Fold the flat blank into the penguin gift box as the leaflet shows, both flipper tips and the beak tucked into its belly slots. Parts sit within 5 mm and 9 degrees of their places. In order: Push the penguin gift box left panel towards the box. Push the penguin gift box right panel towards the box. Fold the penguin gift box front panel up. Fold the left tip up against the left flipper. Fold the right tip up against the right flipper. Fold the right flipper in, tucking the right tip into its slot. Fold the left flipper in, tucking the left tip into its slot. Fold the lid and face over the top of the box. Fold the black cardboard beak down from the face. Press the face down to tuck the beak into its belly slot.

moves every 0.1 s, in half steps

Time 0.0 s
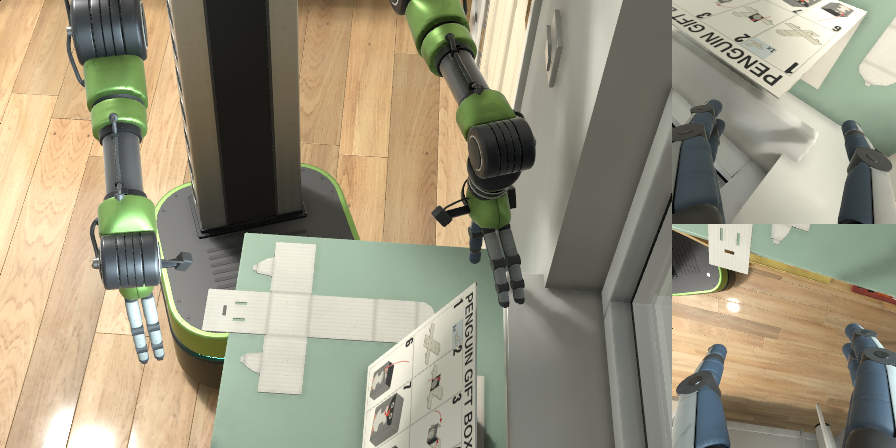C552 R427852481500600500526500404126t500425646i512574647m488574647e420766545 L558836488513588454477548585126t500575645i512426647m488426647e532773583

R500496504 L499498503
Lt500502499i500498499m500498499
Lt500510495i500490495m500490495
Lt500520488i500480489m500480489
Lt500523484i500476485m500476485
Lt500518486i500481486m500481486
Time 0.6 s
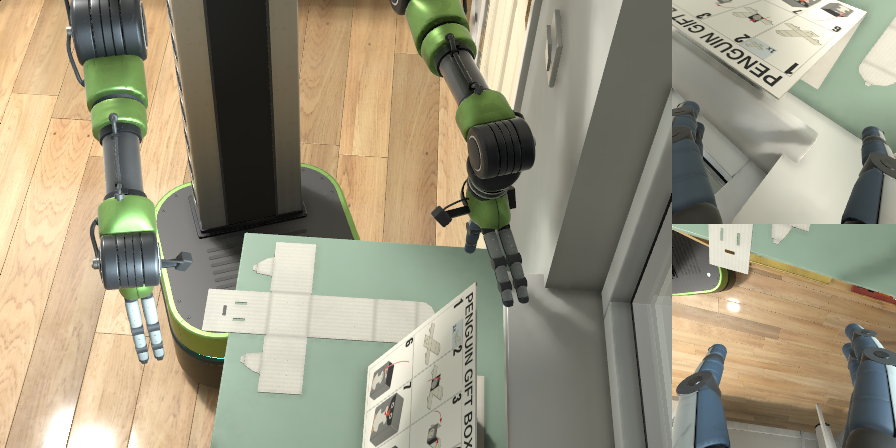C552 R427852481500600500526500404126t500425646i512574647m488574647e420766545 L558836488513588454477548585126t500596632i512405635m488405635e532773583

hold
R500498504
hold
Li500499499m500499499
Rt500498499i500503499m500503499
Rt500490495i500510495m500510495
Rt500480488i500520489m500520489
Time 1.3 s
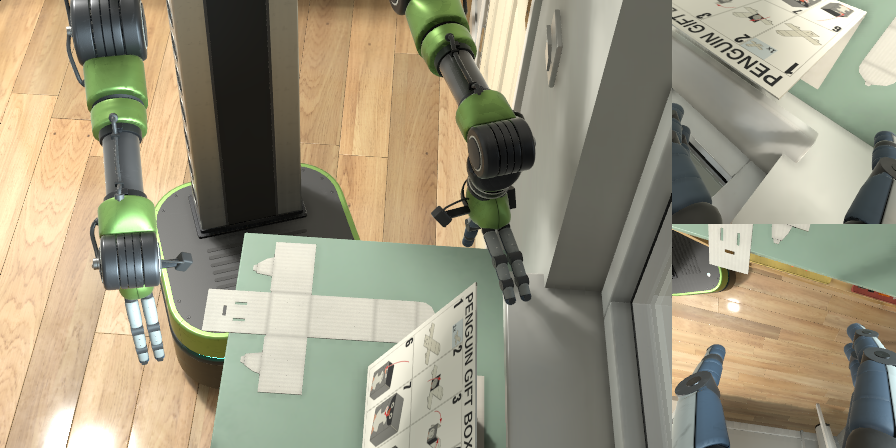C552 R427852481500600500526500404126t500422644i512577645m488577645e420766545 L558836488513588454477548585126t500602628i512399629m488399629e532773583

Rt500476484i500524485m500524485
Rt500482486i500519486m500519486
hold
Rt500496496
hold
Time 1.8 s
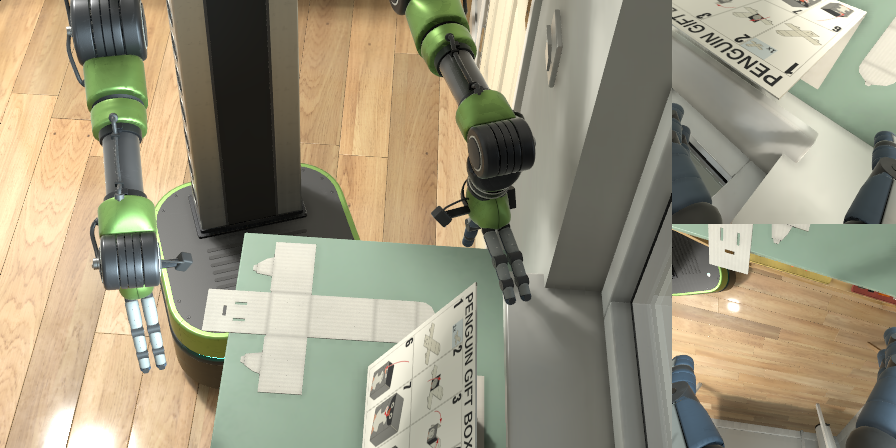C552 R427852481500600500526500404126t500398627i512601629m488601629e420766545 L558836488513588454477548585126t500602628i512399629m488399629e532773583

hold
R512500504497496497500 L488496507
R532506505490488491500 L468494512497500499500
R553510506486480484500 L447494518496498500500
R569512508480474482500 L432500525494498500500
R579512511479470478500 L421504529492498501500
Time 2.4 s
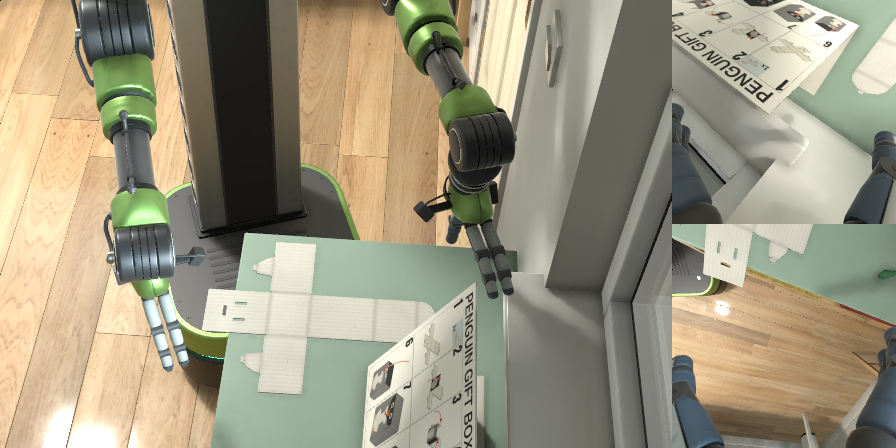C552 R436854481508599493536491407126t500398627i512601629m488601629e421770549 L551836490513587452476550584126t500602628i512399629m488399629e529777586

R587510515476468477500 L416512533492498501500
R591508520476464477500 L414518538492498501500
R593504525474464476500 L413522543492498501500
R593498532474462476500 L413526547492498501500
R590492537474462476500 L413528552492498501500
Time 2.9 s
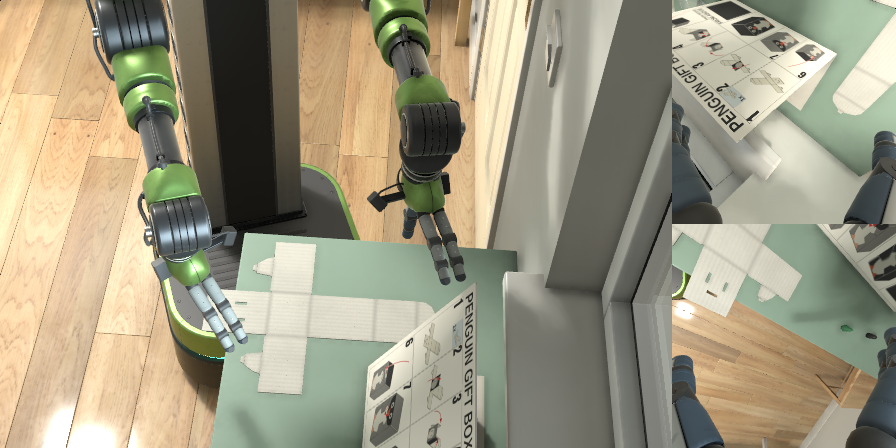C552 R453855484526595482553470421126t500398627i512601629m488601629e424780562 L534840497514584448475554580126t500602628i512399629m488399629e521785597

R588488542474460476500 L416528557492496503500
R584484548475460477500 L419528558492496503500
R578480550475462479500 L425528558492498503500
R574476551478462480500 L430528558492498503500
R566476552478466480500 L436528558492498503500
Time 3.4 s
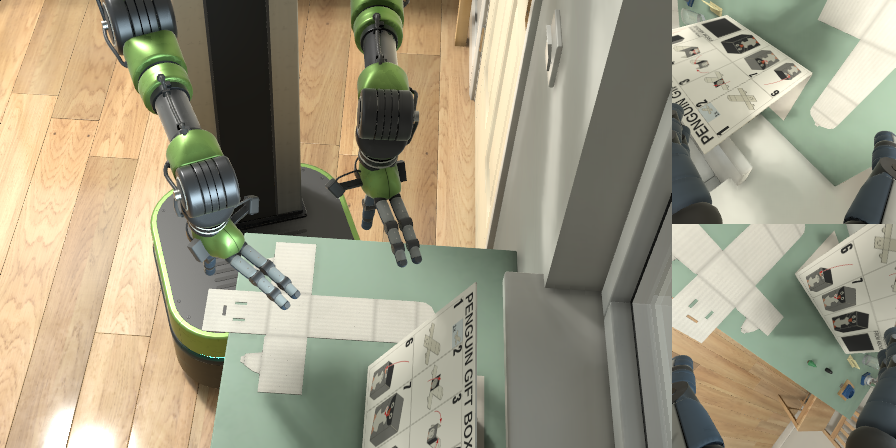C552 R469852493544586476565451443126t500398627i512601629m488601629e424788576 L519845508514582444472557577126t500602628i512399629m488399629e516792611

R559474551480468482500 L442526556495498504500
R546480543484474487500 L457522544
R528484528 L474512529
R514492514494492496500 L488506515498500501500
hold
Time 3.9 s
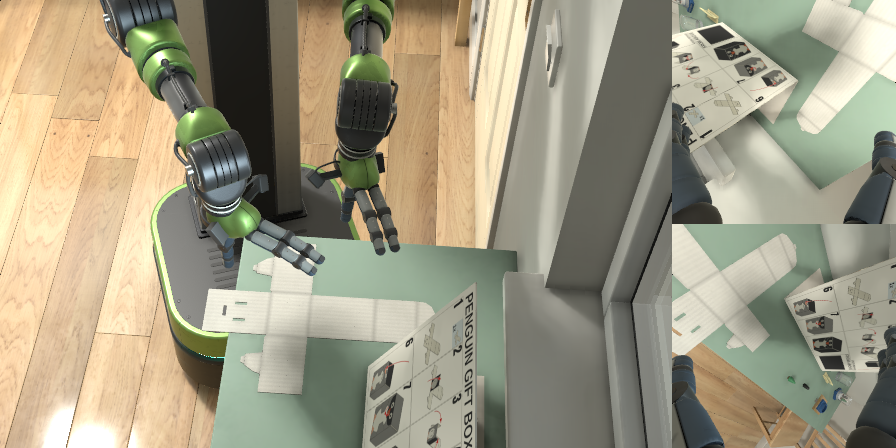C552 R477848499554581476568441456126t500398627i512601629m488601629e423792584 L513848514513581442471559576126t500602628i512399629m488399629e514795619

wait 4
L499498503
R499498503 L500498504
R499498503
hold
L499498503
hold
hold
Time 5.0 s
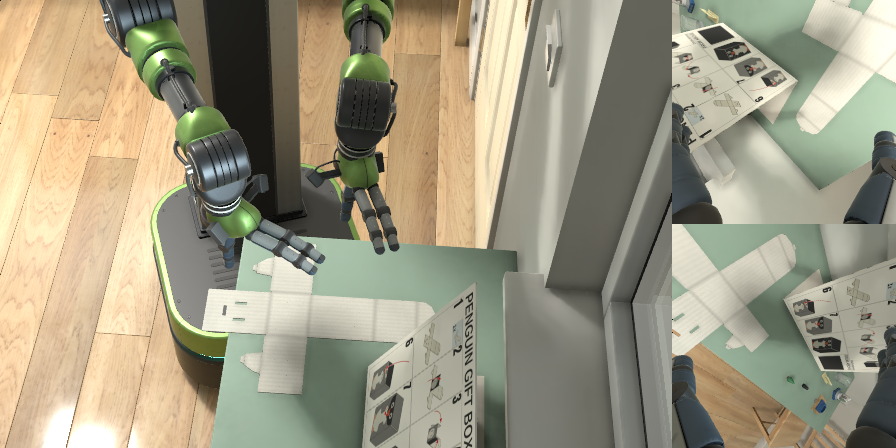C552 R477848499554581475568441456126t500398627i512601629m488601629e423792584 L512848514513581442471559575126t500602628i512399629m488399629e514795620

R499498503
B500495505
B500488513
B501478523
B502470531
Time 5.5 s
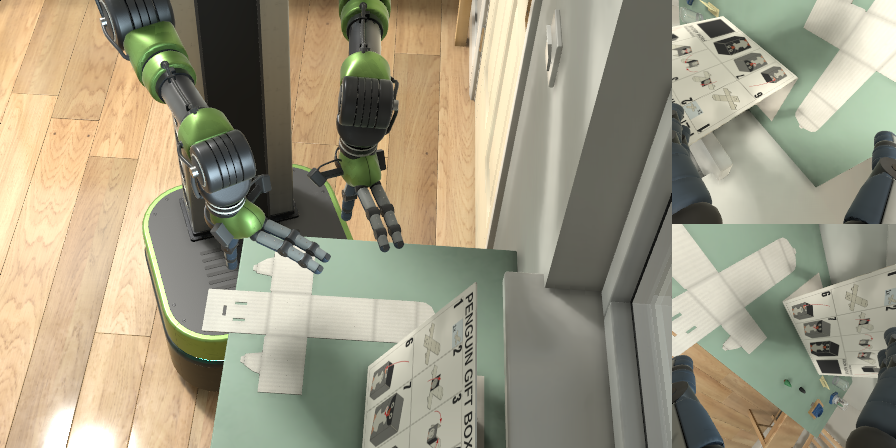C552 R479848499555581478570441460126t500398627i512601629m488601629e421792582 L514848516515581443467559574126t500602628i512399629m488399629e511795621

B503462540
B503456547
B503449554
B504444560
B505439566
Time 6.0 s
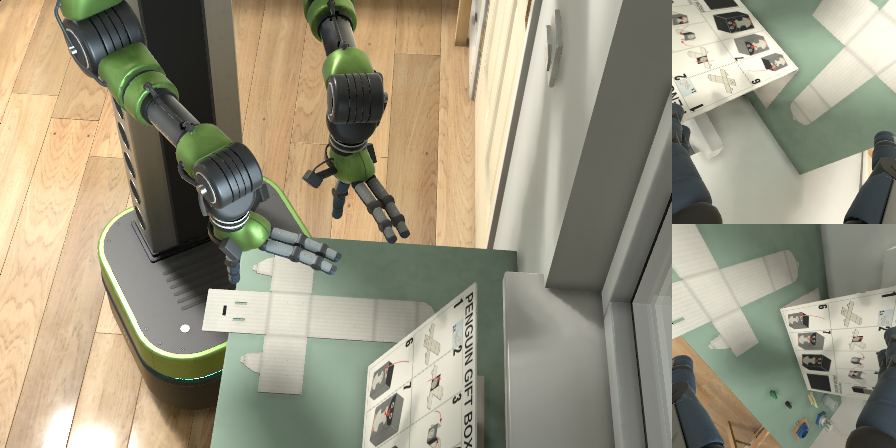C552 R482848496558581488576441474126t500398627i512601629m488601629e411792568 L513848519526581447454559567126t500602628i512399629m488399629e493795621

B506435570
B506432572
B507430574
B507430575
B507430575
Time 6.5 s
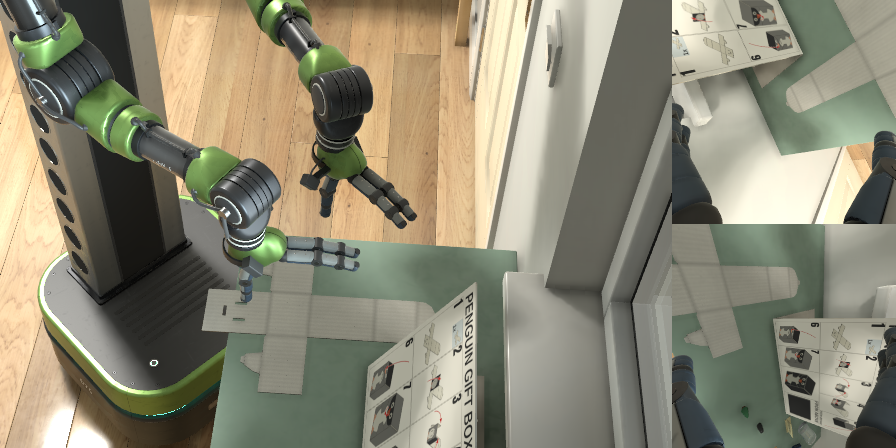C552 R489848492559580504581441495126t500398627i512601629m488601629e402792544 L513848523539581456438559552126t500602628i512399629m488399629e467795617

B506432573
B506435570
B505439566
B505443561
B504448555
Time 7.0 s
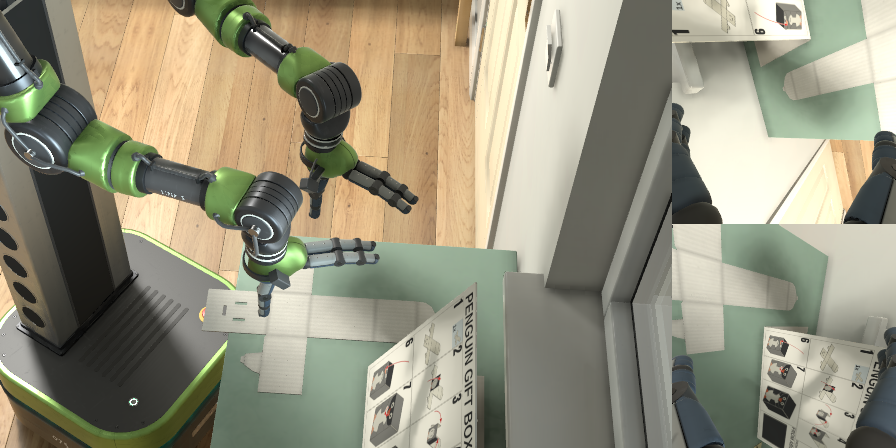C552 R495848491556580518580441514126t500398627i512601629m488601629e399792520 L511848527549581466428559536126t500602628i512399629m488399629e444795607

B503454549
B502461541
B502469533
B501477524
B500486516
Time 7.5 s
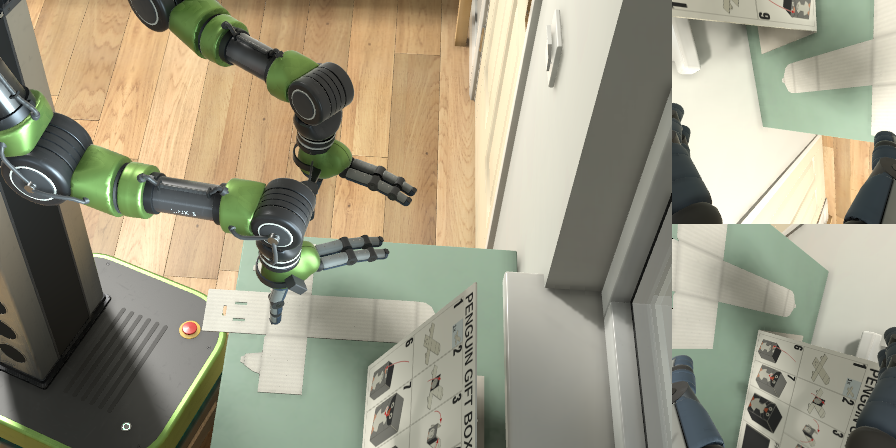C552 R499848491554580525577441524126t500398627i512601629m488601629e399792506 L510848528553581473424559527126t500602628i512399629m488399629e432795599

hold
hold
hold
hold
hold
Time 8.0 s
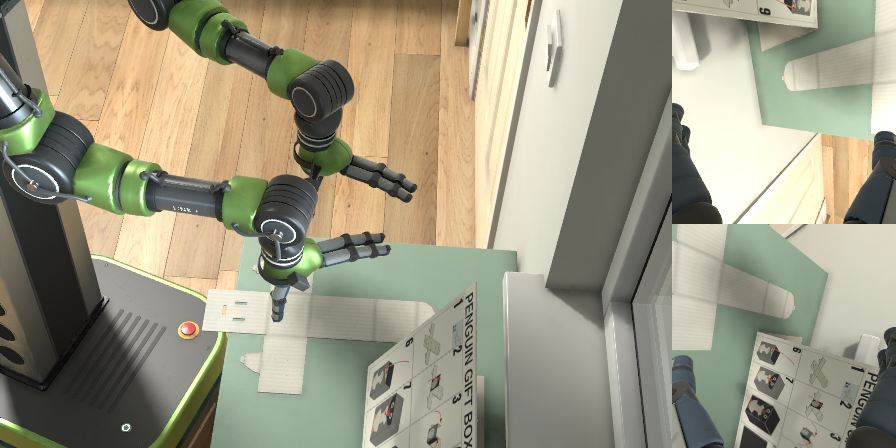C552 R499848492553581525577441524126t500398627i512601629m488601629e399792505 L511848530553581473423559526126t500602628i512399629m488399629e431795598

hold
hold
R498506501e504506499 L498506501e502508499
R499520503e504520499 L499520503e502520499
R499538503e504536499 L499538503e502538499
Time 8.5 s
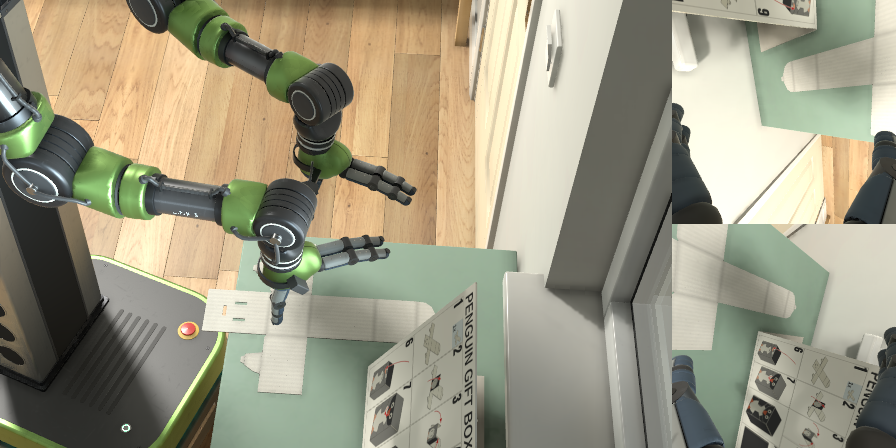C552 R499850492553581526577441524126t500398627i512601629m488601629e399793505 L510850529553581473424559526126t500602628i512399629m488399629e431796598

R499554503e502548499 L499556503e502550499
R498566501e502556499 L498566501e502556499
R498566501e502558499 L498566501e502558499
R498564501e502558499 L498564501e502558499
R498558501e502558499 L498558501e502558499
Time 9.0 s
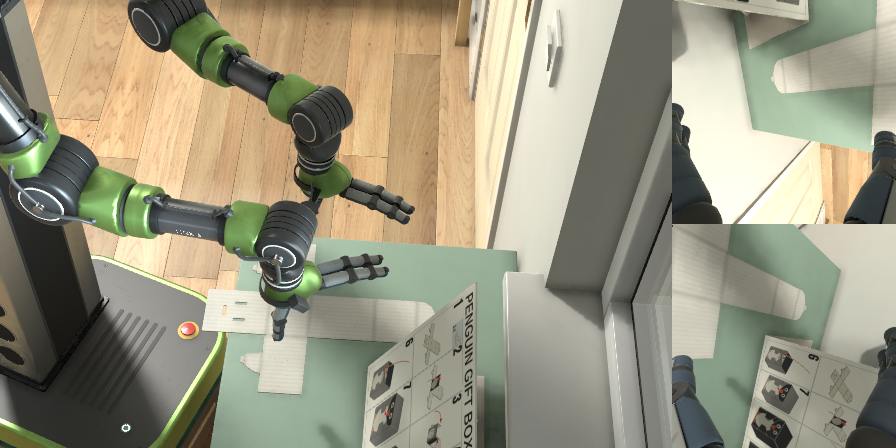C552 R499862492554581526577441524126t500398627i512601629m488601629e399803505 L510862529553581473424559526126t500602628i512399629m488399629e431806598

R498556501e502558499 L498556501e502558499
R498556501e502558499 L498556501e501558497
R498556501e502558499 L498556501e502558499
R498556501e502558499 L498558501e502558499
R498554501e502558499 L498554501e502558499
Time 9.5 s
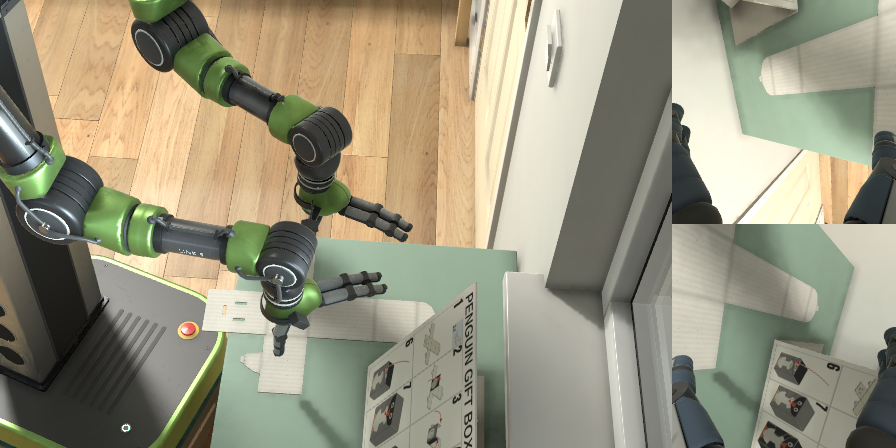C552 R499873492554581526577441524126t500398627i512601629m488601629e399814505 L510874529553581473424559526126t500602628i512399629m488399629e431817598

R498544501e502558499 L498544501e502558499
R498528501e502542499 L499528503e502542499
hold
hold
L498500501
hold
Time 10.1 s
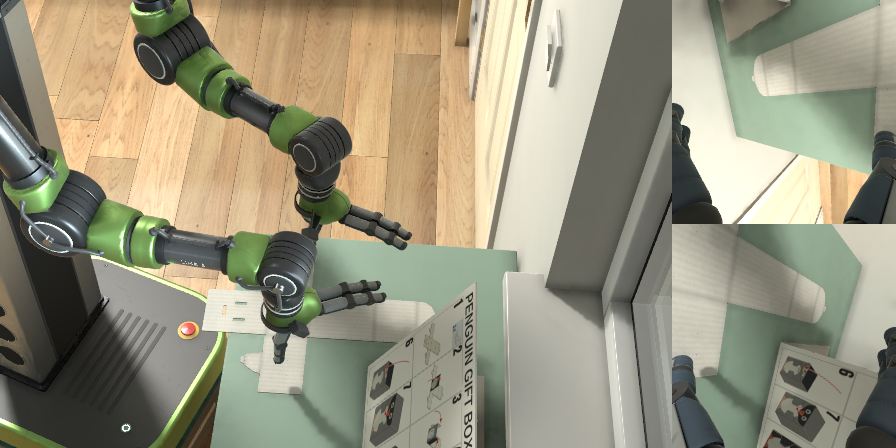C552 R499878492553581526577441524126t500398627i512601629m488601629e399822505 L510878529553581473424559526126t500602628i512399629m488399629e431825598

hold
R495528498495500515500 L494526489505502513500
R489554493491498527500 L489554481510502526500
R486568492488498532500 L487568475512502532500
R486564492490498529500 L487564477510502528500
R490548495 L490548485507502519500
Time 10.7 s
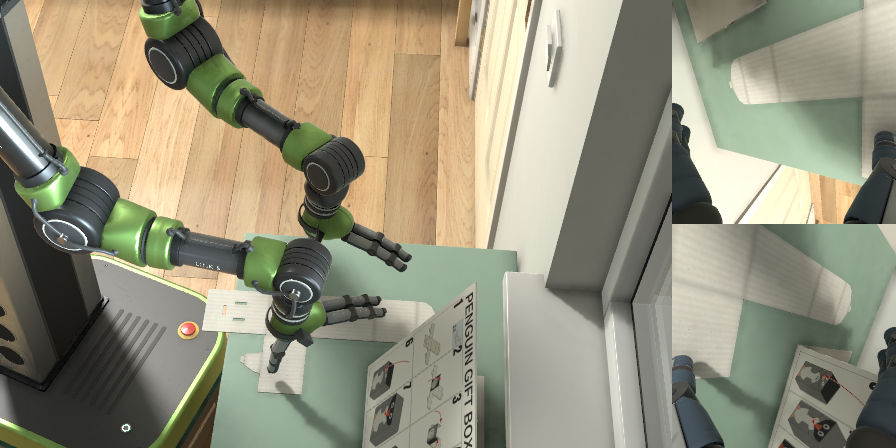C552 R498887491542588522584453528126t500398627i512601629m488601629e406819504 L509887526541588477417547530126t500602628i512399629m488399629e437822592

R493534498 L493534494
R494526500 L495524498
R496520500 L496518501501500502500
hold
R498512501500500500500 L498512501
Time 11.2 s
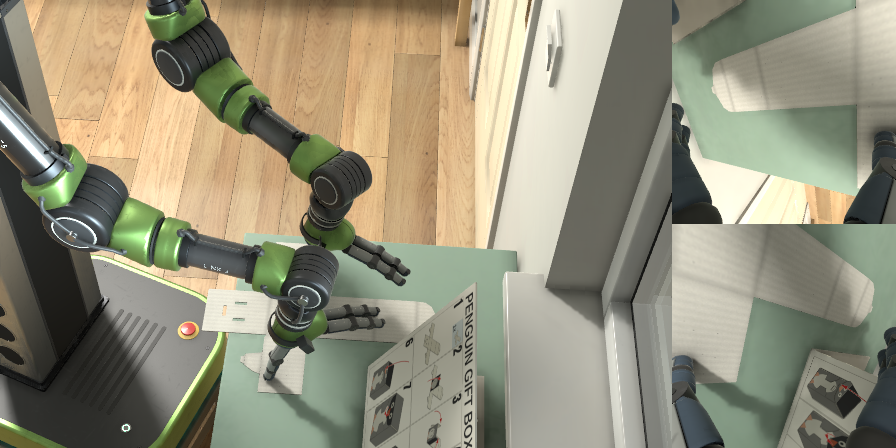C552 R497892490537591520586458529126t500398627i512601629m488601629e409818504 L508892525536591478415542531126t500601628i512399629m488399629e440820589

R498510501 Lt500502498
Rt500499499 Lt500503498
Rt500498499
Lt500502498
Rt500499499 L495506504
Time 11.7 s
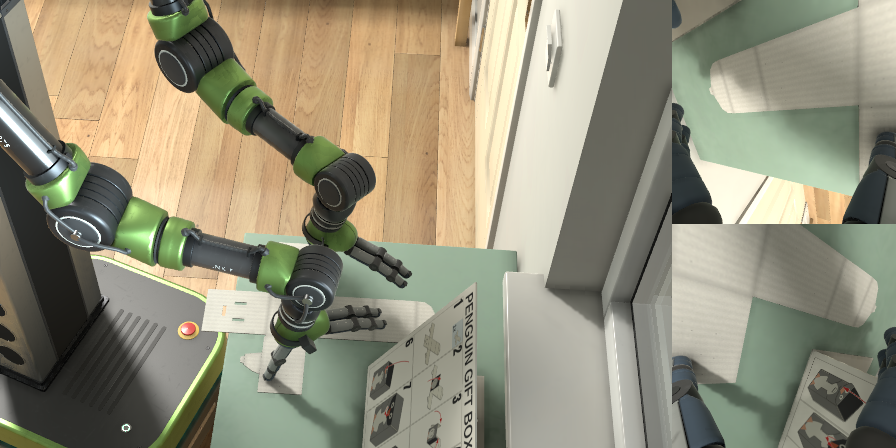C552 R497892490536591520587460529126t500397627i512601629m488601629e410817504 L508892525535591479414540531126t500603627i512399629m488399629e441820589

R494506500 L493506505
R485506501 L485506506
R474506503 L475506507
R462506506 L463506509t500502498
R450506510 L453506511
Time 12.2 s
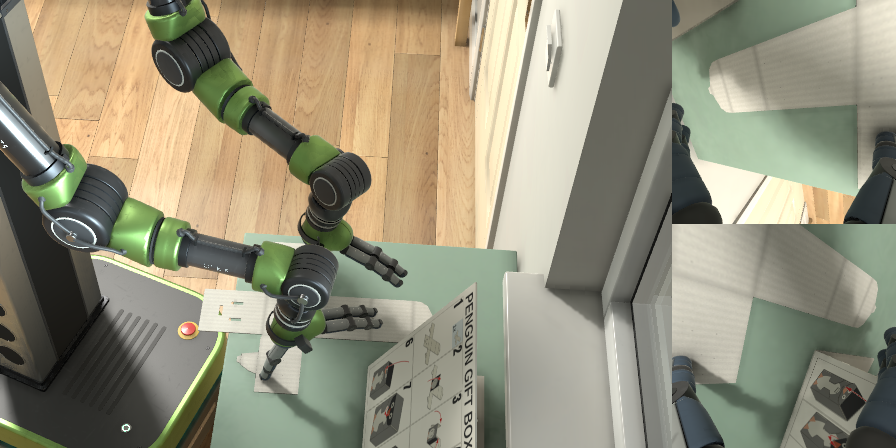C552 R495892491536591520587460529126t500397627i512601629m488601629e407819505 L506892525535591479414540531126t500602627i512399629m488399629e439821590

R446506509 L447506513
R442506511 L445506514
R448506511 L449506512t500503497
R454506508 L457506512
R468502506 L469506509499502496500
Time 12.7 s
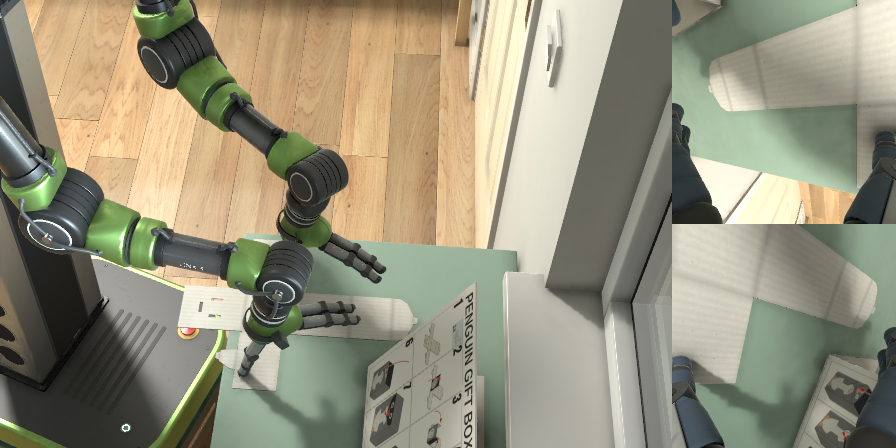C552 R486892492536591520587459529126t500397626i512601629m488601629e398823507 L497892527535591479414540531126t500602627i512399629m488399629e433824595

R480496503
R490488502
R494482502 Lt500504496
R496480501
R499482503
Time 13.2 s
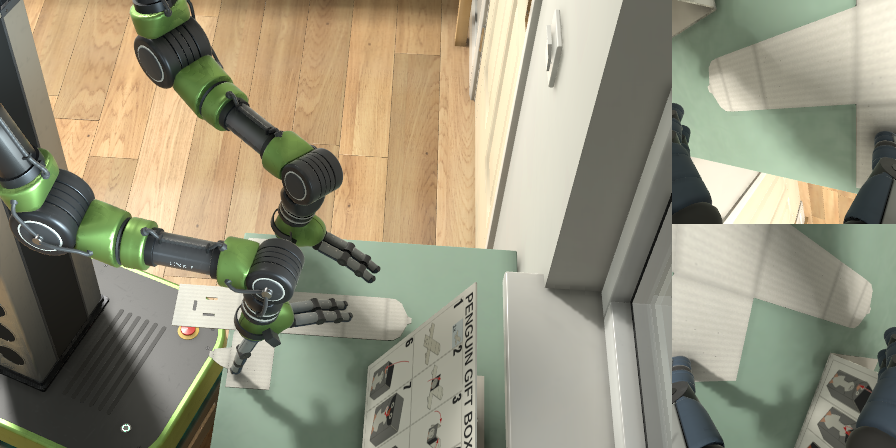C552 R484890493537591520586458529126t500396626i512601629m488601629e394824507 L495892527535591479414540531126t500602628i512399629m488399629e431824596

R499486503t500501500 Lt500505496
L497506503t500505495
hold
Rt500497498 Lt500501499
Lt500501498
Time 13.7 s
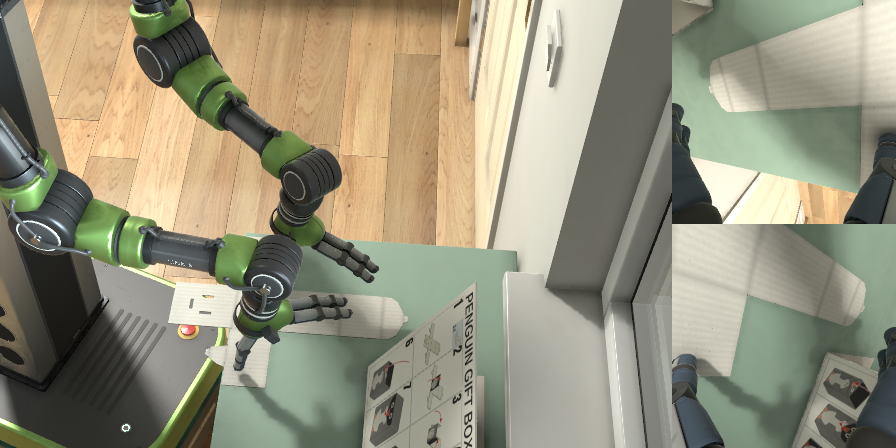C552 R483889493538590520586458529126t500400629i512601629m488601629e394824507 L495892528535591479414540532126t500605625i512399629m488399629e431824596

R500498500 Lt500501499
hold
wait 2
Lt500499500
Lt500499501
Lt500499501
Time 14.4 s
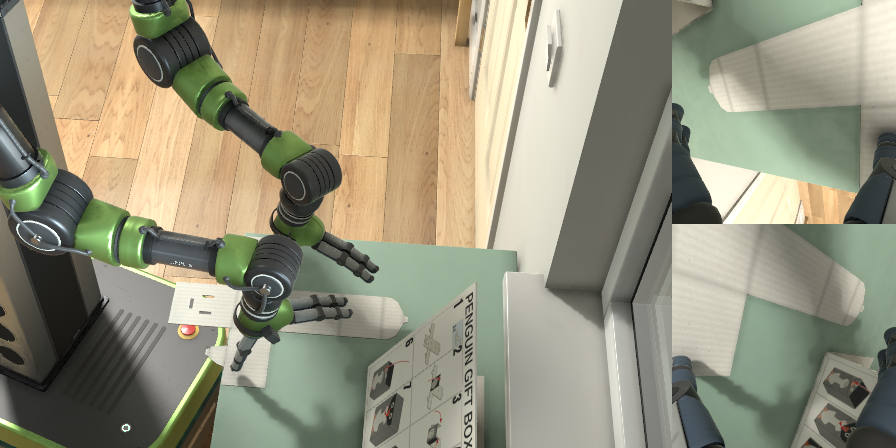C552 R484888493538590521586458529126t500397627i512601629m488601629e394824507 L495892528534591479414540532126t500604626i512399629m488399629e431824596

R501500502
hold
Lt500498501
Lt500497502
hold
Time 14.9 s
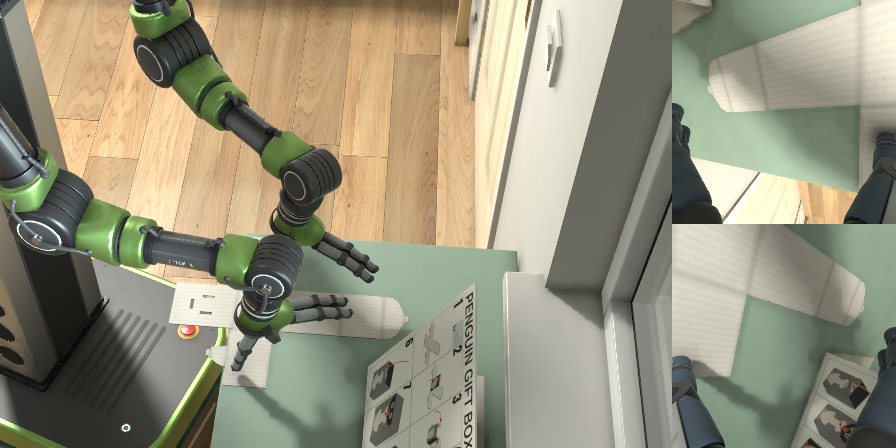C552 R484888493538590521586458529126t500397627i512601629m488601629e394824507 L495892528534592479414539532126t500602627i512399629m488399629e431824596

hold
hold
R498504501500502500500
R496508501
R492510501 Lt500501499
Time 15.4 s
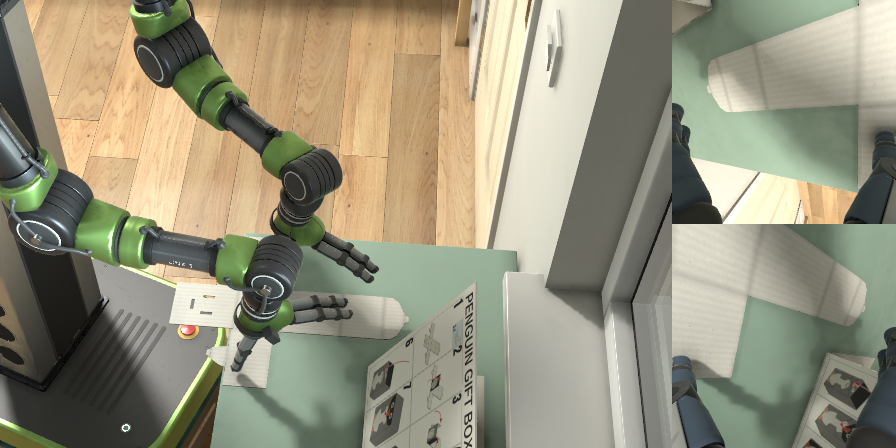C552 R484889493538590520586458528126t500397627i512601629m488601629e394824507 L495892528534592479414539532126t500602627i512399629m488399629e431824596

R492512501
R492512501
R492512503
R492512503
R494510502
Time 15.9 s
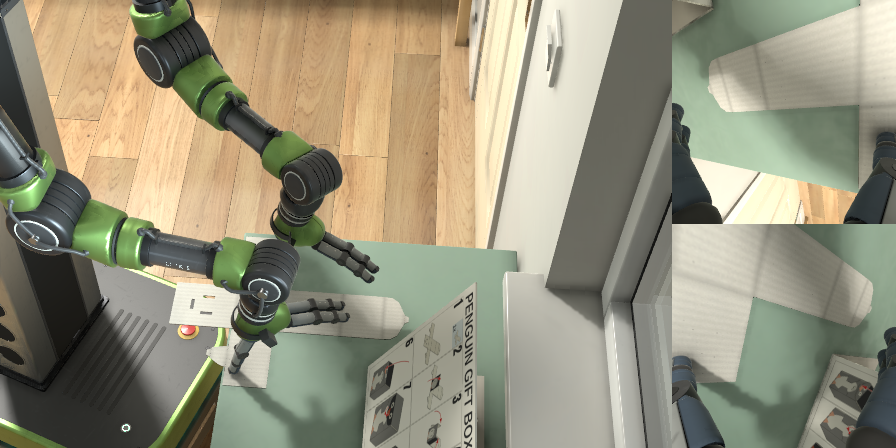C552 R482891493538590520586458528126t500397627i512601629m488601629e393824508 L495892528534592479414539532126t500603627i512399629m488399629e431824596

R494508502
hold
R496508501
hold
Rt500500499
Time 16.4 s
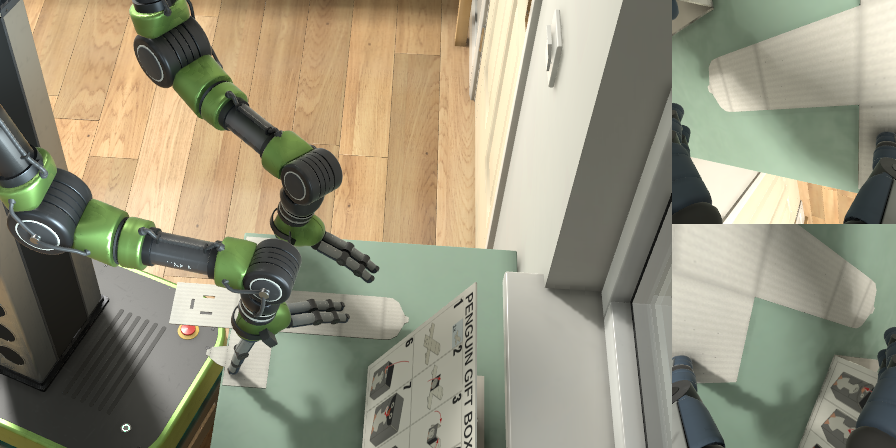C552 R482892493537591520587459528126t500397627i512601629m488601629e394824508 L495892528534592479414540532126t500603627i512399629m488399629e431824596

hold
hold
hold
Rt500497498
Rt500497497
Rt500497497
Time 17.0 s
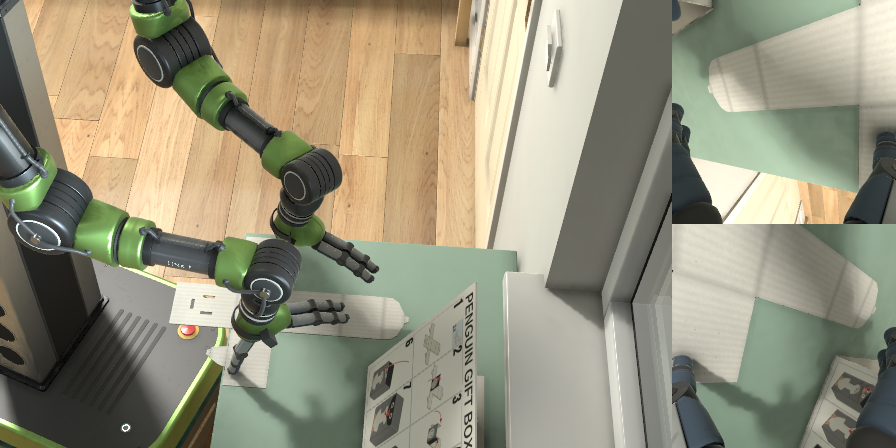C552 R482892493536591520587459528126t500397627i512601629m488601629e394824508 L495892528534592479414540532126t500603627i512399629m488399629e431824596

R500504500 L504504500
R506504500 L508504499
R510504498 L512504498t500501499
R515504499 L515504499
R513500500 L512504498
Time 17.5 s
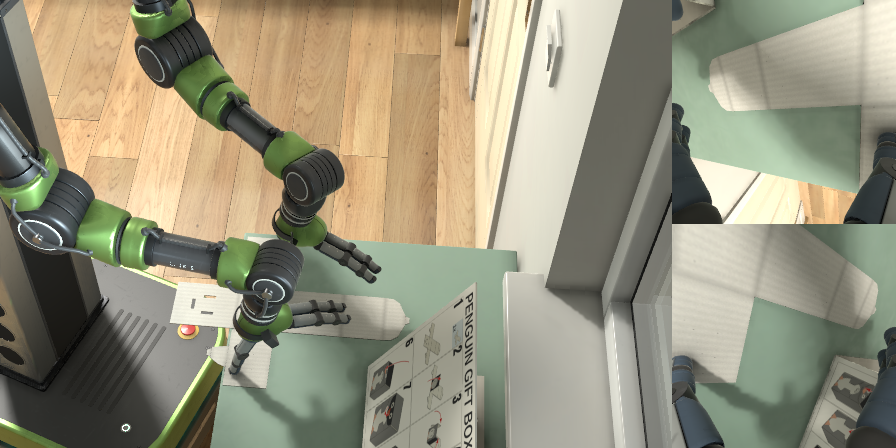C552 R483892493536591520587460528126t500397627i512601629m488601629e395823507 L496892527534591479414540532126t500604626i512399629m488399629e432824595

R508494499 L508504499t500499500
R504486500 Lt500499501
R500480500t500497497
R500478500
R498482501t500498498
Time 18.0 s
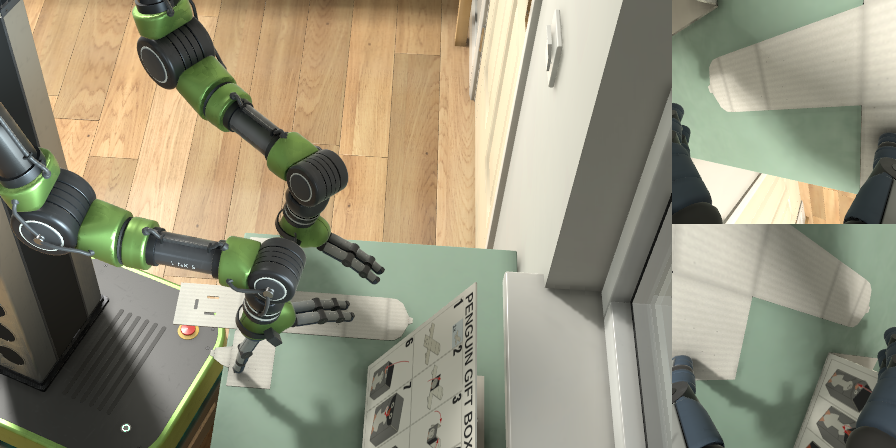C552 R484890493537591520586458528126t500398627i512601629m488601629e395824507 L497892527534592479414540532126t500605625i512399629m488399629e433824594

R499486503t500499499 Lt500498502
hold
Rt500499499 Lt500497502
Lt500496503
hold
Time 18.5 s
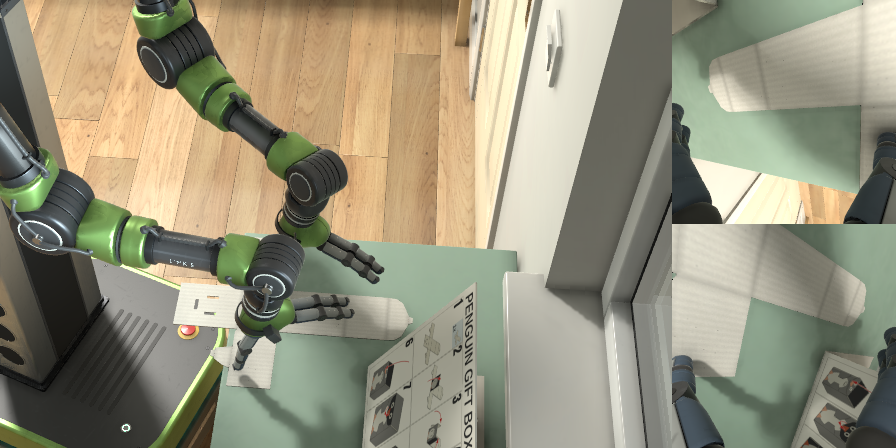C552 R484888493538590520586458528126t500398627i512601629m488601629e395824507 L497892527534592479414539532126t500603627i512399629m488399629e433824595

hold
hold
R468480506506492493500t500505503i500495503m500495503 L504506505490498497500
R434462512512484485500t500513509i500487508m500487508 L505506509483496500500
R408454517518476479500t500513509i500487508m500487508 L507508512475496503500
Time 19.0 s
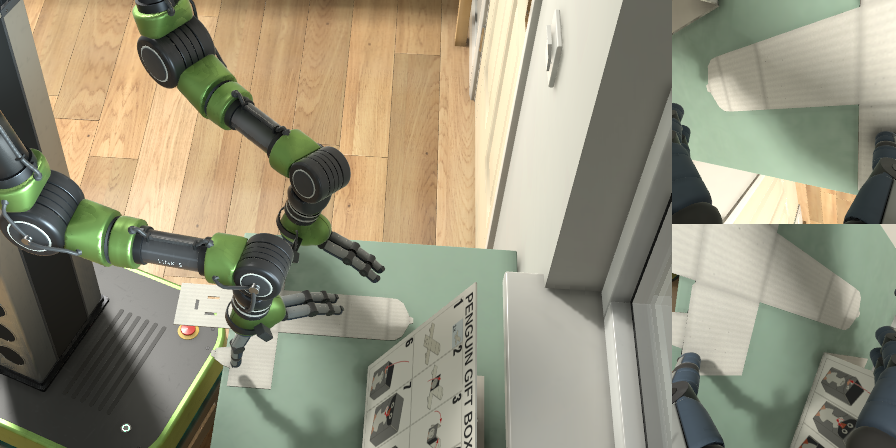C552 R479885494540588525583453530126t500406633i512593635m488593635e390825508 L497893528532592476412538529126t500602627i512399629m488399629e433824595

R399458522518470474500t500512509i500488508m500488508 L507508514472496504500t500499500
R401466522517466472500t500512509i500488508m500488508 L507510514472496504500
R405476520516464473500t500512508i500488508m500488508 L507512514472496506500
R410484516516464473500t500515505i500488506m500488506 L509514514472496504500t500501499
R412490516516462473500t500517503i500488504m500488504 L509514514472496504500t500502499
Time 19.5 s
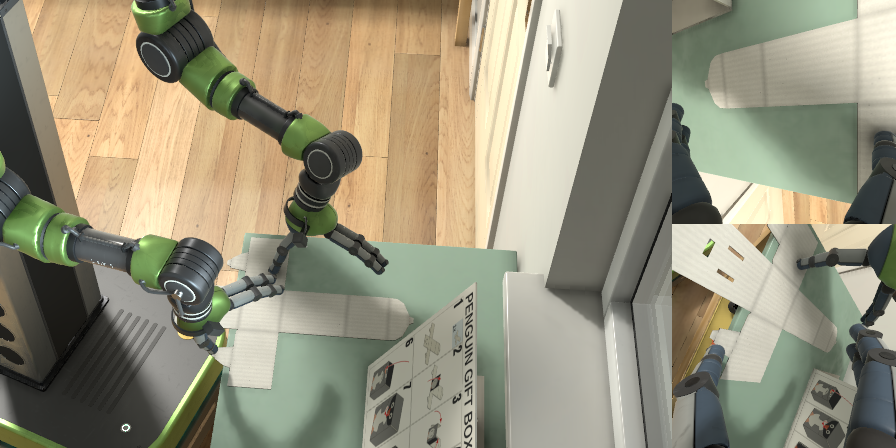C552 R461879498547576544565436540126t500427645i512575645m488575645e369828513 L498893530525589461409535521126t500602627i512399629m488399629e432825599

R414496515517462470500t500511501i500488502m500488502 L507514514472494504500
R418502514517464470500t500512500i500487501m500487501 L504514516472496504500t500500499
R423512511521468471500t500511500i500488500m500488500 L500512513479496501500t500498501
R430522513523470470500t500504500i500489500m500489500
R438534512527472471500t500504500i500496500m500496500
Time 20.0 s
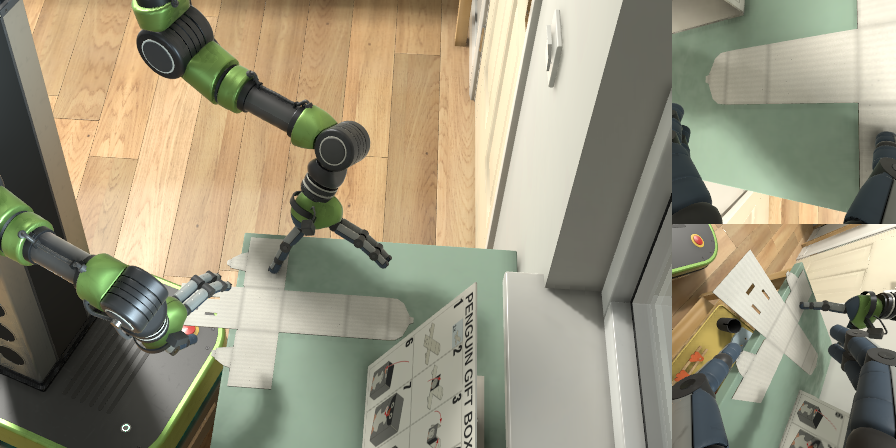C552 R446881501548559565541420543098t500442646i512556647m488556647e357827521 L499894532521584450406532513126t500602627i512399629m488399629e432825602

R445542512529476470500t500500499i500501500m500501500
R450548510532478471500t500508500i500496500m500496500
R452550514532478471500t500502500i500497500m500497500
R458546520531480474500t500509501i500493501m500493501
R466538530527482475500t500498500i500500499m500500499
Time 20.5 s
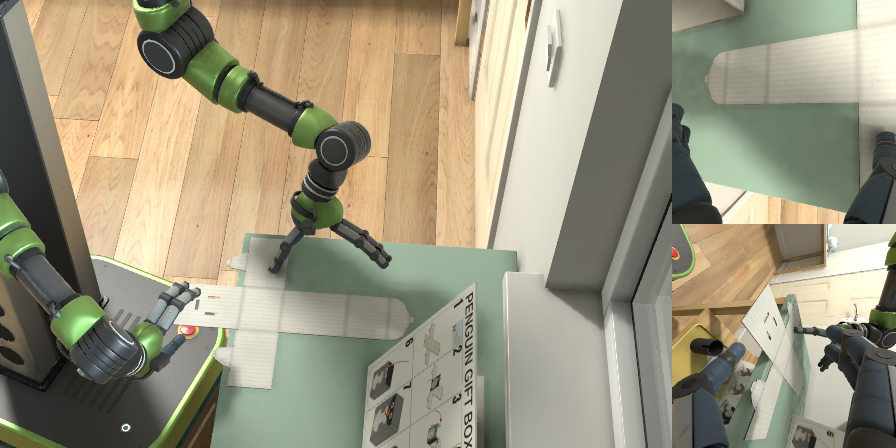C552 R437889504546535582519406529086t500449646i512552647m488552647e358827524 L499894532521584450406531513126t500602627i512399629m488399629e432825602

R477528543521486482500i500501500m500501500 Lt500501499
R487518558514490486500
R497510572i500501500m500501500
R503500578
R506482562
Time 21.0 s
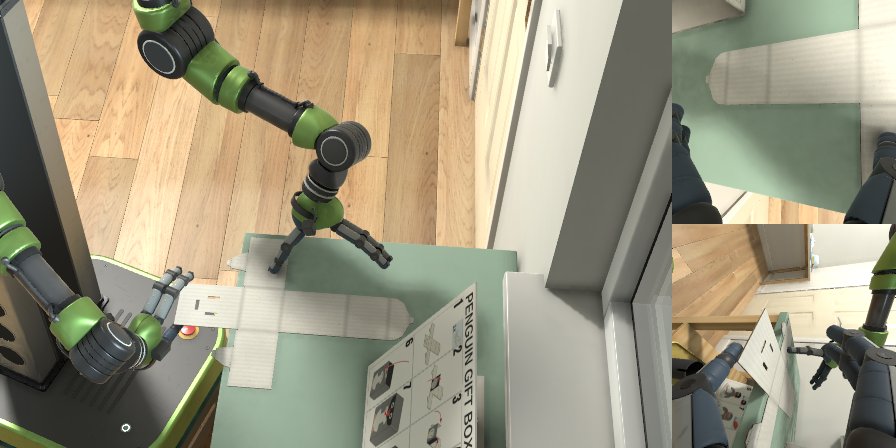C552 R435892515543525587511403522092t500445646i512554647m488554647e356827525 L499894532521584450406532513126t500604626i512399629m488399629e432825602

R508462540
R513444517
R519430506 Lt500499501
R528422500
R538420499
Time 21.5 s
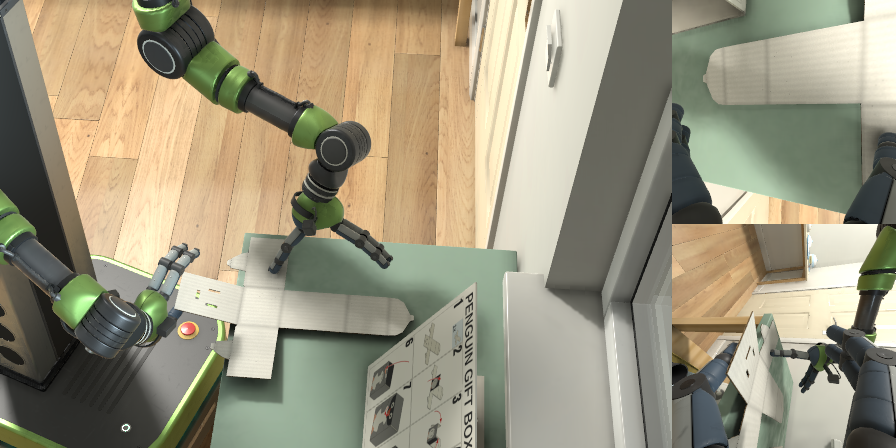C552 R439880519544525586511403522093t500444646i512554647m488554647e352826527 L499894532521584450406532513126t500604626i512399629m488399629e432825602

R551422498
R563428496t500501500 Lt500498502
R574440494
R583452493 Lt500497502
R589468493 Lt500497503
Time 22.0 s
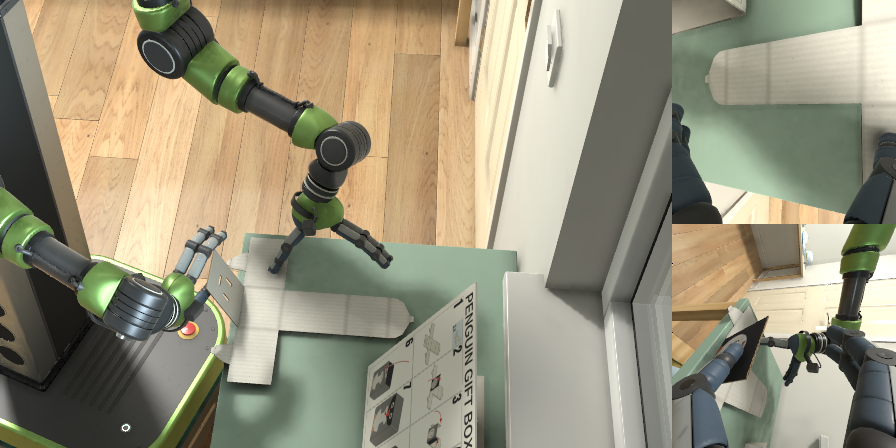C552 R452868517543525587511403522092t500445645i512554647m488554647e357827521 L499894532521584450406532513126t500604626i512399629m488399629e432825602

R593482493 Lt500497503
R595500492 Lt500497502
R593514493 Lt500496503
R585530494
R577542495
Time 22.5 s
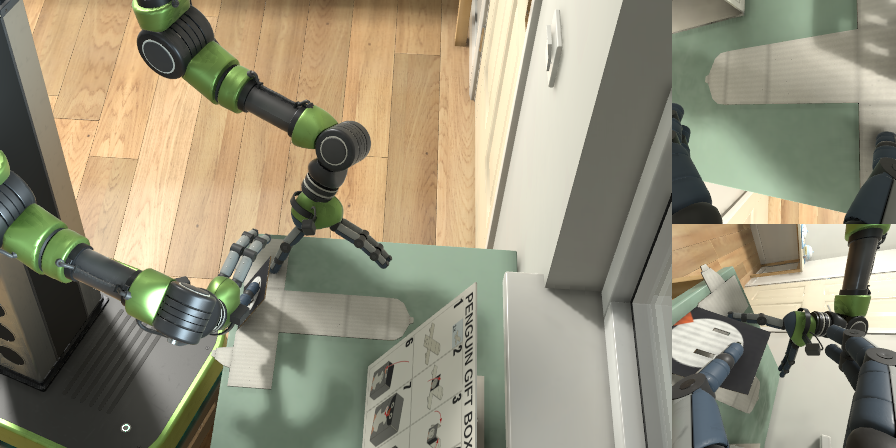C552 R469870516543524587511403522092t500445645i512554647m488554647e370828512 L499894532521584450406531513126t500603627i512399629m488399629e432825603

R563548496500500500500
R548548497
R535546498
R525544499
R519542499
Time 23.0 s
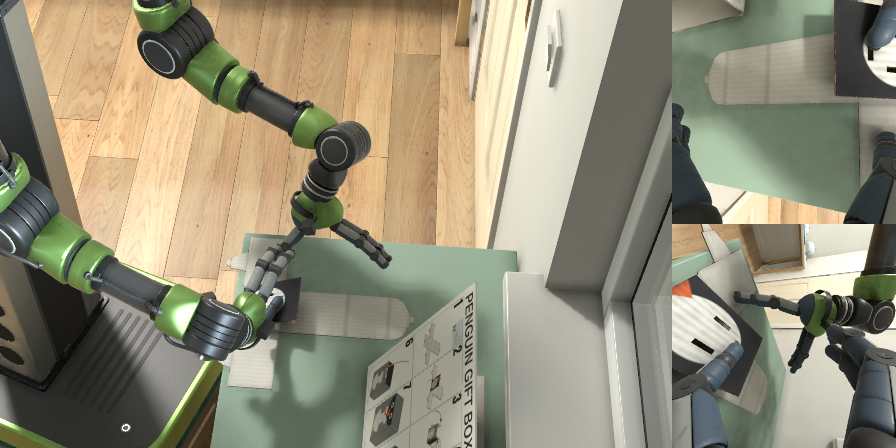C552 R478879515543524587511403521092t500445645i512554647m488554647e380827508 L499894532521584450406531513126t500603627i512399629m488399629e432825602

R517538500
R513528500t500501500
hold
hold
Lt500499501
hold
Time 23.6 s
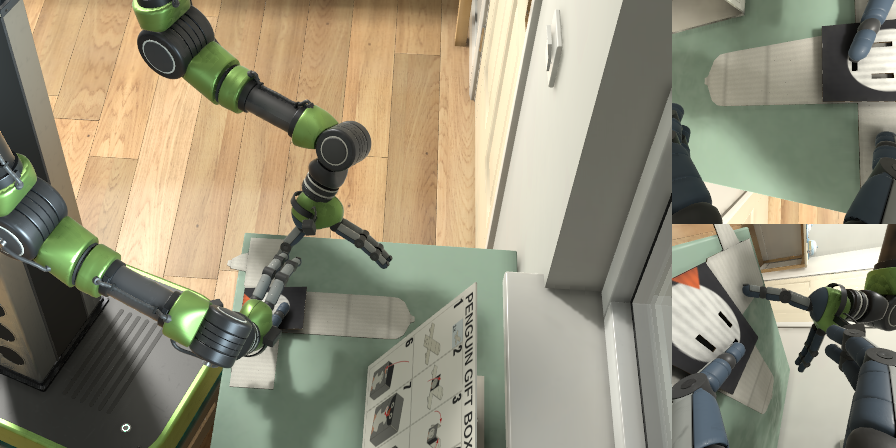C552 R480883515543524587511403522090t500447646i512554647m488554647e384826506 L499894532521584450406531513126t500603627i512399629m488399629e432825602

Rt500498500
R496496501t500497500
R486474503
R472448504t500496500
R456428503
R445424506 Lt500497502
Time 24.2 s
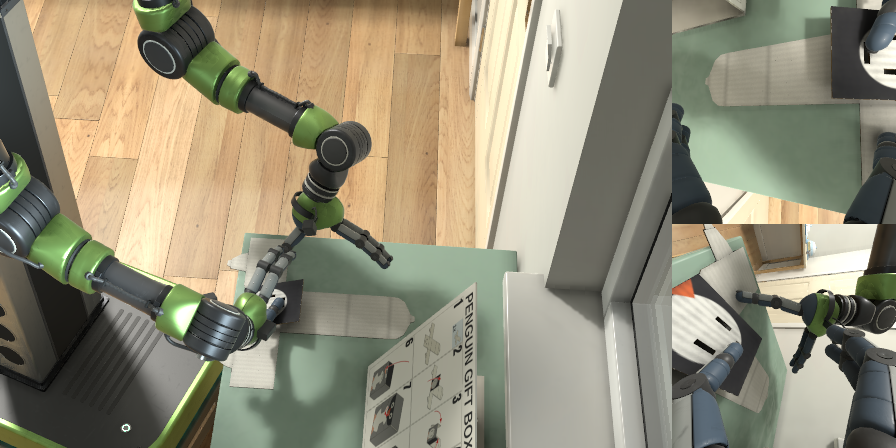C552 R477878516543525587511403522093t500444646i512554647m488554647e379827508 L499894532521584450406532513126t500604626i512399629m488399629e432825602

R432432506t500500499
R422442510t500501500 Lt500497502
R412456511502500499500 L498502501
R407470515504500499500 L496494501t500499501
R404486523508502497500 L496484501
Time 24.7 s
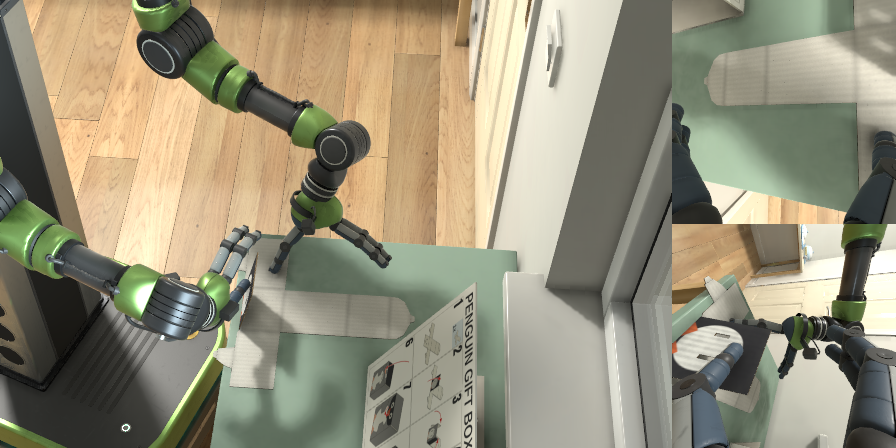C552 R462867517544525587511403522092t500445646i512554647m488554647e365828515 L498894532521584450406531513126t500601628i512399629m488399629e432825603

R403500532511504494500 L494476502
R410524546516508492500 L477478508508494493500t500501500
R425546558519510489500 L459482517517488494500t500501499
R447570569523510487500 L443488525525482493500t500501499
R468586574522510485500 L438492529528480494500t500501499
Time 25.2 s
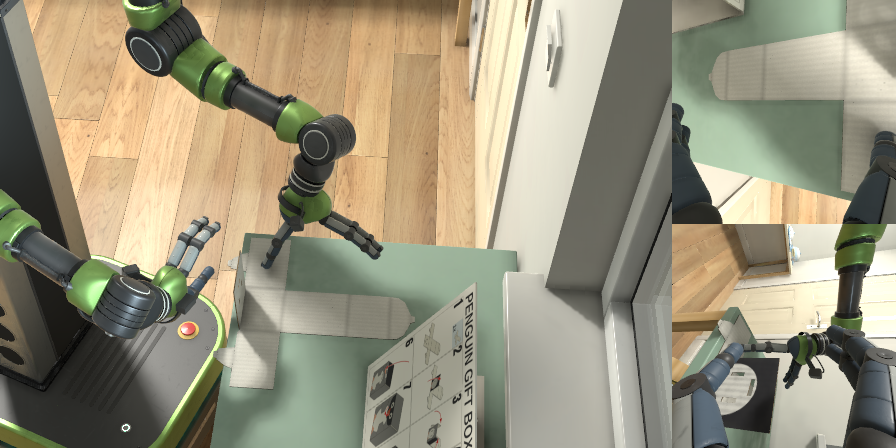C552 R447872525549513586506401512092t500445646i512554647m488554647e350826525 L494891534527586457407535511126t500602628i512399629m488399629e425827606

R484592572521510488500 L442496528528480494500
R496592565517510489500 L449500523524484495500
R508580555 L462506518518488497500
R516568543 L473510514514492497500
R522546530502502499500 L484514508508494499500
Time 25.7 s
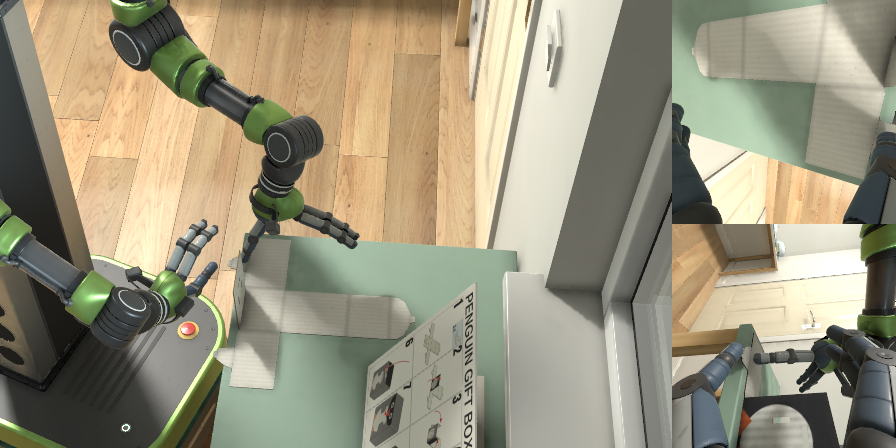C552 R446888537554500584500400500092t500445646i512554647m488554647e349826523 L485891538533590473407536507126t500603627i512399629m488399629e419828609

R525530521 L491516505
R521516511 L496516501
R515508507 L498514501
R510504505 L500510500
hold
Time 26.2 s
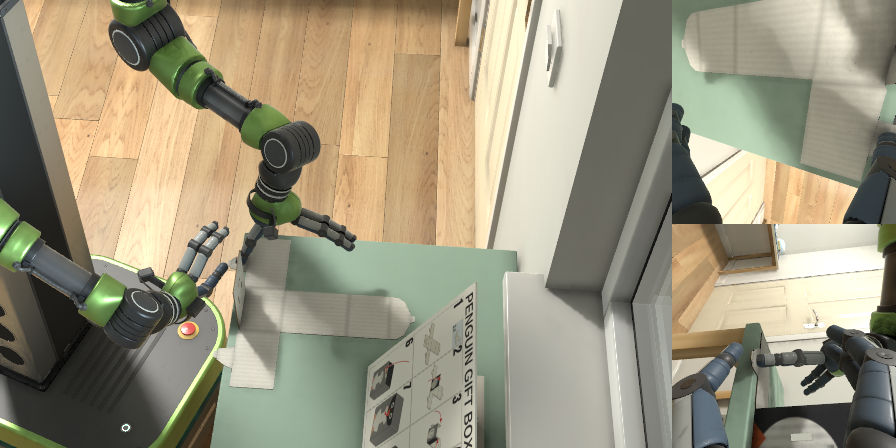C552 R450892540554500584500400500092t500445646i512554647m488554647e353827520 L484893539533591476407536506126t500604626i512399629m488399629e419828609

L500508500t500499501
hold
Lt500498501
hold
hold
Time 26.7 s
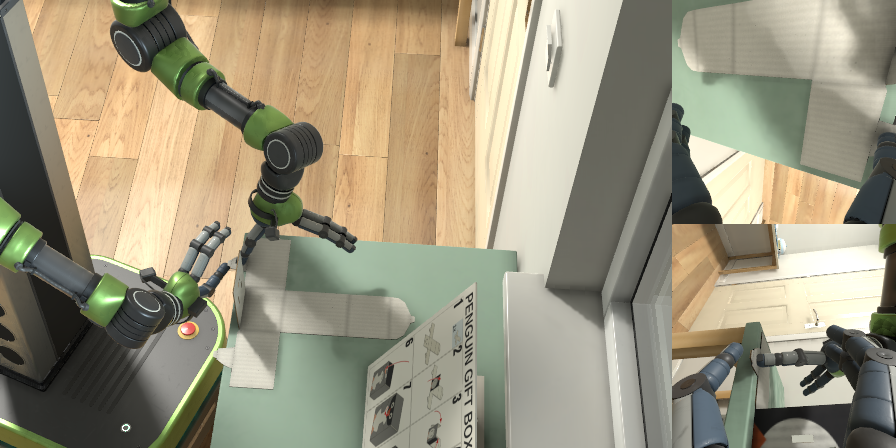C552 R451892540554500584500400500092t500445646i512554647m488554647e354827519 L484894539532592476406534506126t500603626i512399629m488399629e420828609

Lt500498501
L501506502t500499500
hold
R500498500
R503492497 Lt500501498
R505486496500498500500 Lt500502498
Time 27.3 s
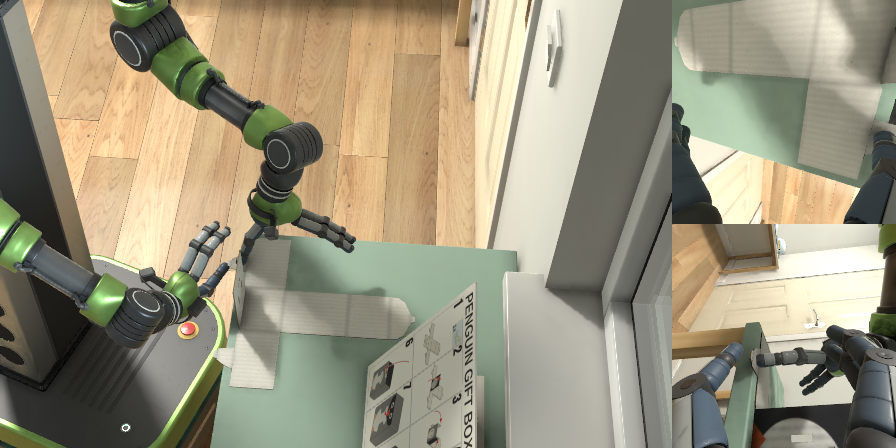C552 R451892540554500584500400500092t500445646i512554647m488554647e353827519 L484894539531592476406533506126t500601628i512399629m488399629e420828609

R503482497
R499484498 Lt500503497
R496486500
R496486500 Lt500503497
R498486501
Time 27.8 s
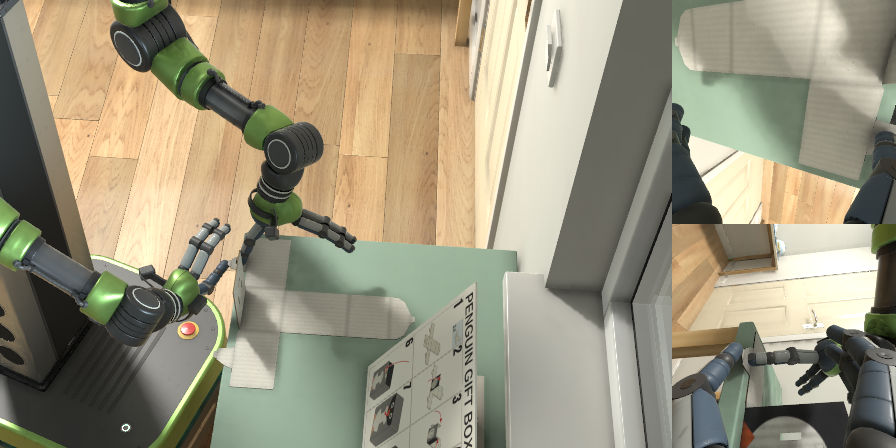C552 R451889540553500585500400500093t500444646i512554647m488554647e353827520 L484894539531592476406533506126t500602627i512399629m488399629e420828609

R500486500
R503486501
R504486500t500502500
R506486500t500503500
R506488500 Lt500503497
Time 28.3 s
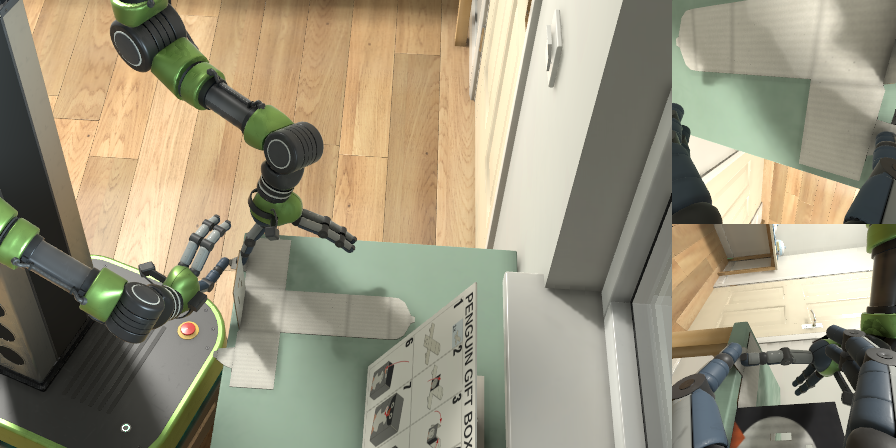C552 R451886539553500585500400500093t500444645i512554647m488554647e352826520 L484894539531592476406534506126t500603627i512399629m488399629e420828609

R509490501t500503500
R511492500
R513494500
R515498499
R515502501
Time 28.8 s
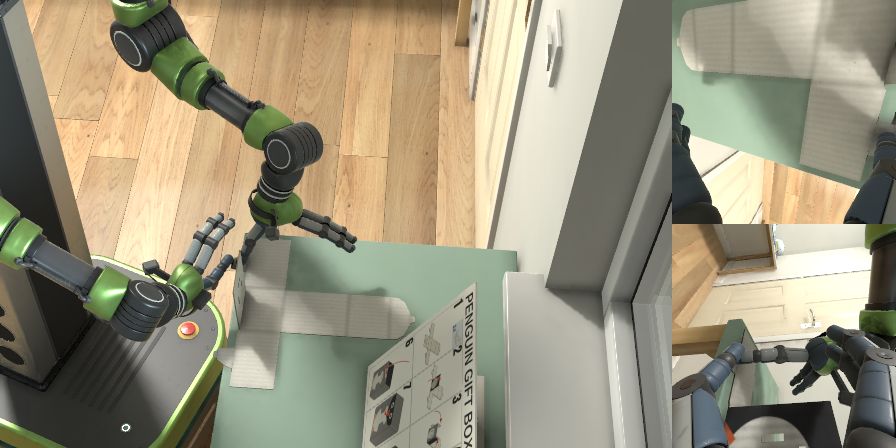C552 R453885539553500585500400500090t500447645i512554647m488554647e353827520 L484894539532592476406534506126t500603626i512399629m488399629e420828609

R513506500t500499500 Lt500502498
R509508501
R506508500t500498500
R504508500t500497500
Rt500495500
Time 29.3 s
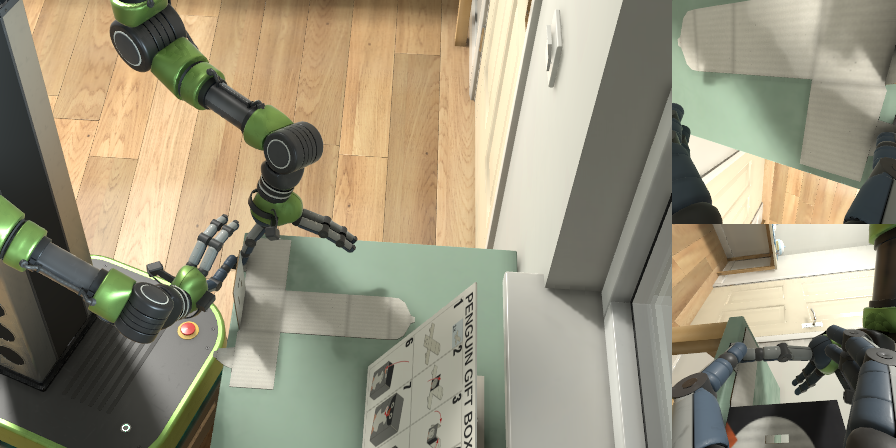C552 R454886539553500585501400500087t500449646i512554647m488554647e355827519 L485894539532592476406534506126t500603626i512399629m488399629e420828609

Rt500494500
R504500500t500492500
R503492501t500491499
R503482501t500490499
R498476501t500490499
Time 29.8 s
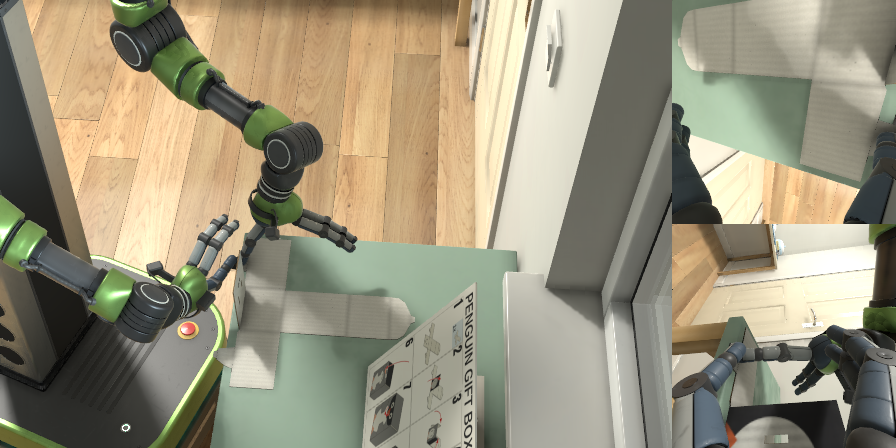C552 R454885539553500585501400500090t500447646i512554647m488554647e354827519 L485894539532592476406534506126t500603626i512399629m488399629e420828609

R494472500t500492499
R487476500t500495499
R482482503t500499499
R480488503t500503500 Lt500501499
R482494503t500505501
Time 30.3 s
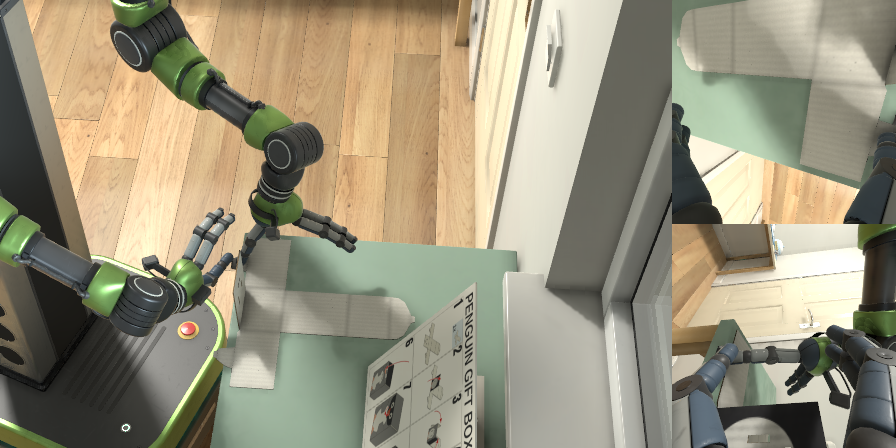C552 R453881539553500585500400500097t500440645i512554647m488554647e351826521 L485894539532592476406534506126t500604626i512399629m488399629e420828609

R486496503t500505501
R492498501
hold
Lt500500499
Lt500499500
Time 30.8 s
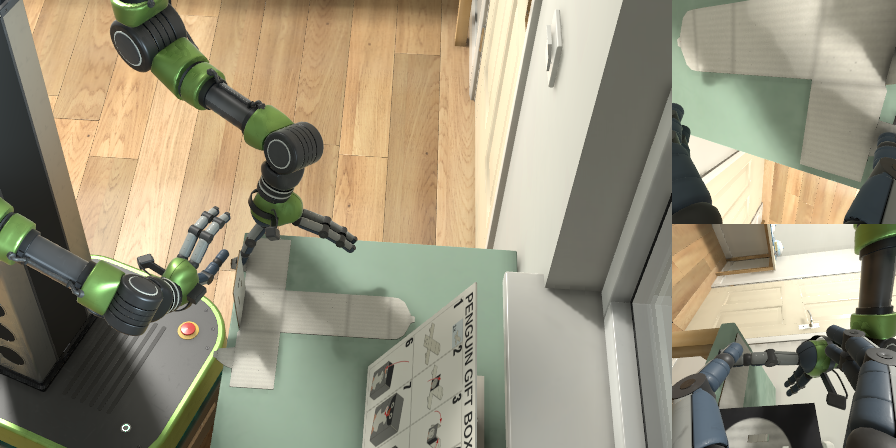C552 R451881539553500585500400500092t500445646i512554647m488554647e349826521 L485894539532592476406534506126t500604626i512399629m488399629e420828609

hold
hold
Lt500502498
R497500499 L503504501t500503497
R491506488 L500498500
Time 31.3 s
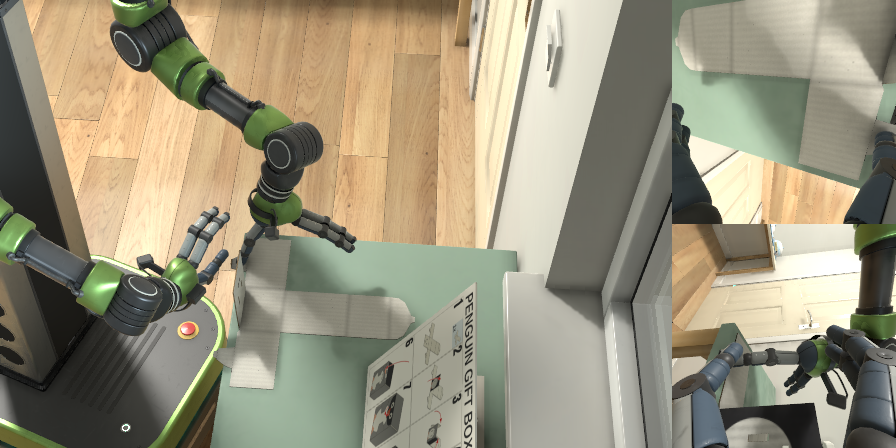C552 R451881539553500585500400500092t500445646i512554647m488554647e349826521 L484894539531592476406534506126t500602627i512399629m488399629e420828609

R482510475 L496490501
R475516462 L496482501t500503497
R475518456 L501474497
R476518451 L529468474t500503497
R480518446 L555466448t500502498
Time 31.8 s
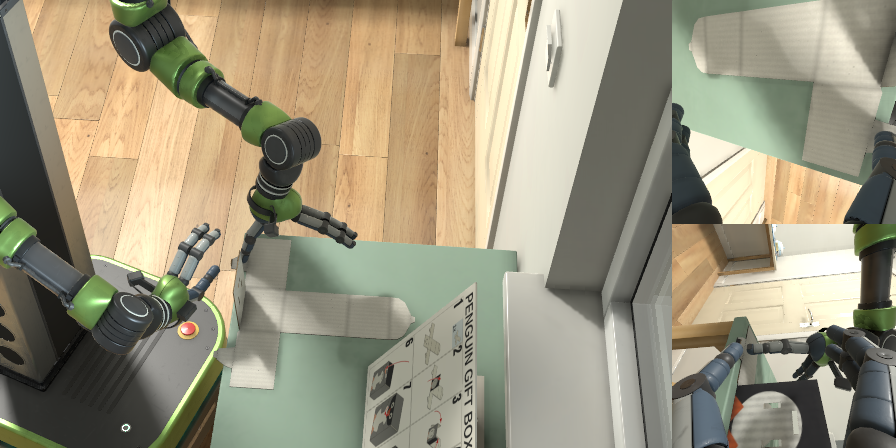C552 R447884532553500585500400500092t500445646i512554647m488554647e351826523 L486890537534591476407536506126t500602628i512399629m488399629e419828609

R484518440 L566470418501502497500t500501499
R489518431 L556476398504504499500
R493518428 L532484379506506498500
R494518426 L510490366506508498500
R494518426 L495494359506510498500
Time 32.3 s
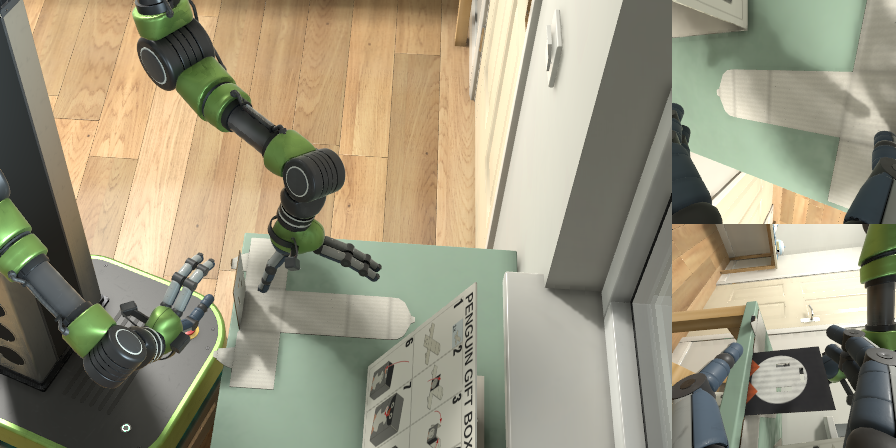C552 R445888518553500585500400500092t500445646i512554647m488554647e359827522 L494887516534591477408537510126t500601628i512399629m488399629e433823593

R496516425 L486496358506512498500
R499514428 L475500369506510498500
R500514432 L464504385504510500500
R502512437 L450510410
R502510442 L440514435
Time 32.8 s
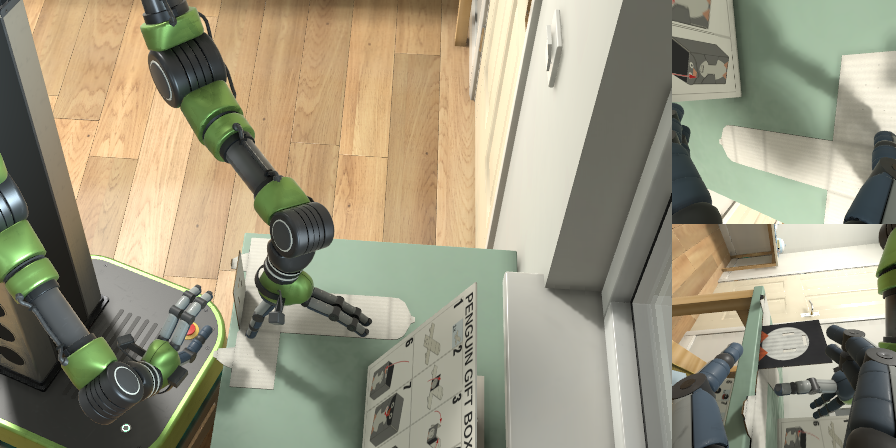C552 R445891505553500585500400500092t500445646i512554647m488554647e367828514 L489888493533592479409537517126t500601628i512399629m488399629e440815574

R505506449 L440518458500502500500
R505504456 L450522474
R507502461 L465524487
R508500465 L483524494
R508500469 L494520500
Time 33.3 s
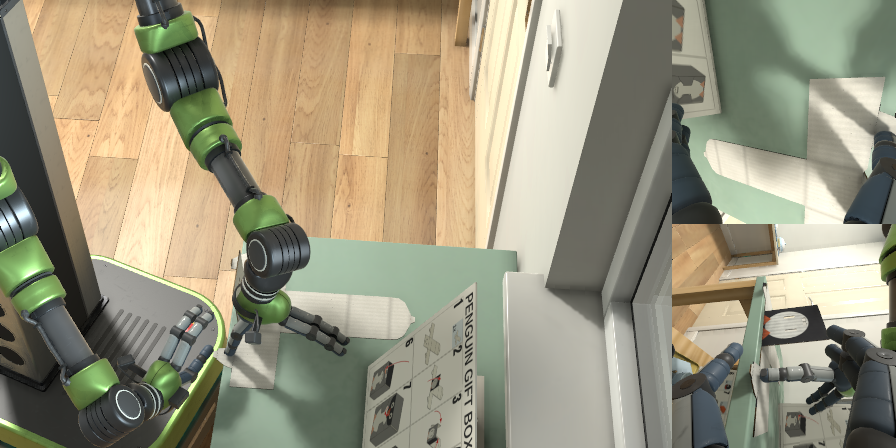C552 R447892496553500585500400500092t500445646i512554647m488554647e372828507 L481892488533592479409537518126t500601628i512399629m488399629e438813570

R509500473 L498516501
R506500481 L499512503
R503500486 L500510504t500502498
R502500493
R500498496 L500508504
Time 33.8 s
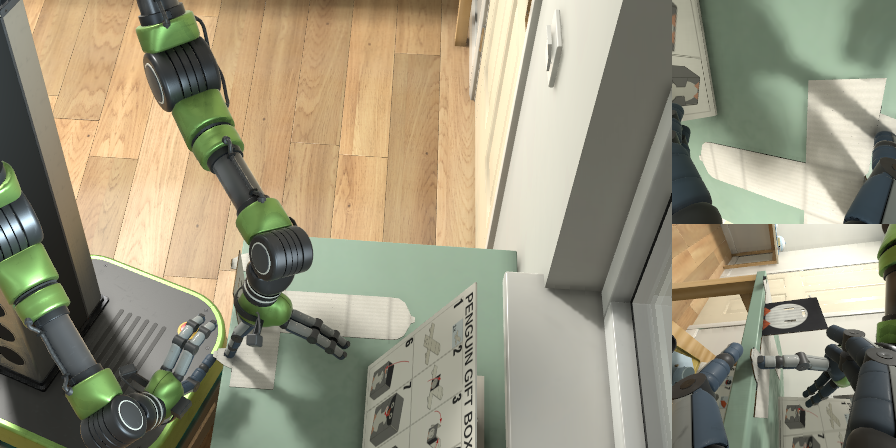C552 R448892492553500585500400500092t500445646i512554647m488554647e375827503 L481893488531593478408535518126t500602628i512399629m488399629e439812569

L500508504t500503498
R500498500
hold
hold
Lt500499500
hold
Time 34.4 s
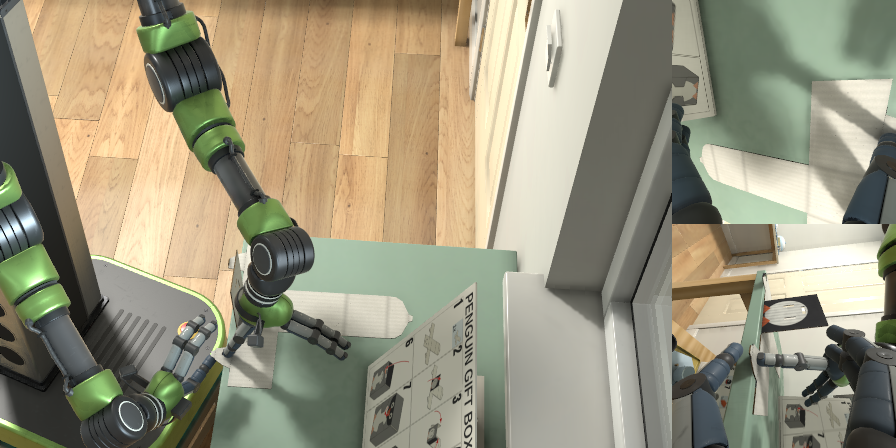C552 R448892492553500585500400500092t500445646i512554647m488554647e375827503 L481894488531593479408535518126t500605625i512399629m488399629e439812569

Lt500498501
R497492503
R495484504500498500500
R495482504
R494482502
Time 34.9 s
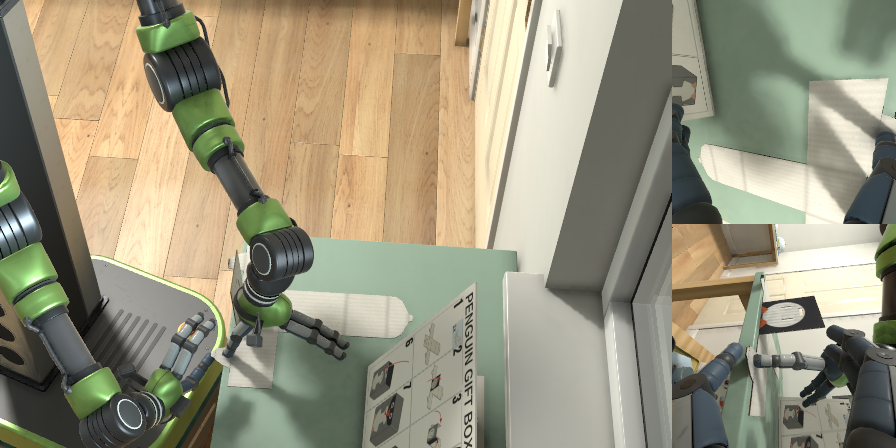C552 R447890492553500585500400500092t500445646i512554647m488554647e374827504 L481894488530593479408534518126t500602627i512399629m488399629e439812569

R494484502
R494484502 Lt500501499
R499486503
R501486502
R503486501
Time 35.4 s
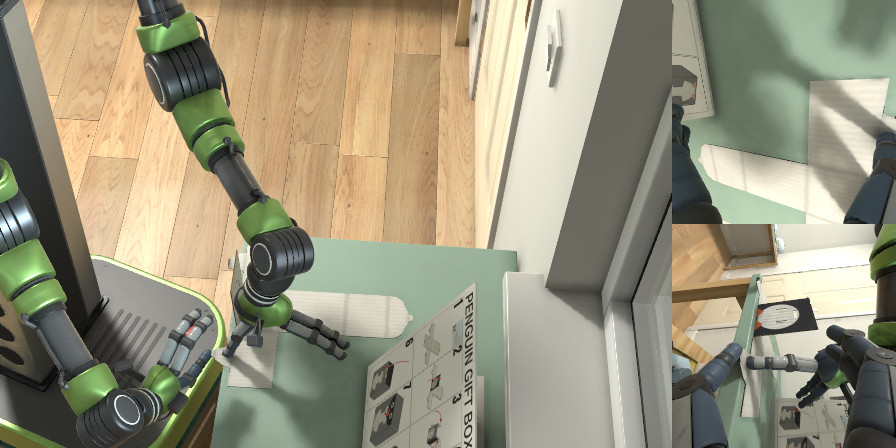C552 R447888492552500585500400500093t500443645i512554647m488554647e373827506 L481894488530593479408534518126t500603627i512399629m488399629e439812569

R504486500t500502500
R507486502
R507486502t500503500
R510490503
R511492502
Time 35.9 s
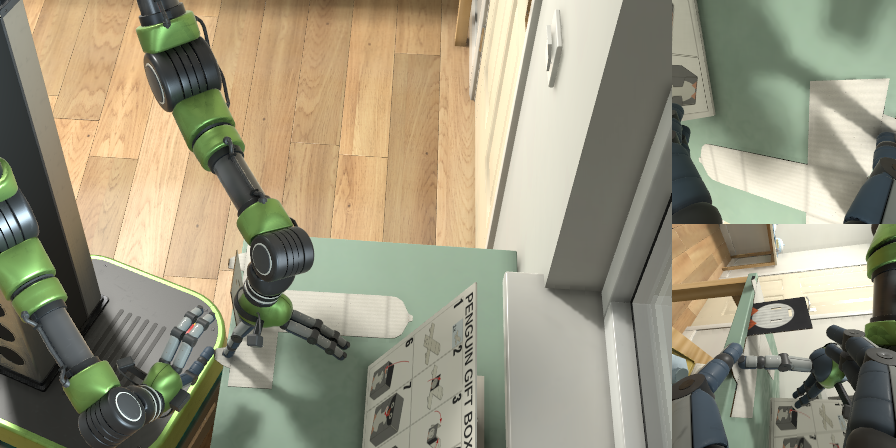C552 R448886492552500585500400500093t500444645i512554647m488554647e373827506 L481894488531593479408534518126t500603627i512399629m488399629e439812569

R513494501
R515496501t500503501
R515502501
R513506500
R509508501t500499500
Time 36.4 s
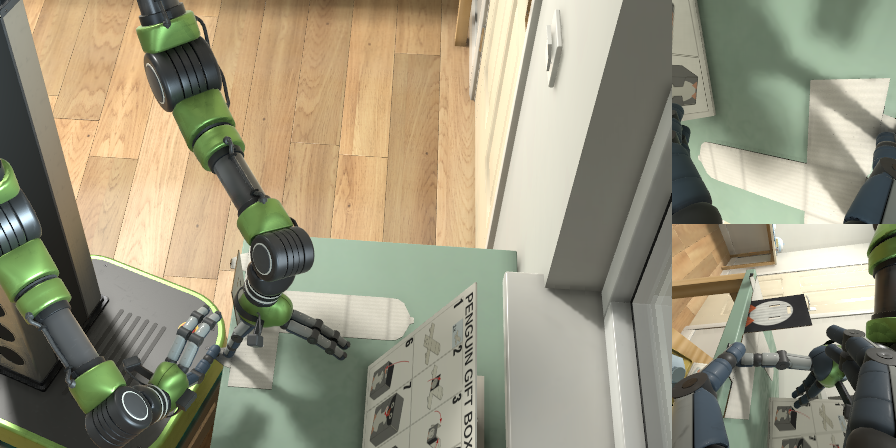C552 R450885492552500585500400500089t500448646i512554647m488554647e374827505 L481894488531593479408535518126t500603627i512399629m488399629e439812569

R504508500
R503508501t500497499
R501506502
Rt500495499
R501500502t500493499
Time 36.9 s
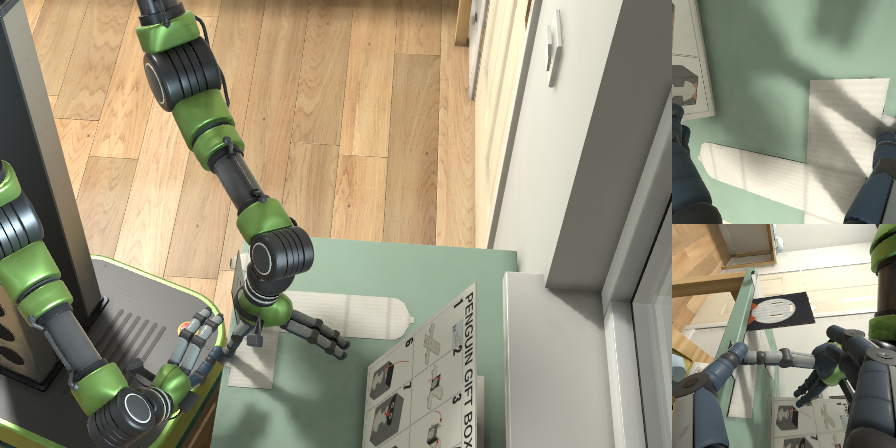C552 R451886492552500585500400500086t500450646i512554647m488554647e375827504 L481894488531593479408535518126t500603627i512399629m488399629e439812569

R499492503t500491499
R499484503t500490499
R494476502
R491472503t500492499
R482474504
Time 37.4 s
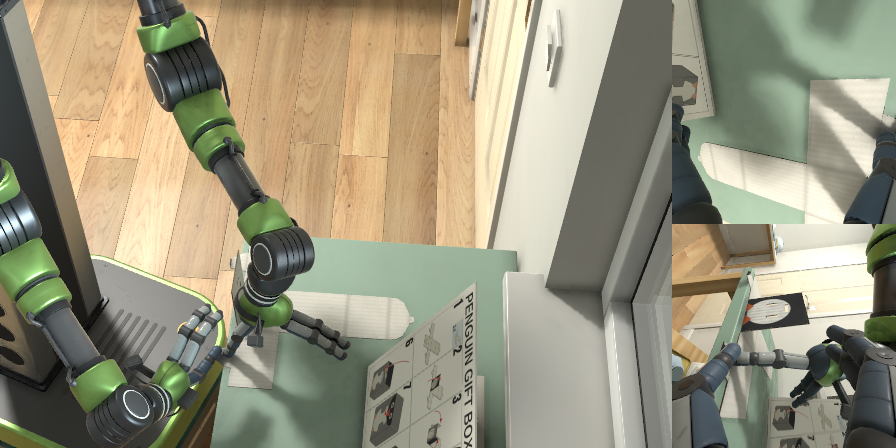C552 R450884492552500585500400500095t500442645i512554647m488554647e374827506 L481894488531593479408534518126t500603627i512399629m488399629e439812569

R480482503t500498500
R480488503t500504501
R484494502t500505501
R490496502
hold
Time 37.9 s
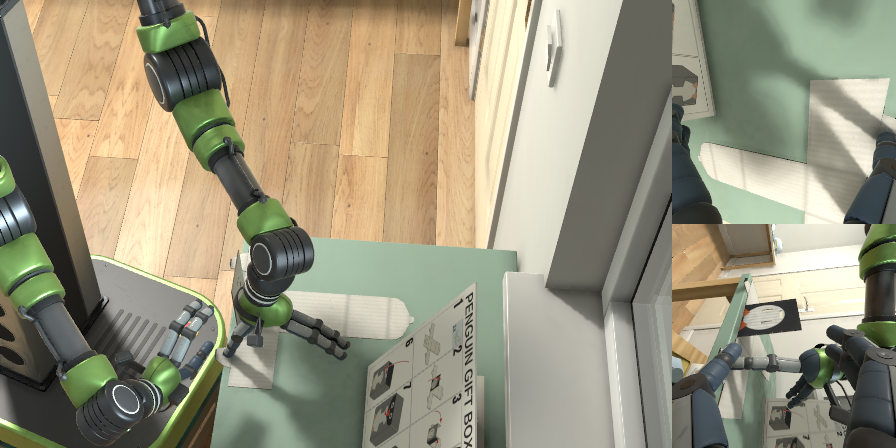C552 R447881492553500585500400500093t500444646i512554647m488554647e372828508 L481894488531593479408535518126t500603627i512399629m488399629e439812569

Rt500501500
hold
R499498503
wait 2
R489506498498510511500t500504500i500496500m500496500 L497498503
R481514494496520525500t500511500i500489500m500489500 L495490504
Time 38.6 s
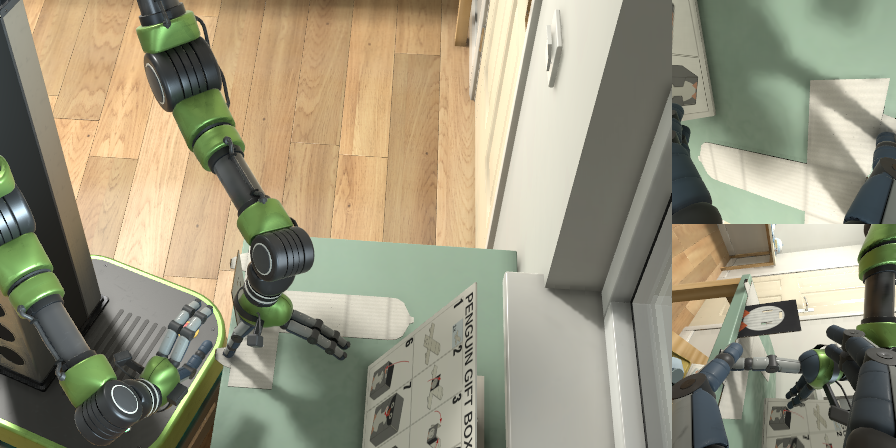C552 R447881492553500585501400500091t500445646i512553647m488553647e371828509 L481894488531593479408535518126t500603627i512399629m488399629e439812569

R474522493496528536500t500511500i500488500m500488500 L495482504
R472526493498532541500t500511500i500489500m500489500 L501474508499500496500t500501499
R473528495496532542500t500511500i500488500m500488500 L524476530492496507500
R475530495496534542500t500512500i500488500m500488500 L552484555485492518500t500501499
R479530495498532541500t500512500i500488500m500488500 L565498578481488528500
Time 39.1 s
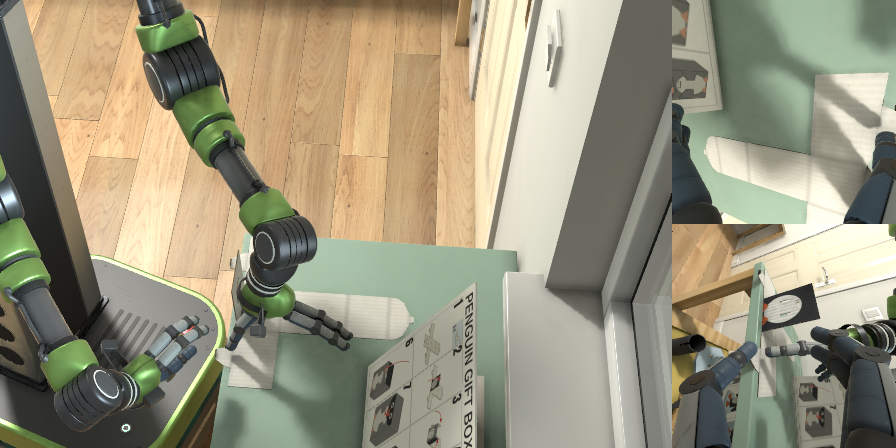C552 R442887490567517573526403499055t500463646i512535647m488535647e365828517 L483890491529593476407533515126t500602627i512399629m488399629e439815573

R482528496501532542500t500512500i500488500m500488500 L564512587476488532500
R487526499507530542500t500505499i500496499m500496499 L550522590475488535500
R490526502512528543500t500516495i500487497m500487497 L535532587475490535500
R493528505519526540500t500504499i500497499m500497499 L521534580476490532500
R495530508523526538500t500513497i500490498m500490498 L512536568478492527500
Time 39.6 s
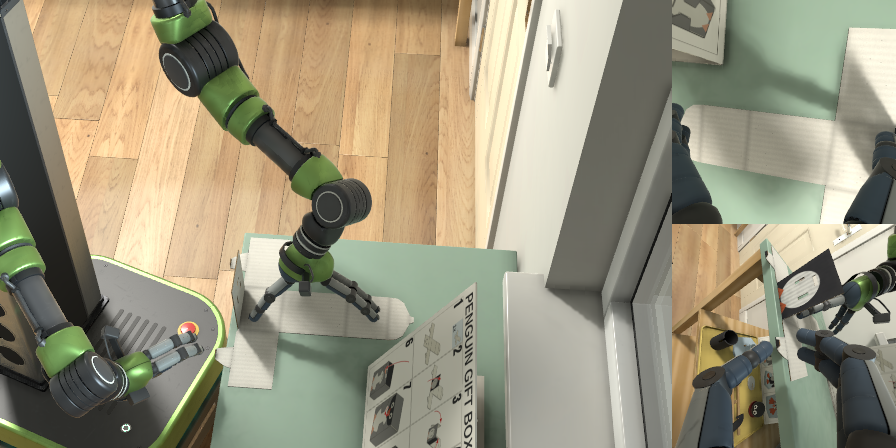C552 R440892489572534560551415487024t500480643i512521645m488521645e363828520 L492894507510592463401513505126t500602627i512399629m488399629e444818585

R495532510527526539500t500496502i500502501m500502501 L506534551484492521500
R495534510529524538500 L500532534488496515500
R497534510529524538500 L497528520
R497534510529524538500t500497501i500502501m500502501 L493524511
R498532511530524536500 L493520505
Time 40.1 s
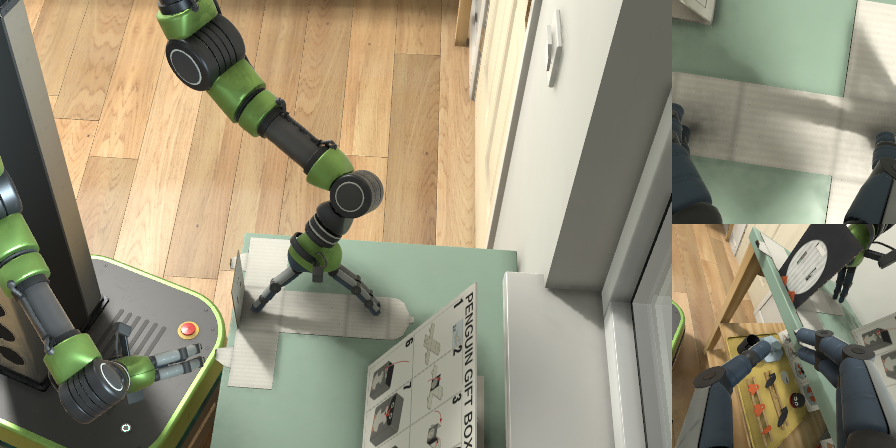C552 R439899491572542555566435463029t500476645i512522646m488522646e365828517 L493901514502590456400503501126t500602627i512399629m488399629e446818588

R500532513533522532500 L494518502
R505532513538522528500
R509532514541520523500 Lm500499499
R513528512539518520500
R512524510535516515500
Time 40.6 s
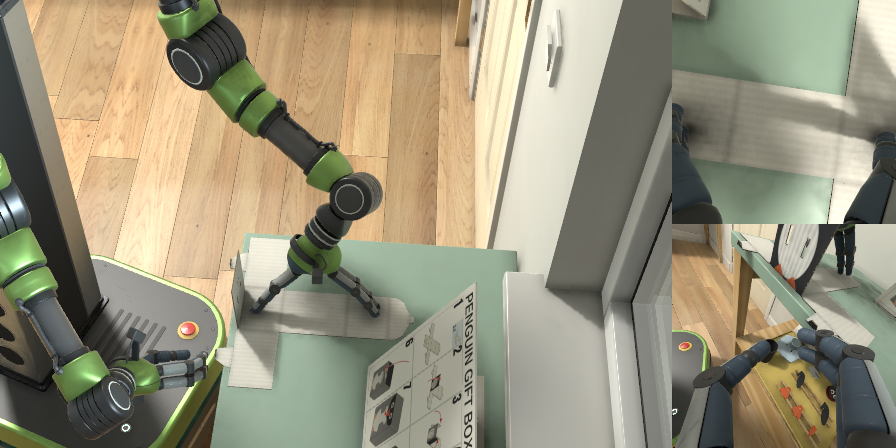C552 R441906493572542555569459440030t500476645i512523647m488523647e370828510 L493902514502590456400503501126t500603627i512399629m488398629e447817588

R510518509528512511500 Lm500499499
R507514508520508508500
R504508505513506506500
hold
R501502502
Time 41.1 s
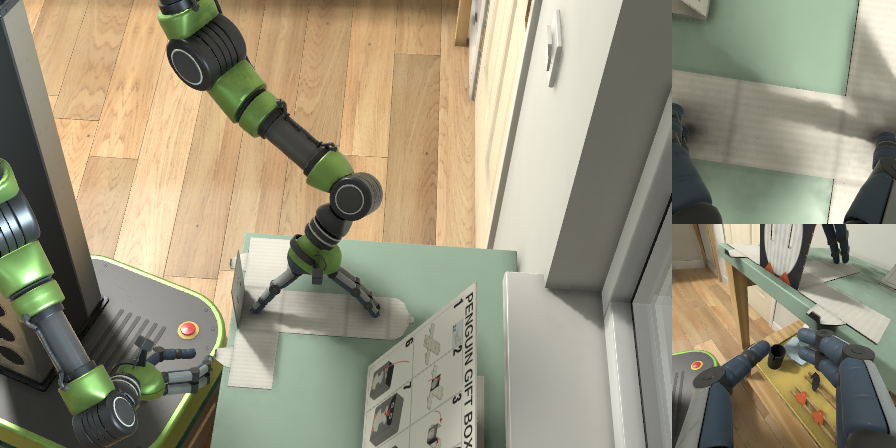C552 R442908494573539556567472431030t500476645i512523647m488523647e374827505 L493902514502590456400503501126t500603627i512399629m488398629e447817588

Lm500499499
hold
hold
R506498500
R515498499
R521496499
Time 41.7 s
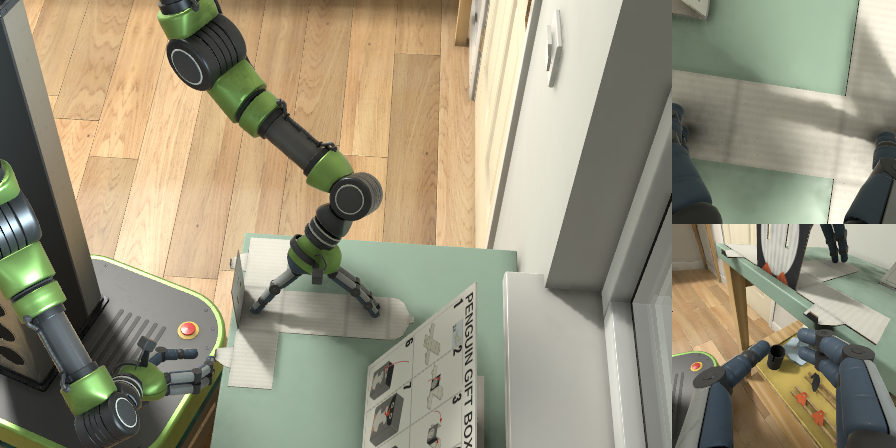C552 R443908494573539556567473431030t500476645i512523647m488523647e374827505 L493902514502590456400503501126t500603627i512399629m488398629e447817588

R521496499 Lm500498499
R515490501 Lt500501499
R508482499
R504474500 L497508503m500502501
R501470504
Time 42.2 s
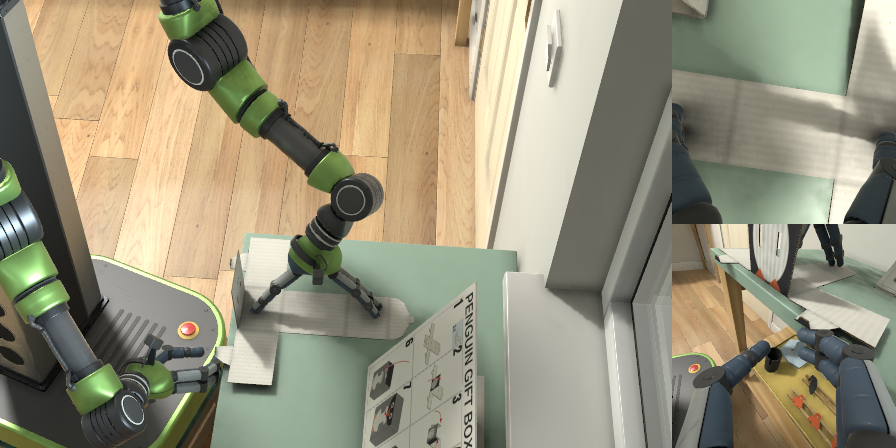C552 R446906494573539556567473431030t500476645i512523647m488523647e375827505 L493902514501590456400502501126t500603626i512399629m488395627e447817587

R504468505 Lm500503502
R507466506
R509464507 Lm500503502
R512462508496498500500i500501500
R517462505487496500500
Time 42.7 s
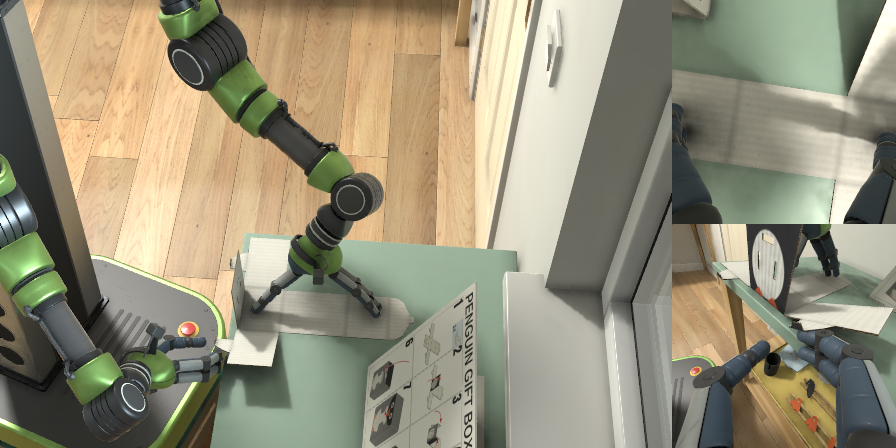C552 R447899495573539556567472431030t500476645i512522647m488523647e372828508 L493902514502590456400503501126t500604626i512399629m488397628e447817587

R522462502480494499500
R528464500474494499500 Lt500500501m500503502
R532464499470492500500
R532464499470490500500 Lt500498501
R530464502472490500500i500501500 Lt500498502
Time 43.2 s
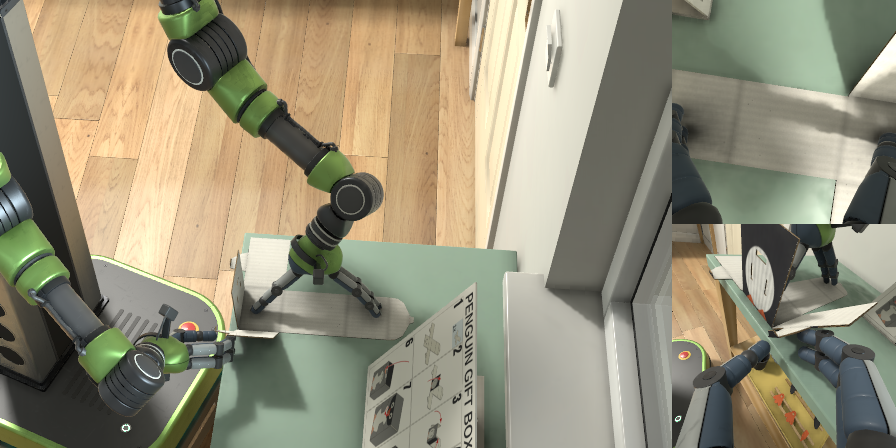C552 R453893495570549552571461441030t500476645i512523647m488523647e369828512 L493902514503590456400503501126t500605625i512399629m488398628e447817588

R527464505478492498500 Lt500497502
R525466510482492498500
R518470515487496499500
R512476521 Lt500497502
R508482527496502500500
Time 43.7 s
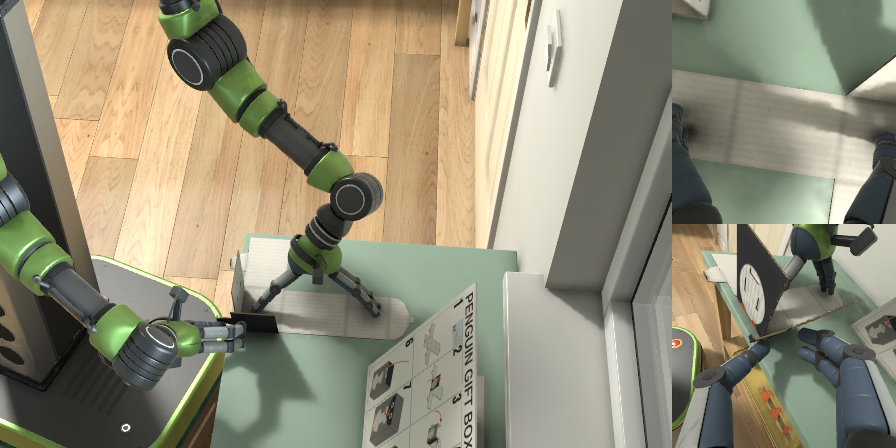C552 R457887497568554549573455448030t500476645i512523647m488523647e367828514 L493902514502590456400503501126t500603627i512399629m488397628e447817588

R505486530497504499500
R502488529500506500500i500499500
R502490527500508500500
R501494525500510500500 Lt500499500
R501496525500510500500
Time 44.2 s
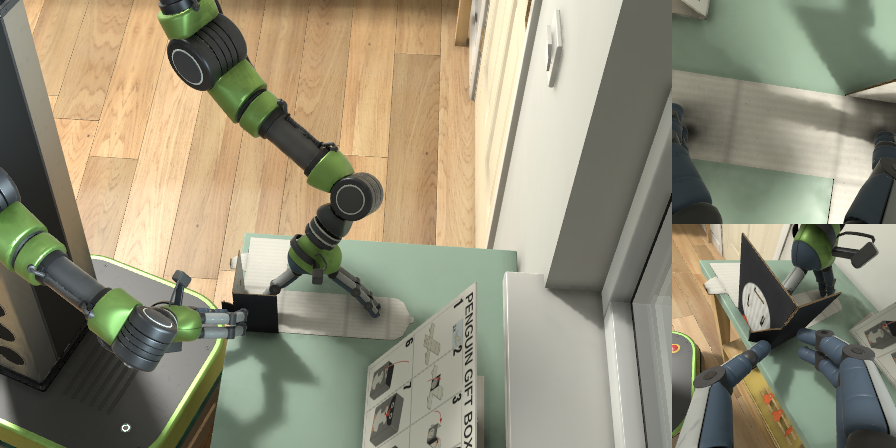C552 R457886502571555545570455445029t500477645i512523646m488523647e363828517 L493902514502590456400502501126t500602628i512399629m488397628e447817587

R500496523502512499500 Lt500500499
R501498521502514499500 Lt500501499m500503502
R502498516500518500500
R501498515499524498500
R501498515500528500500t500499500
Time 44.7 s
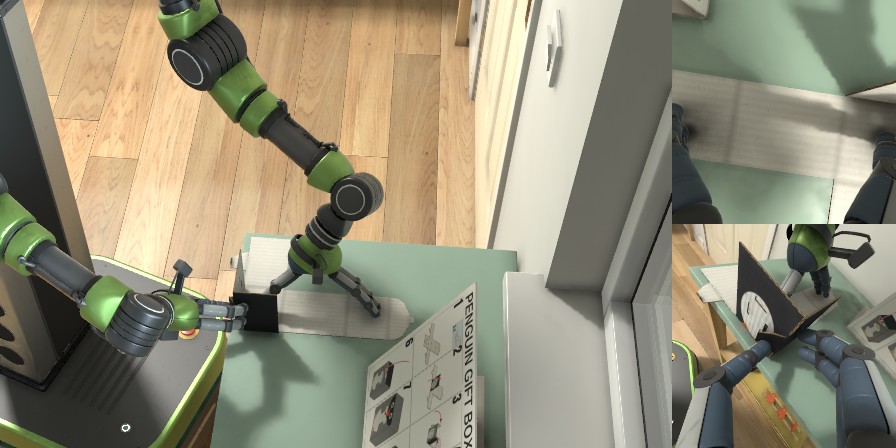C552 R458885504575554537563455437030t500476645i512523646m488523647e358827520 L493902514502590456400503501126t500603627i512399629m488398629e447817587

R500498513499530498500
R502500512500530500500t500499501
R502500512500530500500
R502500512500530500500 Lt500501499
R502500510499530498500
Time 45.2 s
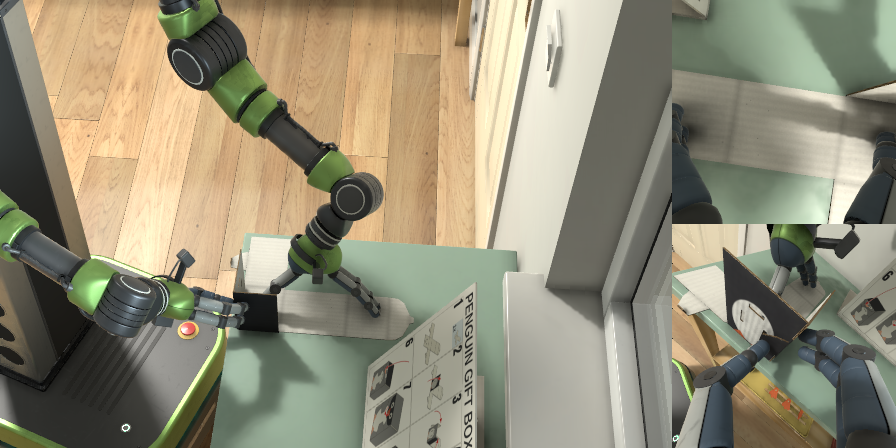C552 R458885506581555521550455426031t500475646i512523646m488523647e351826524 L493902514502590456400503501126t500603626i512399629m488398629e447817587

R505500509499530498500
R507500508499528498500t500500499
R507498506500520500500t500501499
R505498502500510500500 Lm500502501
R500496494500496500500t500502500
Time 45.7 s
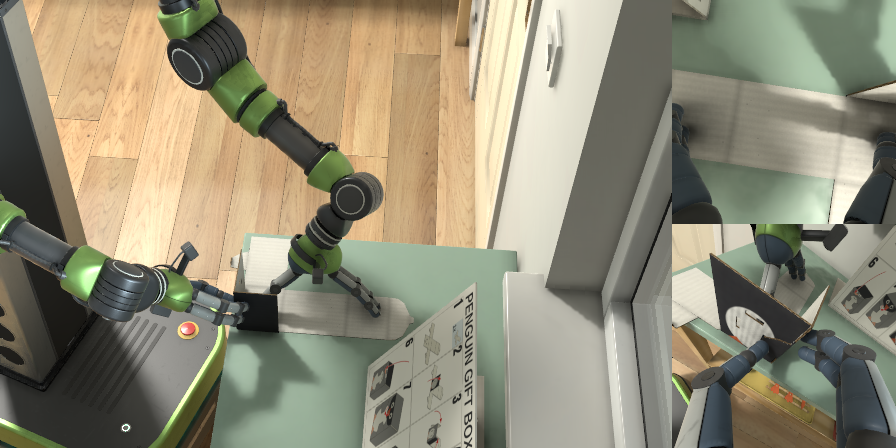C552 R458885507583555509539455420032t500474646i512524647m488523647e345824526 L493902514502590456400503501126t500603626i512399629m488398629e447817587

R494494483499486498500
R487488471497478499500t500503499 Lt500499500m500501501
R482484462497474499500 L494508502
R480478456496470500500t500501500 L494502502
R478474453494468500500 L496496501
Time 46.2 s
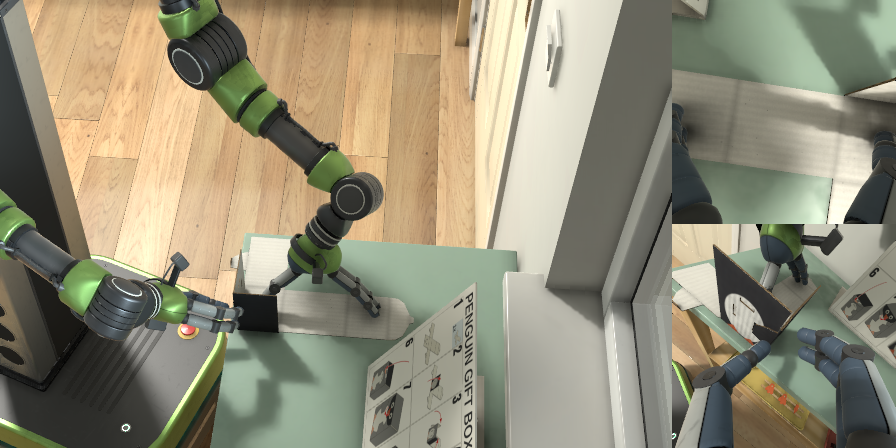C552 R456883501581554521550453427029t500476645i512523647m488523647e350826526 L492902514501590456400502502126t500601628i512399629m488397628e447817587

R482470451494468500500 L498490501t500502499
R483470455494472500500 L498484501t500503498
R486474462494478500500 L496482501
R488480473496484500500 L496482501m500500499
R492488484 Lt500499500m500499499
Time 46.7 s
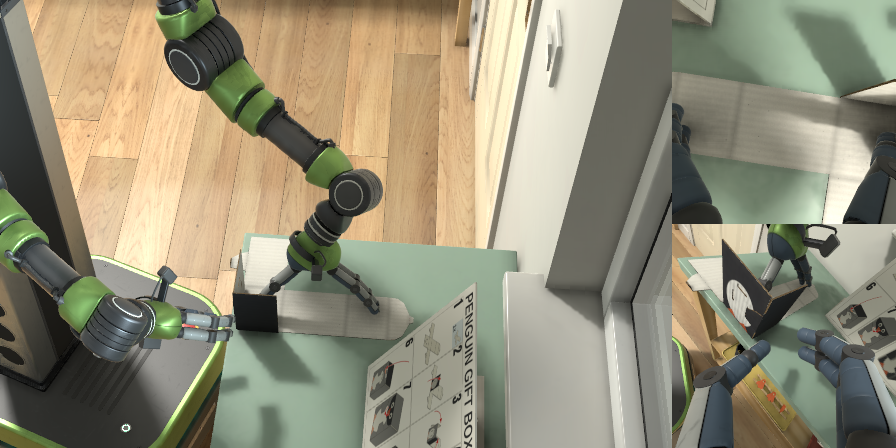C552 R453878494577555532561451438029t500476646i512523647m488523647e357827523 L492899514502590456400503501126t500604626i512399629m488400630e445818589

R495492491498494501500 L499492503
hold
R499498498
hold
hold
hold
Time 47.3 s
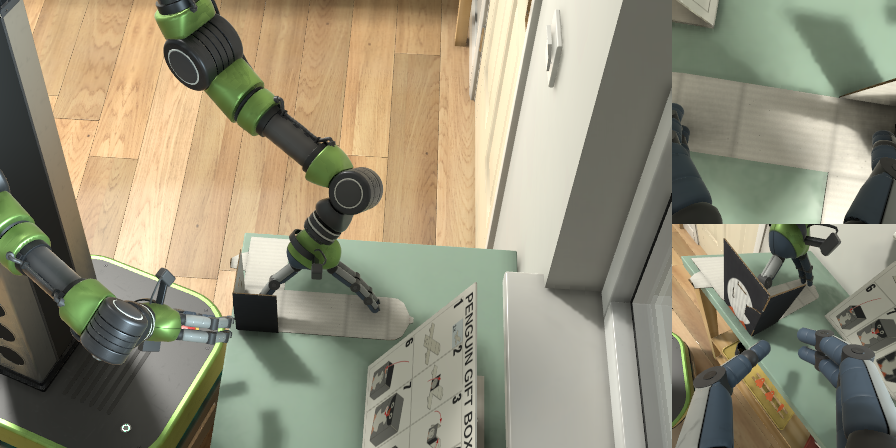C552 R453877493576555533562451439030t500476646i512523647m488523647e359827522 L492898514502590456400503501126t500600629i512399629m488398629e445819589

R515472494490500497500t500492500i500508500m500508500 L496480529493496492500t500491507i500510506m500510506
R530444489480498497500t500483500i500517500m500517500 L492462558487490483500t500487509i500513508m500513508
R543422488473498495500t500476500i500524500m500524500 L489446585481486477500i500513508m500513508
R545416494469496497500t500474500i500527500m500527500 L488440594479486473500t500492506i500511508m500511508
R548420502469496497500t500473500i500527500m500527500 L482442596478484474500t500488508i500512508m500512508
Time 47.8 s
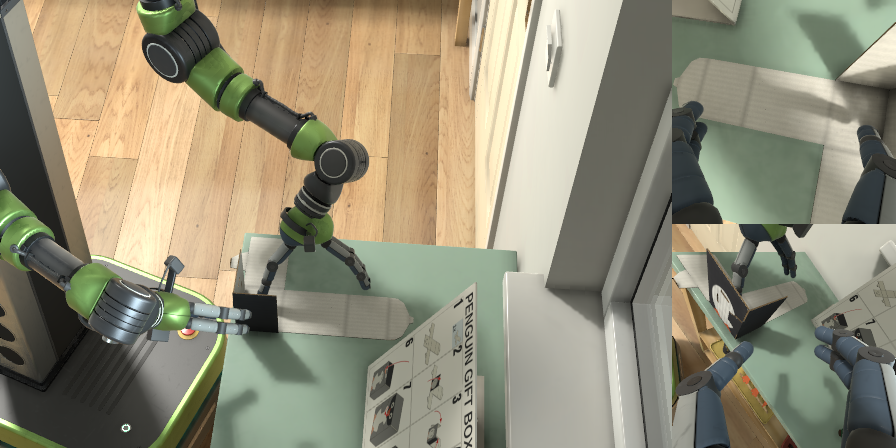C552 R458868491577558527562443446076t500452646i512546647m488546647e359827521 L492892524513586450401512495126t500588638i512413638m488413638e432825601

R550426509469496497500t500474500i500527500m500524500 L477448594478484474500t500487508i500512508m500512508
R556434518469494497500t500476496i500525495m500525495 L467458589476482475500t500485506i500513506m500513506
R560442529471494498500t500474489i500526489m500527489 L457466584474482476500t500486502i500513503m500513503
R568452541472492500500t500472483i500528484m500529484 L444476578473482478500t500489500i500512501m500512501
R574460549473492502500t500477484i500524485m500524485 L433484574473480480500t500489500i500512500m500512500
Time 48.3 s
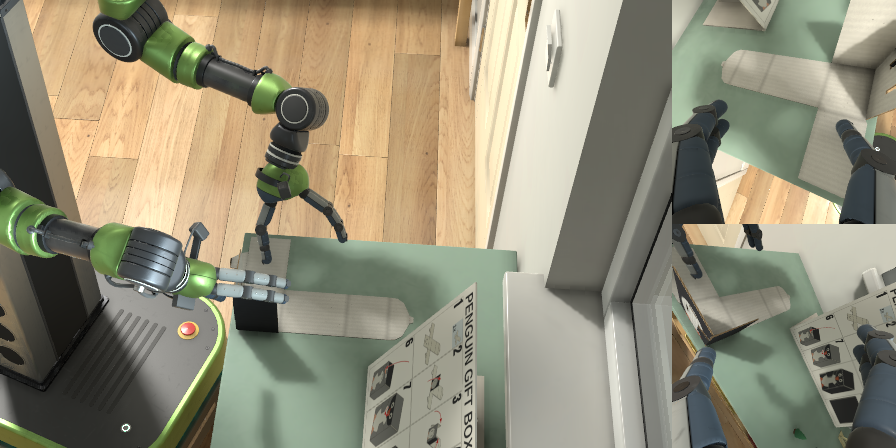C552 R469856494577562518563433461126t500411637i512588638m488588638e363828516 L486884540532573440405526481117t500567646i512433647m488433647e408828617

R581472557474490503500 L426494564472480483500t500488500i500511500m500512500
R586480560474490503500 L420504555472478483500t500488500i500511500m500512500
R582494561476490505500 L418510543473480484500t500489500i500511500m500512500
R573504558479490506500 L416516531474480486500t500489500i500511500m500512500
R555516556482490509500 L413520519477482489500t500488500i500512500m500512500
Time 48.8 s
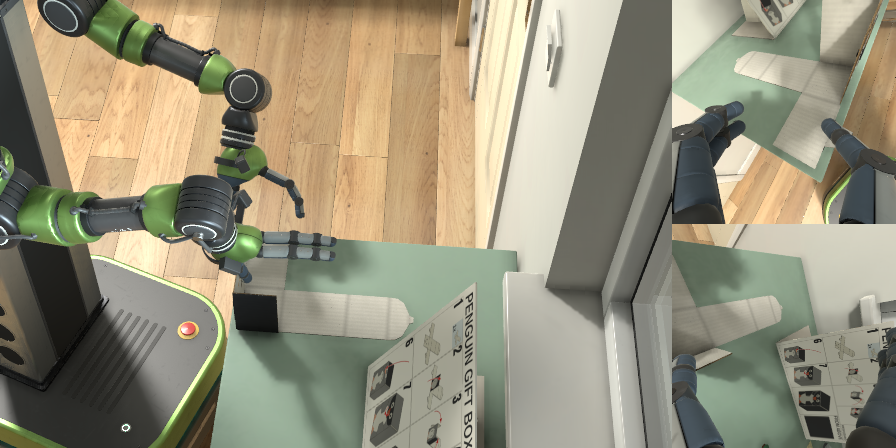C552 R485853505574566512567429477126t500400629i512602629m488601629e375828512 L472884550548557433412531463082t500549646i512450647m488451647e384823627

R540528551483490513500 L412526509478482491500t500489500i500512500m500512500
R527544543487492516500 L412530499478482493500t500488500i500512500m500512500
R520558535490492519500 L414534491478484493500t500488500i500512500m500512500
R512568527493492522500 L420536485481484494500t500488500i500512500m500512500
R509574524496492523500 L425540483483486495500t500489500i500512500m500512500
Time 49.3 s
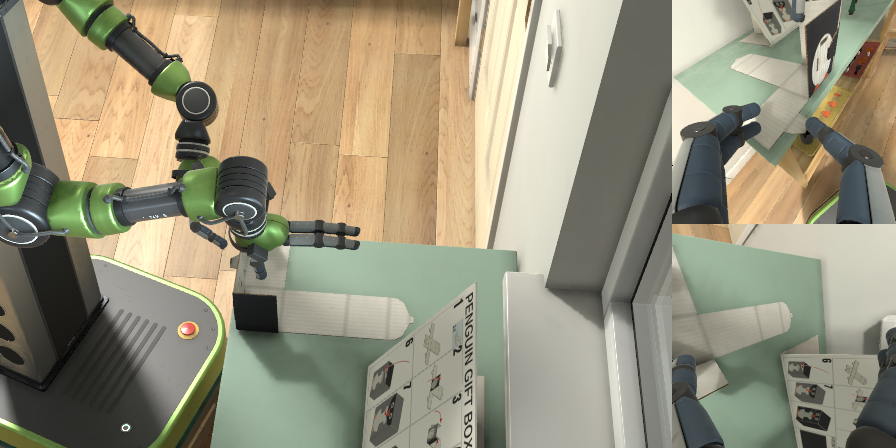C552 R491862513566575510575435487126t500400629i512602629m488601629e383827513 L455889549558544432419529449046t500531646i512468647m488469647e378817642

R505578519498492524500 L438544482488488496500t500494500i500505500m500505500
R504580518498494524500 L449550485490490497500t500496500i500506500m500505500
R501580515499494526500 L462554484t500494498i500504499m500504499
R500580513499494526500 L471556485497496499500t500499500i500503500m500502500
R498580511500496528500 L481556484
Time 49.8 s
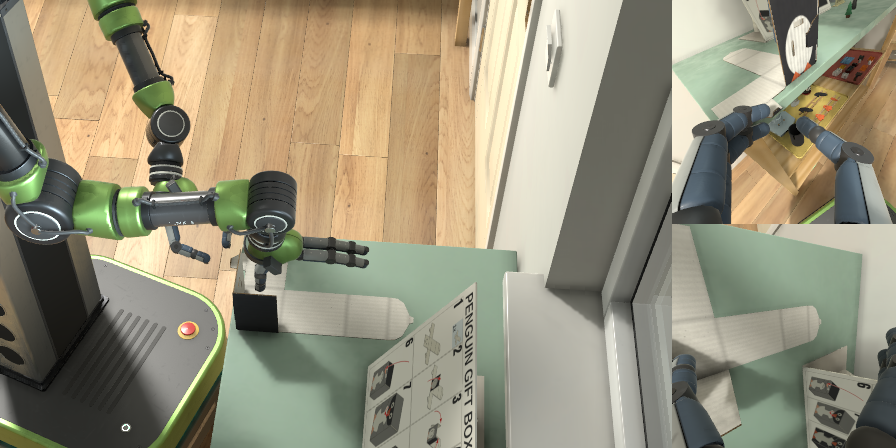C552 R492877516552585512585449492126t500400629i512602629m488601629e392825513 L446898546563539433423527442028t500522645i512477646m488477646e393818653

R497576510500496528500 L489554483
R494560507 L497550482t500501500
R491544503 L502542482
R490530502 L503528486
R490524502501500502500
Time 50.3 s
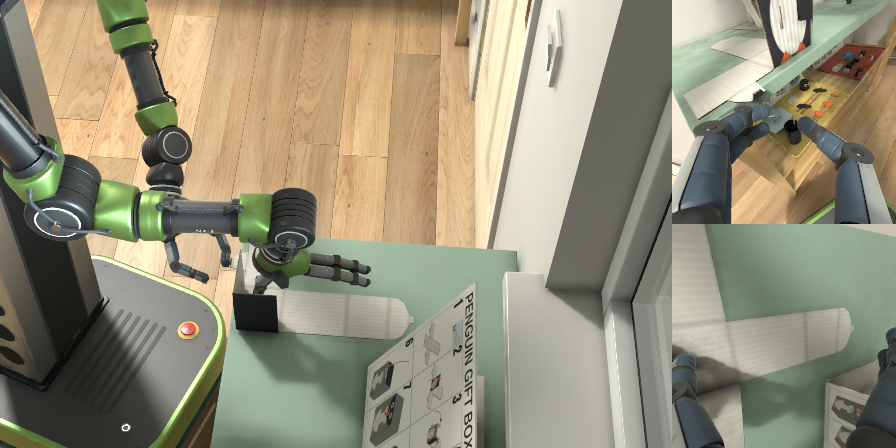C552 R491889518541590512591459493126t500400629i512602629m488601629e398823513 L446908543564539433423527442030t500524645i512477647m488477647e399821647

R494520500 L499506496
R496518501
R500516500
R500514500
Rt500497497
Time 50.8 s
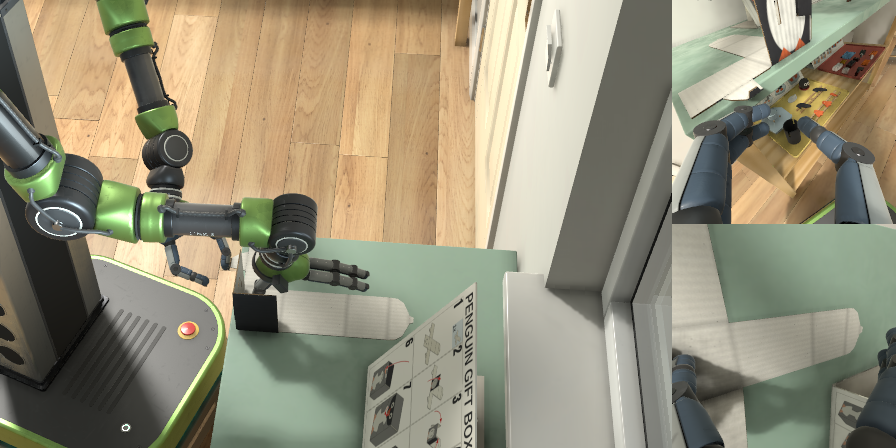C552 R490892518540591513592461493126t500399628i512602629m488601629e399822513 L446908542564539433423527442030t500524645i512477647m488477647e400821646

R494510500t500496497
R491510499
R489508500t500497497
Rt500499499
hold
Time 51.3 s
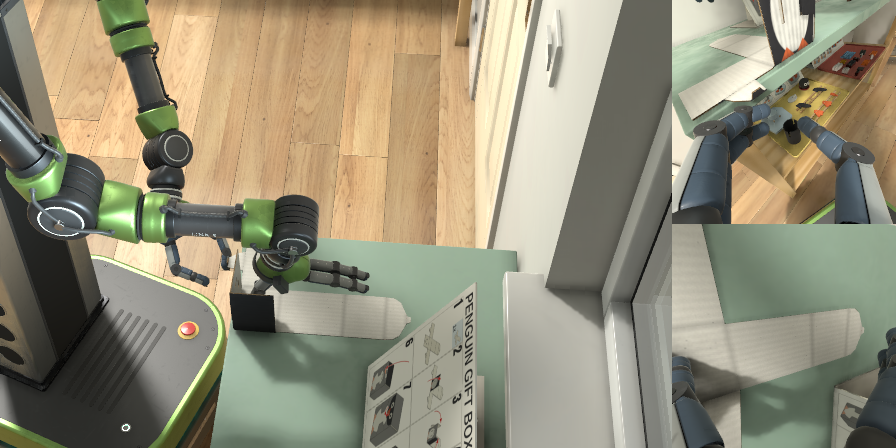C552 R490893518539591513592462493126t500396626i512602629m488601629e399822513 L446908542564539433423527442030t500524645i512477647m488477647e400822646

Rt500499499
R494506500
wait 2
Rt500500499
Rt500501500 L500498500
Rt500499500 L506498500
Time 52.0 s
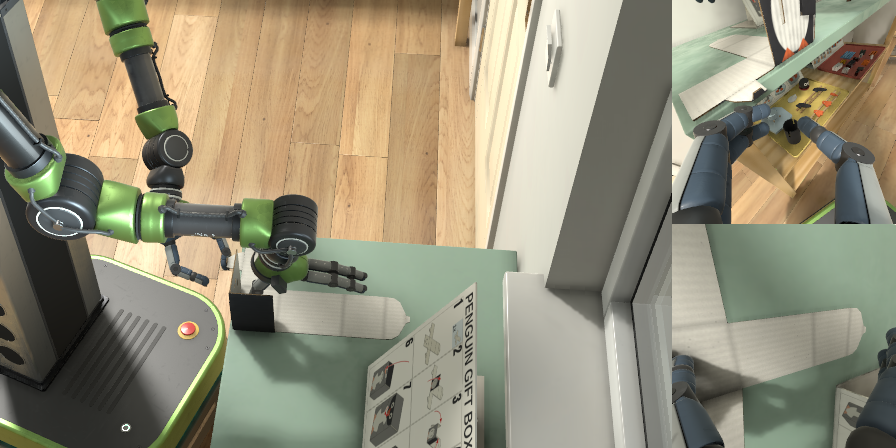C552 R489893518538592513592463493126t500398628i512602629m488601629e399822513 L446908542564539433423527442030t500524645i512477647m488477647e400822646

L512496498
L513490500
Rt500500499 L508482499
L504474500
L501470497
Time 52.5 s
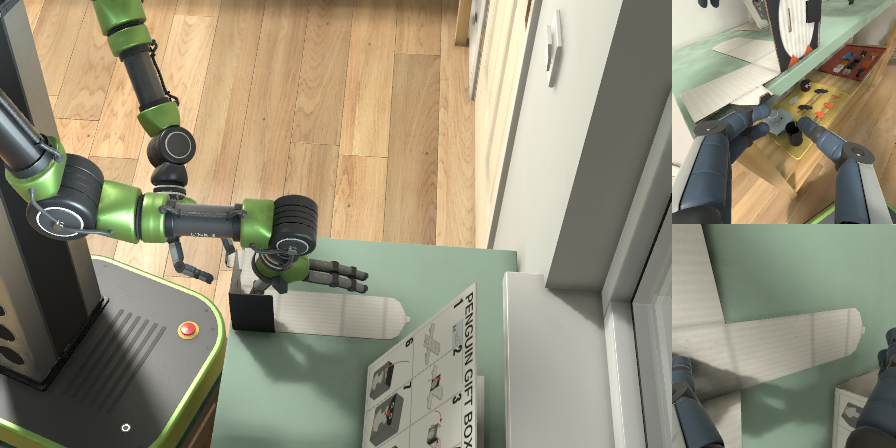C552 R489893518538592513592462493126t500397627i512602629m488601629e399822513 L448906542564539433423527442030t500524645i512477647m488477647e397821646

L502466495
Rt500499499 L504466492
L507464491502502499500
Rt500498498 L510464492504502499500
L516462492512504498500i500499500
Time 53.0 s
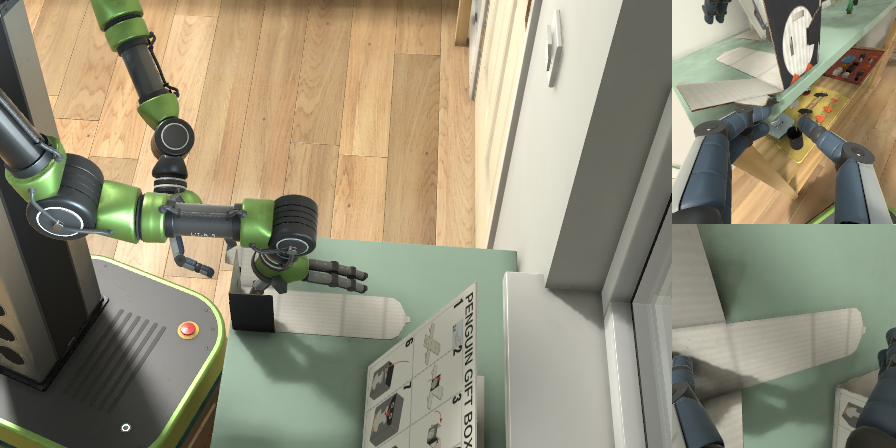C552 R489893518538592513592462493126t500397627i512602629m488601629e399822513 L449899541563539433423528443030t500524645i512478647m488477647e395820648

L521464494518504497500
L528464496526506497500
L532466499530508495500
L533466498530508495500
L533466498528510494500i500499500
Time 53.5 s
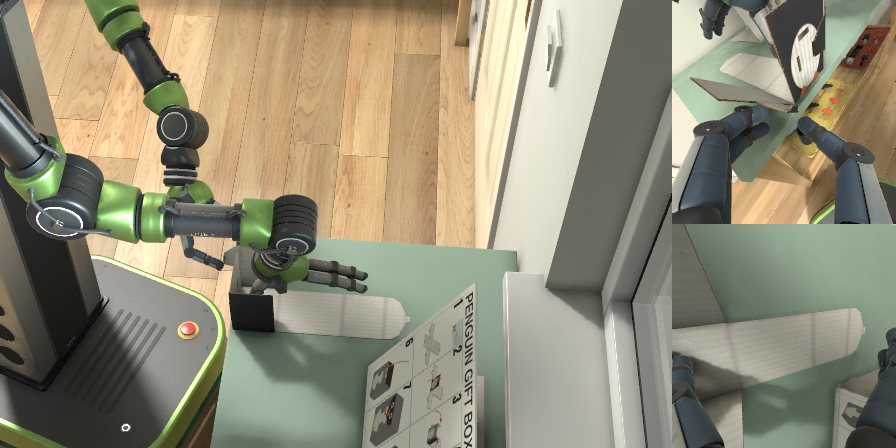C552 R489893518538592513592462493126t500397627i512602629m488601629e399822513 L454893540561549437421538452030t500524645i512477647m488477647e391819647

Rt500498498 L530466493524508495500
L524468489519506495500
L517470483514504497500
L511474477509500497500
L503480473506498498500
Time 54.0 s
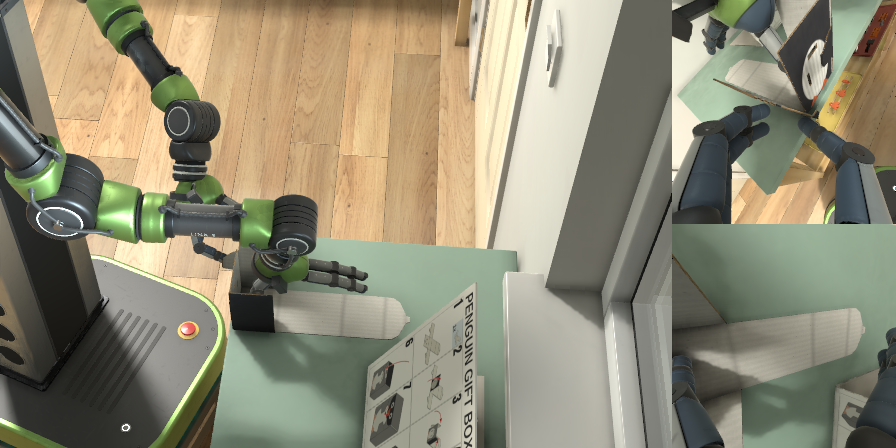C552 R489893518538591513592462493126t500397627i512602629m488601629e399822513 L458887538560554441420545460030t500524645i512477647m488477647e392821644

L498484471504496499500
L496490472502494499500
L497492474500492500500
L497494475500490500500
L495494476498490501500
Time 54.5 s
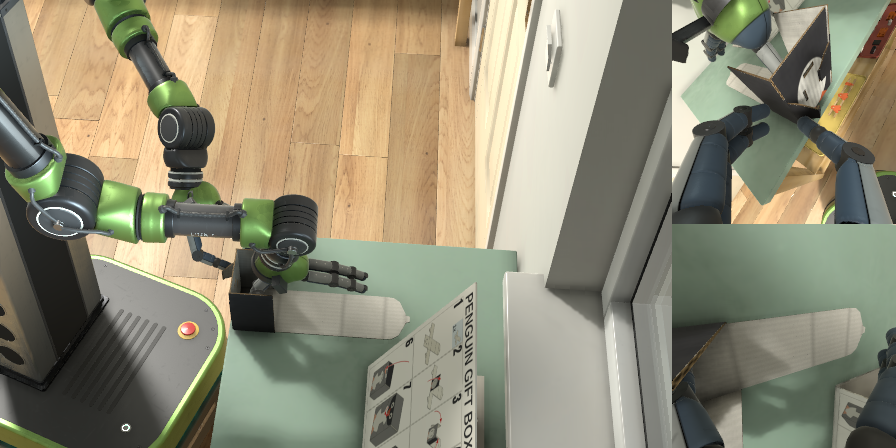C552 R489893518538591513592462493126t500397627i512602629m488601629e399822513 L458886533563555445422545457030t500524645i512477647m488477647e397822644

L495494476500488500500
L496496478500486500500
L497498482500482500500
L497500486499476498500t500501500
L498498488499472498500i500501500
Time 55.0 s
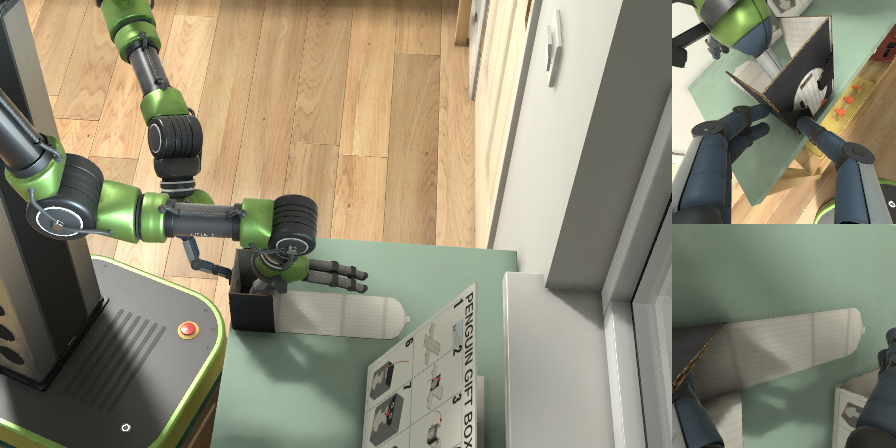C552 R489893518538591513592462494126t500397627i512602629m488601629e399822513 L458885530569555452428546448031t500524645i512476647m488477647e401823643

L498498488499470498500
L498498490498470501500t500501501i500502500
L498498490498470501500
L498498490498470501500i500502500
L498498490500470500500
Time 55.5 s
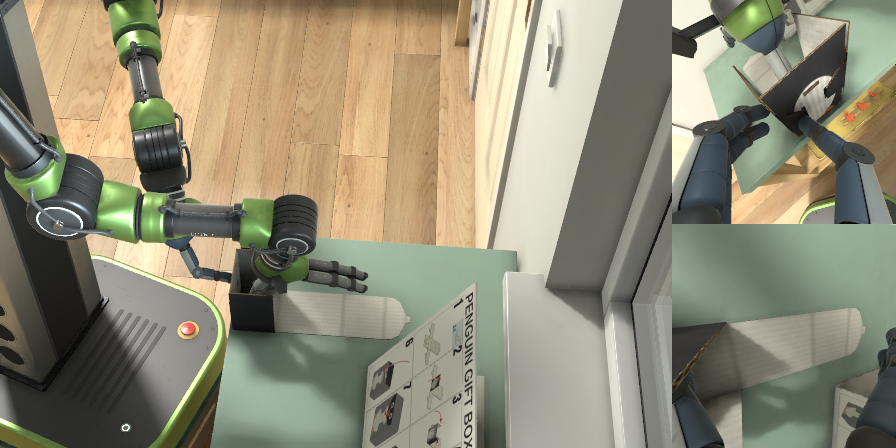C552 R489893518538591513592462494126t500397627i512602629m488601629e399822513 L458885528577554466439545434032t500525646i512476647m488477647e407824640

L501498491500470500500t500499500i500502500
L505500492500472500500
hold
L503500497
L498498507502502499500t500498499
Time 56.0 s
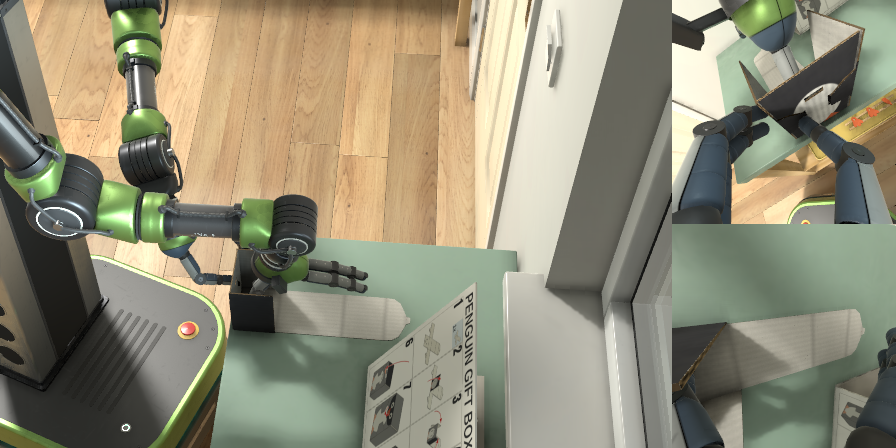C552 R489893518539591513592462493126t500397627i512602629m488601629e399822513 L458885528581555477449545427032t500525646i512476647m488477647e410825636

L494494517501512497500i500503499
L490488531502522499500
Rt500498498 L487484541504526499500t500498499
R494500500 L486478550504530499500i500499500
R492492501 L485472552506532498500t500501500
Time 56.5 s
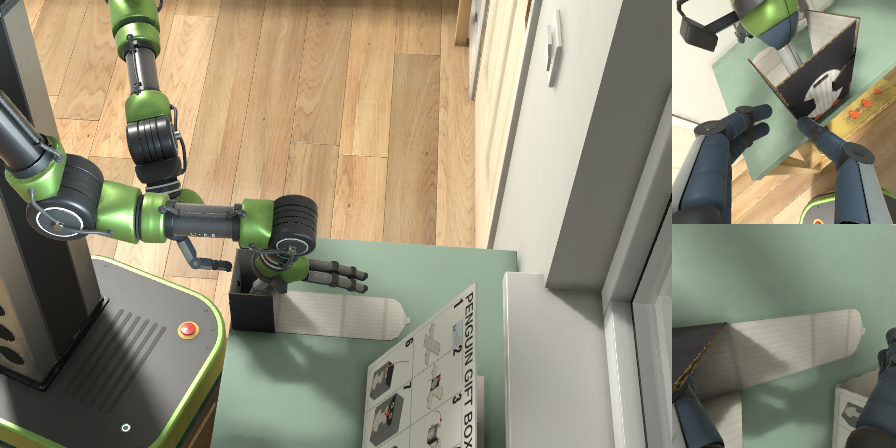C552 R489893518539591513592462493126t500397627i512602629m488601629e399822513 L457883534577555467439546436029t500523645i512478646m488477647e407823644

R492486501 L488470554506532498500
R494482500 L490470547506528498500
R496480500 L492476537506522498500
R496484500t500499499 L493480528504516499500
R498488501 L496488518504512499500
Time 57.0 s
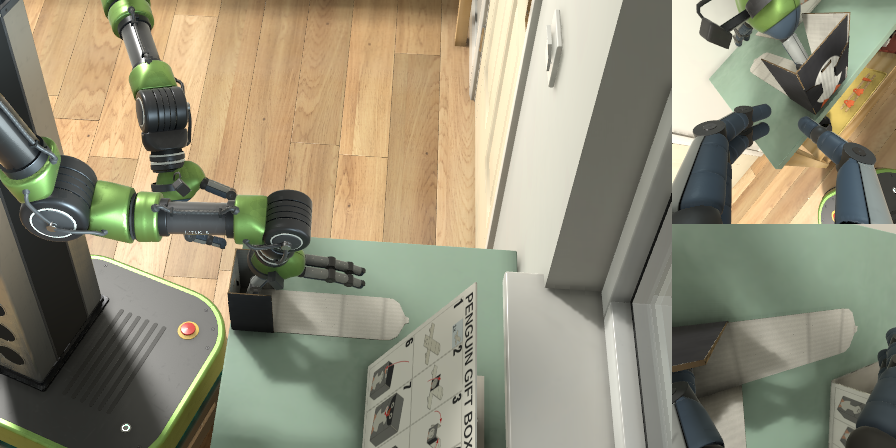C552 R489890518541591512591460493126t500397627i512602629m488601629e396823513 L455878541571556457430549448030t500524645i512478646m488477647e399819653

L497492510
hold
hold
hold
hold
R487460488503506486500t500505503i500495503m500495503 L504494511493508505500t500505500i500494500m500495500
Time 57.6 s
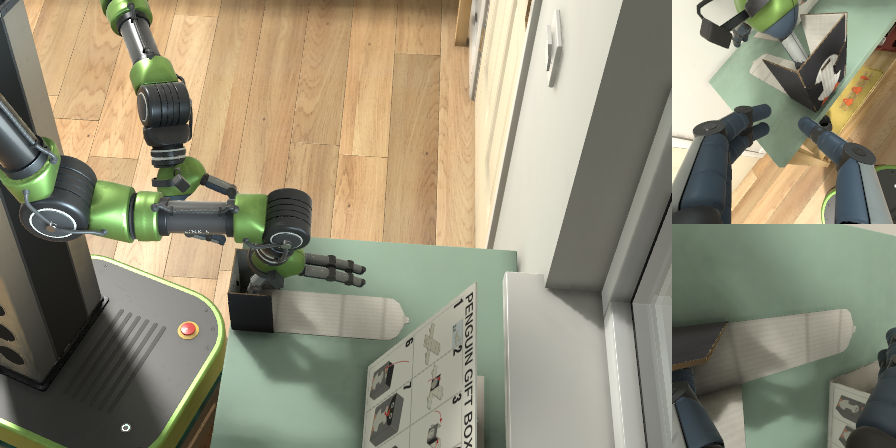C552 R489889518541590512591460493126t500398627i512602629m488601629e396823513 L455877542570556455429549450030t500525645i512478646m488477647e398818654

R477420479507514474500t500513509i500487508m500487508 L512488521485518510500t500513500i500486500m500487500
R469390469514522463500t500513509i500487508m500487508 L525478523481526513500t500520500i500479500m500479500
R463382469518526461500t500512509i500488508m500488508 L540468515479530512500t500525500i500475500m500475500
R461388470520528463500t500512509i500489508m500488508 L558462502479530512500t500518500
R459396470523530464500t500512508i500488508m500488508 L578460492480528516500
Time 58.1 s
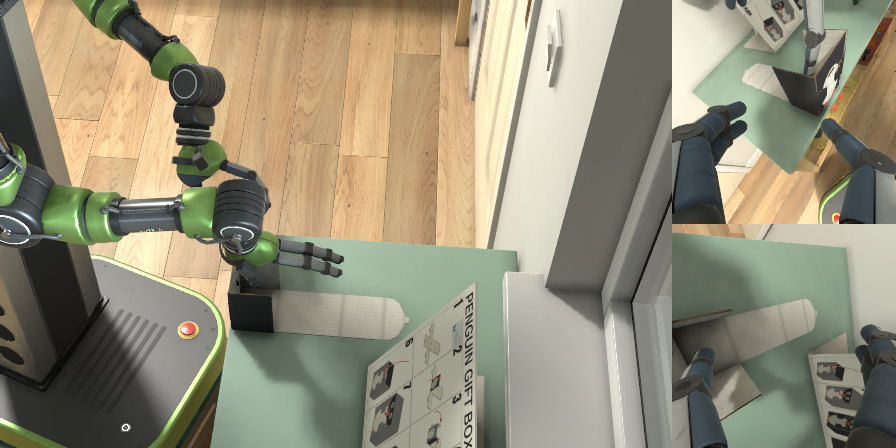C552 R483869513561578513578442476126t500416641i512584641m488583642e380827513 L461873545556555439417538458086t500552646i512450647m488449647e382817645

R459410475526530467500t500514506i500487507m500488506 L594466484480520520500
R456424478529532468500t500514503i500486504m500488504 L606476480480510527500
R452446486532532471500t500505501i500488502m500489502 L610486474480498531500
R446466492534532477500t500505500i500493501 L610492470481492535500
R442484498535532480500t500504501i500497501m500497501 L612496467480488539500
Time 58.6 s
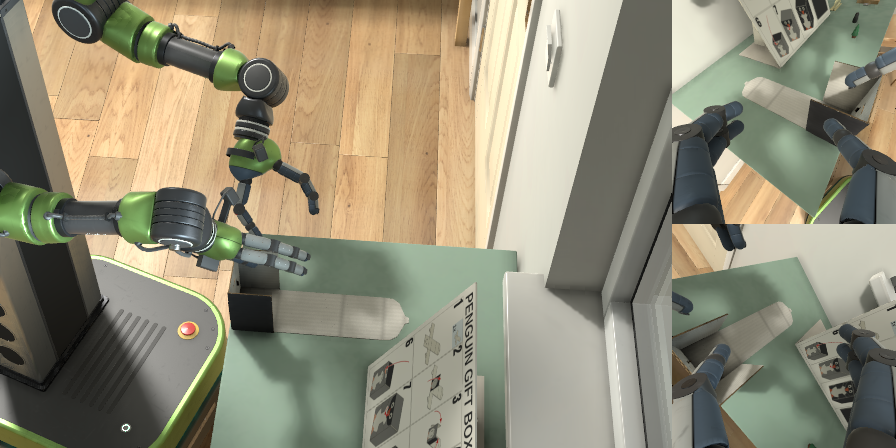C552 R475857509577562512559437449119t500431646i512567647m488567647e362828515 L481870540543556429411516457089t500554645i512448646m488447647e393825624

R441498501539532484500t500513502i500492502m500493502 L613498465480486539500
R441504503539532485500t500503501i500497501m500497501 L615500464479484542500
R443506502540532487500t500507501i500493501m500493501 L616500463479484542500
R445508501540532487500t500495499i500503499m500503499 L617500465479484542500
R446508503540532487500i500504499 L614498468480486539500
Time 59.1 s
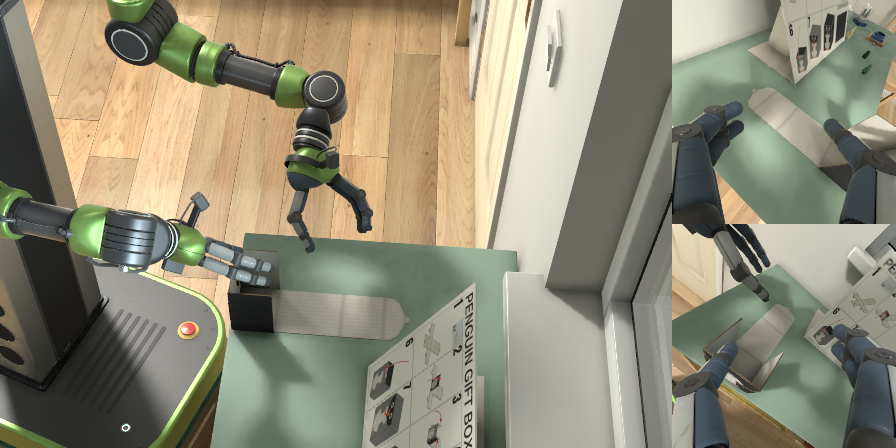C552 R465858509585552510540449424109t500437647i512562648m488563648e346825523 L503870533535556425415484449089t500554645i512448646m488447647e416828613

R446512505539532485500 L583498478486490526500
R445516508539530485500t500497499m500502499 L549496488493494515500
R444530515540530481500t500499499 L518498496
R443542519539528479500
R441558526538528475500
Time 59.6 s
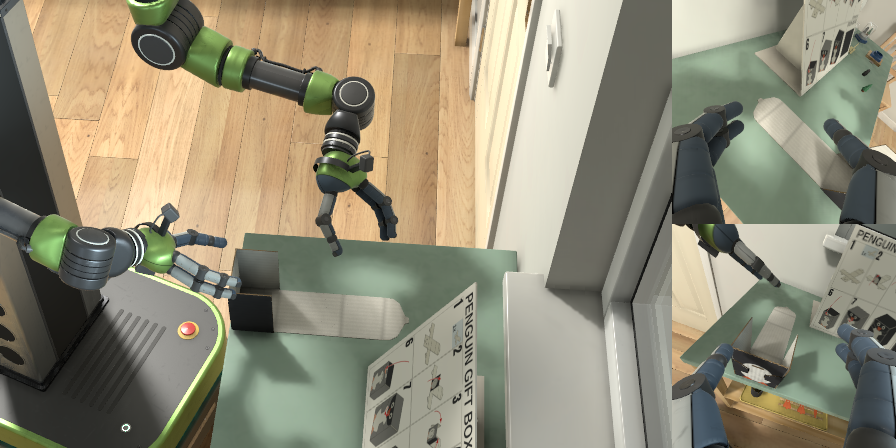C552 R455863511591540505518469407116t500433645i512566647m488566647e333820532 L512870531532556424419474447089t500554645i512448646m488447647e428827610

R442568528535528474500
R447578530535526472500
R455584529533524473500
R470590524528522472500
R485592518524518474500
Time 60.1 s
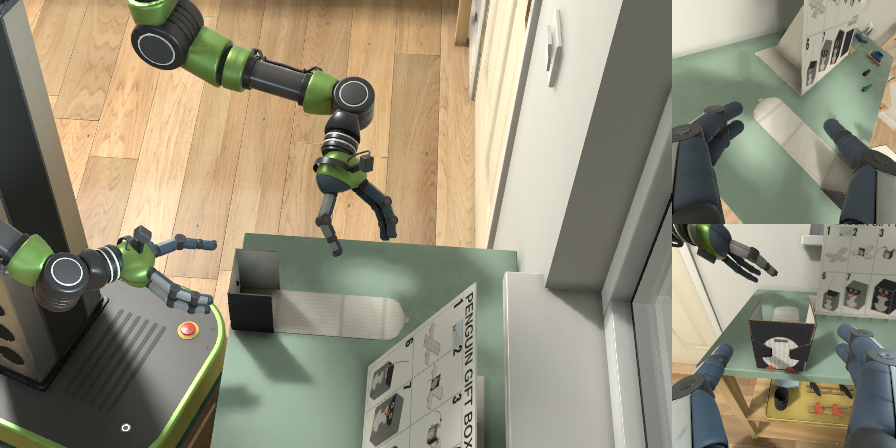C552 R447877517597523496499489401116t500433645i512566647m488566647e327816536 L512870531532556424419474447089t500554645i512448646m488447647e428827610

R498588511519514476500
R505580509516510479500
R508562504512508485500
R507546502507506489500
R505528502504504494500
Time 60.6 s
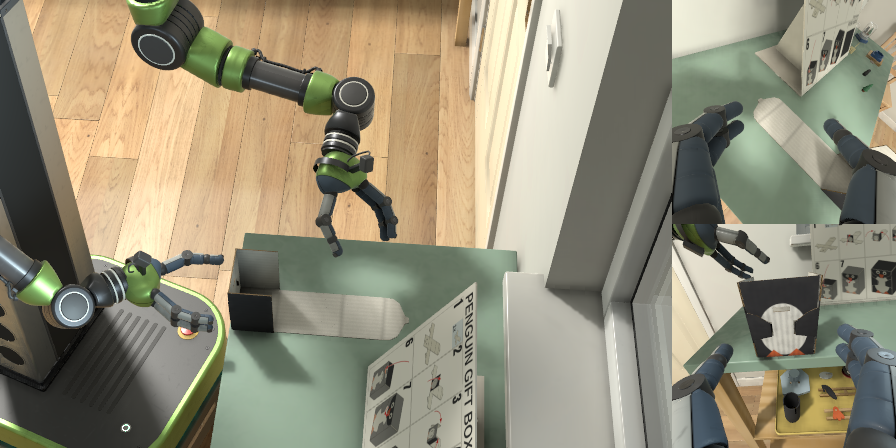C552 R448891518599511492492499400116t500433645i512566647m488566647e335821527 L512870531532556424419474447089t500554645i512448646m488447647e428827610

R503516503503502497500
hold
hold
R498500501
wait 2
R519502499
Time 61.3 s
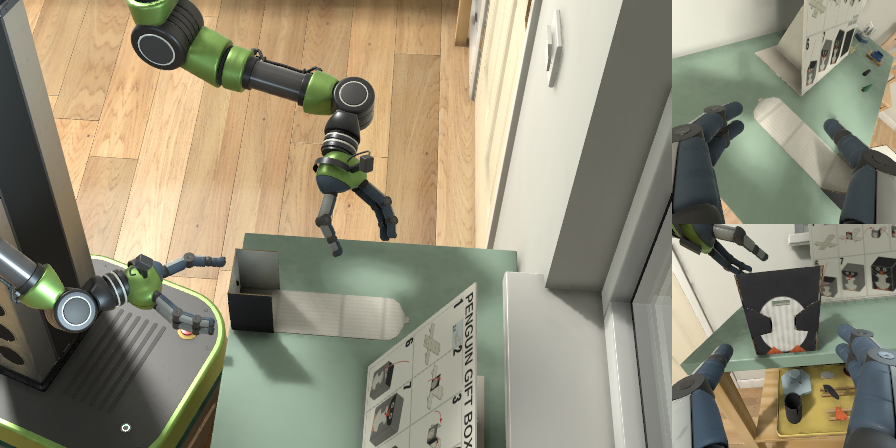C552 R448892518599511491491500400116t500433645i512566647m488566647e337822525 L512870531532556424419474447089t500554645i512448646m488447647e428827610

R540506498
R556506496
R558506496
R552504496
R544502497
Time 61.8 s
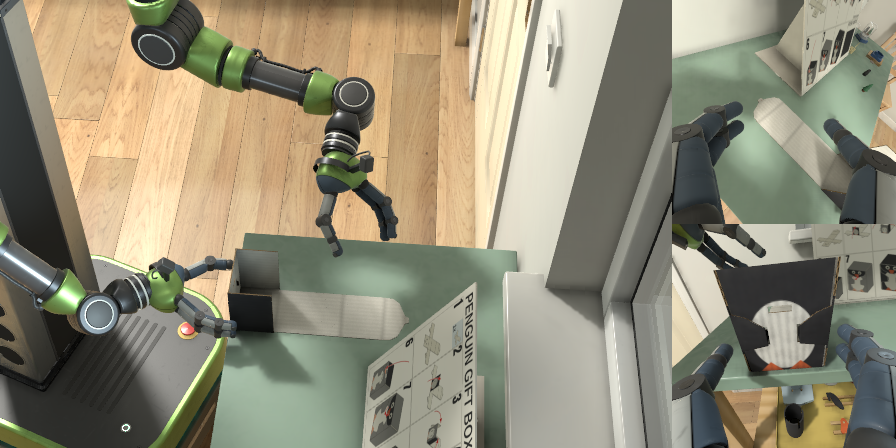C552 R458893517599511491491500400116t500433645i512566647m488566647e343825521 L512870531532556424419474447089t500554645i512448646m488447647e428827610

R528502500
R515500501
hold
hold
hold
Rt500505500i500497500m500496500
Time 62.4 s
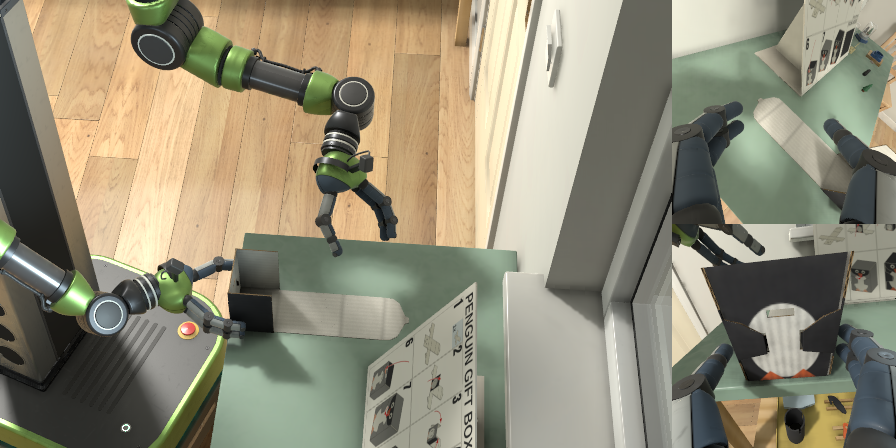C552 R461894517599511491491500400115t500433645i512566647m488566647e346825520 L512870531532556424419474447089t500554645i512448646m488447647e428827610

Rt500512500i500489500m500488500
Rt500512500m500488500
Rt500512500i500490500m500489500
Rt500512500i500489500m500488500
Rt500505500i500489499m500496500
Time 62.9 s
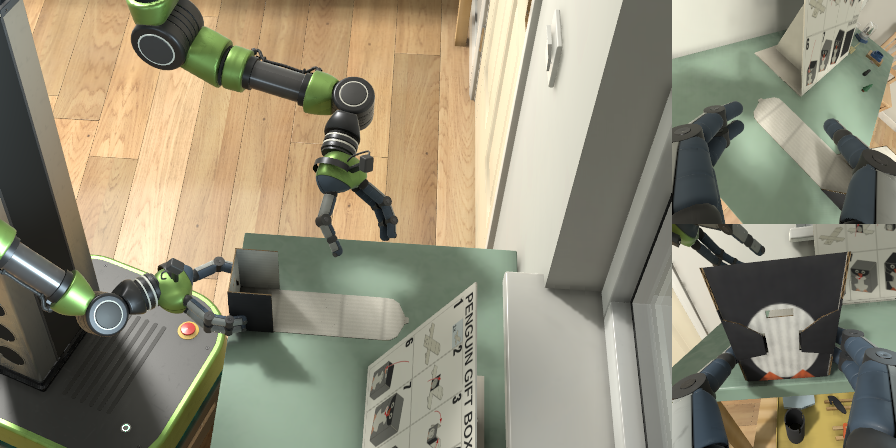C552 R461894517599511491491500400088t500448645i512552647m488552646e346825520 L512870531532556424419474447089t500554645i512448646m488447647e428827610

Rt500503500i500500499m500498500
Rt500509501i500498501m500494501
Rt500515500i500493501m500490501
Rt500515500i500490501m500488501
Ri500488500m500486500
Rt500514500
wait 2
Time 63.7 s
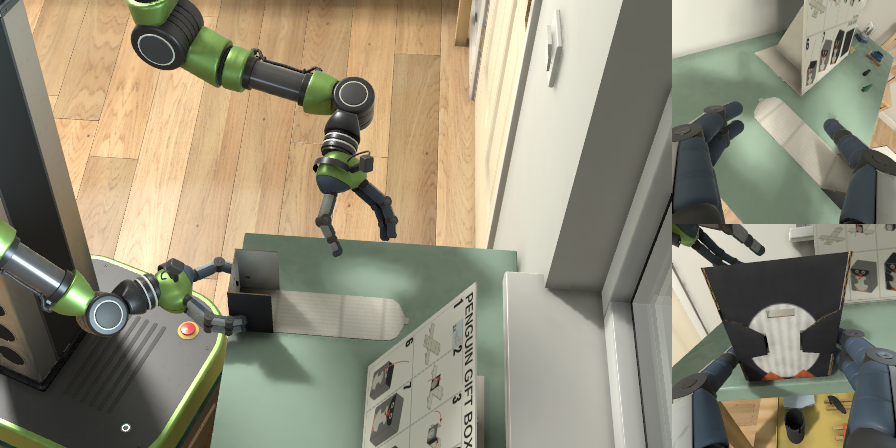C552 R461894517599511491491500400086t500449645i512553647m488553647e346825520 L512870531532556424419474447089t500554645i512448646m488447647e428827610

R496492500500498487500 L497520491
R492486501498498477500 L494540479
R490480502497500469500 L493558469
R488478502498500465500 L494562468
R487476500497500463500 L495546476
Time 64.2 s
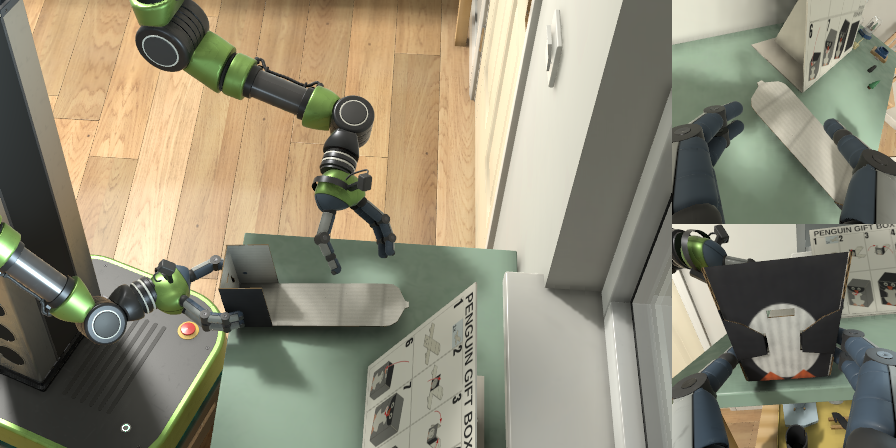C552 R460891517600495492492500400086t500449645i512553647m488553647e349826519 L511878526532556424419474447089t500554645i512448646m488447647e430826608

R487476500497500463500 L496528484
L496514478
R494488500498502484500 L496510465
L493510452
L492510445
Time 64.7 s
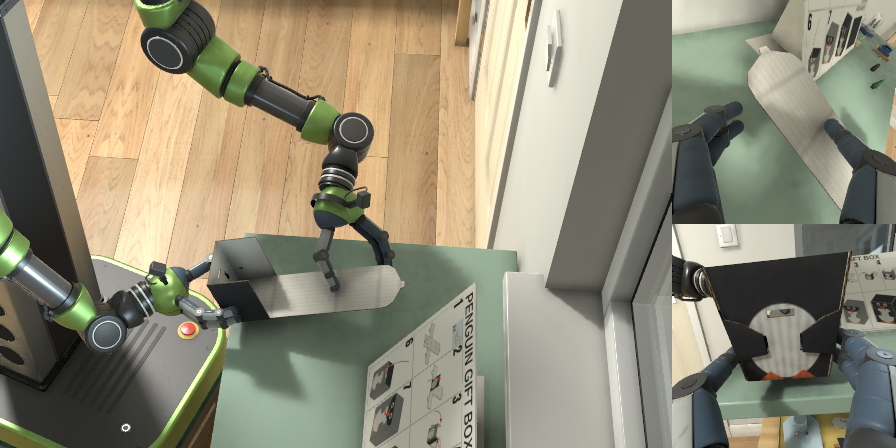C552 R458888517598481492492500400086t500449645i512553647m488553647e355827518 L511882520532556424419474447089t500554645i512448646m488447647e433825606

L492512443
L494510445
L495506459
hold
hold
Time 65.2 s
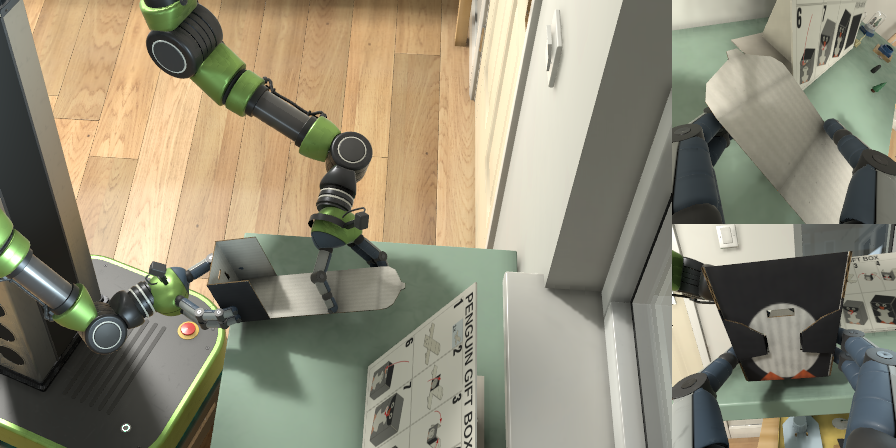C552 R458888517598481492491500400086t500449645i512553647m488553647e355827517 L510884512532556424419474447089t500554645i512448646m488447647e436824602

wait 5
L500500500
hold
hold
hold
R501504502500498506500 L502480506497502499500t500496500i500505500m500504500
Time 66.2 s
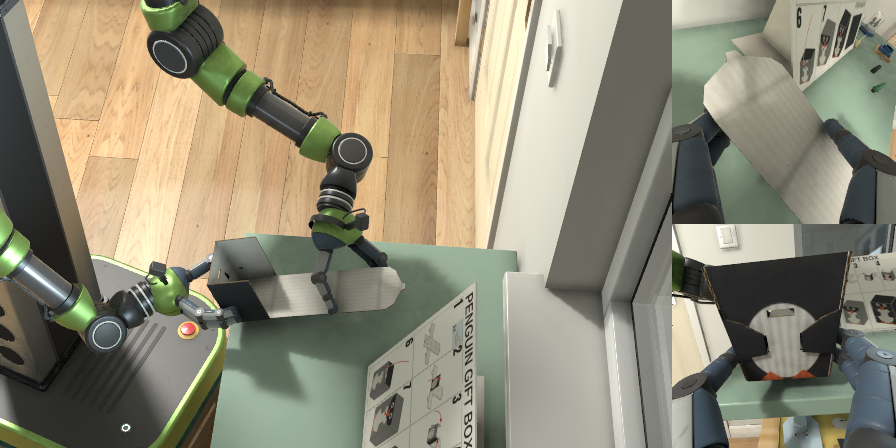C552 R458888517598481492491500400086t500449645i512553647m488553647e355827517 L510884512532556424419474447089t500554645i512448646m488447647e436824602

R503508501500498513500 L503464508494506496500t500488500i500513500m500512500
R504510500501500519500 L498448511492510495500t500488500
R504512500502500523500 L490442512491512493500t500488500i500512500m500512500
R504512500502500523500 L480438514490516491500t500488500i500512500m500512500
R504512500502500523500 L473438514491516488500t500488500i500512500m500512500
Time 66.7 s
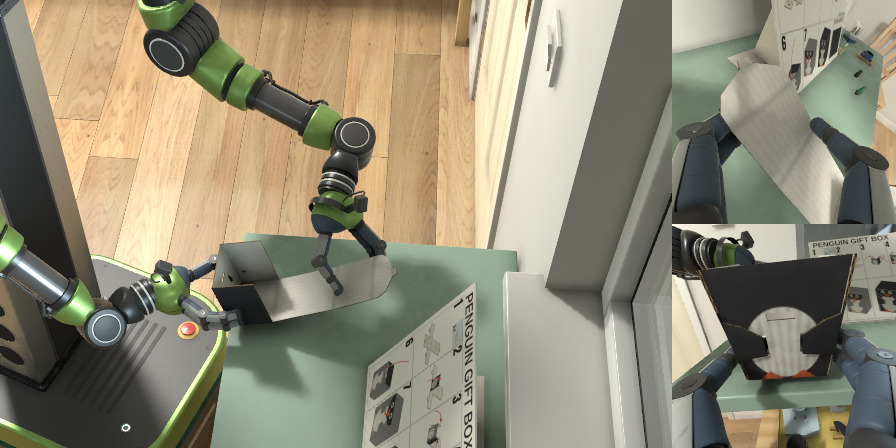C552 R460890517599493492492500400086t500449645i512553646m488553647e351826519 L509874513529551419415475454054t500536646i512465646m488465647e434825604

R504514500502500523500 L468438516491518486500t500488500i500503500m500512500
R504514500502500523500 L465440515492520484500t500488500i500496500m500512500
R504512500502500523500 L459442517491522482500t500488500m500513500
R504512500501500521500 L458446518490524480500i500501500m500509500
R502508499500500517500 L453450517490526480500t500495497i500509499m500503498
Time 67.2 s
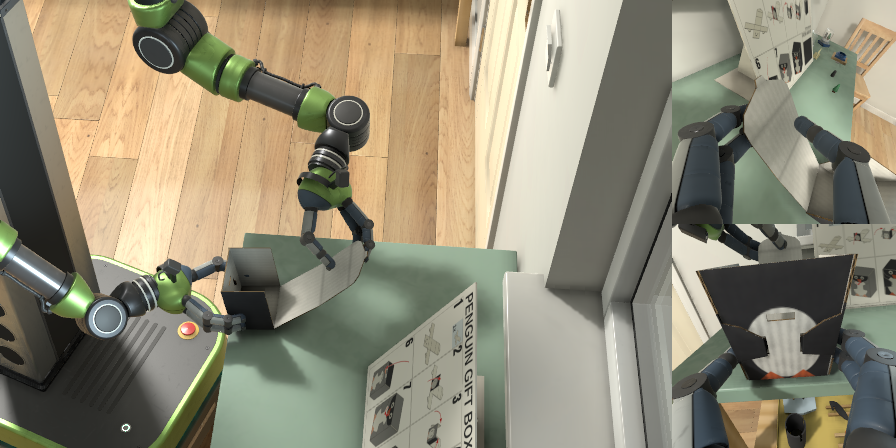C552 R461893517599508492492500400086t500449645i512553646m488553647e347826520 L502863516523543413407483467029t500519645i512466646m488481647e429826607

L451454518490528480500t500486493i500519497m500510495
L446458516490528478500t500477487i500525493m500518492
R500500500500500500500 L442462515490528478500t500478488i500522493m500518492
L433468514489528476500t500482491i500519494m500518493
L430470513489528476500t500487494m500517493
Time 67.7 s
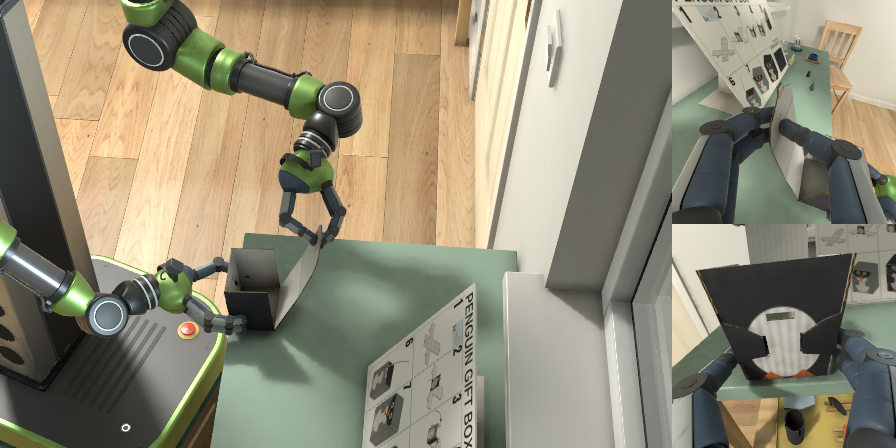C552 R461893517599510492492499400086t500449645i512553646m488553647e346825520 L491855519512535407401496486000t500502637i512488642m488491642e425827609

L428476512489526476500t500487495i500512497
L431482511491526476500t500487495i500510497m500516494
L433488510491524476500t500490496i500508498m500513495
L438492510491522476500t500493497i500505498m500510496
L440494510491520476500t500498500i500501500m500506498
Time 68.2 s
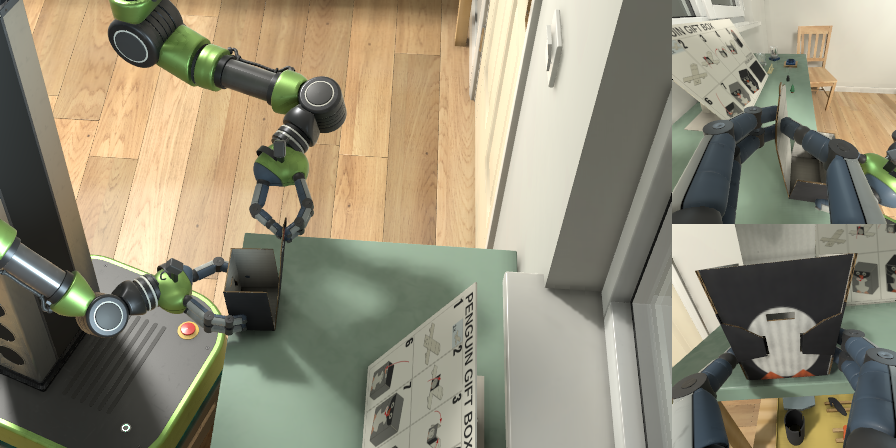C552 R461893517599510492492500400086t500449645i512553646m488553647e346825520 L478852521502528404401511501000t500503640i512488644m488491644e418828612

L443496508492518477500t500501502i500498501m500504499
L458496507494514483500t500503502i500496501m500502500
Lt500502502i500498501
L488498502t500502502m500501500
Lt500502502i500499501m500500501
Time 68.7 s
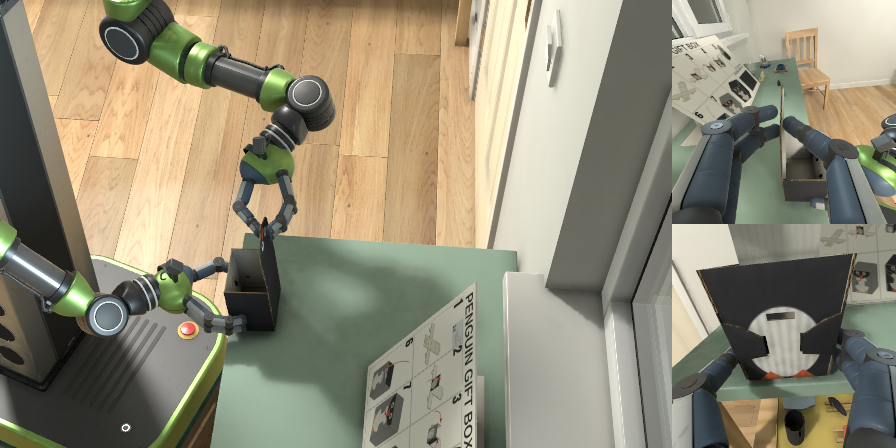C552 R461893517599510492492500400086t500449645i512553646m488553647e347825520 L472852522497525403402521508003t500508644i512485646m488491645e414828614

Lt500502501
R498500501
Lt500508502i500501501m500494501
Lt500507501m500493500
Lt500497501i500504500m500504500
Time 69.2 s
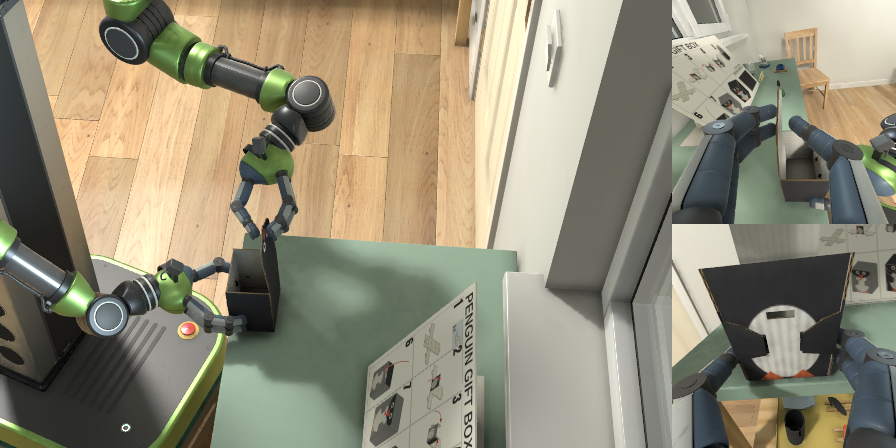C552 R461893517599510492492500400086t500449645i512553646m488553647e347825520 L471852522497525403402520508013t500514645i512485647m488485646e414828614

Lt500495500i500505500m500505500
Lt500495500i500506500
Lt500495500i500505500m500505500
Li500506500m500505500
Li500506500m500505500
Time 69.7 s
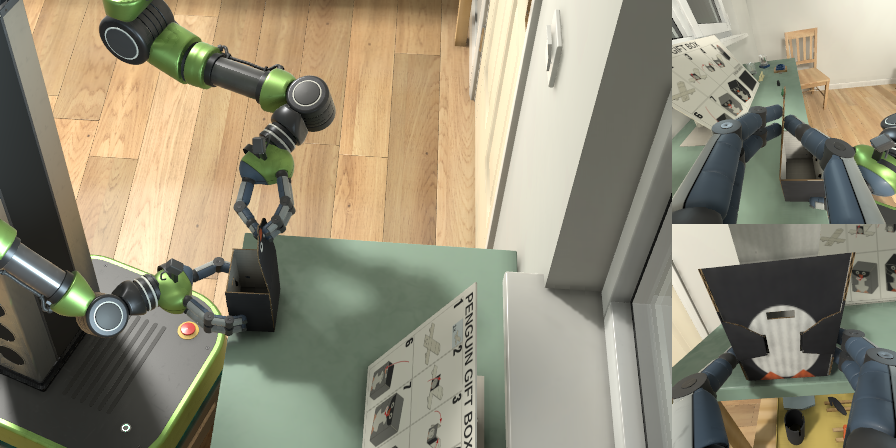C552 R461893517599510492492500400086t500449645i512553646m488553647e347825520 L471852522497525403402520508000t500508646i512491648m488492647e414828614

Lt500495497i500505498m500504498
Lt500488493i500508495m500508495
Lt500483490i500511493m500512493
Lt500485492
Li500512495
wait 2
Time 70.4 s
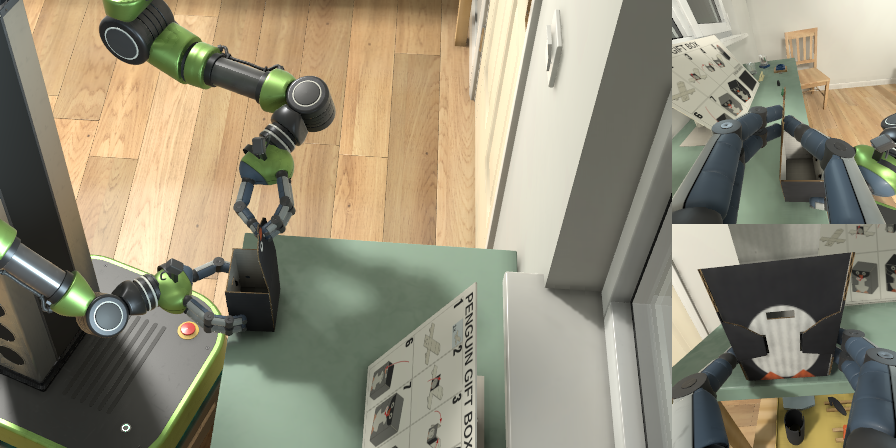C552 R461893517599510492492500400086t500449645i512553646m488553647e346825520 L471852521497525403402520508000t500506645i512492646m488493646e414828614

L488504502499500485500
L480508503499500468500
L472512504497498456500
L468516506496498450500
L465518504496498450500
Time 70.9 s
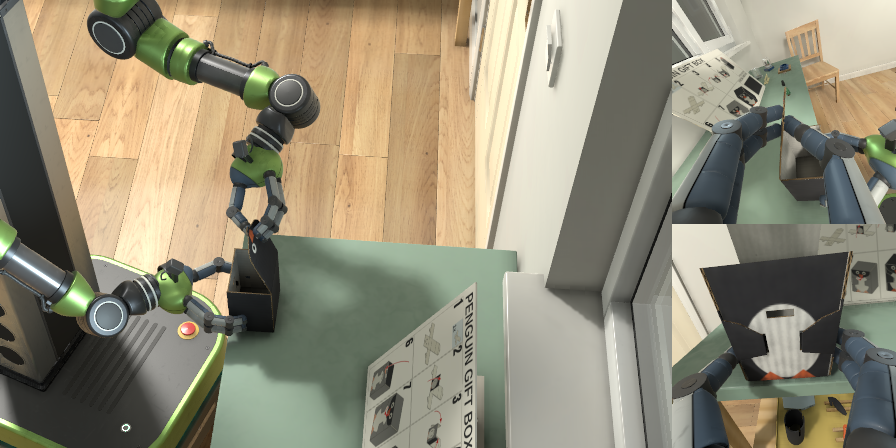C552 R461893517599510492492500400086t500449645i512553646m488553647e347825520 L468854522503523403409541507000t500506645i512492646m488492646e409828617

L463520505496500450500
L465522504496500450500
L465524504496500448500
L467526504496500448500
L467528504496500448500
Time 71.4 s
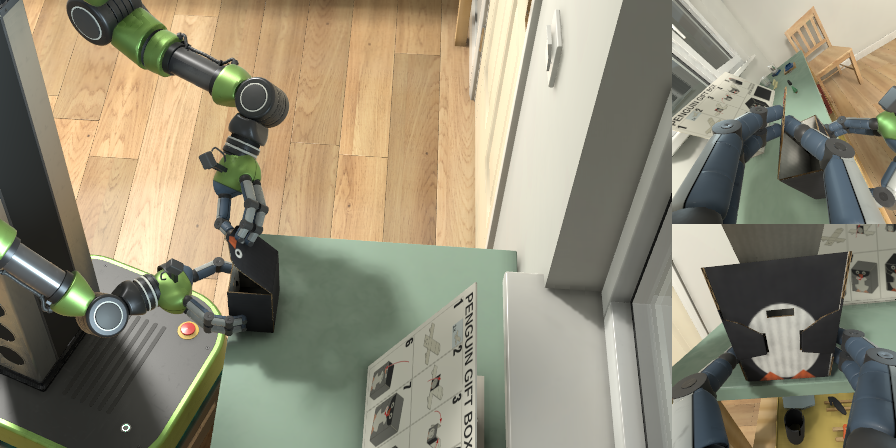C552 R461894517599510492492500400086t500449645i512553646m488553647e346825520 L462858522511518402428569505000t500506644i512492646m488492646e399826624

L472530504496500450500
L474532503496500450500
L475534503496500450500
L478536504496500450500
L482536503496500450500
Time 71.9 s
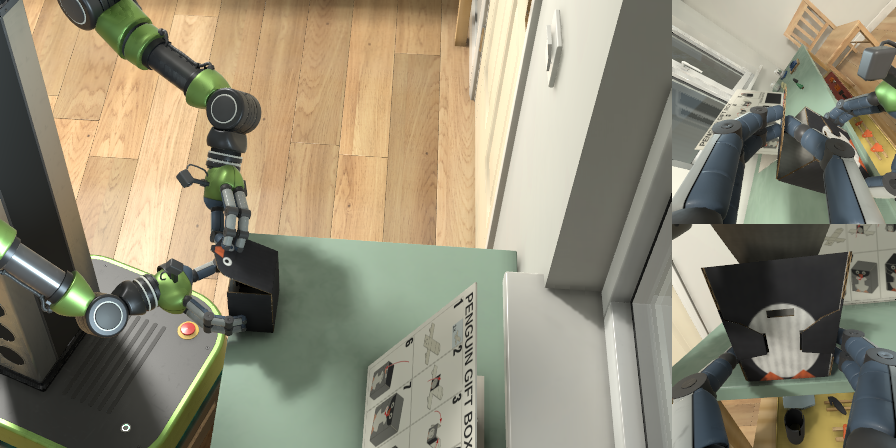C552 R461894517599510492492500400086t500449645i512553646m488553647e347825520 L457865523516511402455589503000t500506645i512492646m488492646e393824631

L484538504496500450500
L488538502497498452500
L490536502498498454500
L492532501498498460500
L494528502498500467500
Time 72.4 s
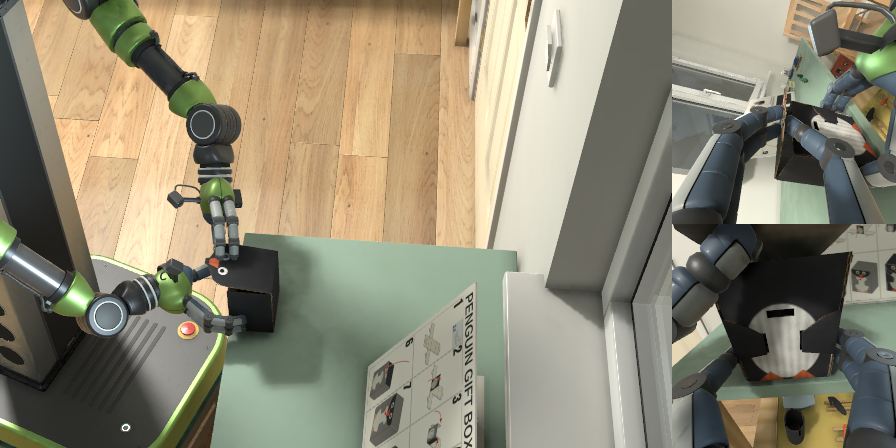C552 R461893517599510492492500400086t500449645i512553646m488553647e347825520 L455871523519504402484599501000t500506645i512492646m488492646e392823637

L496524501499500475500
L498520501500500483500
hold
hold
L498502501499500498500
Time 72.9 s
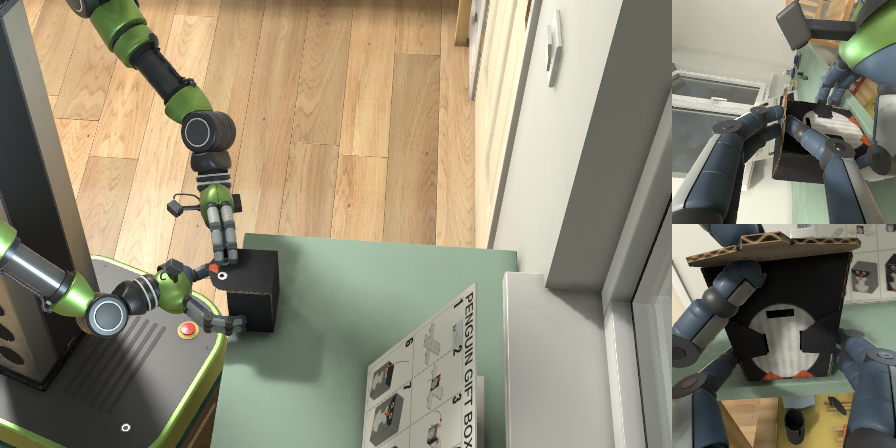C552 R461893517599510492492500400086t500449645i512553646m488553647e347825520 L455874523519502402494600501000t500506645i512492646m488492646e393823637

Lm500514494
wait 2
Rt500511500i500491501m500491500
Rt500504500i500497500m500497500
Rt500499500i500501500m500501500
Rt500498500i500502500m500502500
Rt500497500i500503500m500503500
Rt500496500i500504500m500504500
Rt500492500i500506500m500506500
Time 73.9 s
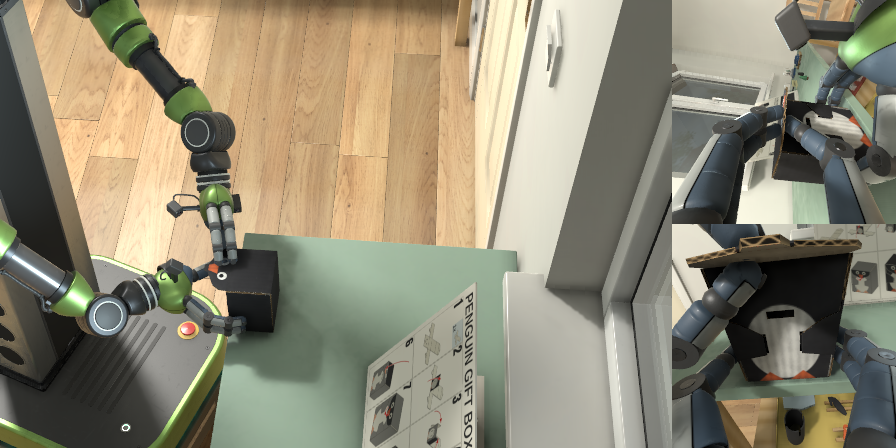C552 R461893517599510492492500400094t500445645i512556646m488556646e347825520 L455874523519501402494600500000t500506645i512492646m488492646e393823637

Ri500504500m500504500
Rt500496500m500502500
hold
R496500501
R479498501
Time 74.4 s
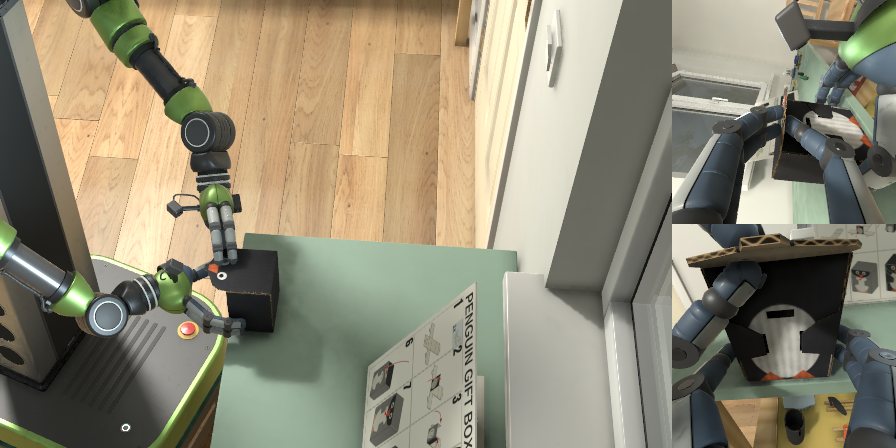C552 R461893517599510492492500400104t500439645i512560647m488560647e347825520 L455874523519501402494600500000t500506644i512492646m488492646e393823637

R463494503
R449488500491492499500
R446480499482484498500
R459474492471476498500
R472472489466472495500
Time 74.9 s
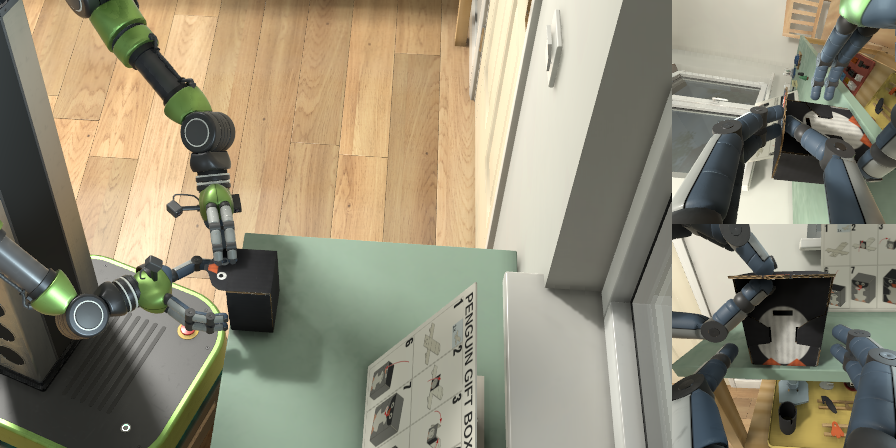C552 R452890517600509499500490400104t500439645i512560647m488560647e341824526 L455874523519501402494600500000t500506645i512492646m488492646e393823637

R488470485462468495500
R496470484461466493500 Lt500487494m500515493
R500468483459466494500
R501470485459466494500
R500468487459466492500
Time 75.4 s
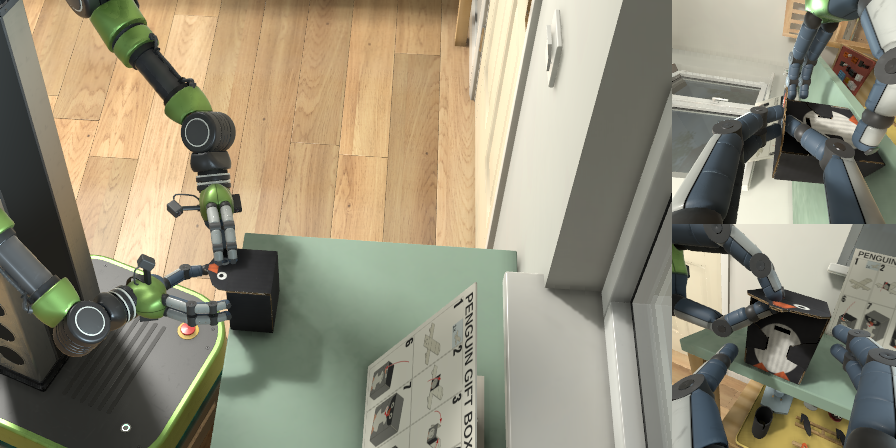C552 R451884515598507519521464409104t500439645i512560647m488560647e345824531 L455874523519501402494600500000t500506645i512492646m488492646e393823637

R500468489460466491500
R501468491460466491500
R499468492460466491500
R498468494460466489500
R495466498460466485500
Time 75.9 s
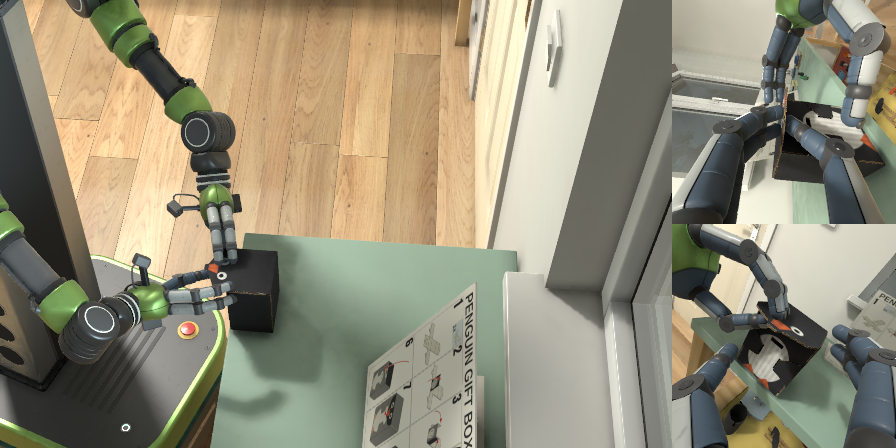C552 R451878513592508539536441428104t500439645i512560647m488560647e349825531 L455874523519501402494600500000t500506645i512492646m488492646e393823637

R493466498463468480500
R491464499466468476500
R487464500466468472500
R486464503468468471500
R484466504467468469500
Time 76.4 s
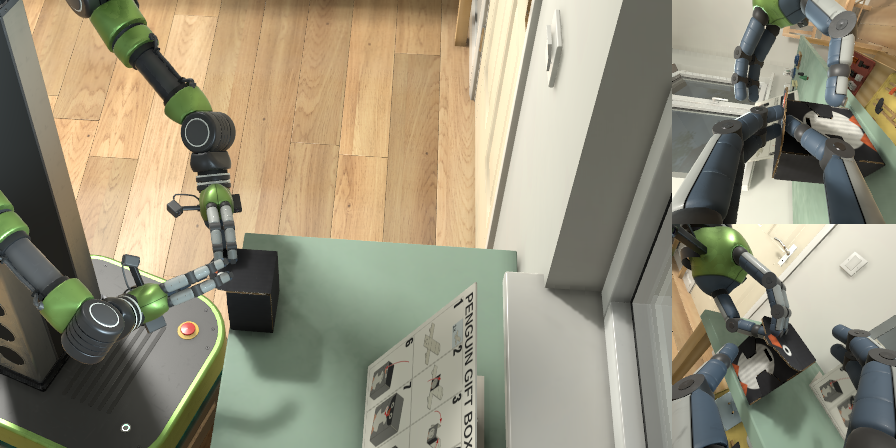C552 R449871514582505556537420453104t500439645i512560647m488560647e351825530 L455874523519501402494600500000t500506645i512492646m488492646e393823637

R484466504469470469500
R482466503469470469500
R480466503469470469500
R480468503469468469500
R479468506469468469500
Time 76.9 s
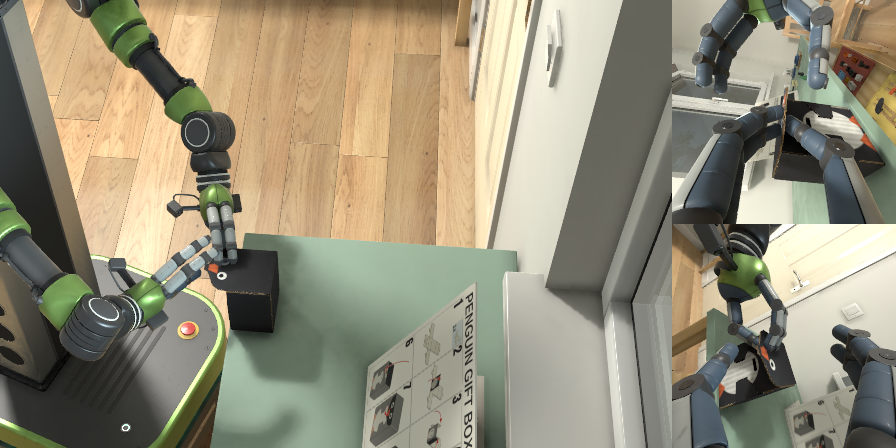C552 R445865515570502571526406477104t500439645i512560647m488560647e351825530 L455874523519501402494600500000t500506645i512492646m488492646e393823637

R481470505470470466500
R481472507474472465500
R483476506479476465500
R485480506482478468500
R487486505487484475500
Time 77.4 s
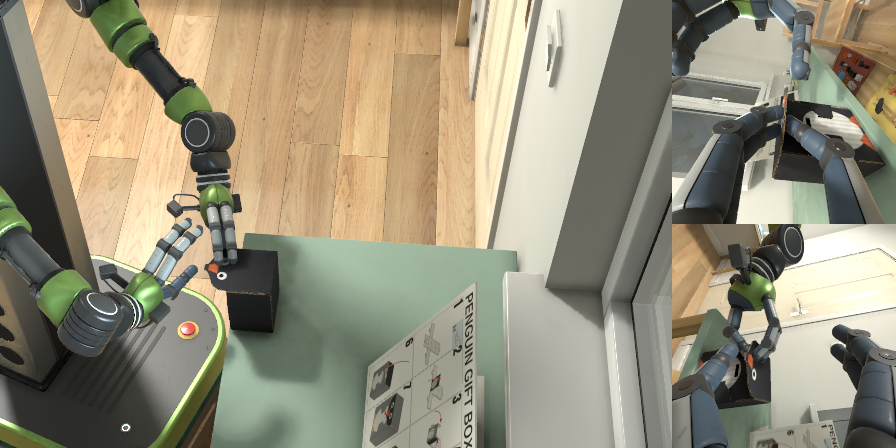C552 R442860516557501582507400496104t500439645i512560647m488560647e352825530 L455874523519501402494600500000t500506645i512492646m488492646e393823637

R491490503489488483500
R494492502493492488500
hold
hold
hold
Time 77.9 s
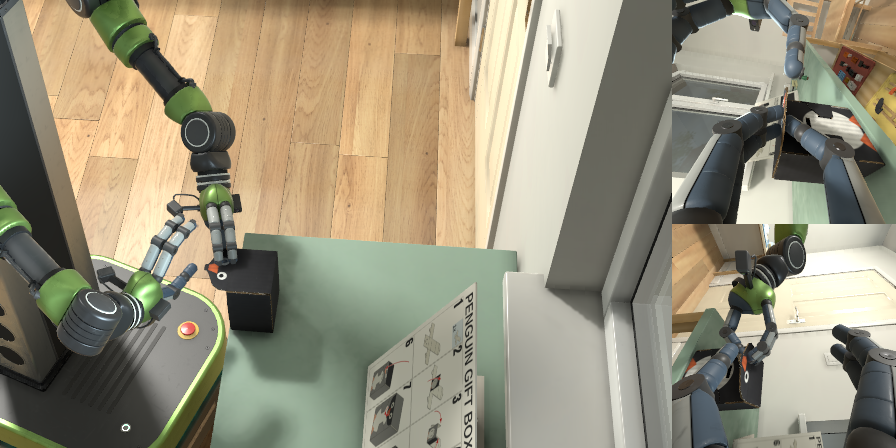C552 R441859517553500585500400500104t500439645i512560647m488560647e352825530 L455874523519501402494600500000t500506645i512492646m488492646e393823637

hold
R503490503500502500500
R508482504500504500500
R516476503
R522478502
R523486500
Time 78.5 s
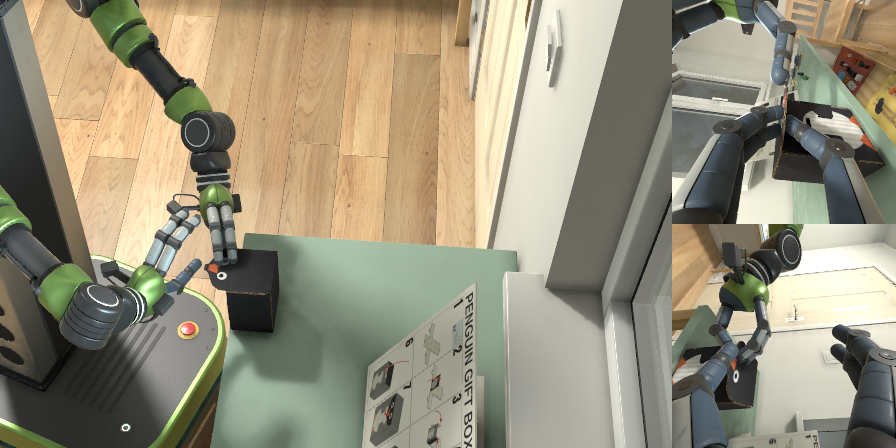C552 R443856517555500584500400500104t500439645i512560647m488560647e351825530 L455874523519501402494600500000t500506645i512492646m488492646e393823637

R519498499
R510508498
R502512499
R498514501
R496516501
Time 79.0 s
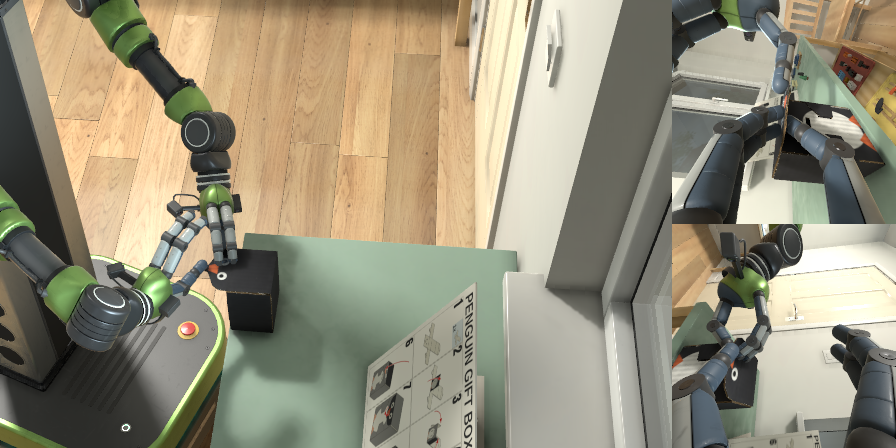C552 R445857517555500584500400500103t500440646i512560647m488560647e352826528 L455874523519502402494600500000t500506645i512493646m488492646e393823637

R496516501
R498516501t500498500 Li500509496m500516492
R500514500
R504512500t500496499
R506512500t500495499
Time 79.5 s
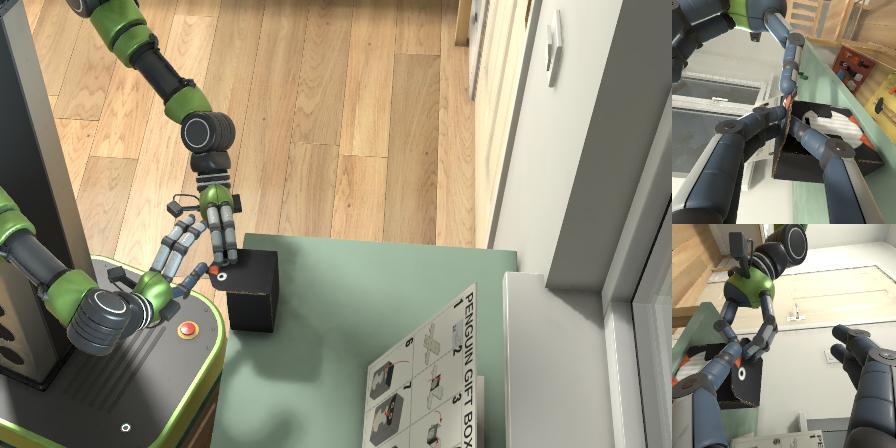C552 R445860517555500584500400500100t500443646i512560647m488560647e353826528 L455874523519502402494600500000t500507645i512495646m488491647e393823637

R509510501t500493499 Li500506497
R511508500
R511506500t500492498
R513502500t500493498
R513500500
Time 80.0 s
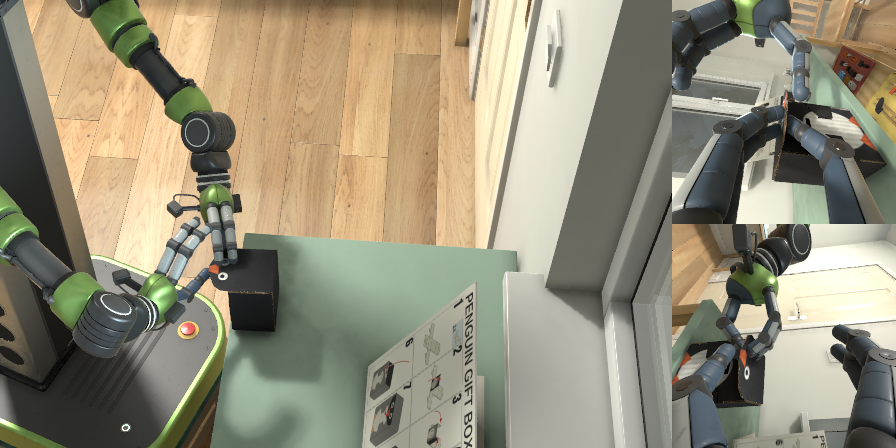C552 R447861517555500584500400500108t500435644i512560647m488560647e353826526 L455874523519501402494600500000t500506645i512493646m488492646e393823637

R510496498t500499500
R508494499t500501500 Li500509497
R506492500t500504501
R504490500t500505501
R503490501
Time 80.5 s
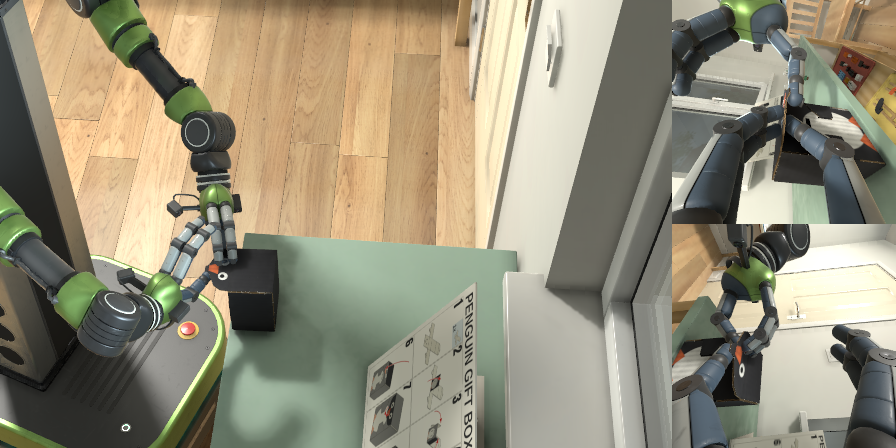C552 R449860516555500584500400500106t500437645i512560647m488560647e354826525 L455874523519501402494600500000t500506645i512492646m488492646e393823637

R500492500t500504501
R500494500t500504501
Li500511495m500515493
Rt500504501
R498500501t500505501
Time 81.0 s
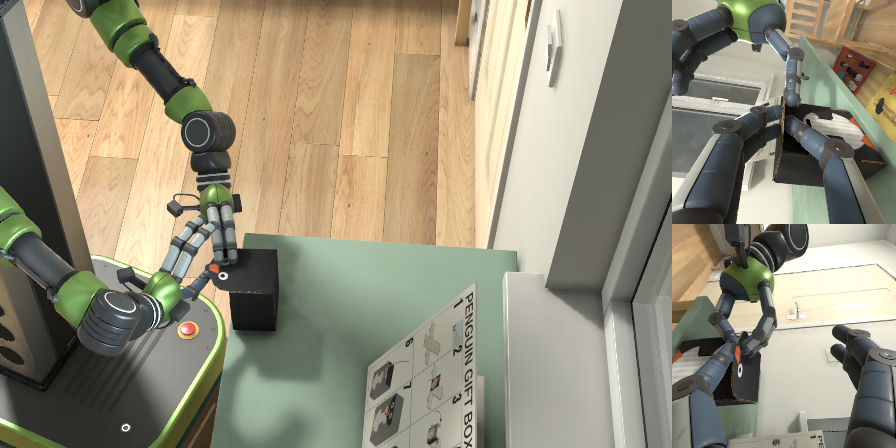C552 R449859516555500584500400500105t500437645i512560647m488560647e354826525 L455874523519501402494600500000t500506645i512492647m488493646e393823637

R498510501
R496520501
R492528503t500504501
R488528502t500503501
R480522503t500499500
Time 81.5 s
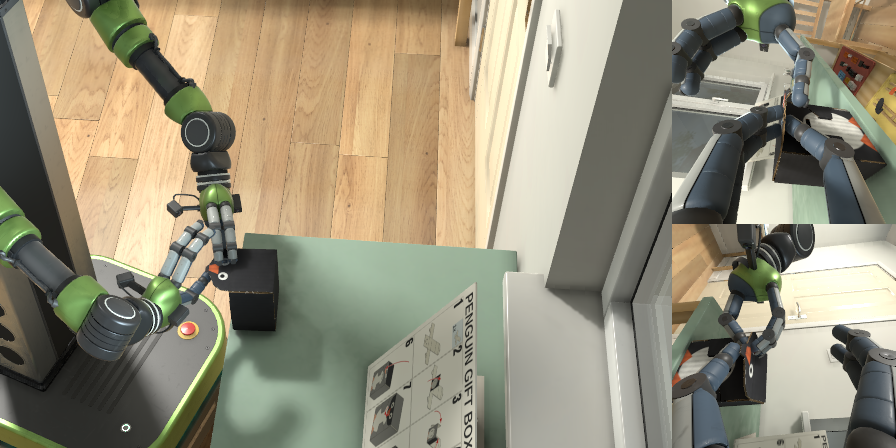C552 R448863516555500584500400500101t500442646i512560647m488560647e354826525 L455874523519501402494600500000t500506645i512492646m488492646e393823637

R472512504t500497499
R472504504
R475500503
R484500502t500499500
hold
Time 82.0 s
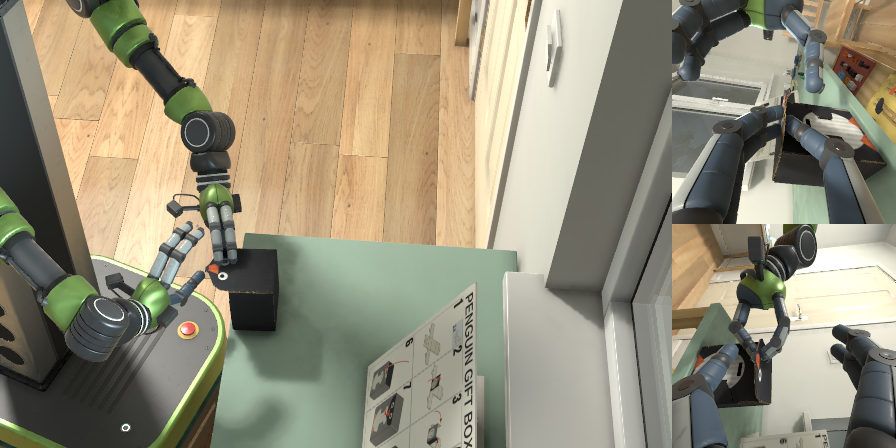C552 R443864517555500584500400500104t500439645i512560647m488560647e353826528 L455874523519501402494600500000t500506645i512492646m488492646e393823637

R494500500
hold
hold
hold
hold
R495486498500494500500
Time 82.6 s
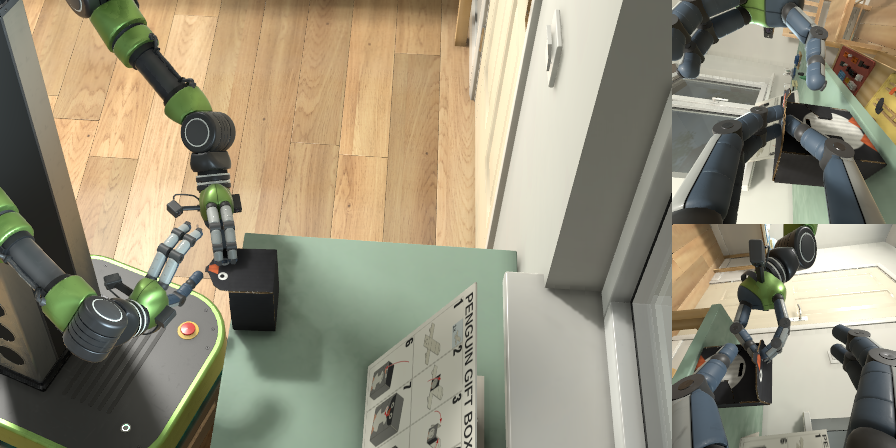C552 R443865517555500584500400500104t500439645i512560647m488560647e352826529 L455874523519501402494600500000t500506645i512492646m488492646e393823637

R492472495500490500500
R498460494500490500500
R508458497
R516468498500496500500
R519480499
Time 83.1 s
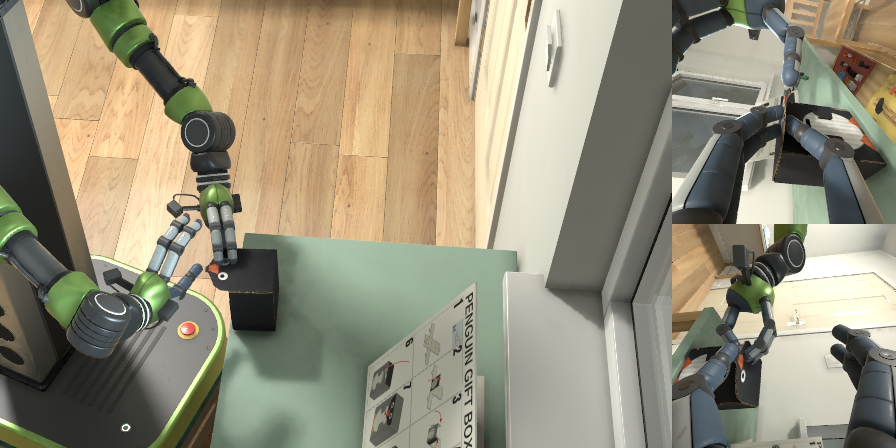C552 R443858516550500586500400500104t500439645i512560647m488560647e354826527 L455874523519501402494600500000t500506645i512492646m488492646e393823637

R517494500
R511502500
R506508500
R503510501
R503510501t500501500
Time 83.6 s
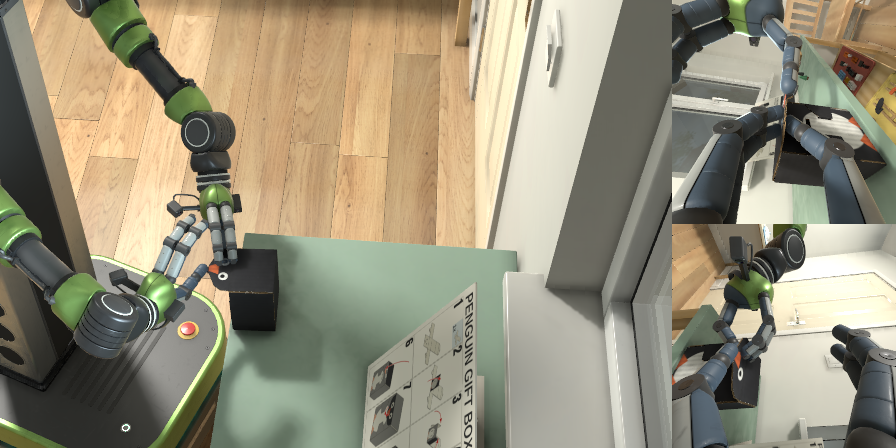C552 R445859516550500587500400500104t500439645i512560647m488560647e355826525 L455874523519501402494600500000t500506645i512493646m488492646e393823637

R504510500
R504510500
R506508500
Lt500486493i500509496
R504504500
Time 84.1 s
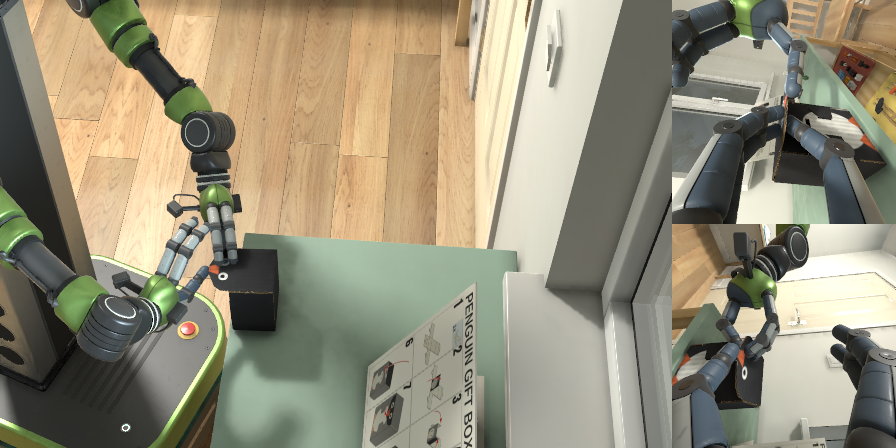C552 R446860516550500587500400500103t500440645i512560647m488560647e355827525 L455874523519501402494600500000t500506645i512493646m488492646e393823637

Rt500498500
hold
hold
Rt500499500
hold
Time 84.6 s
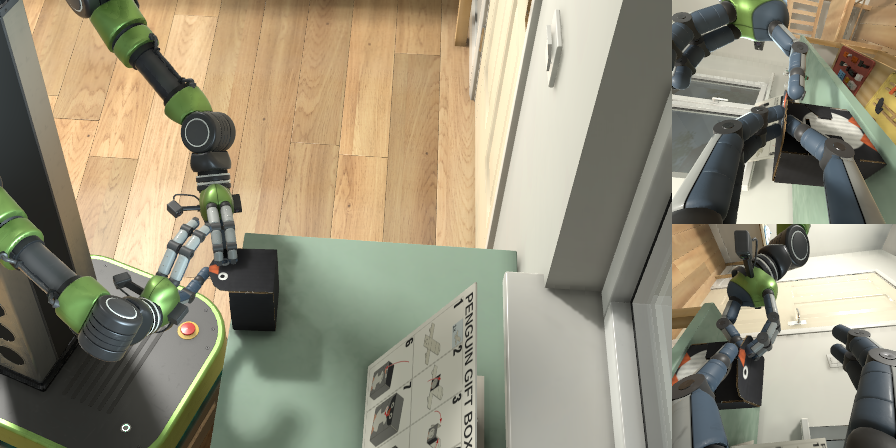C552 R446861516550500587500400500104t500438645i512560647m488560647e356827525 L455874523519501402494600500000t500506645i512493646m488492646e393823637

R500498500
hold
hold
hold
hold
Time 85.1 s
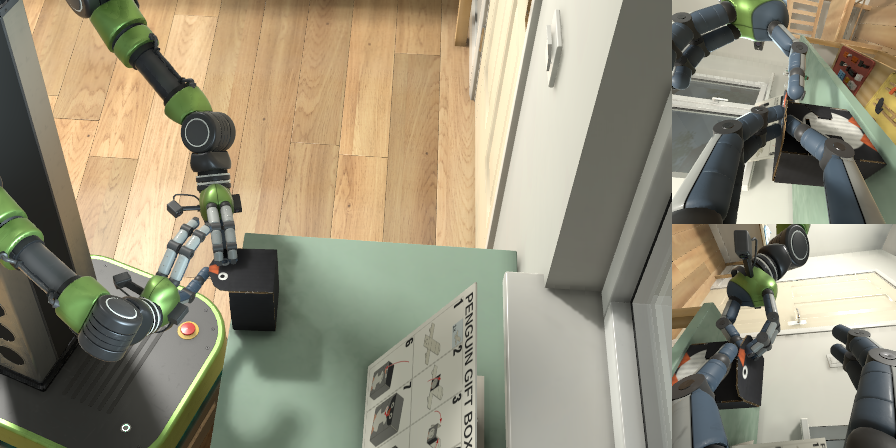C552 R446861516550500586500400500105t500438645i512560647m488560647e356827525 L455874523519501402494600500000t500506645i512493646m488492646e393823637

hold
R503500501t500501500
R506502500
R509502501
R511500500
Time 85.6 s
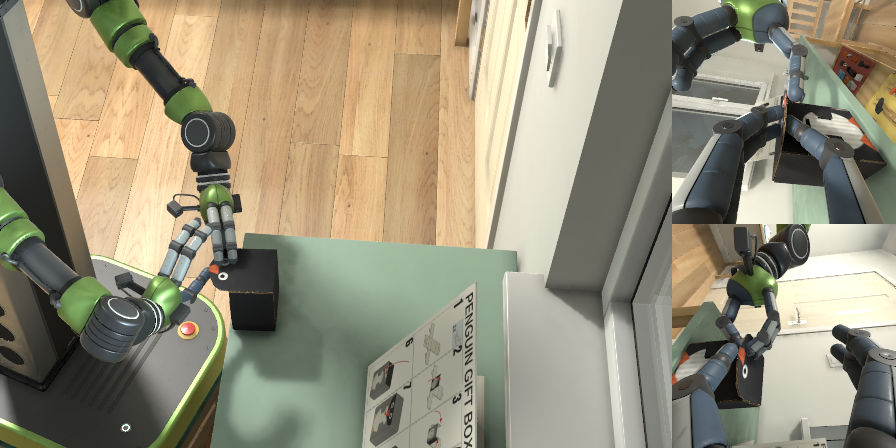C552 R447861516550500587500400500104t500439645i512560647m488560647e356827524 L455874523519501402494600500000t500506645i512493646m488492646e393823637

R511496500
R511494500
R506492500
R504492500
R503492501t500502501
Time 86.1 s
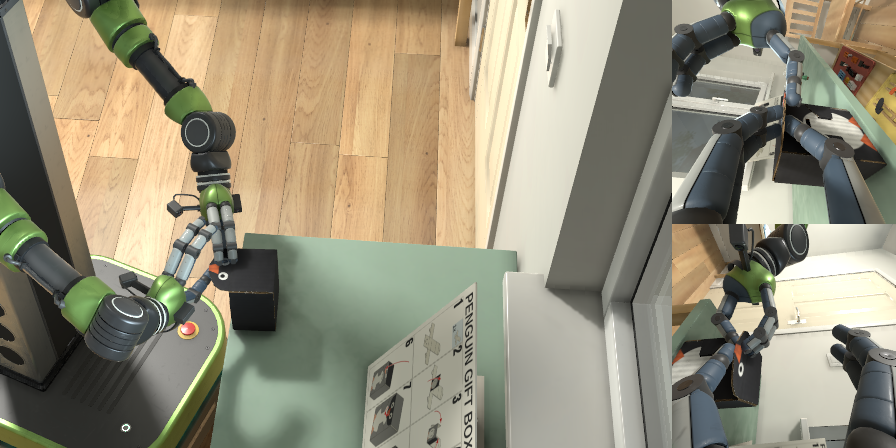C552 R449860516550500586500400500106t500437645i512560647m488560647e357827523 L455874523519501402494600500000t500506645i512492646m488492646e393823637

R500492500
R500492500t500503501
Rt500504501
Rt500505501
R499500503
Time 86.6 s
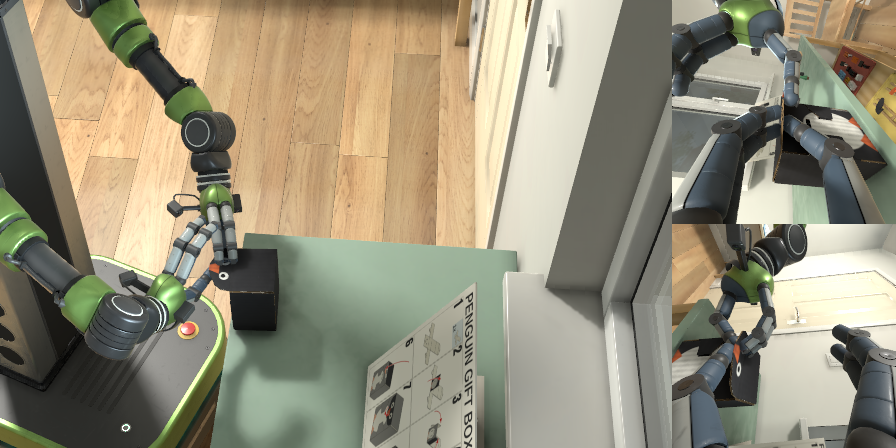C552 R449859516550500586501400500106t500436645i512560647m488560647e357827523 L455874523519501402494600500000t500506645i512491647m488492646e393823637

R499512503t500506501
R496522501
R494528500t500506501
R487530500
R479522501t500501500
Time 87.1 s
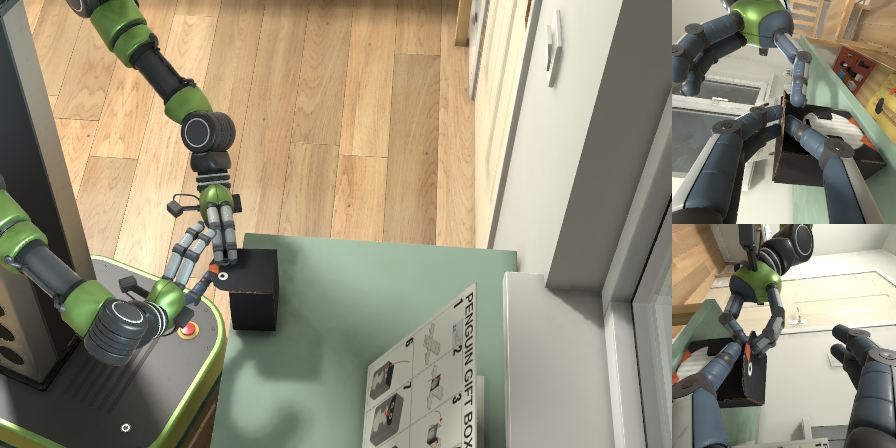C552 R448863516550500586500400500100t500443646i512560647m488560647e357827523 L455874523519501402494600500000t500506645i512492646m488492646e393823637

R471512502t500497499
R471504502
R475500503
R484500502
R490500502t500499500
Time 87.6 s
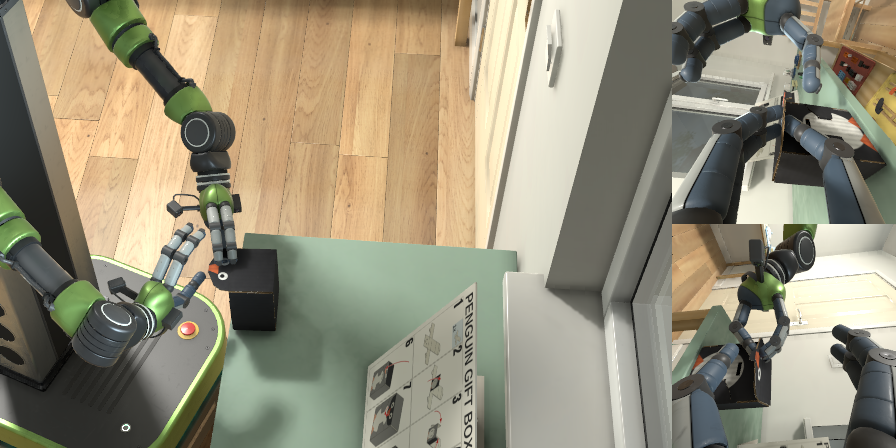C552 R444864516550500586500400500103t500440645i512560647m488560647e355826526 L455874523519501402494600500000t500506645i512492646m488492646e393823637

hold
hold
hold
R499488481489498506500
R501480463479498512500
R510480453470496517500
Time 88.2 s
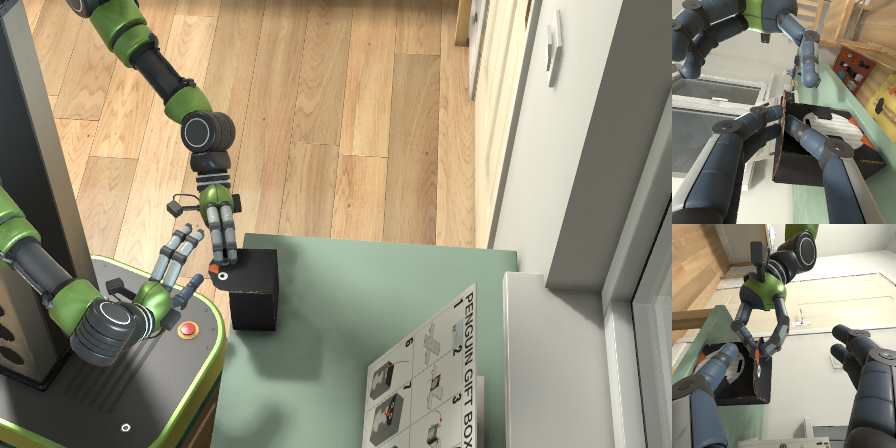C552 R443863514550505587502400504104t500439645i512560647m488560647e355827526 L455874523519501402494600500000t500506645i512492646m488492646e393823637

R521488460466496523500
R537504473463494527500
R548520486462494529500
R555530492461494532500
R555534494461494534500
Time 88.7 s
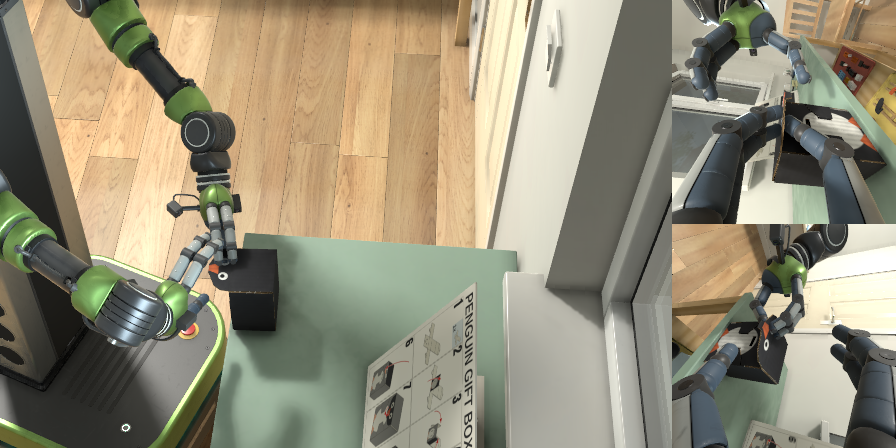C552 R450865509543533584519406528104t500439645i512560647m488560647e360828519 L455874523519501402494600500000t500506645i512492646m488492646e393823637

R552532489461494534500
R548528484461494534500
R542524480461494532500
R538520477464494528500
R535520480470496524500
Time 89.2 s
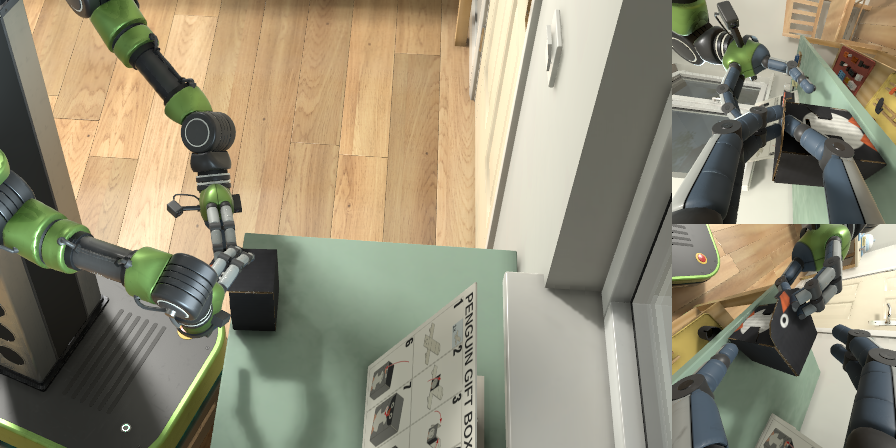C552 R459872505529562573536422551104t500439645i512560647m488560647e371828512 L455874523519501402494600500000t500506645i512492646m488492646e393823637

R536522487477498519500
R535526496485498512500
R533530503
R526530507
R517528506
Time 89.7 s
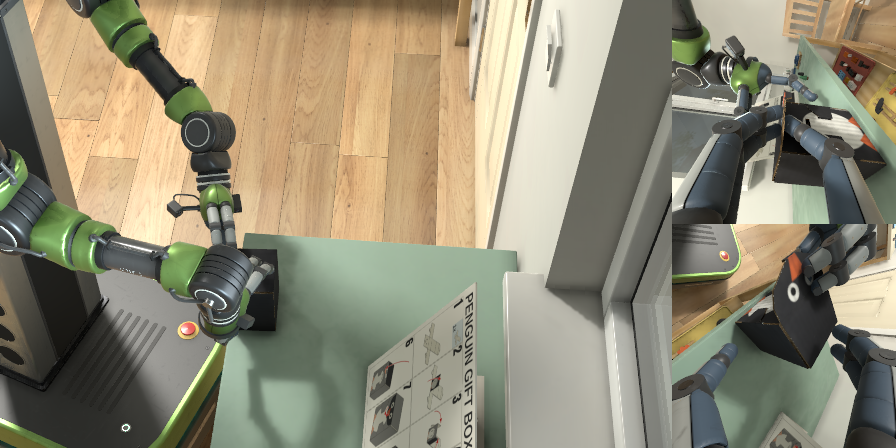C552 R465877504523571567541431559104t500439645i512560647m488560647e380827509 L455874523519501402494600500000t500506645i512492646m488492646e393823637

R508524505
R503520503
R501514502
hold
hold
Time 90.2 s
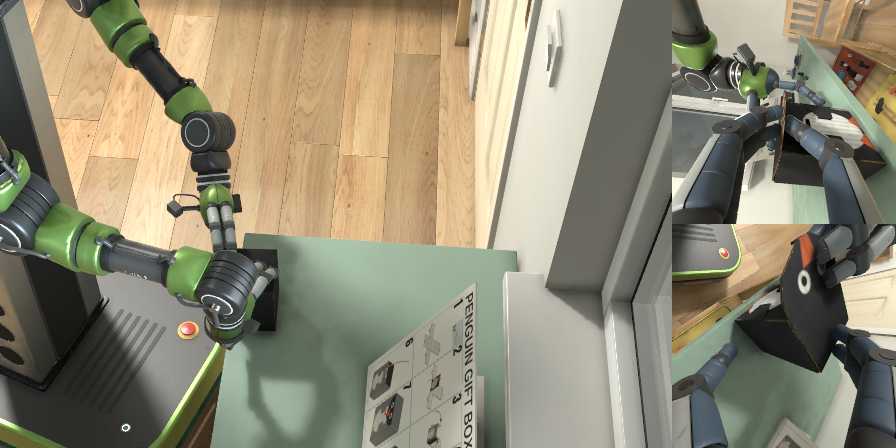C552 R467881505523571567541431559105t500439645i512560647m488562646e381827509 L455874523519501402494600500000t500506645i512492646m488492646e393823637

Rm500498501
R498500501m500497501
Rm500496501
Lt500490495i500508497m500511495
Rm500495501 Lt500496498i500503499m500504498
Lt500501500i500499500m500499500
Rm500494501 L498500501t500502500i500498500m500498500
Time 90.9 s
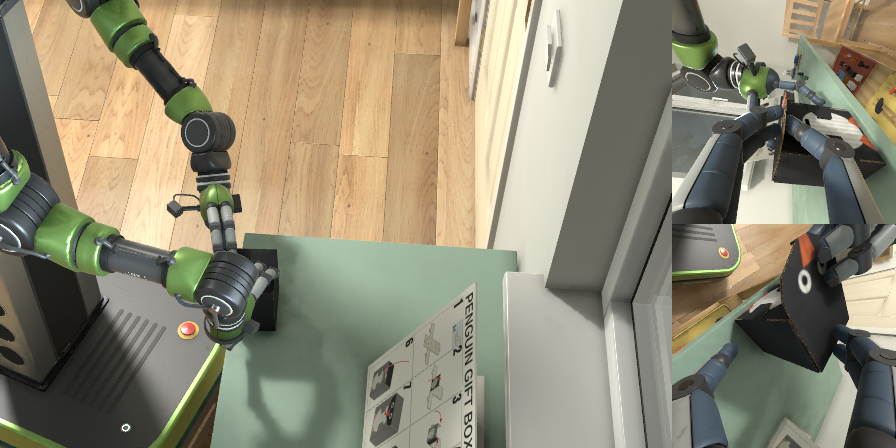C552 R467881505523571567541431559105t500439645i512560647m488562646e381827509 L455874523519502402494600500000t500507645i512491647m488490647e393823637

Lt500503500i500496500m500498500
Lt500504500i500496500m500497500
Rm500494501 Lt500513500i500488500m500488500
Rm500493501 Lt500521500i500481500m500477499
Lt500526500i500475500m500474499
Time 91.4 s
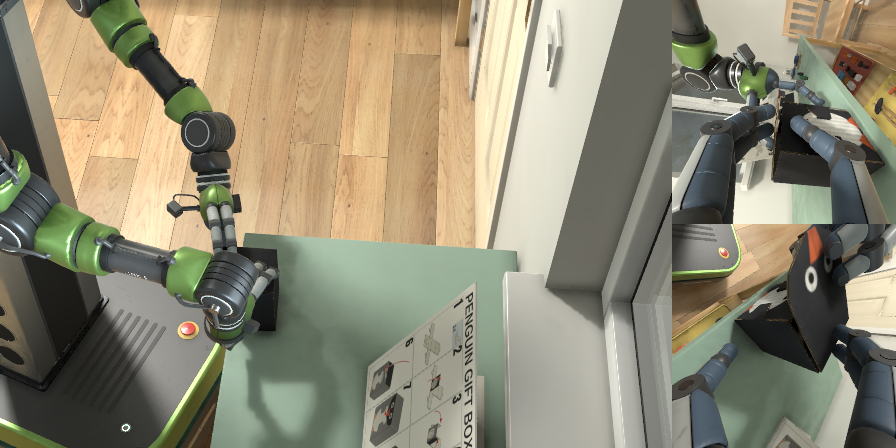C552 R467881505523571567541431559105t500439645i512561646m488561646e381827509 L455874523519502402494600500024t500520645i512479647m488478647e393823638

Lt500527500i500473500m500474500
Ri500499500m500493502 Lt500527500i500473500m500475500
Lt500522500i500478500m500480500
hold
hold
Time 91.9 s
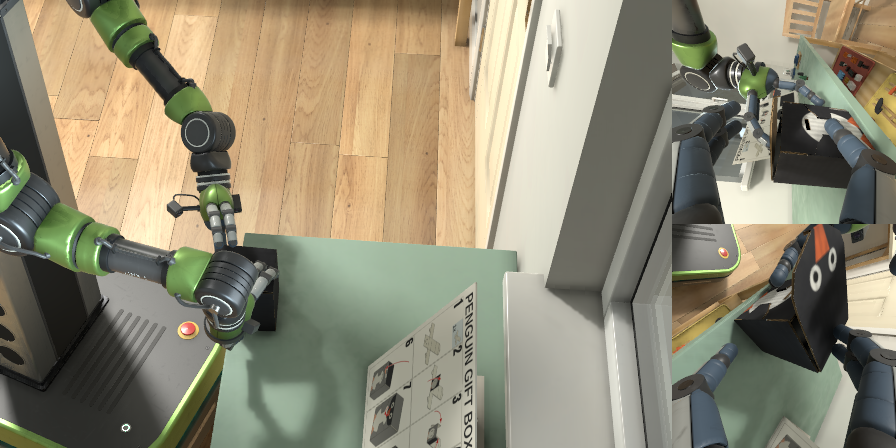C552 R467881505523571567541431559105t500439645i512561646m488561647e381827509 L455874523519502402494600500096t500557646i512443647m488444647e393823637

Ri500498501m500492501
L492500503
L485500506
L470498511
L459492515
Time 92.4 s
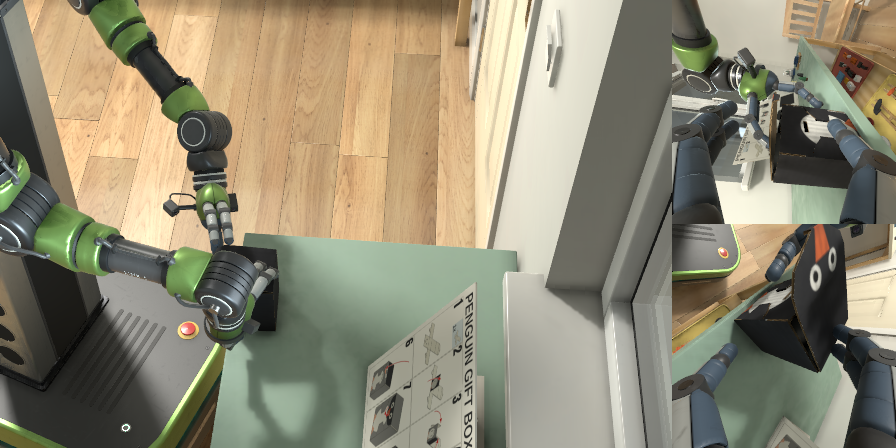C552 R467881505523571567541431559105t500439645i512561647m488561647e381827509 L452874524519502402494600501100t500558646i512442647m488442646e393822639

Rm500492501 L454478513506496500500
L457460505510490498500
Ri500498500 L463450499516486496500
L468446495516486496500
L475442490513486495500
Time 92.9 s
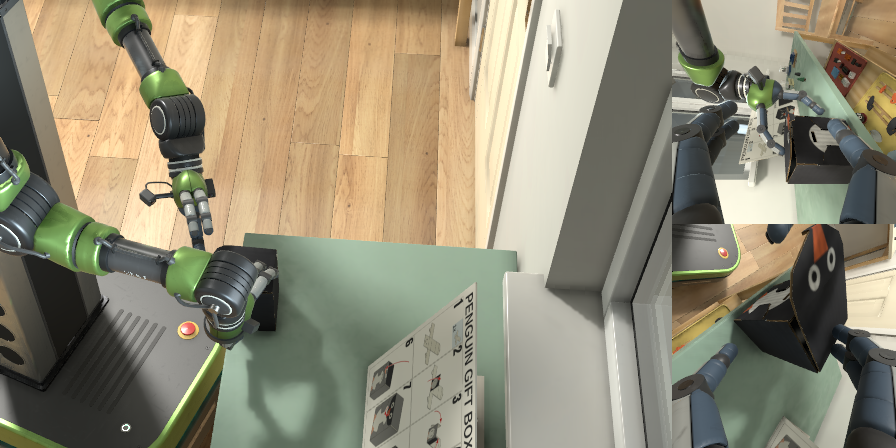C552 R467881505523571567541431559104t500439645i512560646m488560646e381827509 L445867524525509404495600508100t500558646i512442647m488442646e394819649

L481442490509488497500
L485446488508490497500
L488454490
Ri500498501m500492502 L492460490504496499500
L495464491
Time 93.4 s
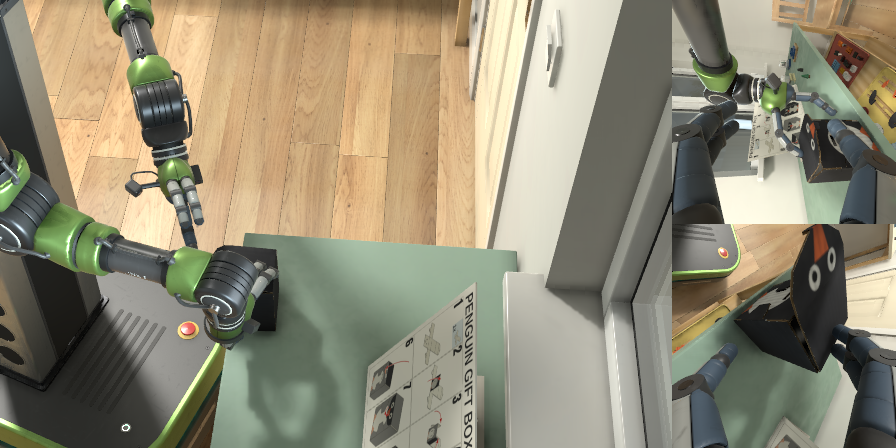C552 R467881505523571567541431559104t500439645i512560647m488560647e381827509 L443858522530513406496599513100t500558646i512442647m488442646e400819653

L498466490502498499500
L500470489
L505472490
L507476491
Ri500498500m500492501 L512480491
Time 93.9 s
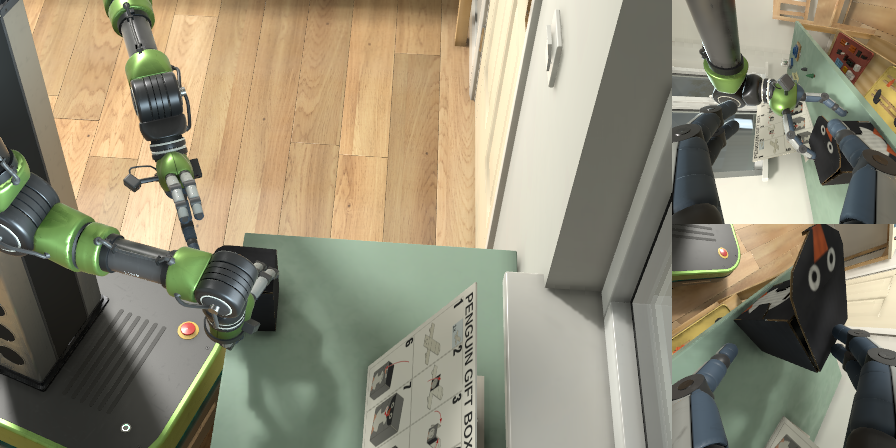C552 R467881505523571567541430559104t500439645i512560647m488560647e381827509 L444853520531514406496599513100t500558646i512442647m488442646e401819652

L514484491
L516490492
Rm500492501 L519494493
L521496492
L523496492
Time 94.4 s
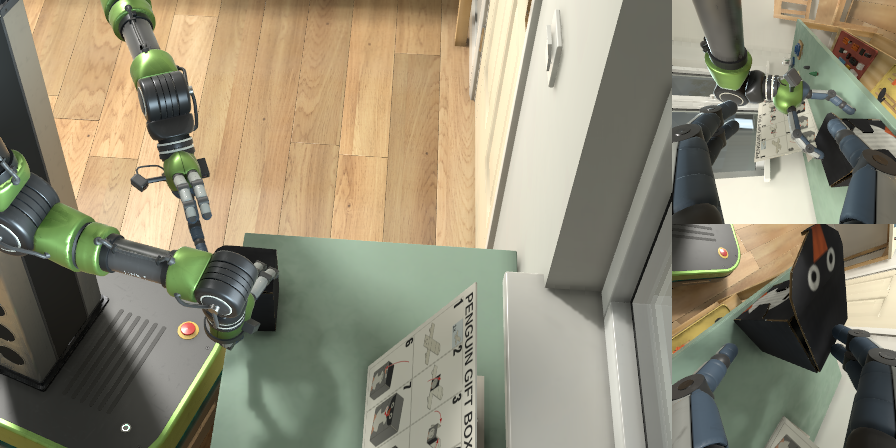C552 R467881505523571567541430559104t500439645i512560647m488560647e381827509 L447851519531514406496599513100t500558646i512442647m488442646e400820650

L521498492
L517498494
L513500495
L509498497
hold
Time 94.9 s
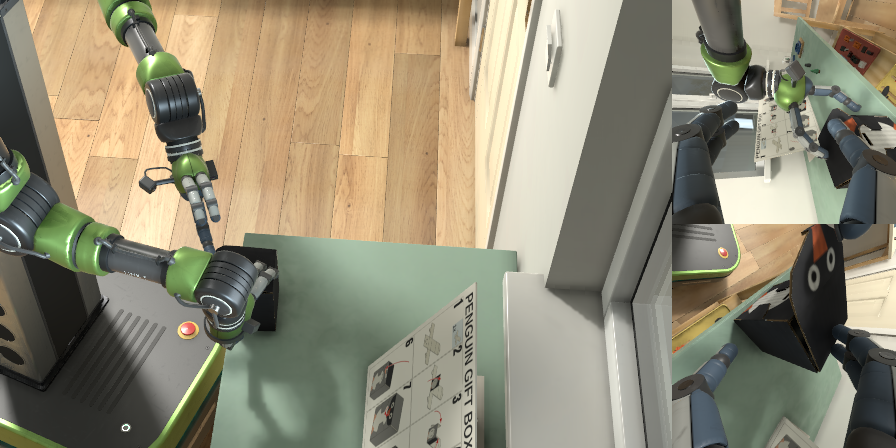C552 R467881505523571567541430559104t500439645i512560647m488560647e381827509 L450851518531514406496599513100t500558646i512442647m488442646e399821647

hold
hold
hold
L500512500
L502524499
Ri500499500m500492500 L500536500
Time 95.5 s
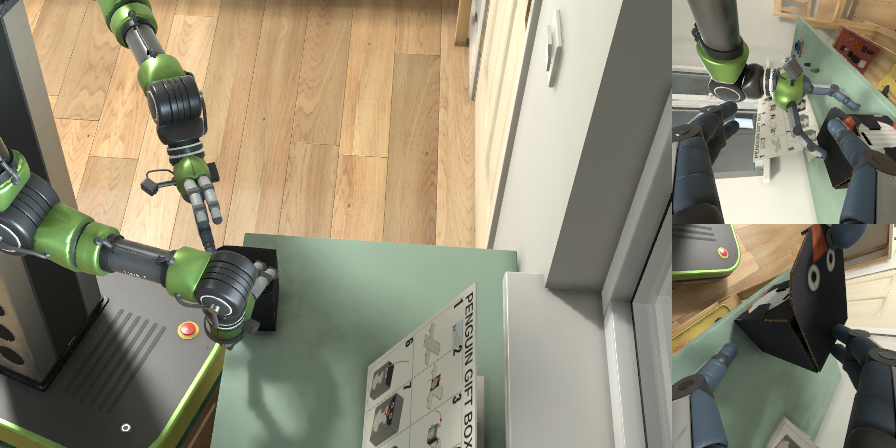C552 R467881505523571567541430559104t500439645i512560647m488560647e381827509 L451853518531514406496599513100t500558646i512442647m488442646e399821646

L500542500
L498542501
Rm500492501 L499542503
L501538502t500501500
Ri500501500m500492502 L503536501
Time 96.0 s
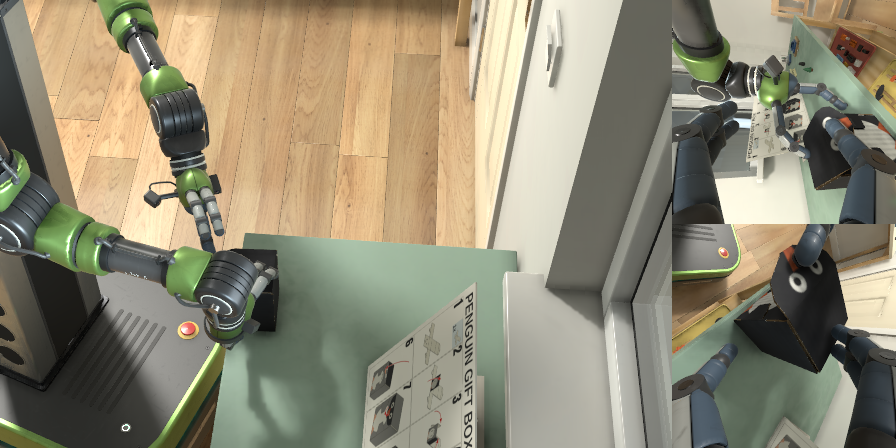C552 R467881505523571567541431559104t500439645i512559647m488560646e381827509 L451860518531514406496599513097t500556646i512442647m488442646e399822645

L504536500t500504499
L506534500t500505499
L506530500t500506498
Rm500492502 L506524500t500505499
L506516500t500504499
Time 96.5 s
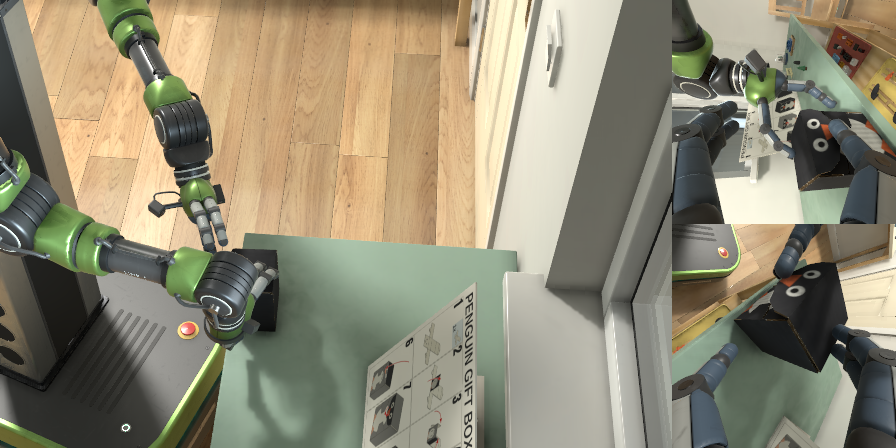C552 R467881505523571567541431559104t500439645i512560647m488560646e381827509 L452866518531514406495599513101t500560645i512442647m488442646e399822644

L504508500
L503500501
L503494501
L503490501t500501500
L503490501
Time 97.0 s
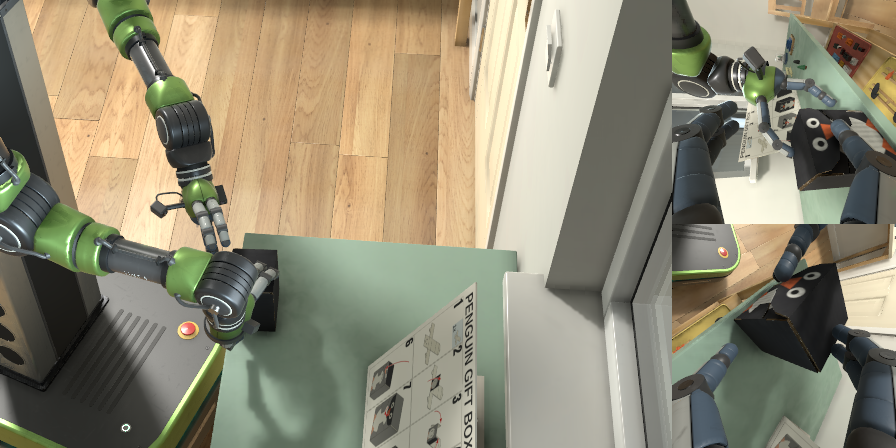C552 R467881504523571567541431559104t500439645i512560647m488560647e381827509 L453866518531514406495599513103t500562645i512442647m488442646e399822643

L503490501t500499500
Lt500498501
L502494499
Lt500498501
L500496500t500497501
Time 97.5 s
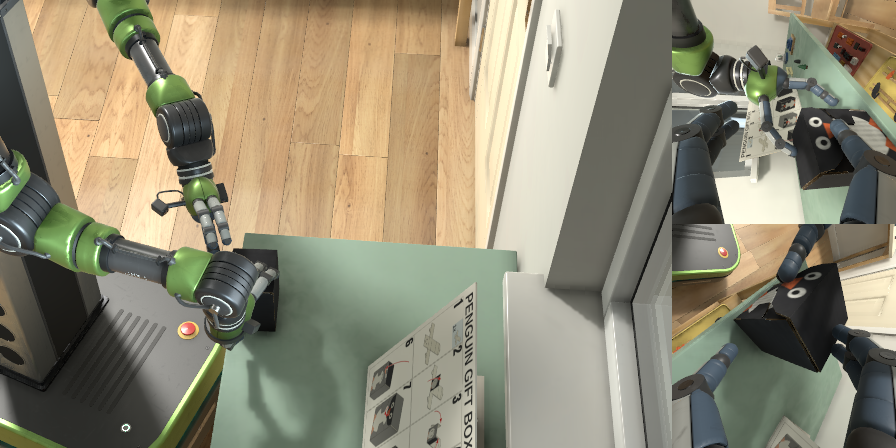C552 R467881504523571567541431559104t500439645i512560647m488560647e381827509 L453865518531514406495599513102t500561645i512442647m488442646e398822643

hold
Lt500497500
hold
Rm500491501
hold
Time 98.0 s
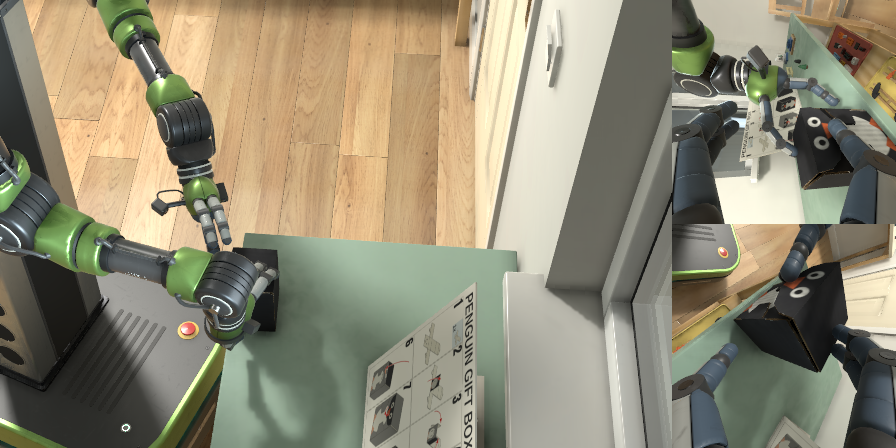C552 R467881504523571567541431559104t500439645i512560647m488560647e381827509 L453865518531514406495599513100t500559645i512442647m488442646e398822643

hold
hold
L502500499
hold
L504500500
L504500500
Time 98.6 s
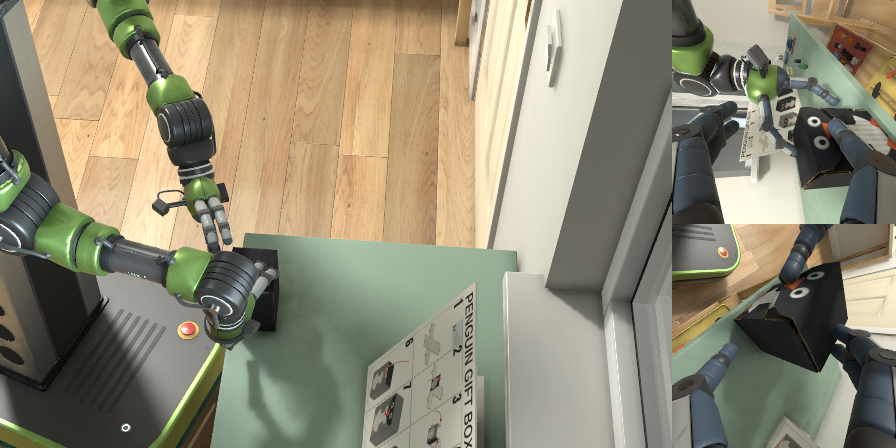C552 R467881505523571567541431559104t500439645i512560647m488560646e381827509 L454865518531514406495599513100t500559645i512442647m488442646e398822643

L504502500
L504502500
L504502500
L504502500t500500501
L504502500
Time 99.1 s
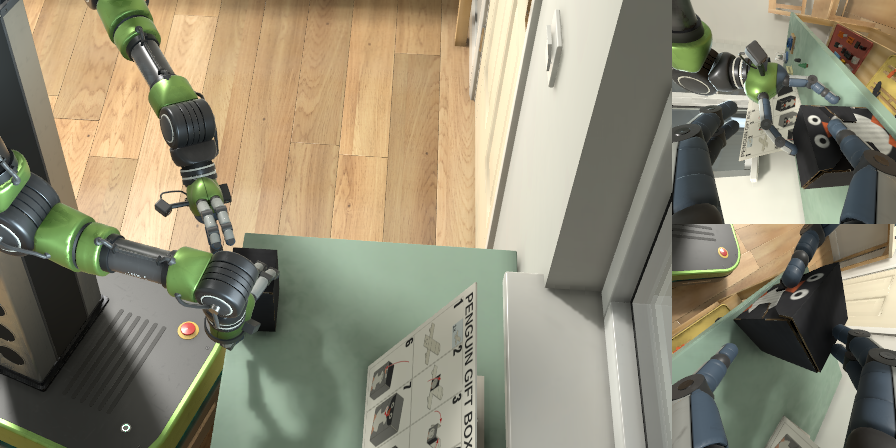C552 R467881505523571567541431559104t500439645i512560647m488560646e381827509 L455866518531514406495599513100t500559646i512442647m488442646e398823642

L504502500
L504502499
L504502499t500499500
L504502499
L504500500t500500499
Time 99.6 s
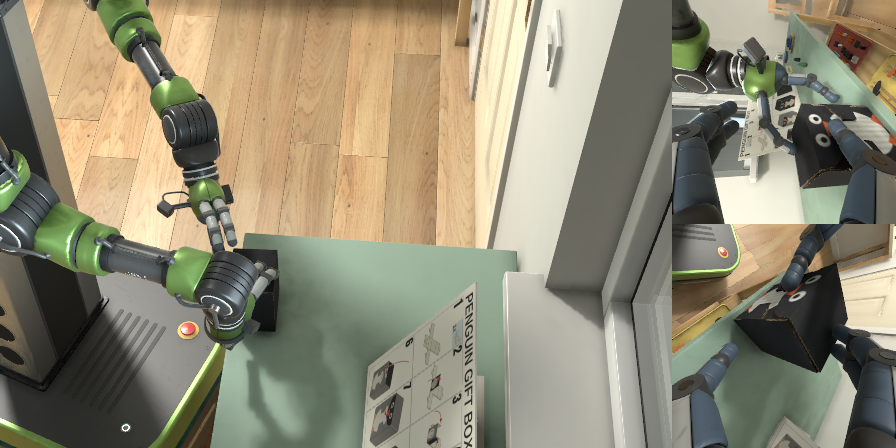C552 R467881505523571567541431559104t500439645i512560647m488560646e381827509 L456866518530514406495599513100t500559646i512442647m488442646e398823641

hold
Rm500491502
L496498500t500499500
L491498499
L483498500
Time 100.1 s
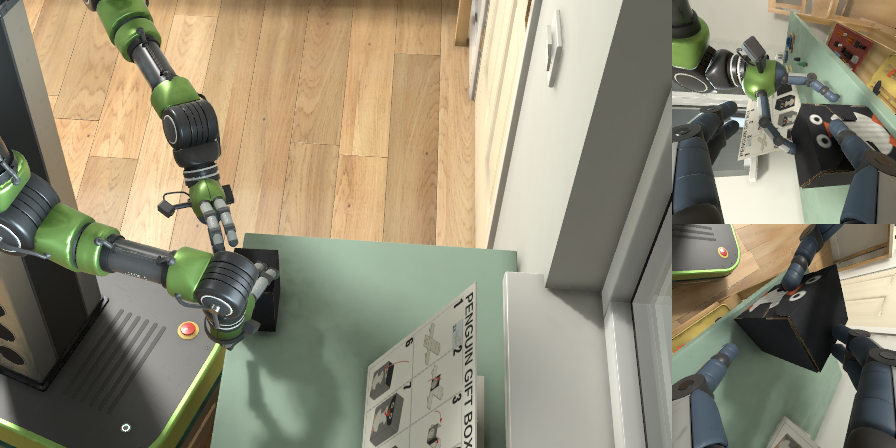C552 R467881504523571567541431559104t500439645i512560647m488560647e381827509 L456866518531514406495599513101t500560645i512442647m488442646e398823641

L479498501
L477498502
L479498501
L485498501
hold
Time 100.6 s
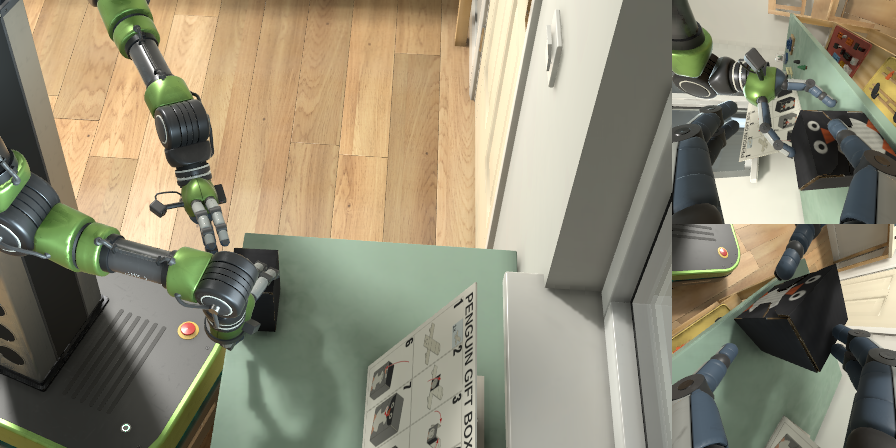C552 R467881504523571567541431559104t500439645i512560647m488560647e381827509 L452866518531514406495599513100t500559645i512442647m488442646e399822643

hold
Rm500491501
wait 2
R500496506498502501500 L485472516500502500500t500508500i500492499m500492500
R503488508498504501500 L473450531t500514501i500486500m500488501
R503478508500504500500 L462440546i500487500m500488500
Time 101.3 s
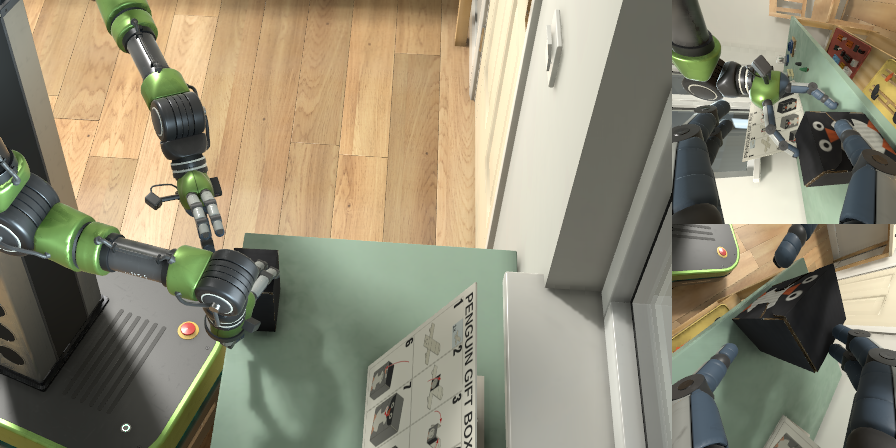C552 R467880505524571566542431559102t500439645i512560647m488557647e380827509 L450862520530514406496599514121t500570646i512431647m488432647e398821646

R497470503501506497500 L458446554500502500500t500509500i500492500m500491500
R488464492504506494500m500497501 L457456556
R476460481507508489500m500505499 L456460559m500498500
R463462469509508484500m500507499 L456462559500502500500
R451464460513510478500m500507499 L457464556
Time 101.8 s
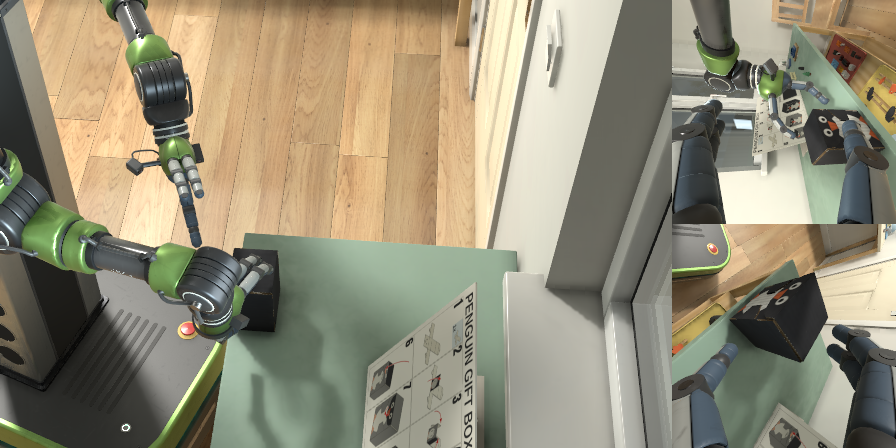C552 R464873502531567568540426554103t500439645i512560647m488557647e377827510 L442853531529515405495599514126t500576646i512426647m488426647e395815659

R445466456514512475500 L468474542
R442466453516514473500 L481484524
R442466453516514473500
R447468454514514475500
R462476467510510481500
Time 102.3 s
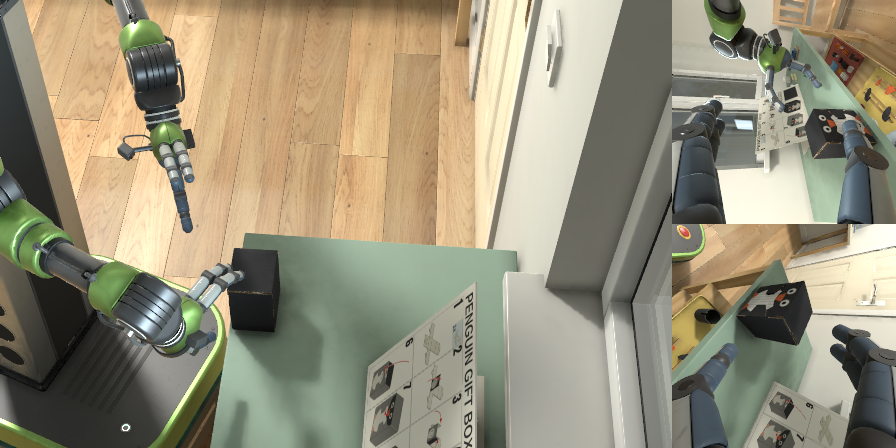C552 R454866493547553570531415543104t500439645i512560647m488560647e366828515 L439851535529515405496599514126t500576646i512426647m488426647e394811665

R478486480
hold
hold
hold
L498500501
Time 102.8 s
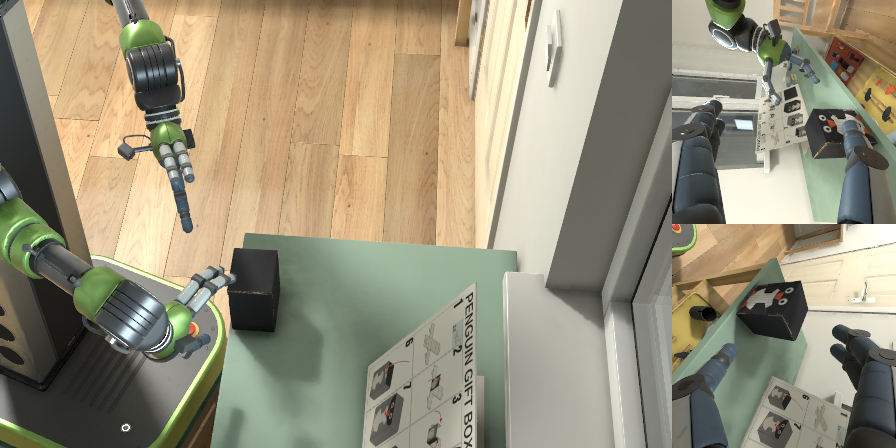C552 R452865492550550570529414541104t500439645i512560647m488560647e365828516 L439851535529514405496599514126t500576646i512426647m488426647e394811665

hold
hold
hold
hold
hold
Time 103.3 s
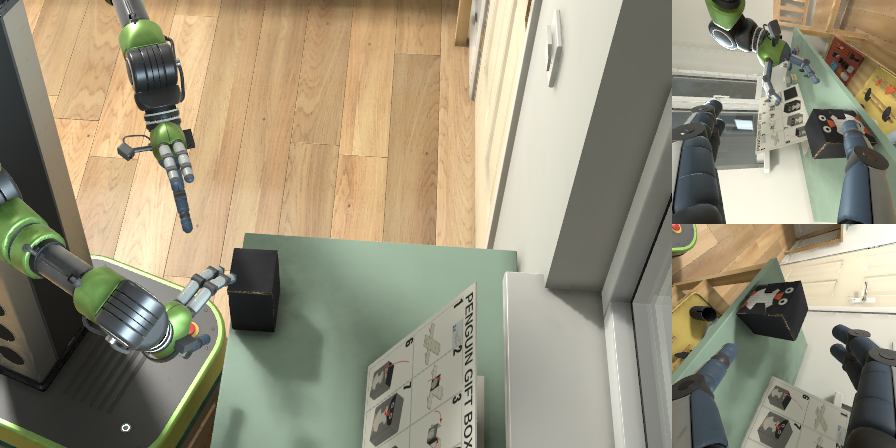C552 R452865492550550570529414541104t500439645i512560647m488560647e365828516 L439851535529514405496599514126t500576646i512426647m488426647e395811665

done
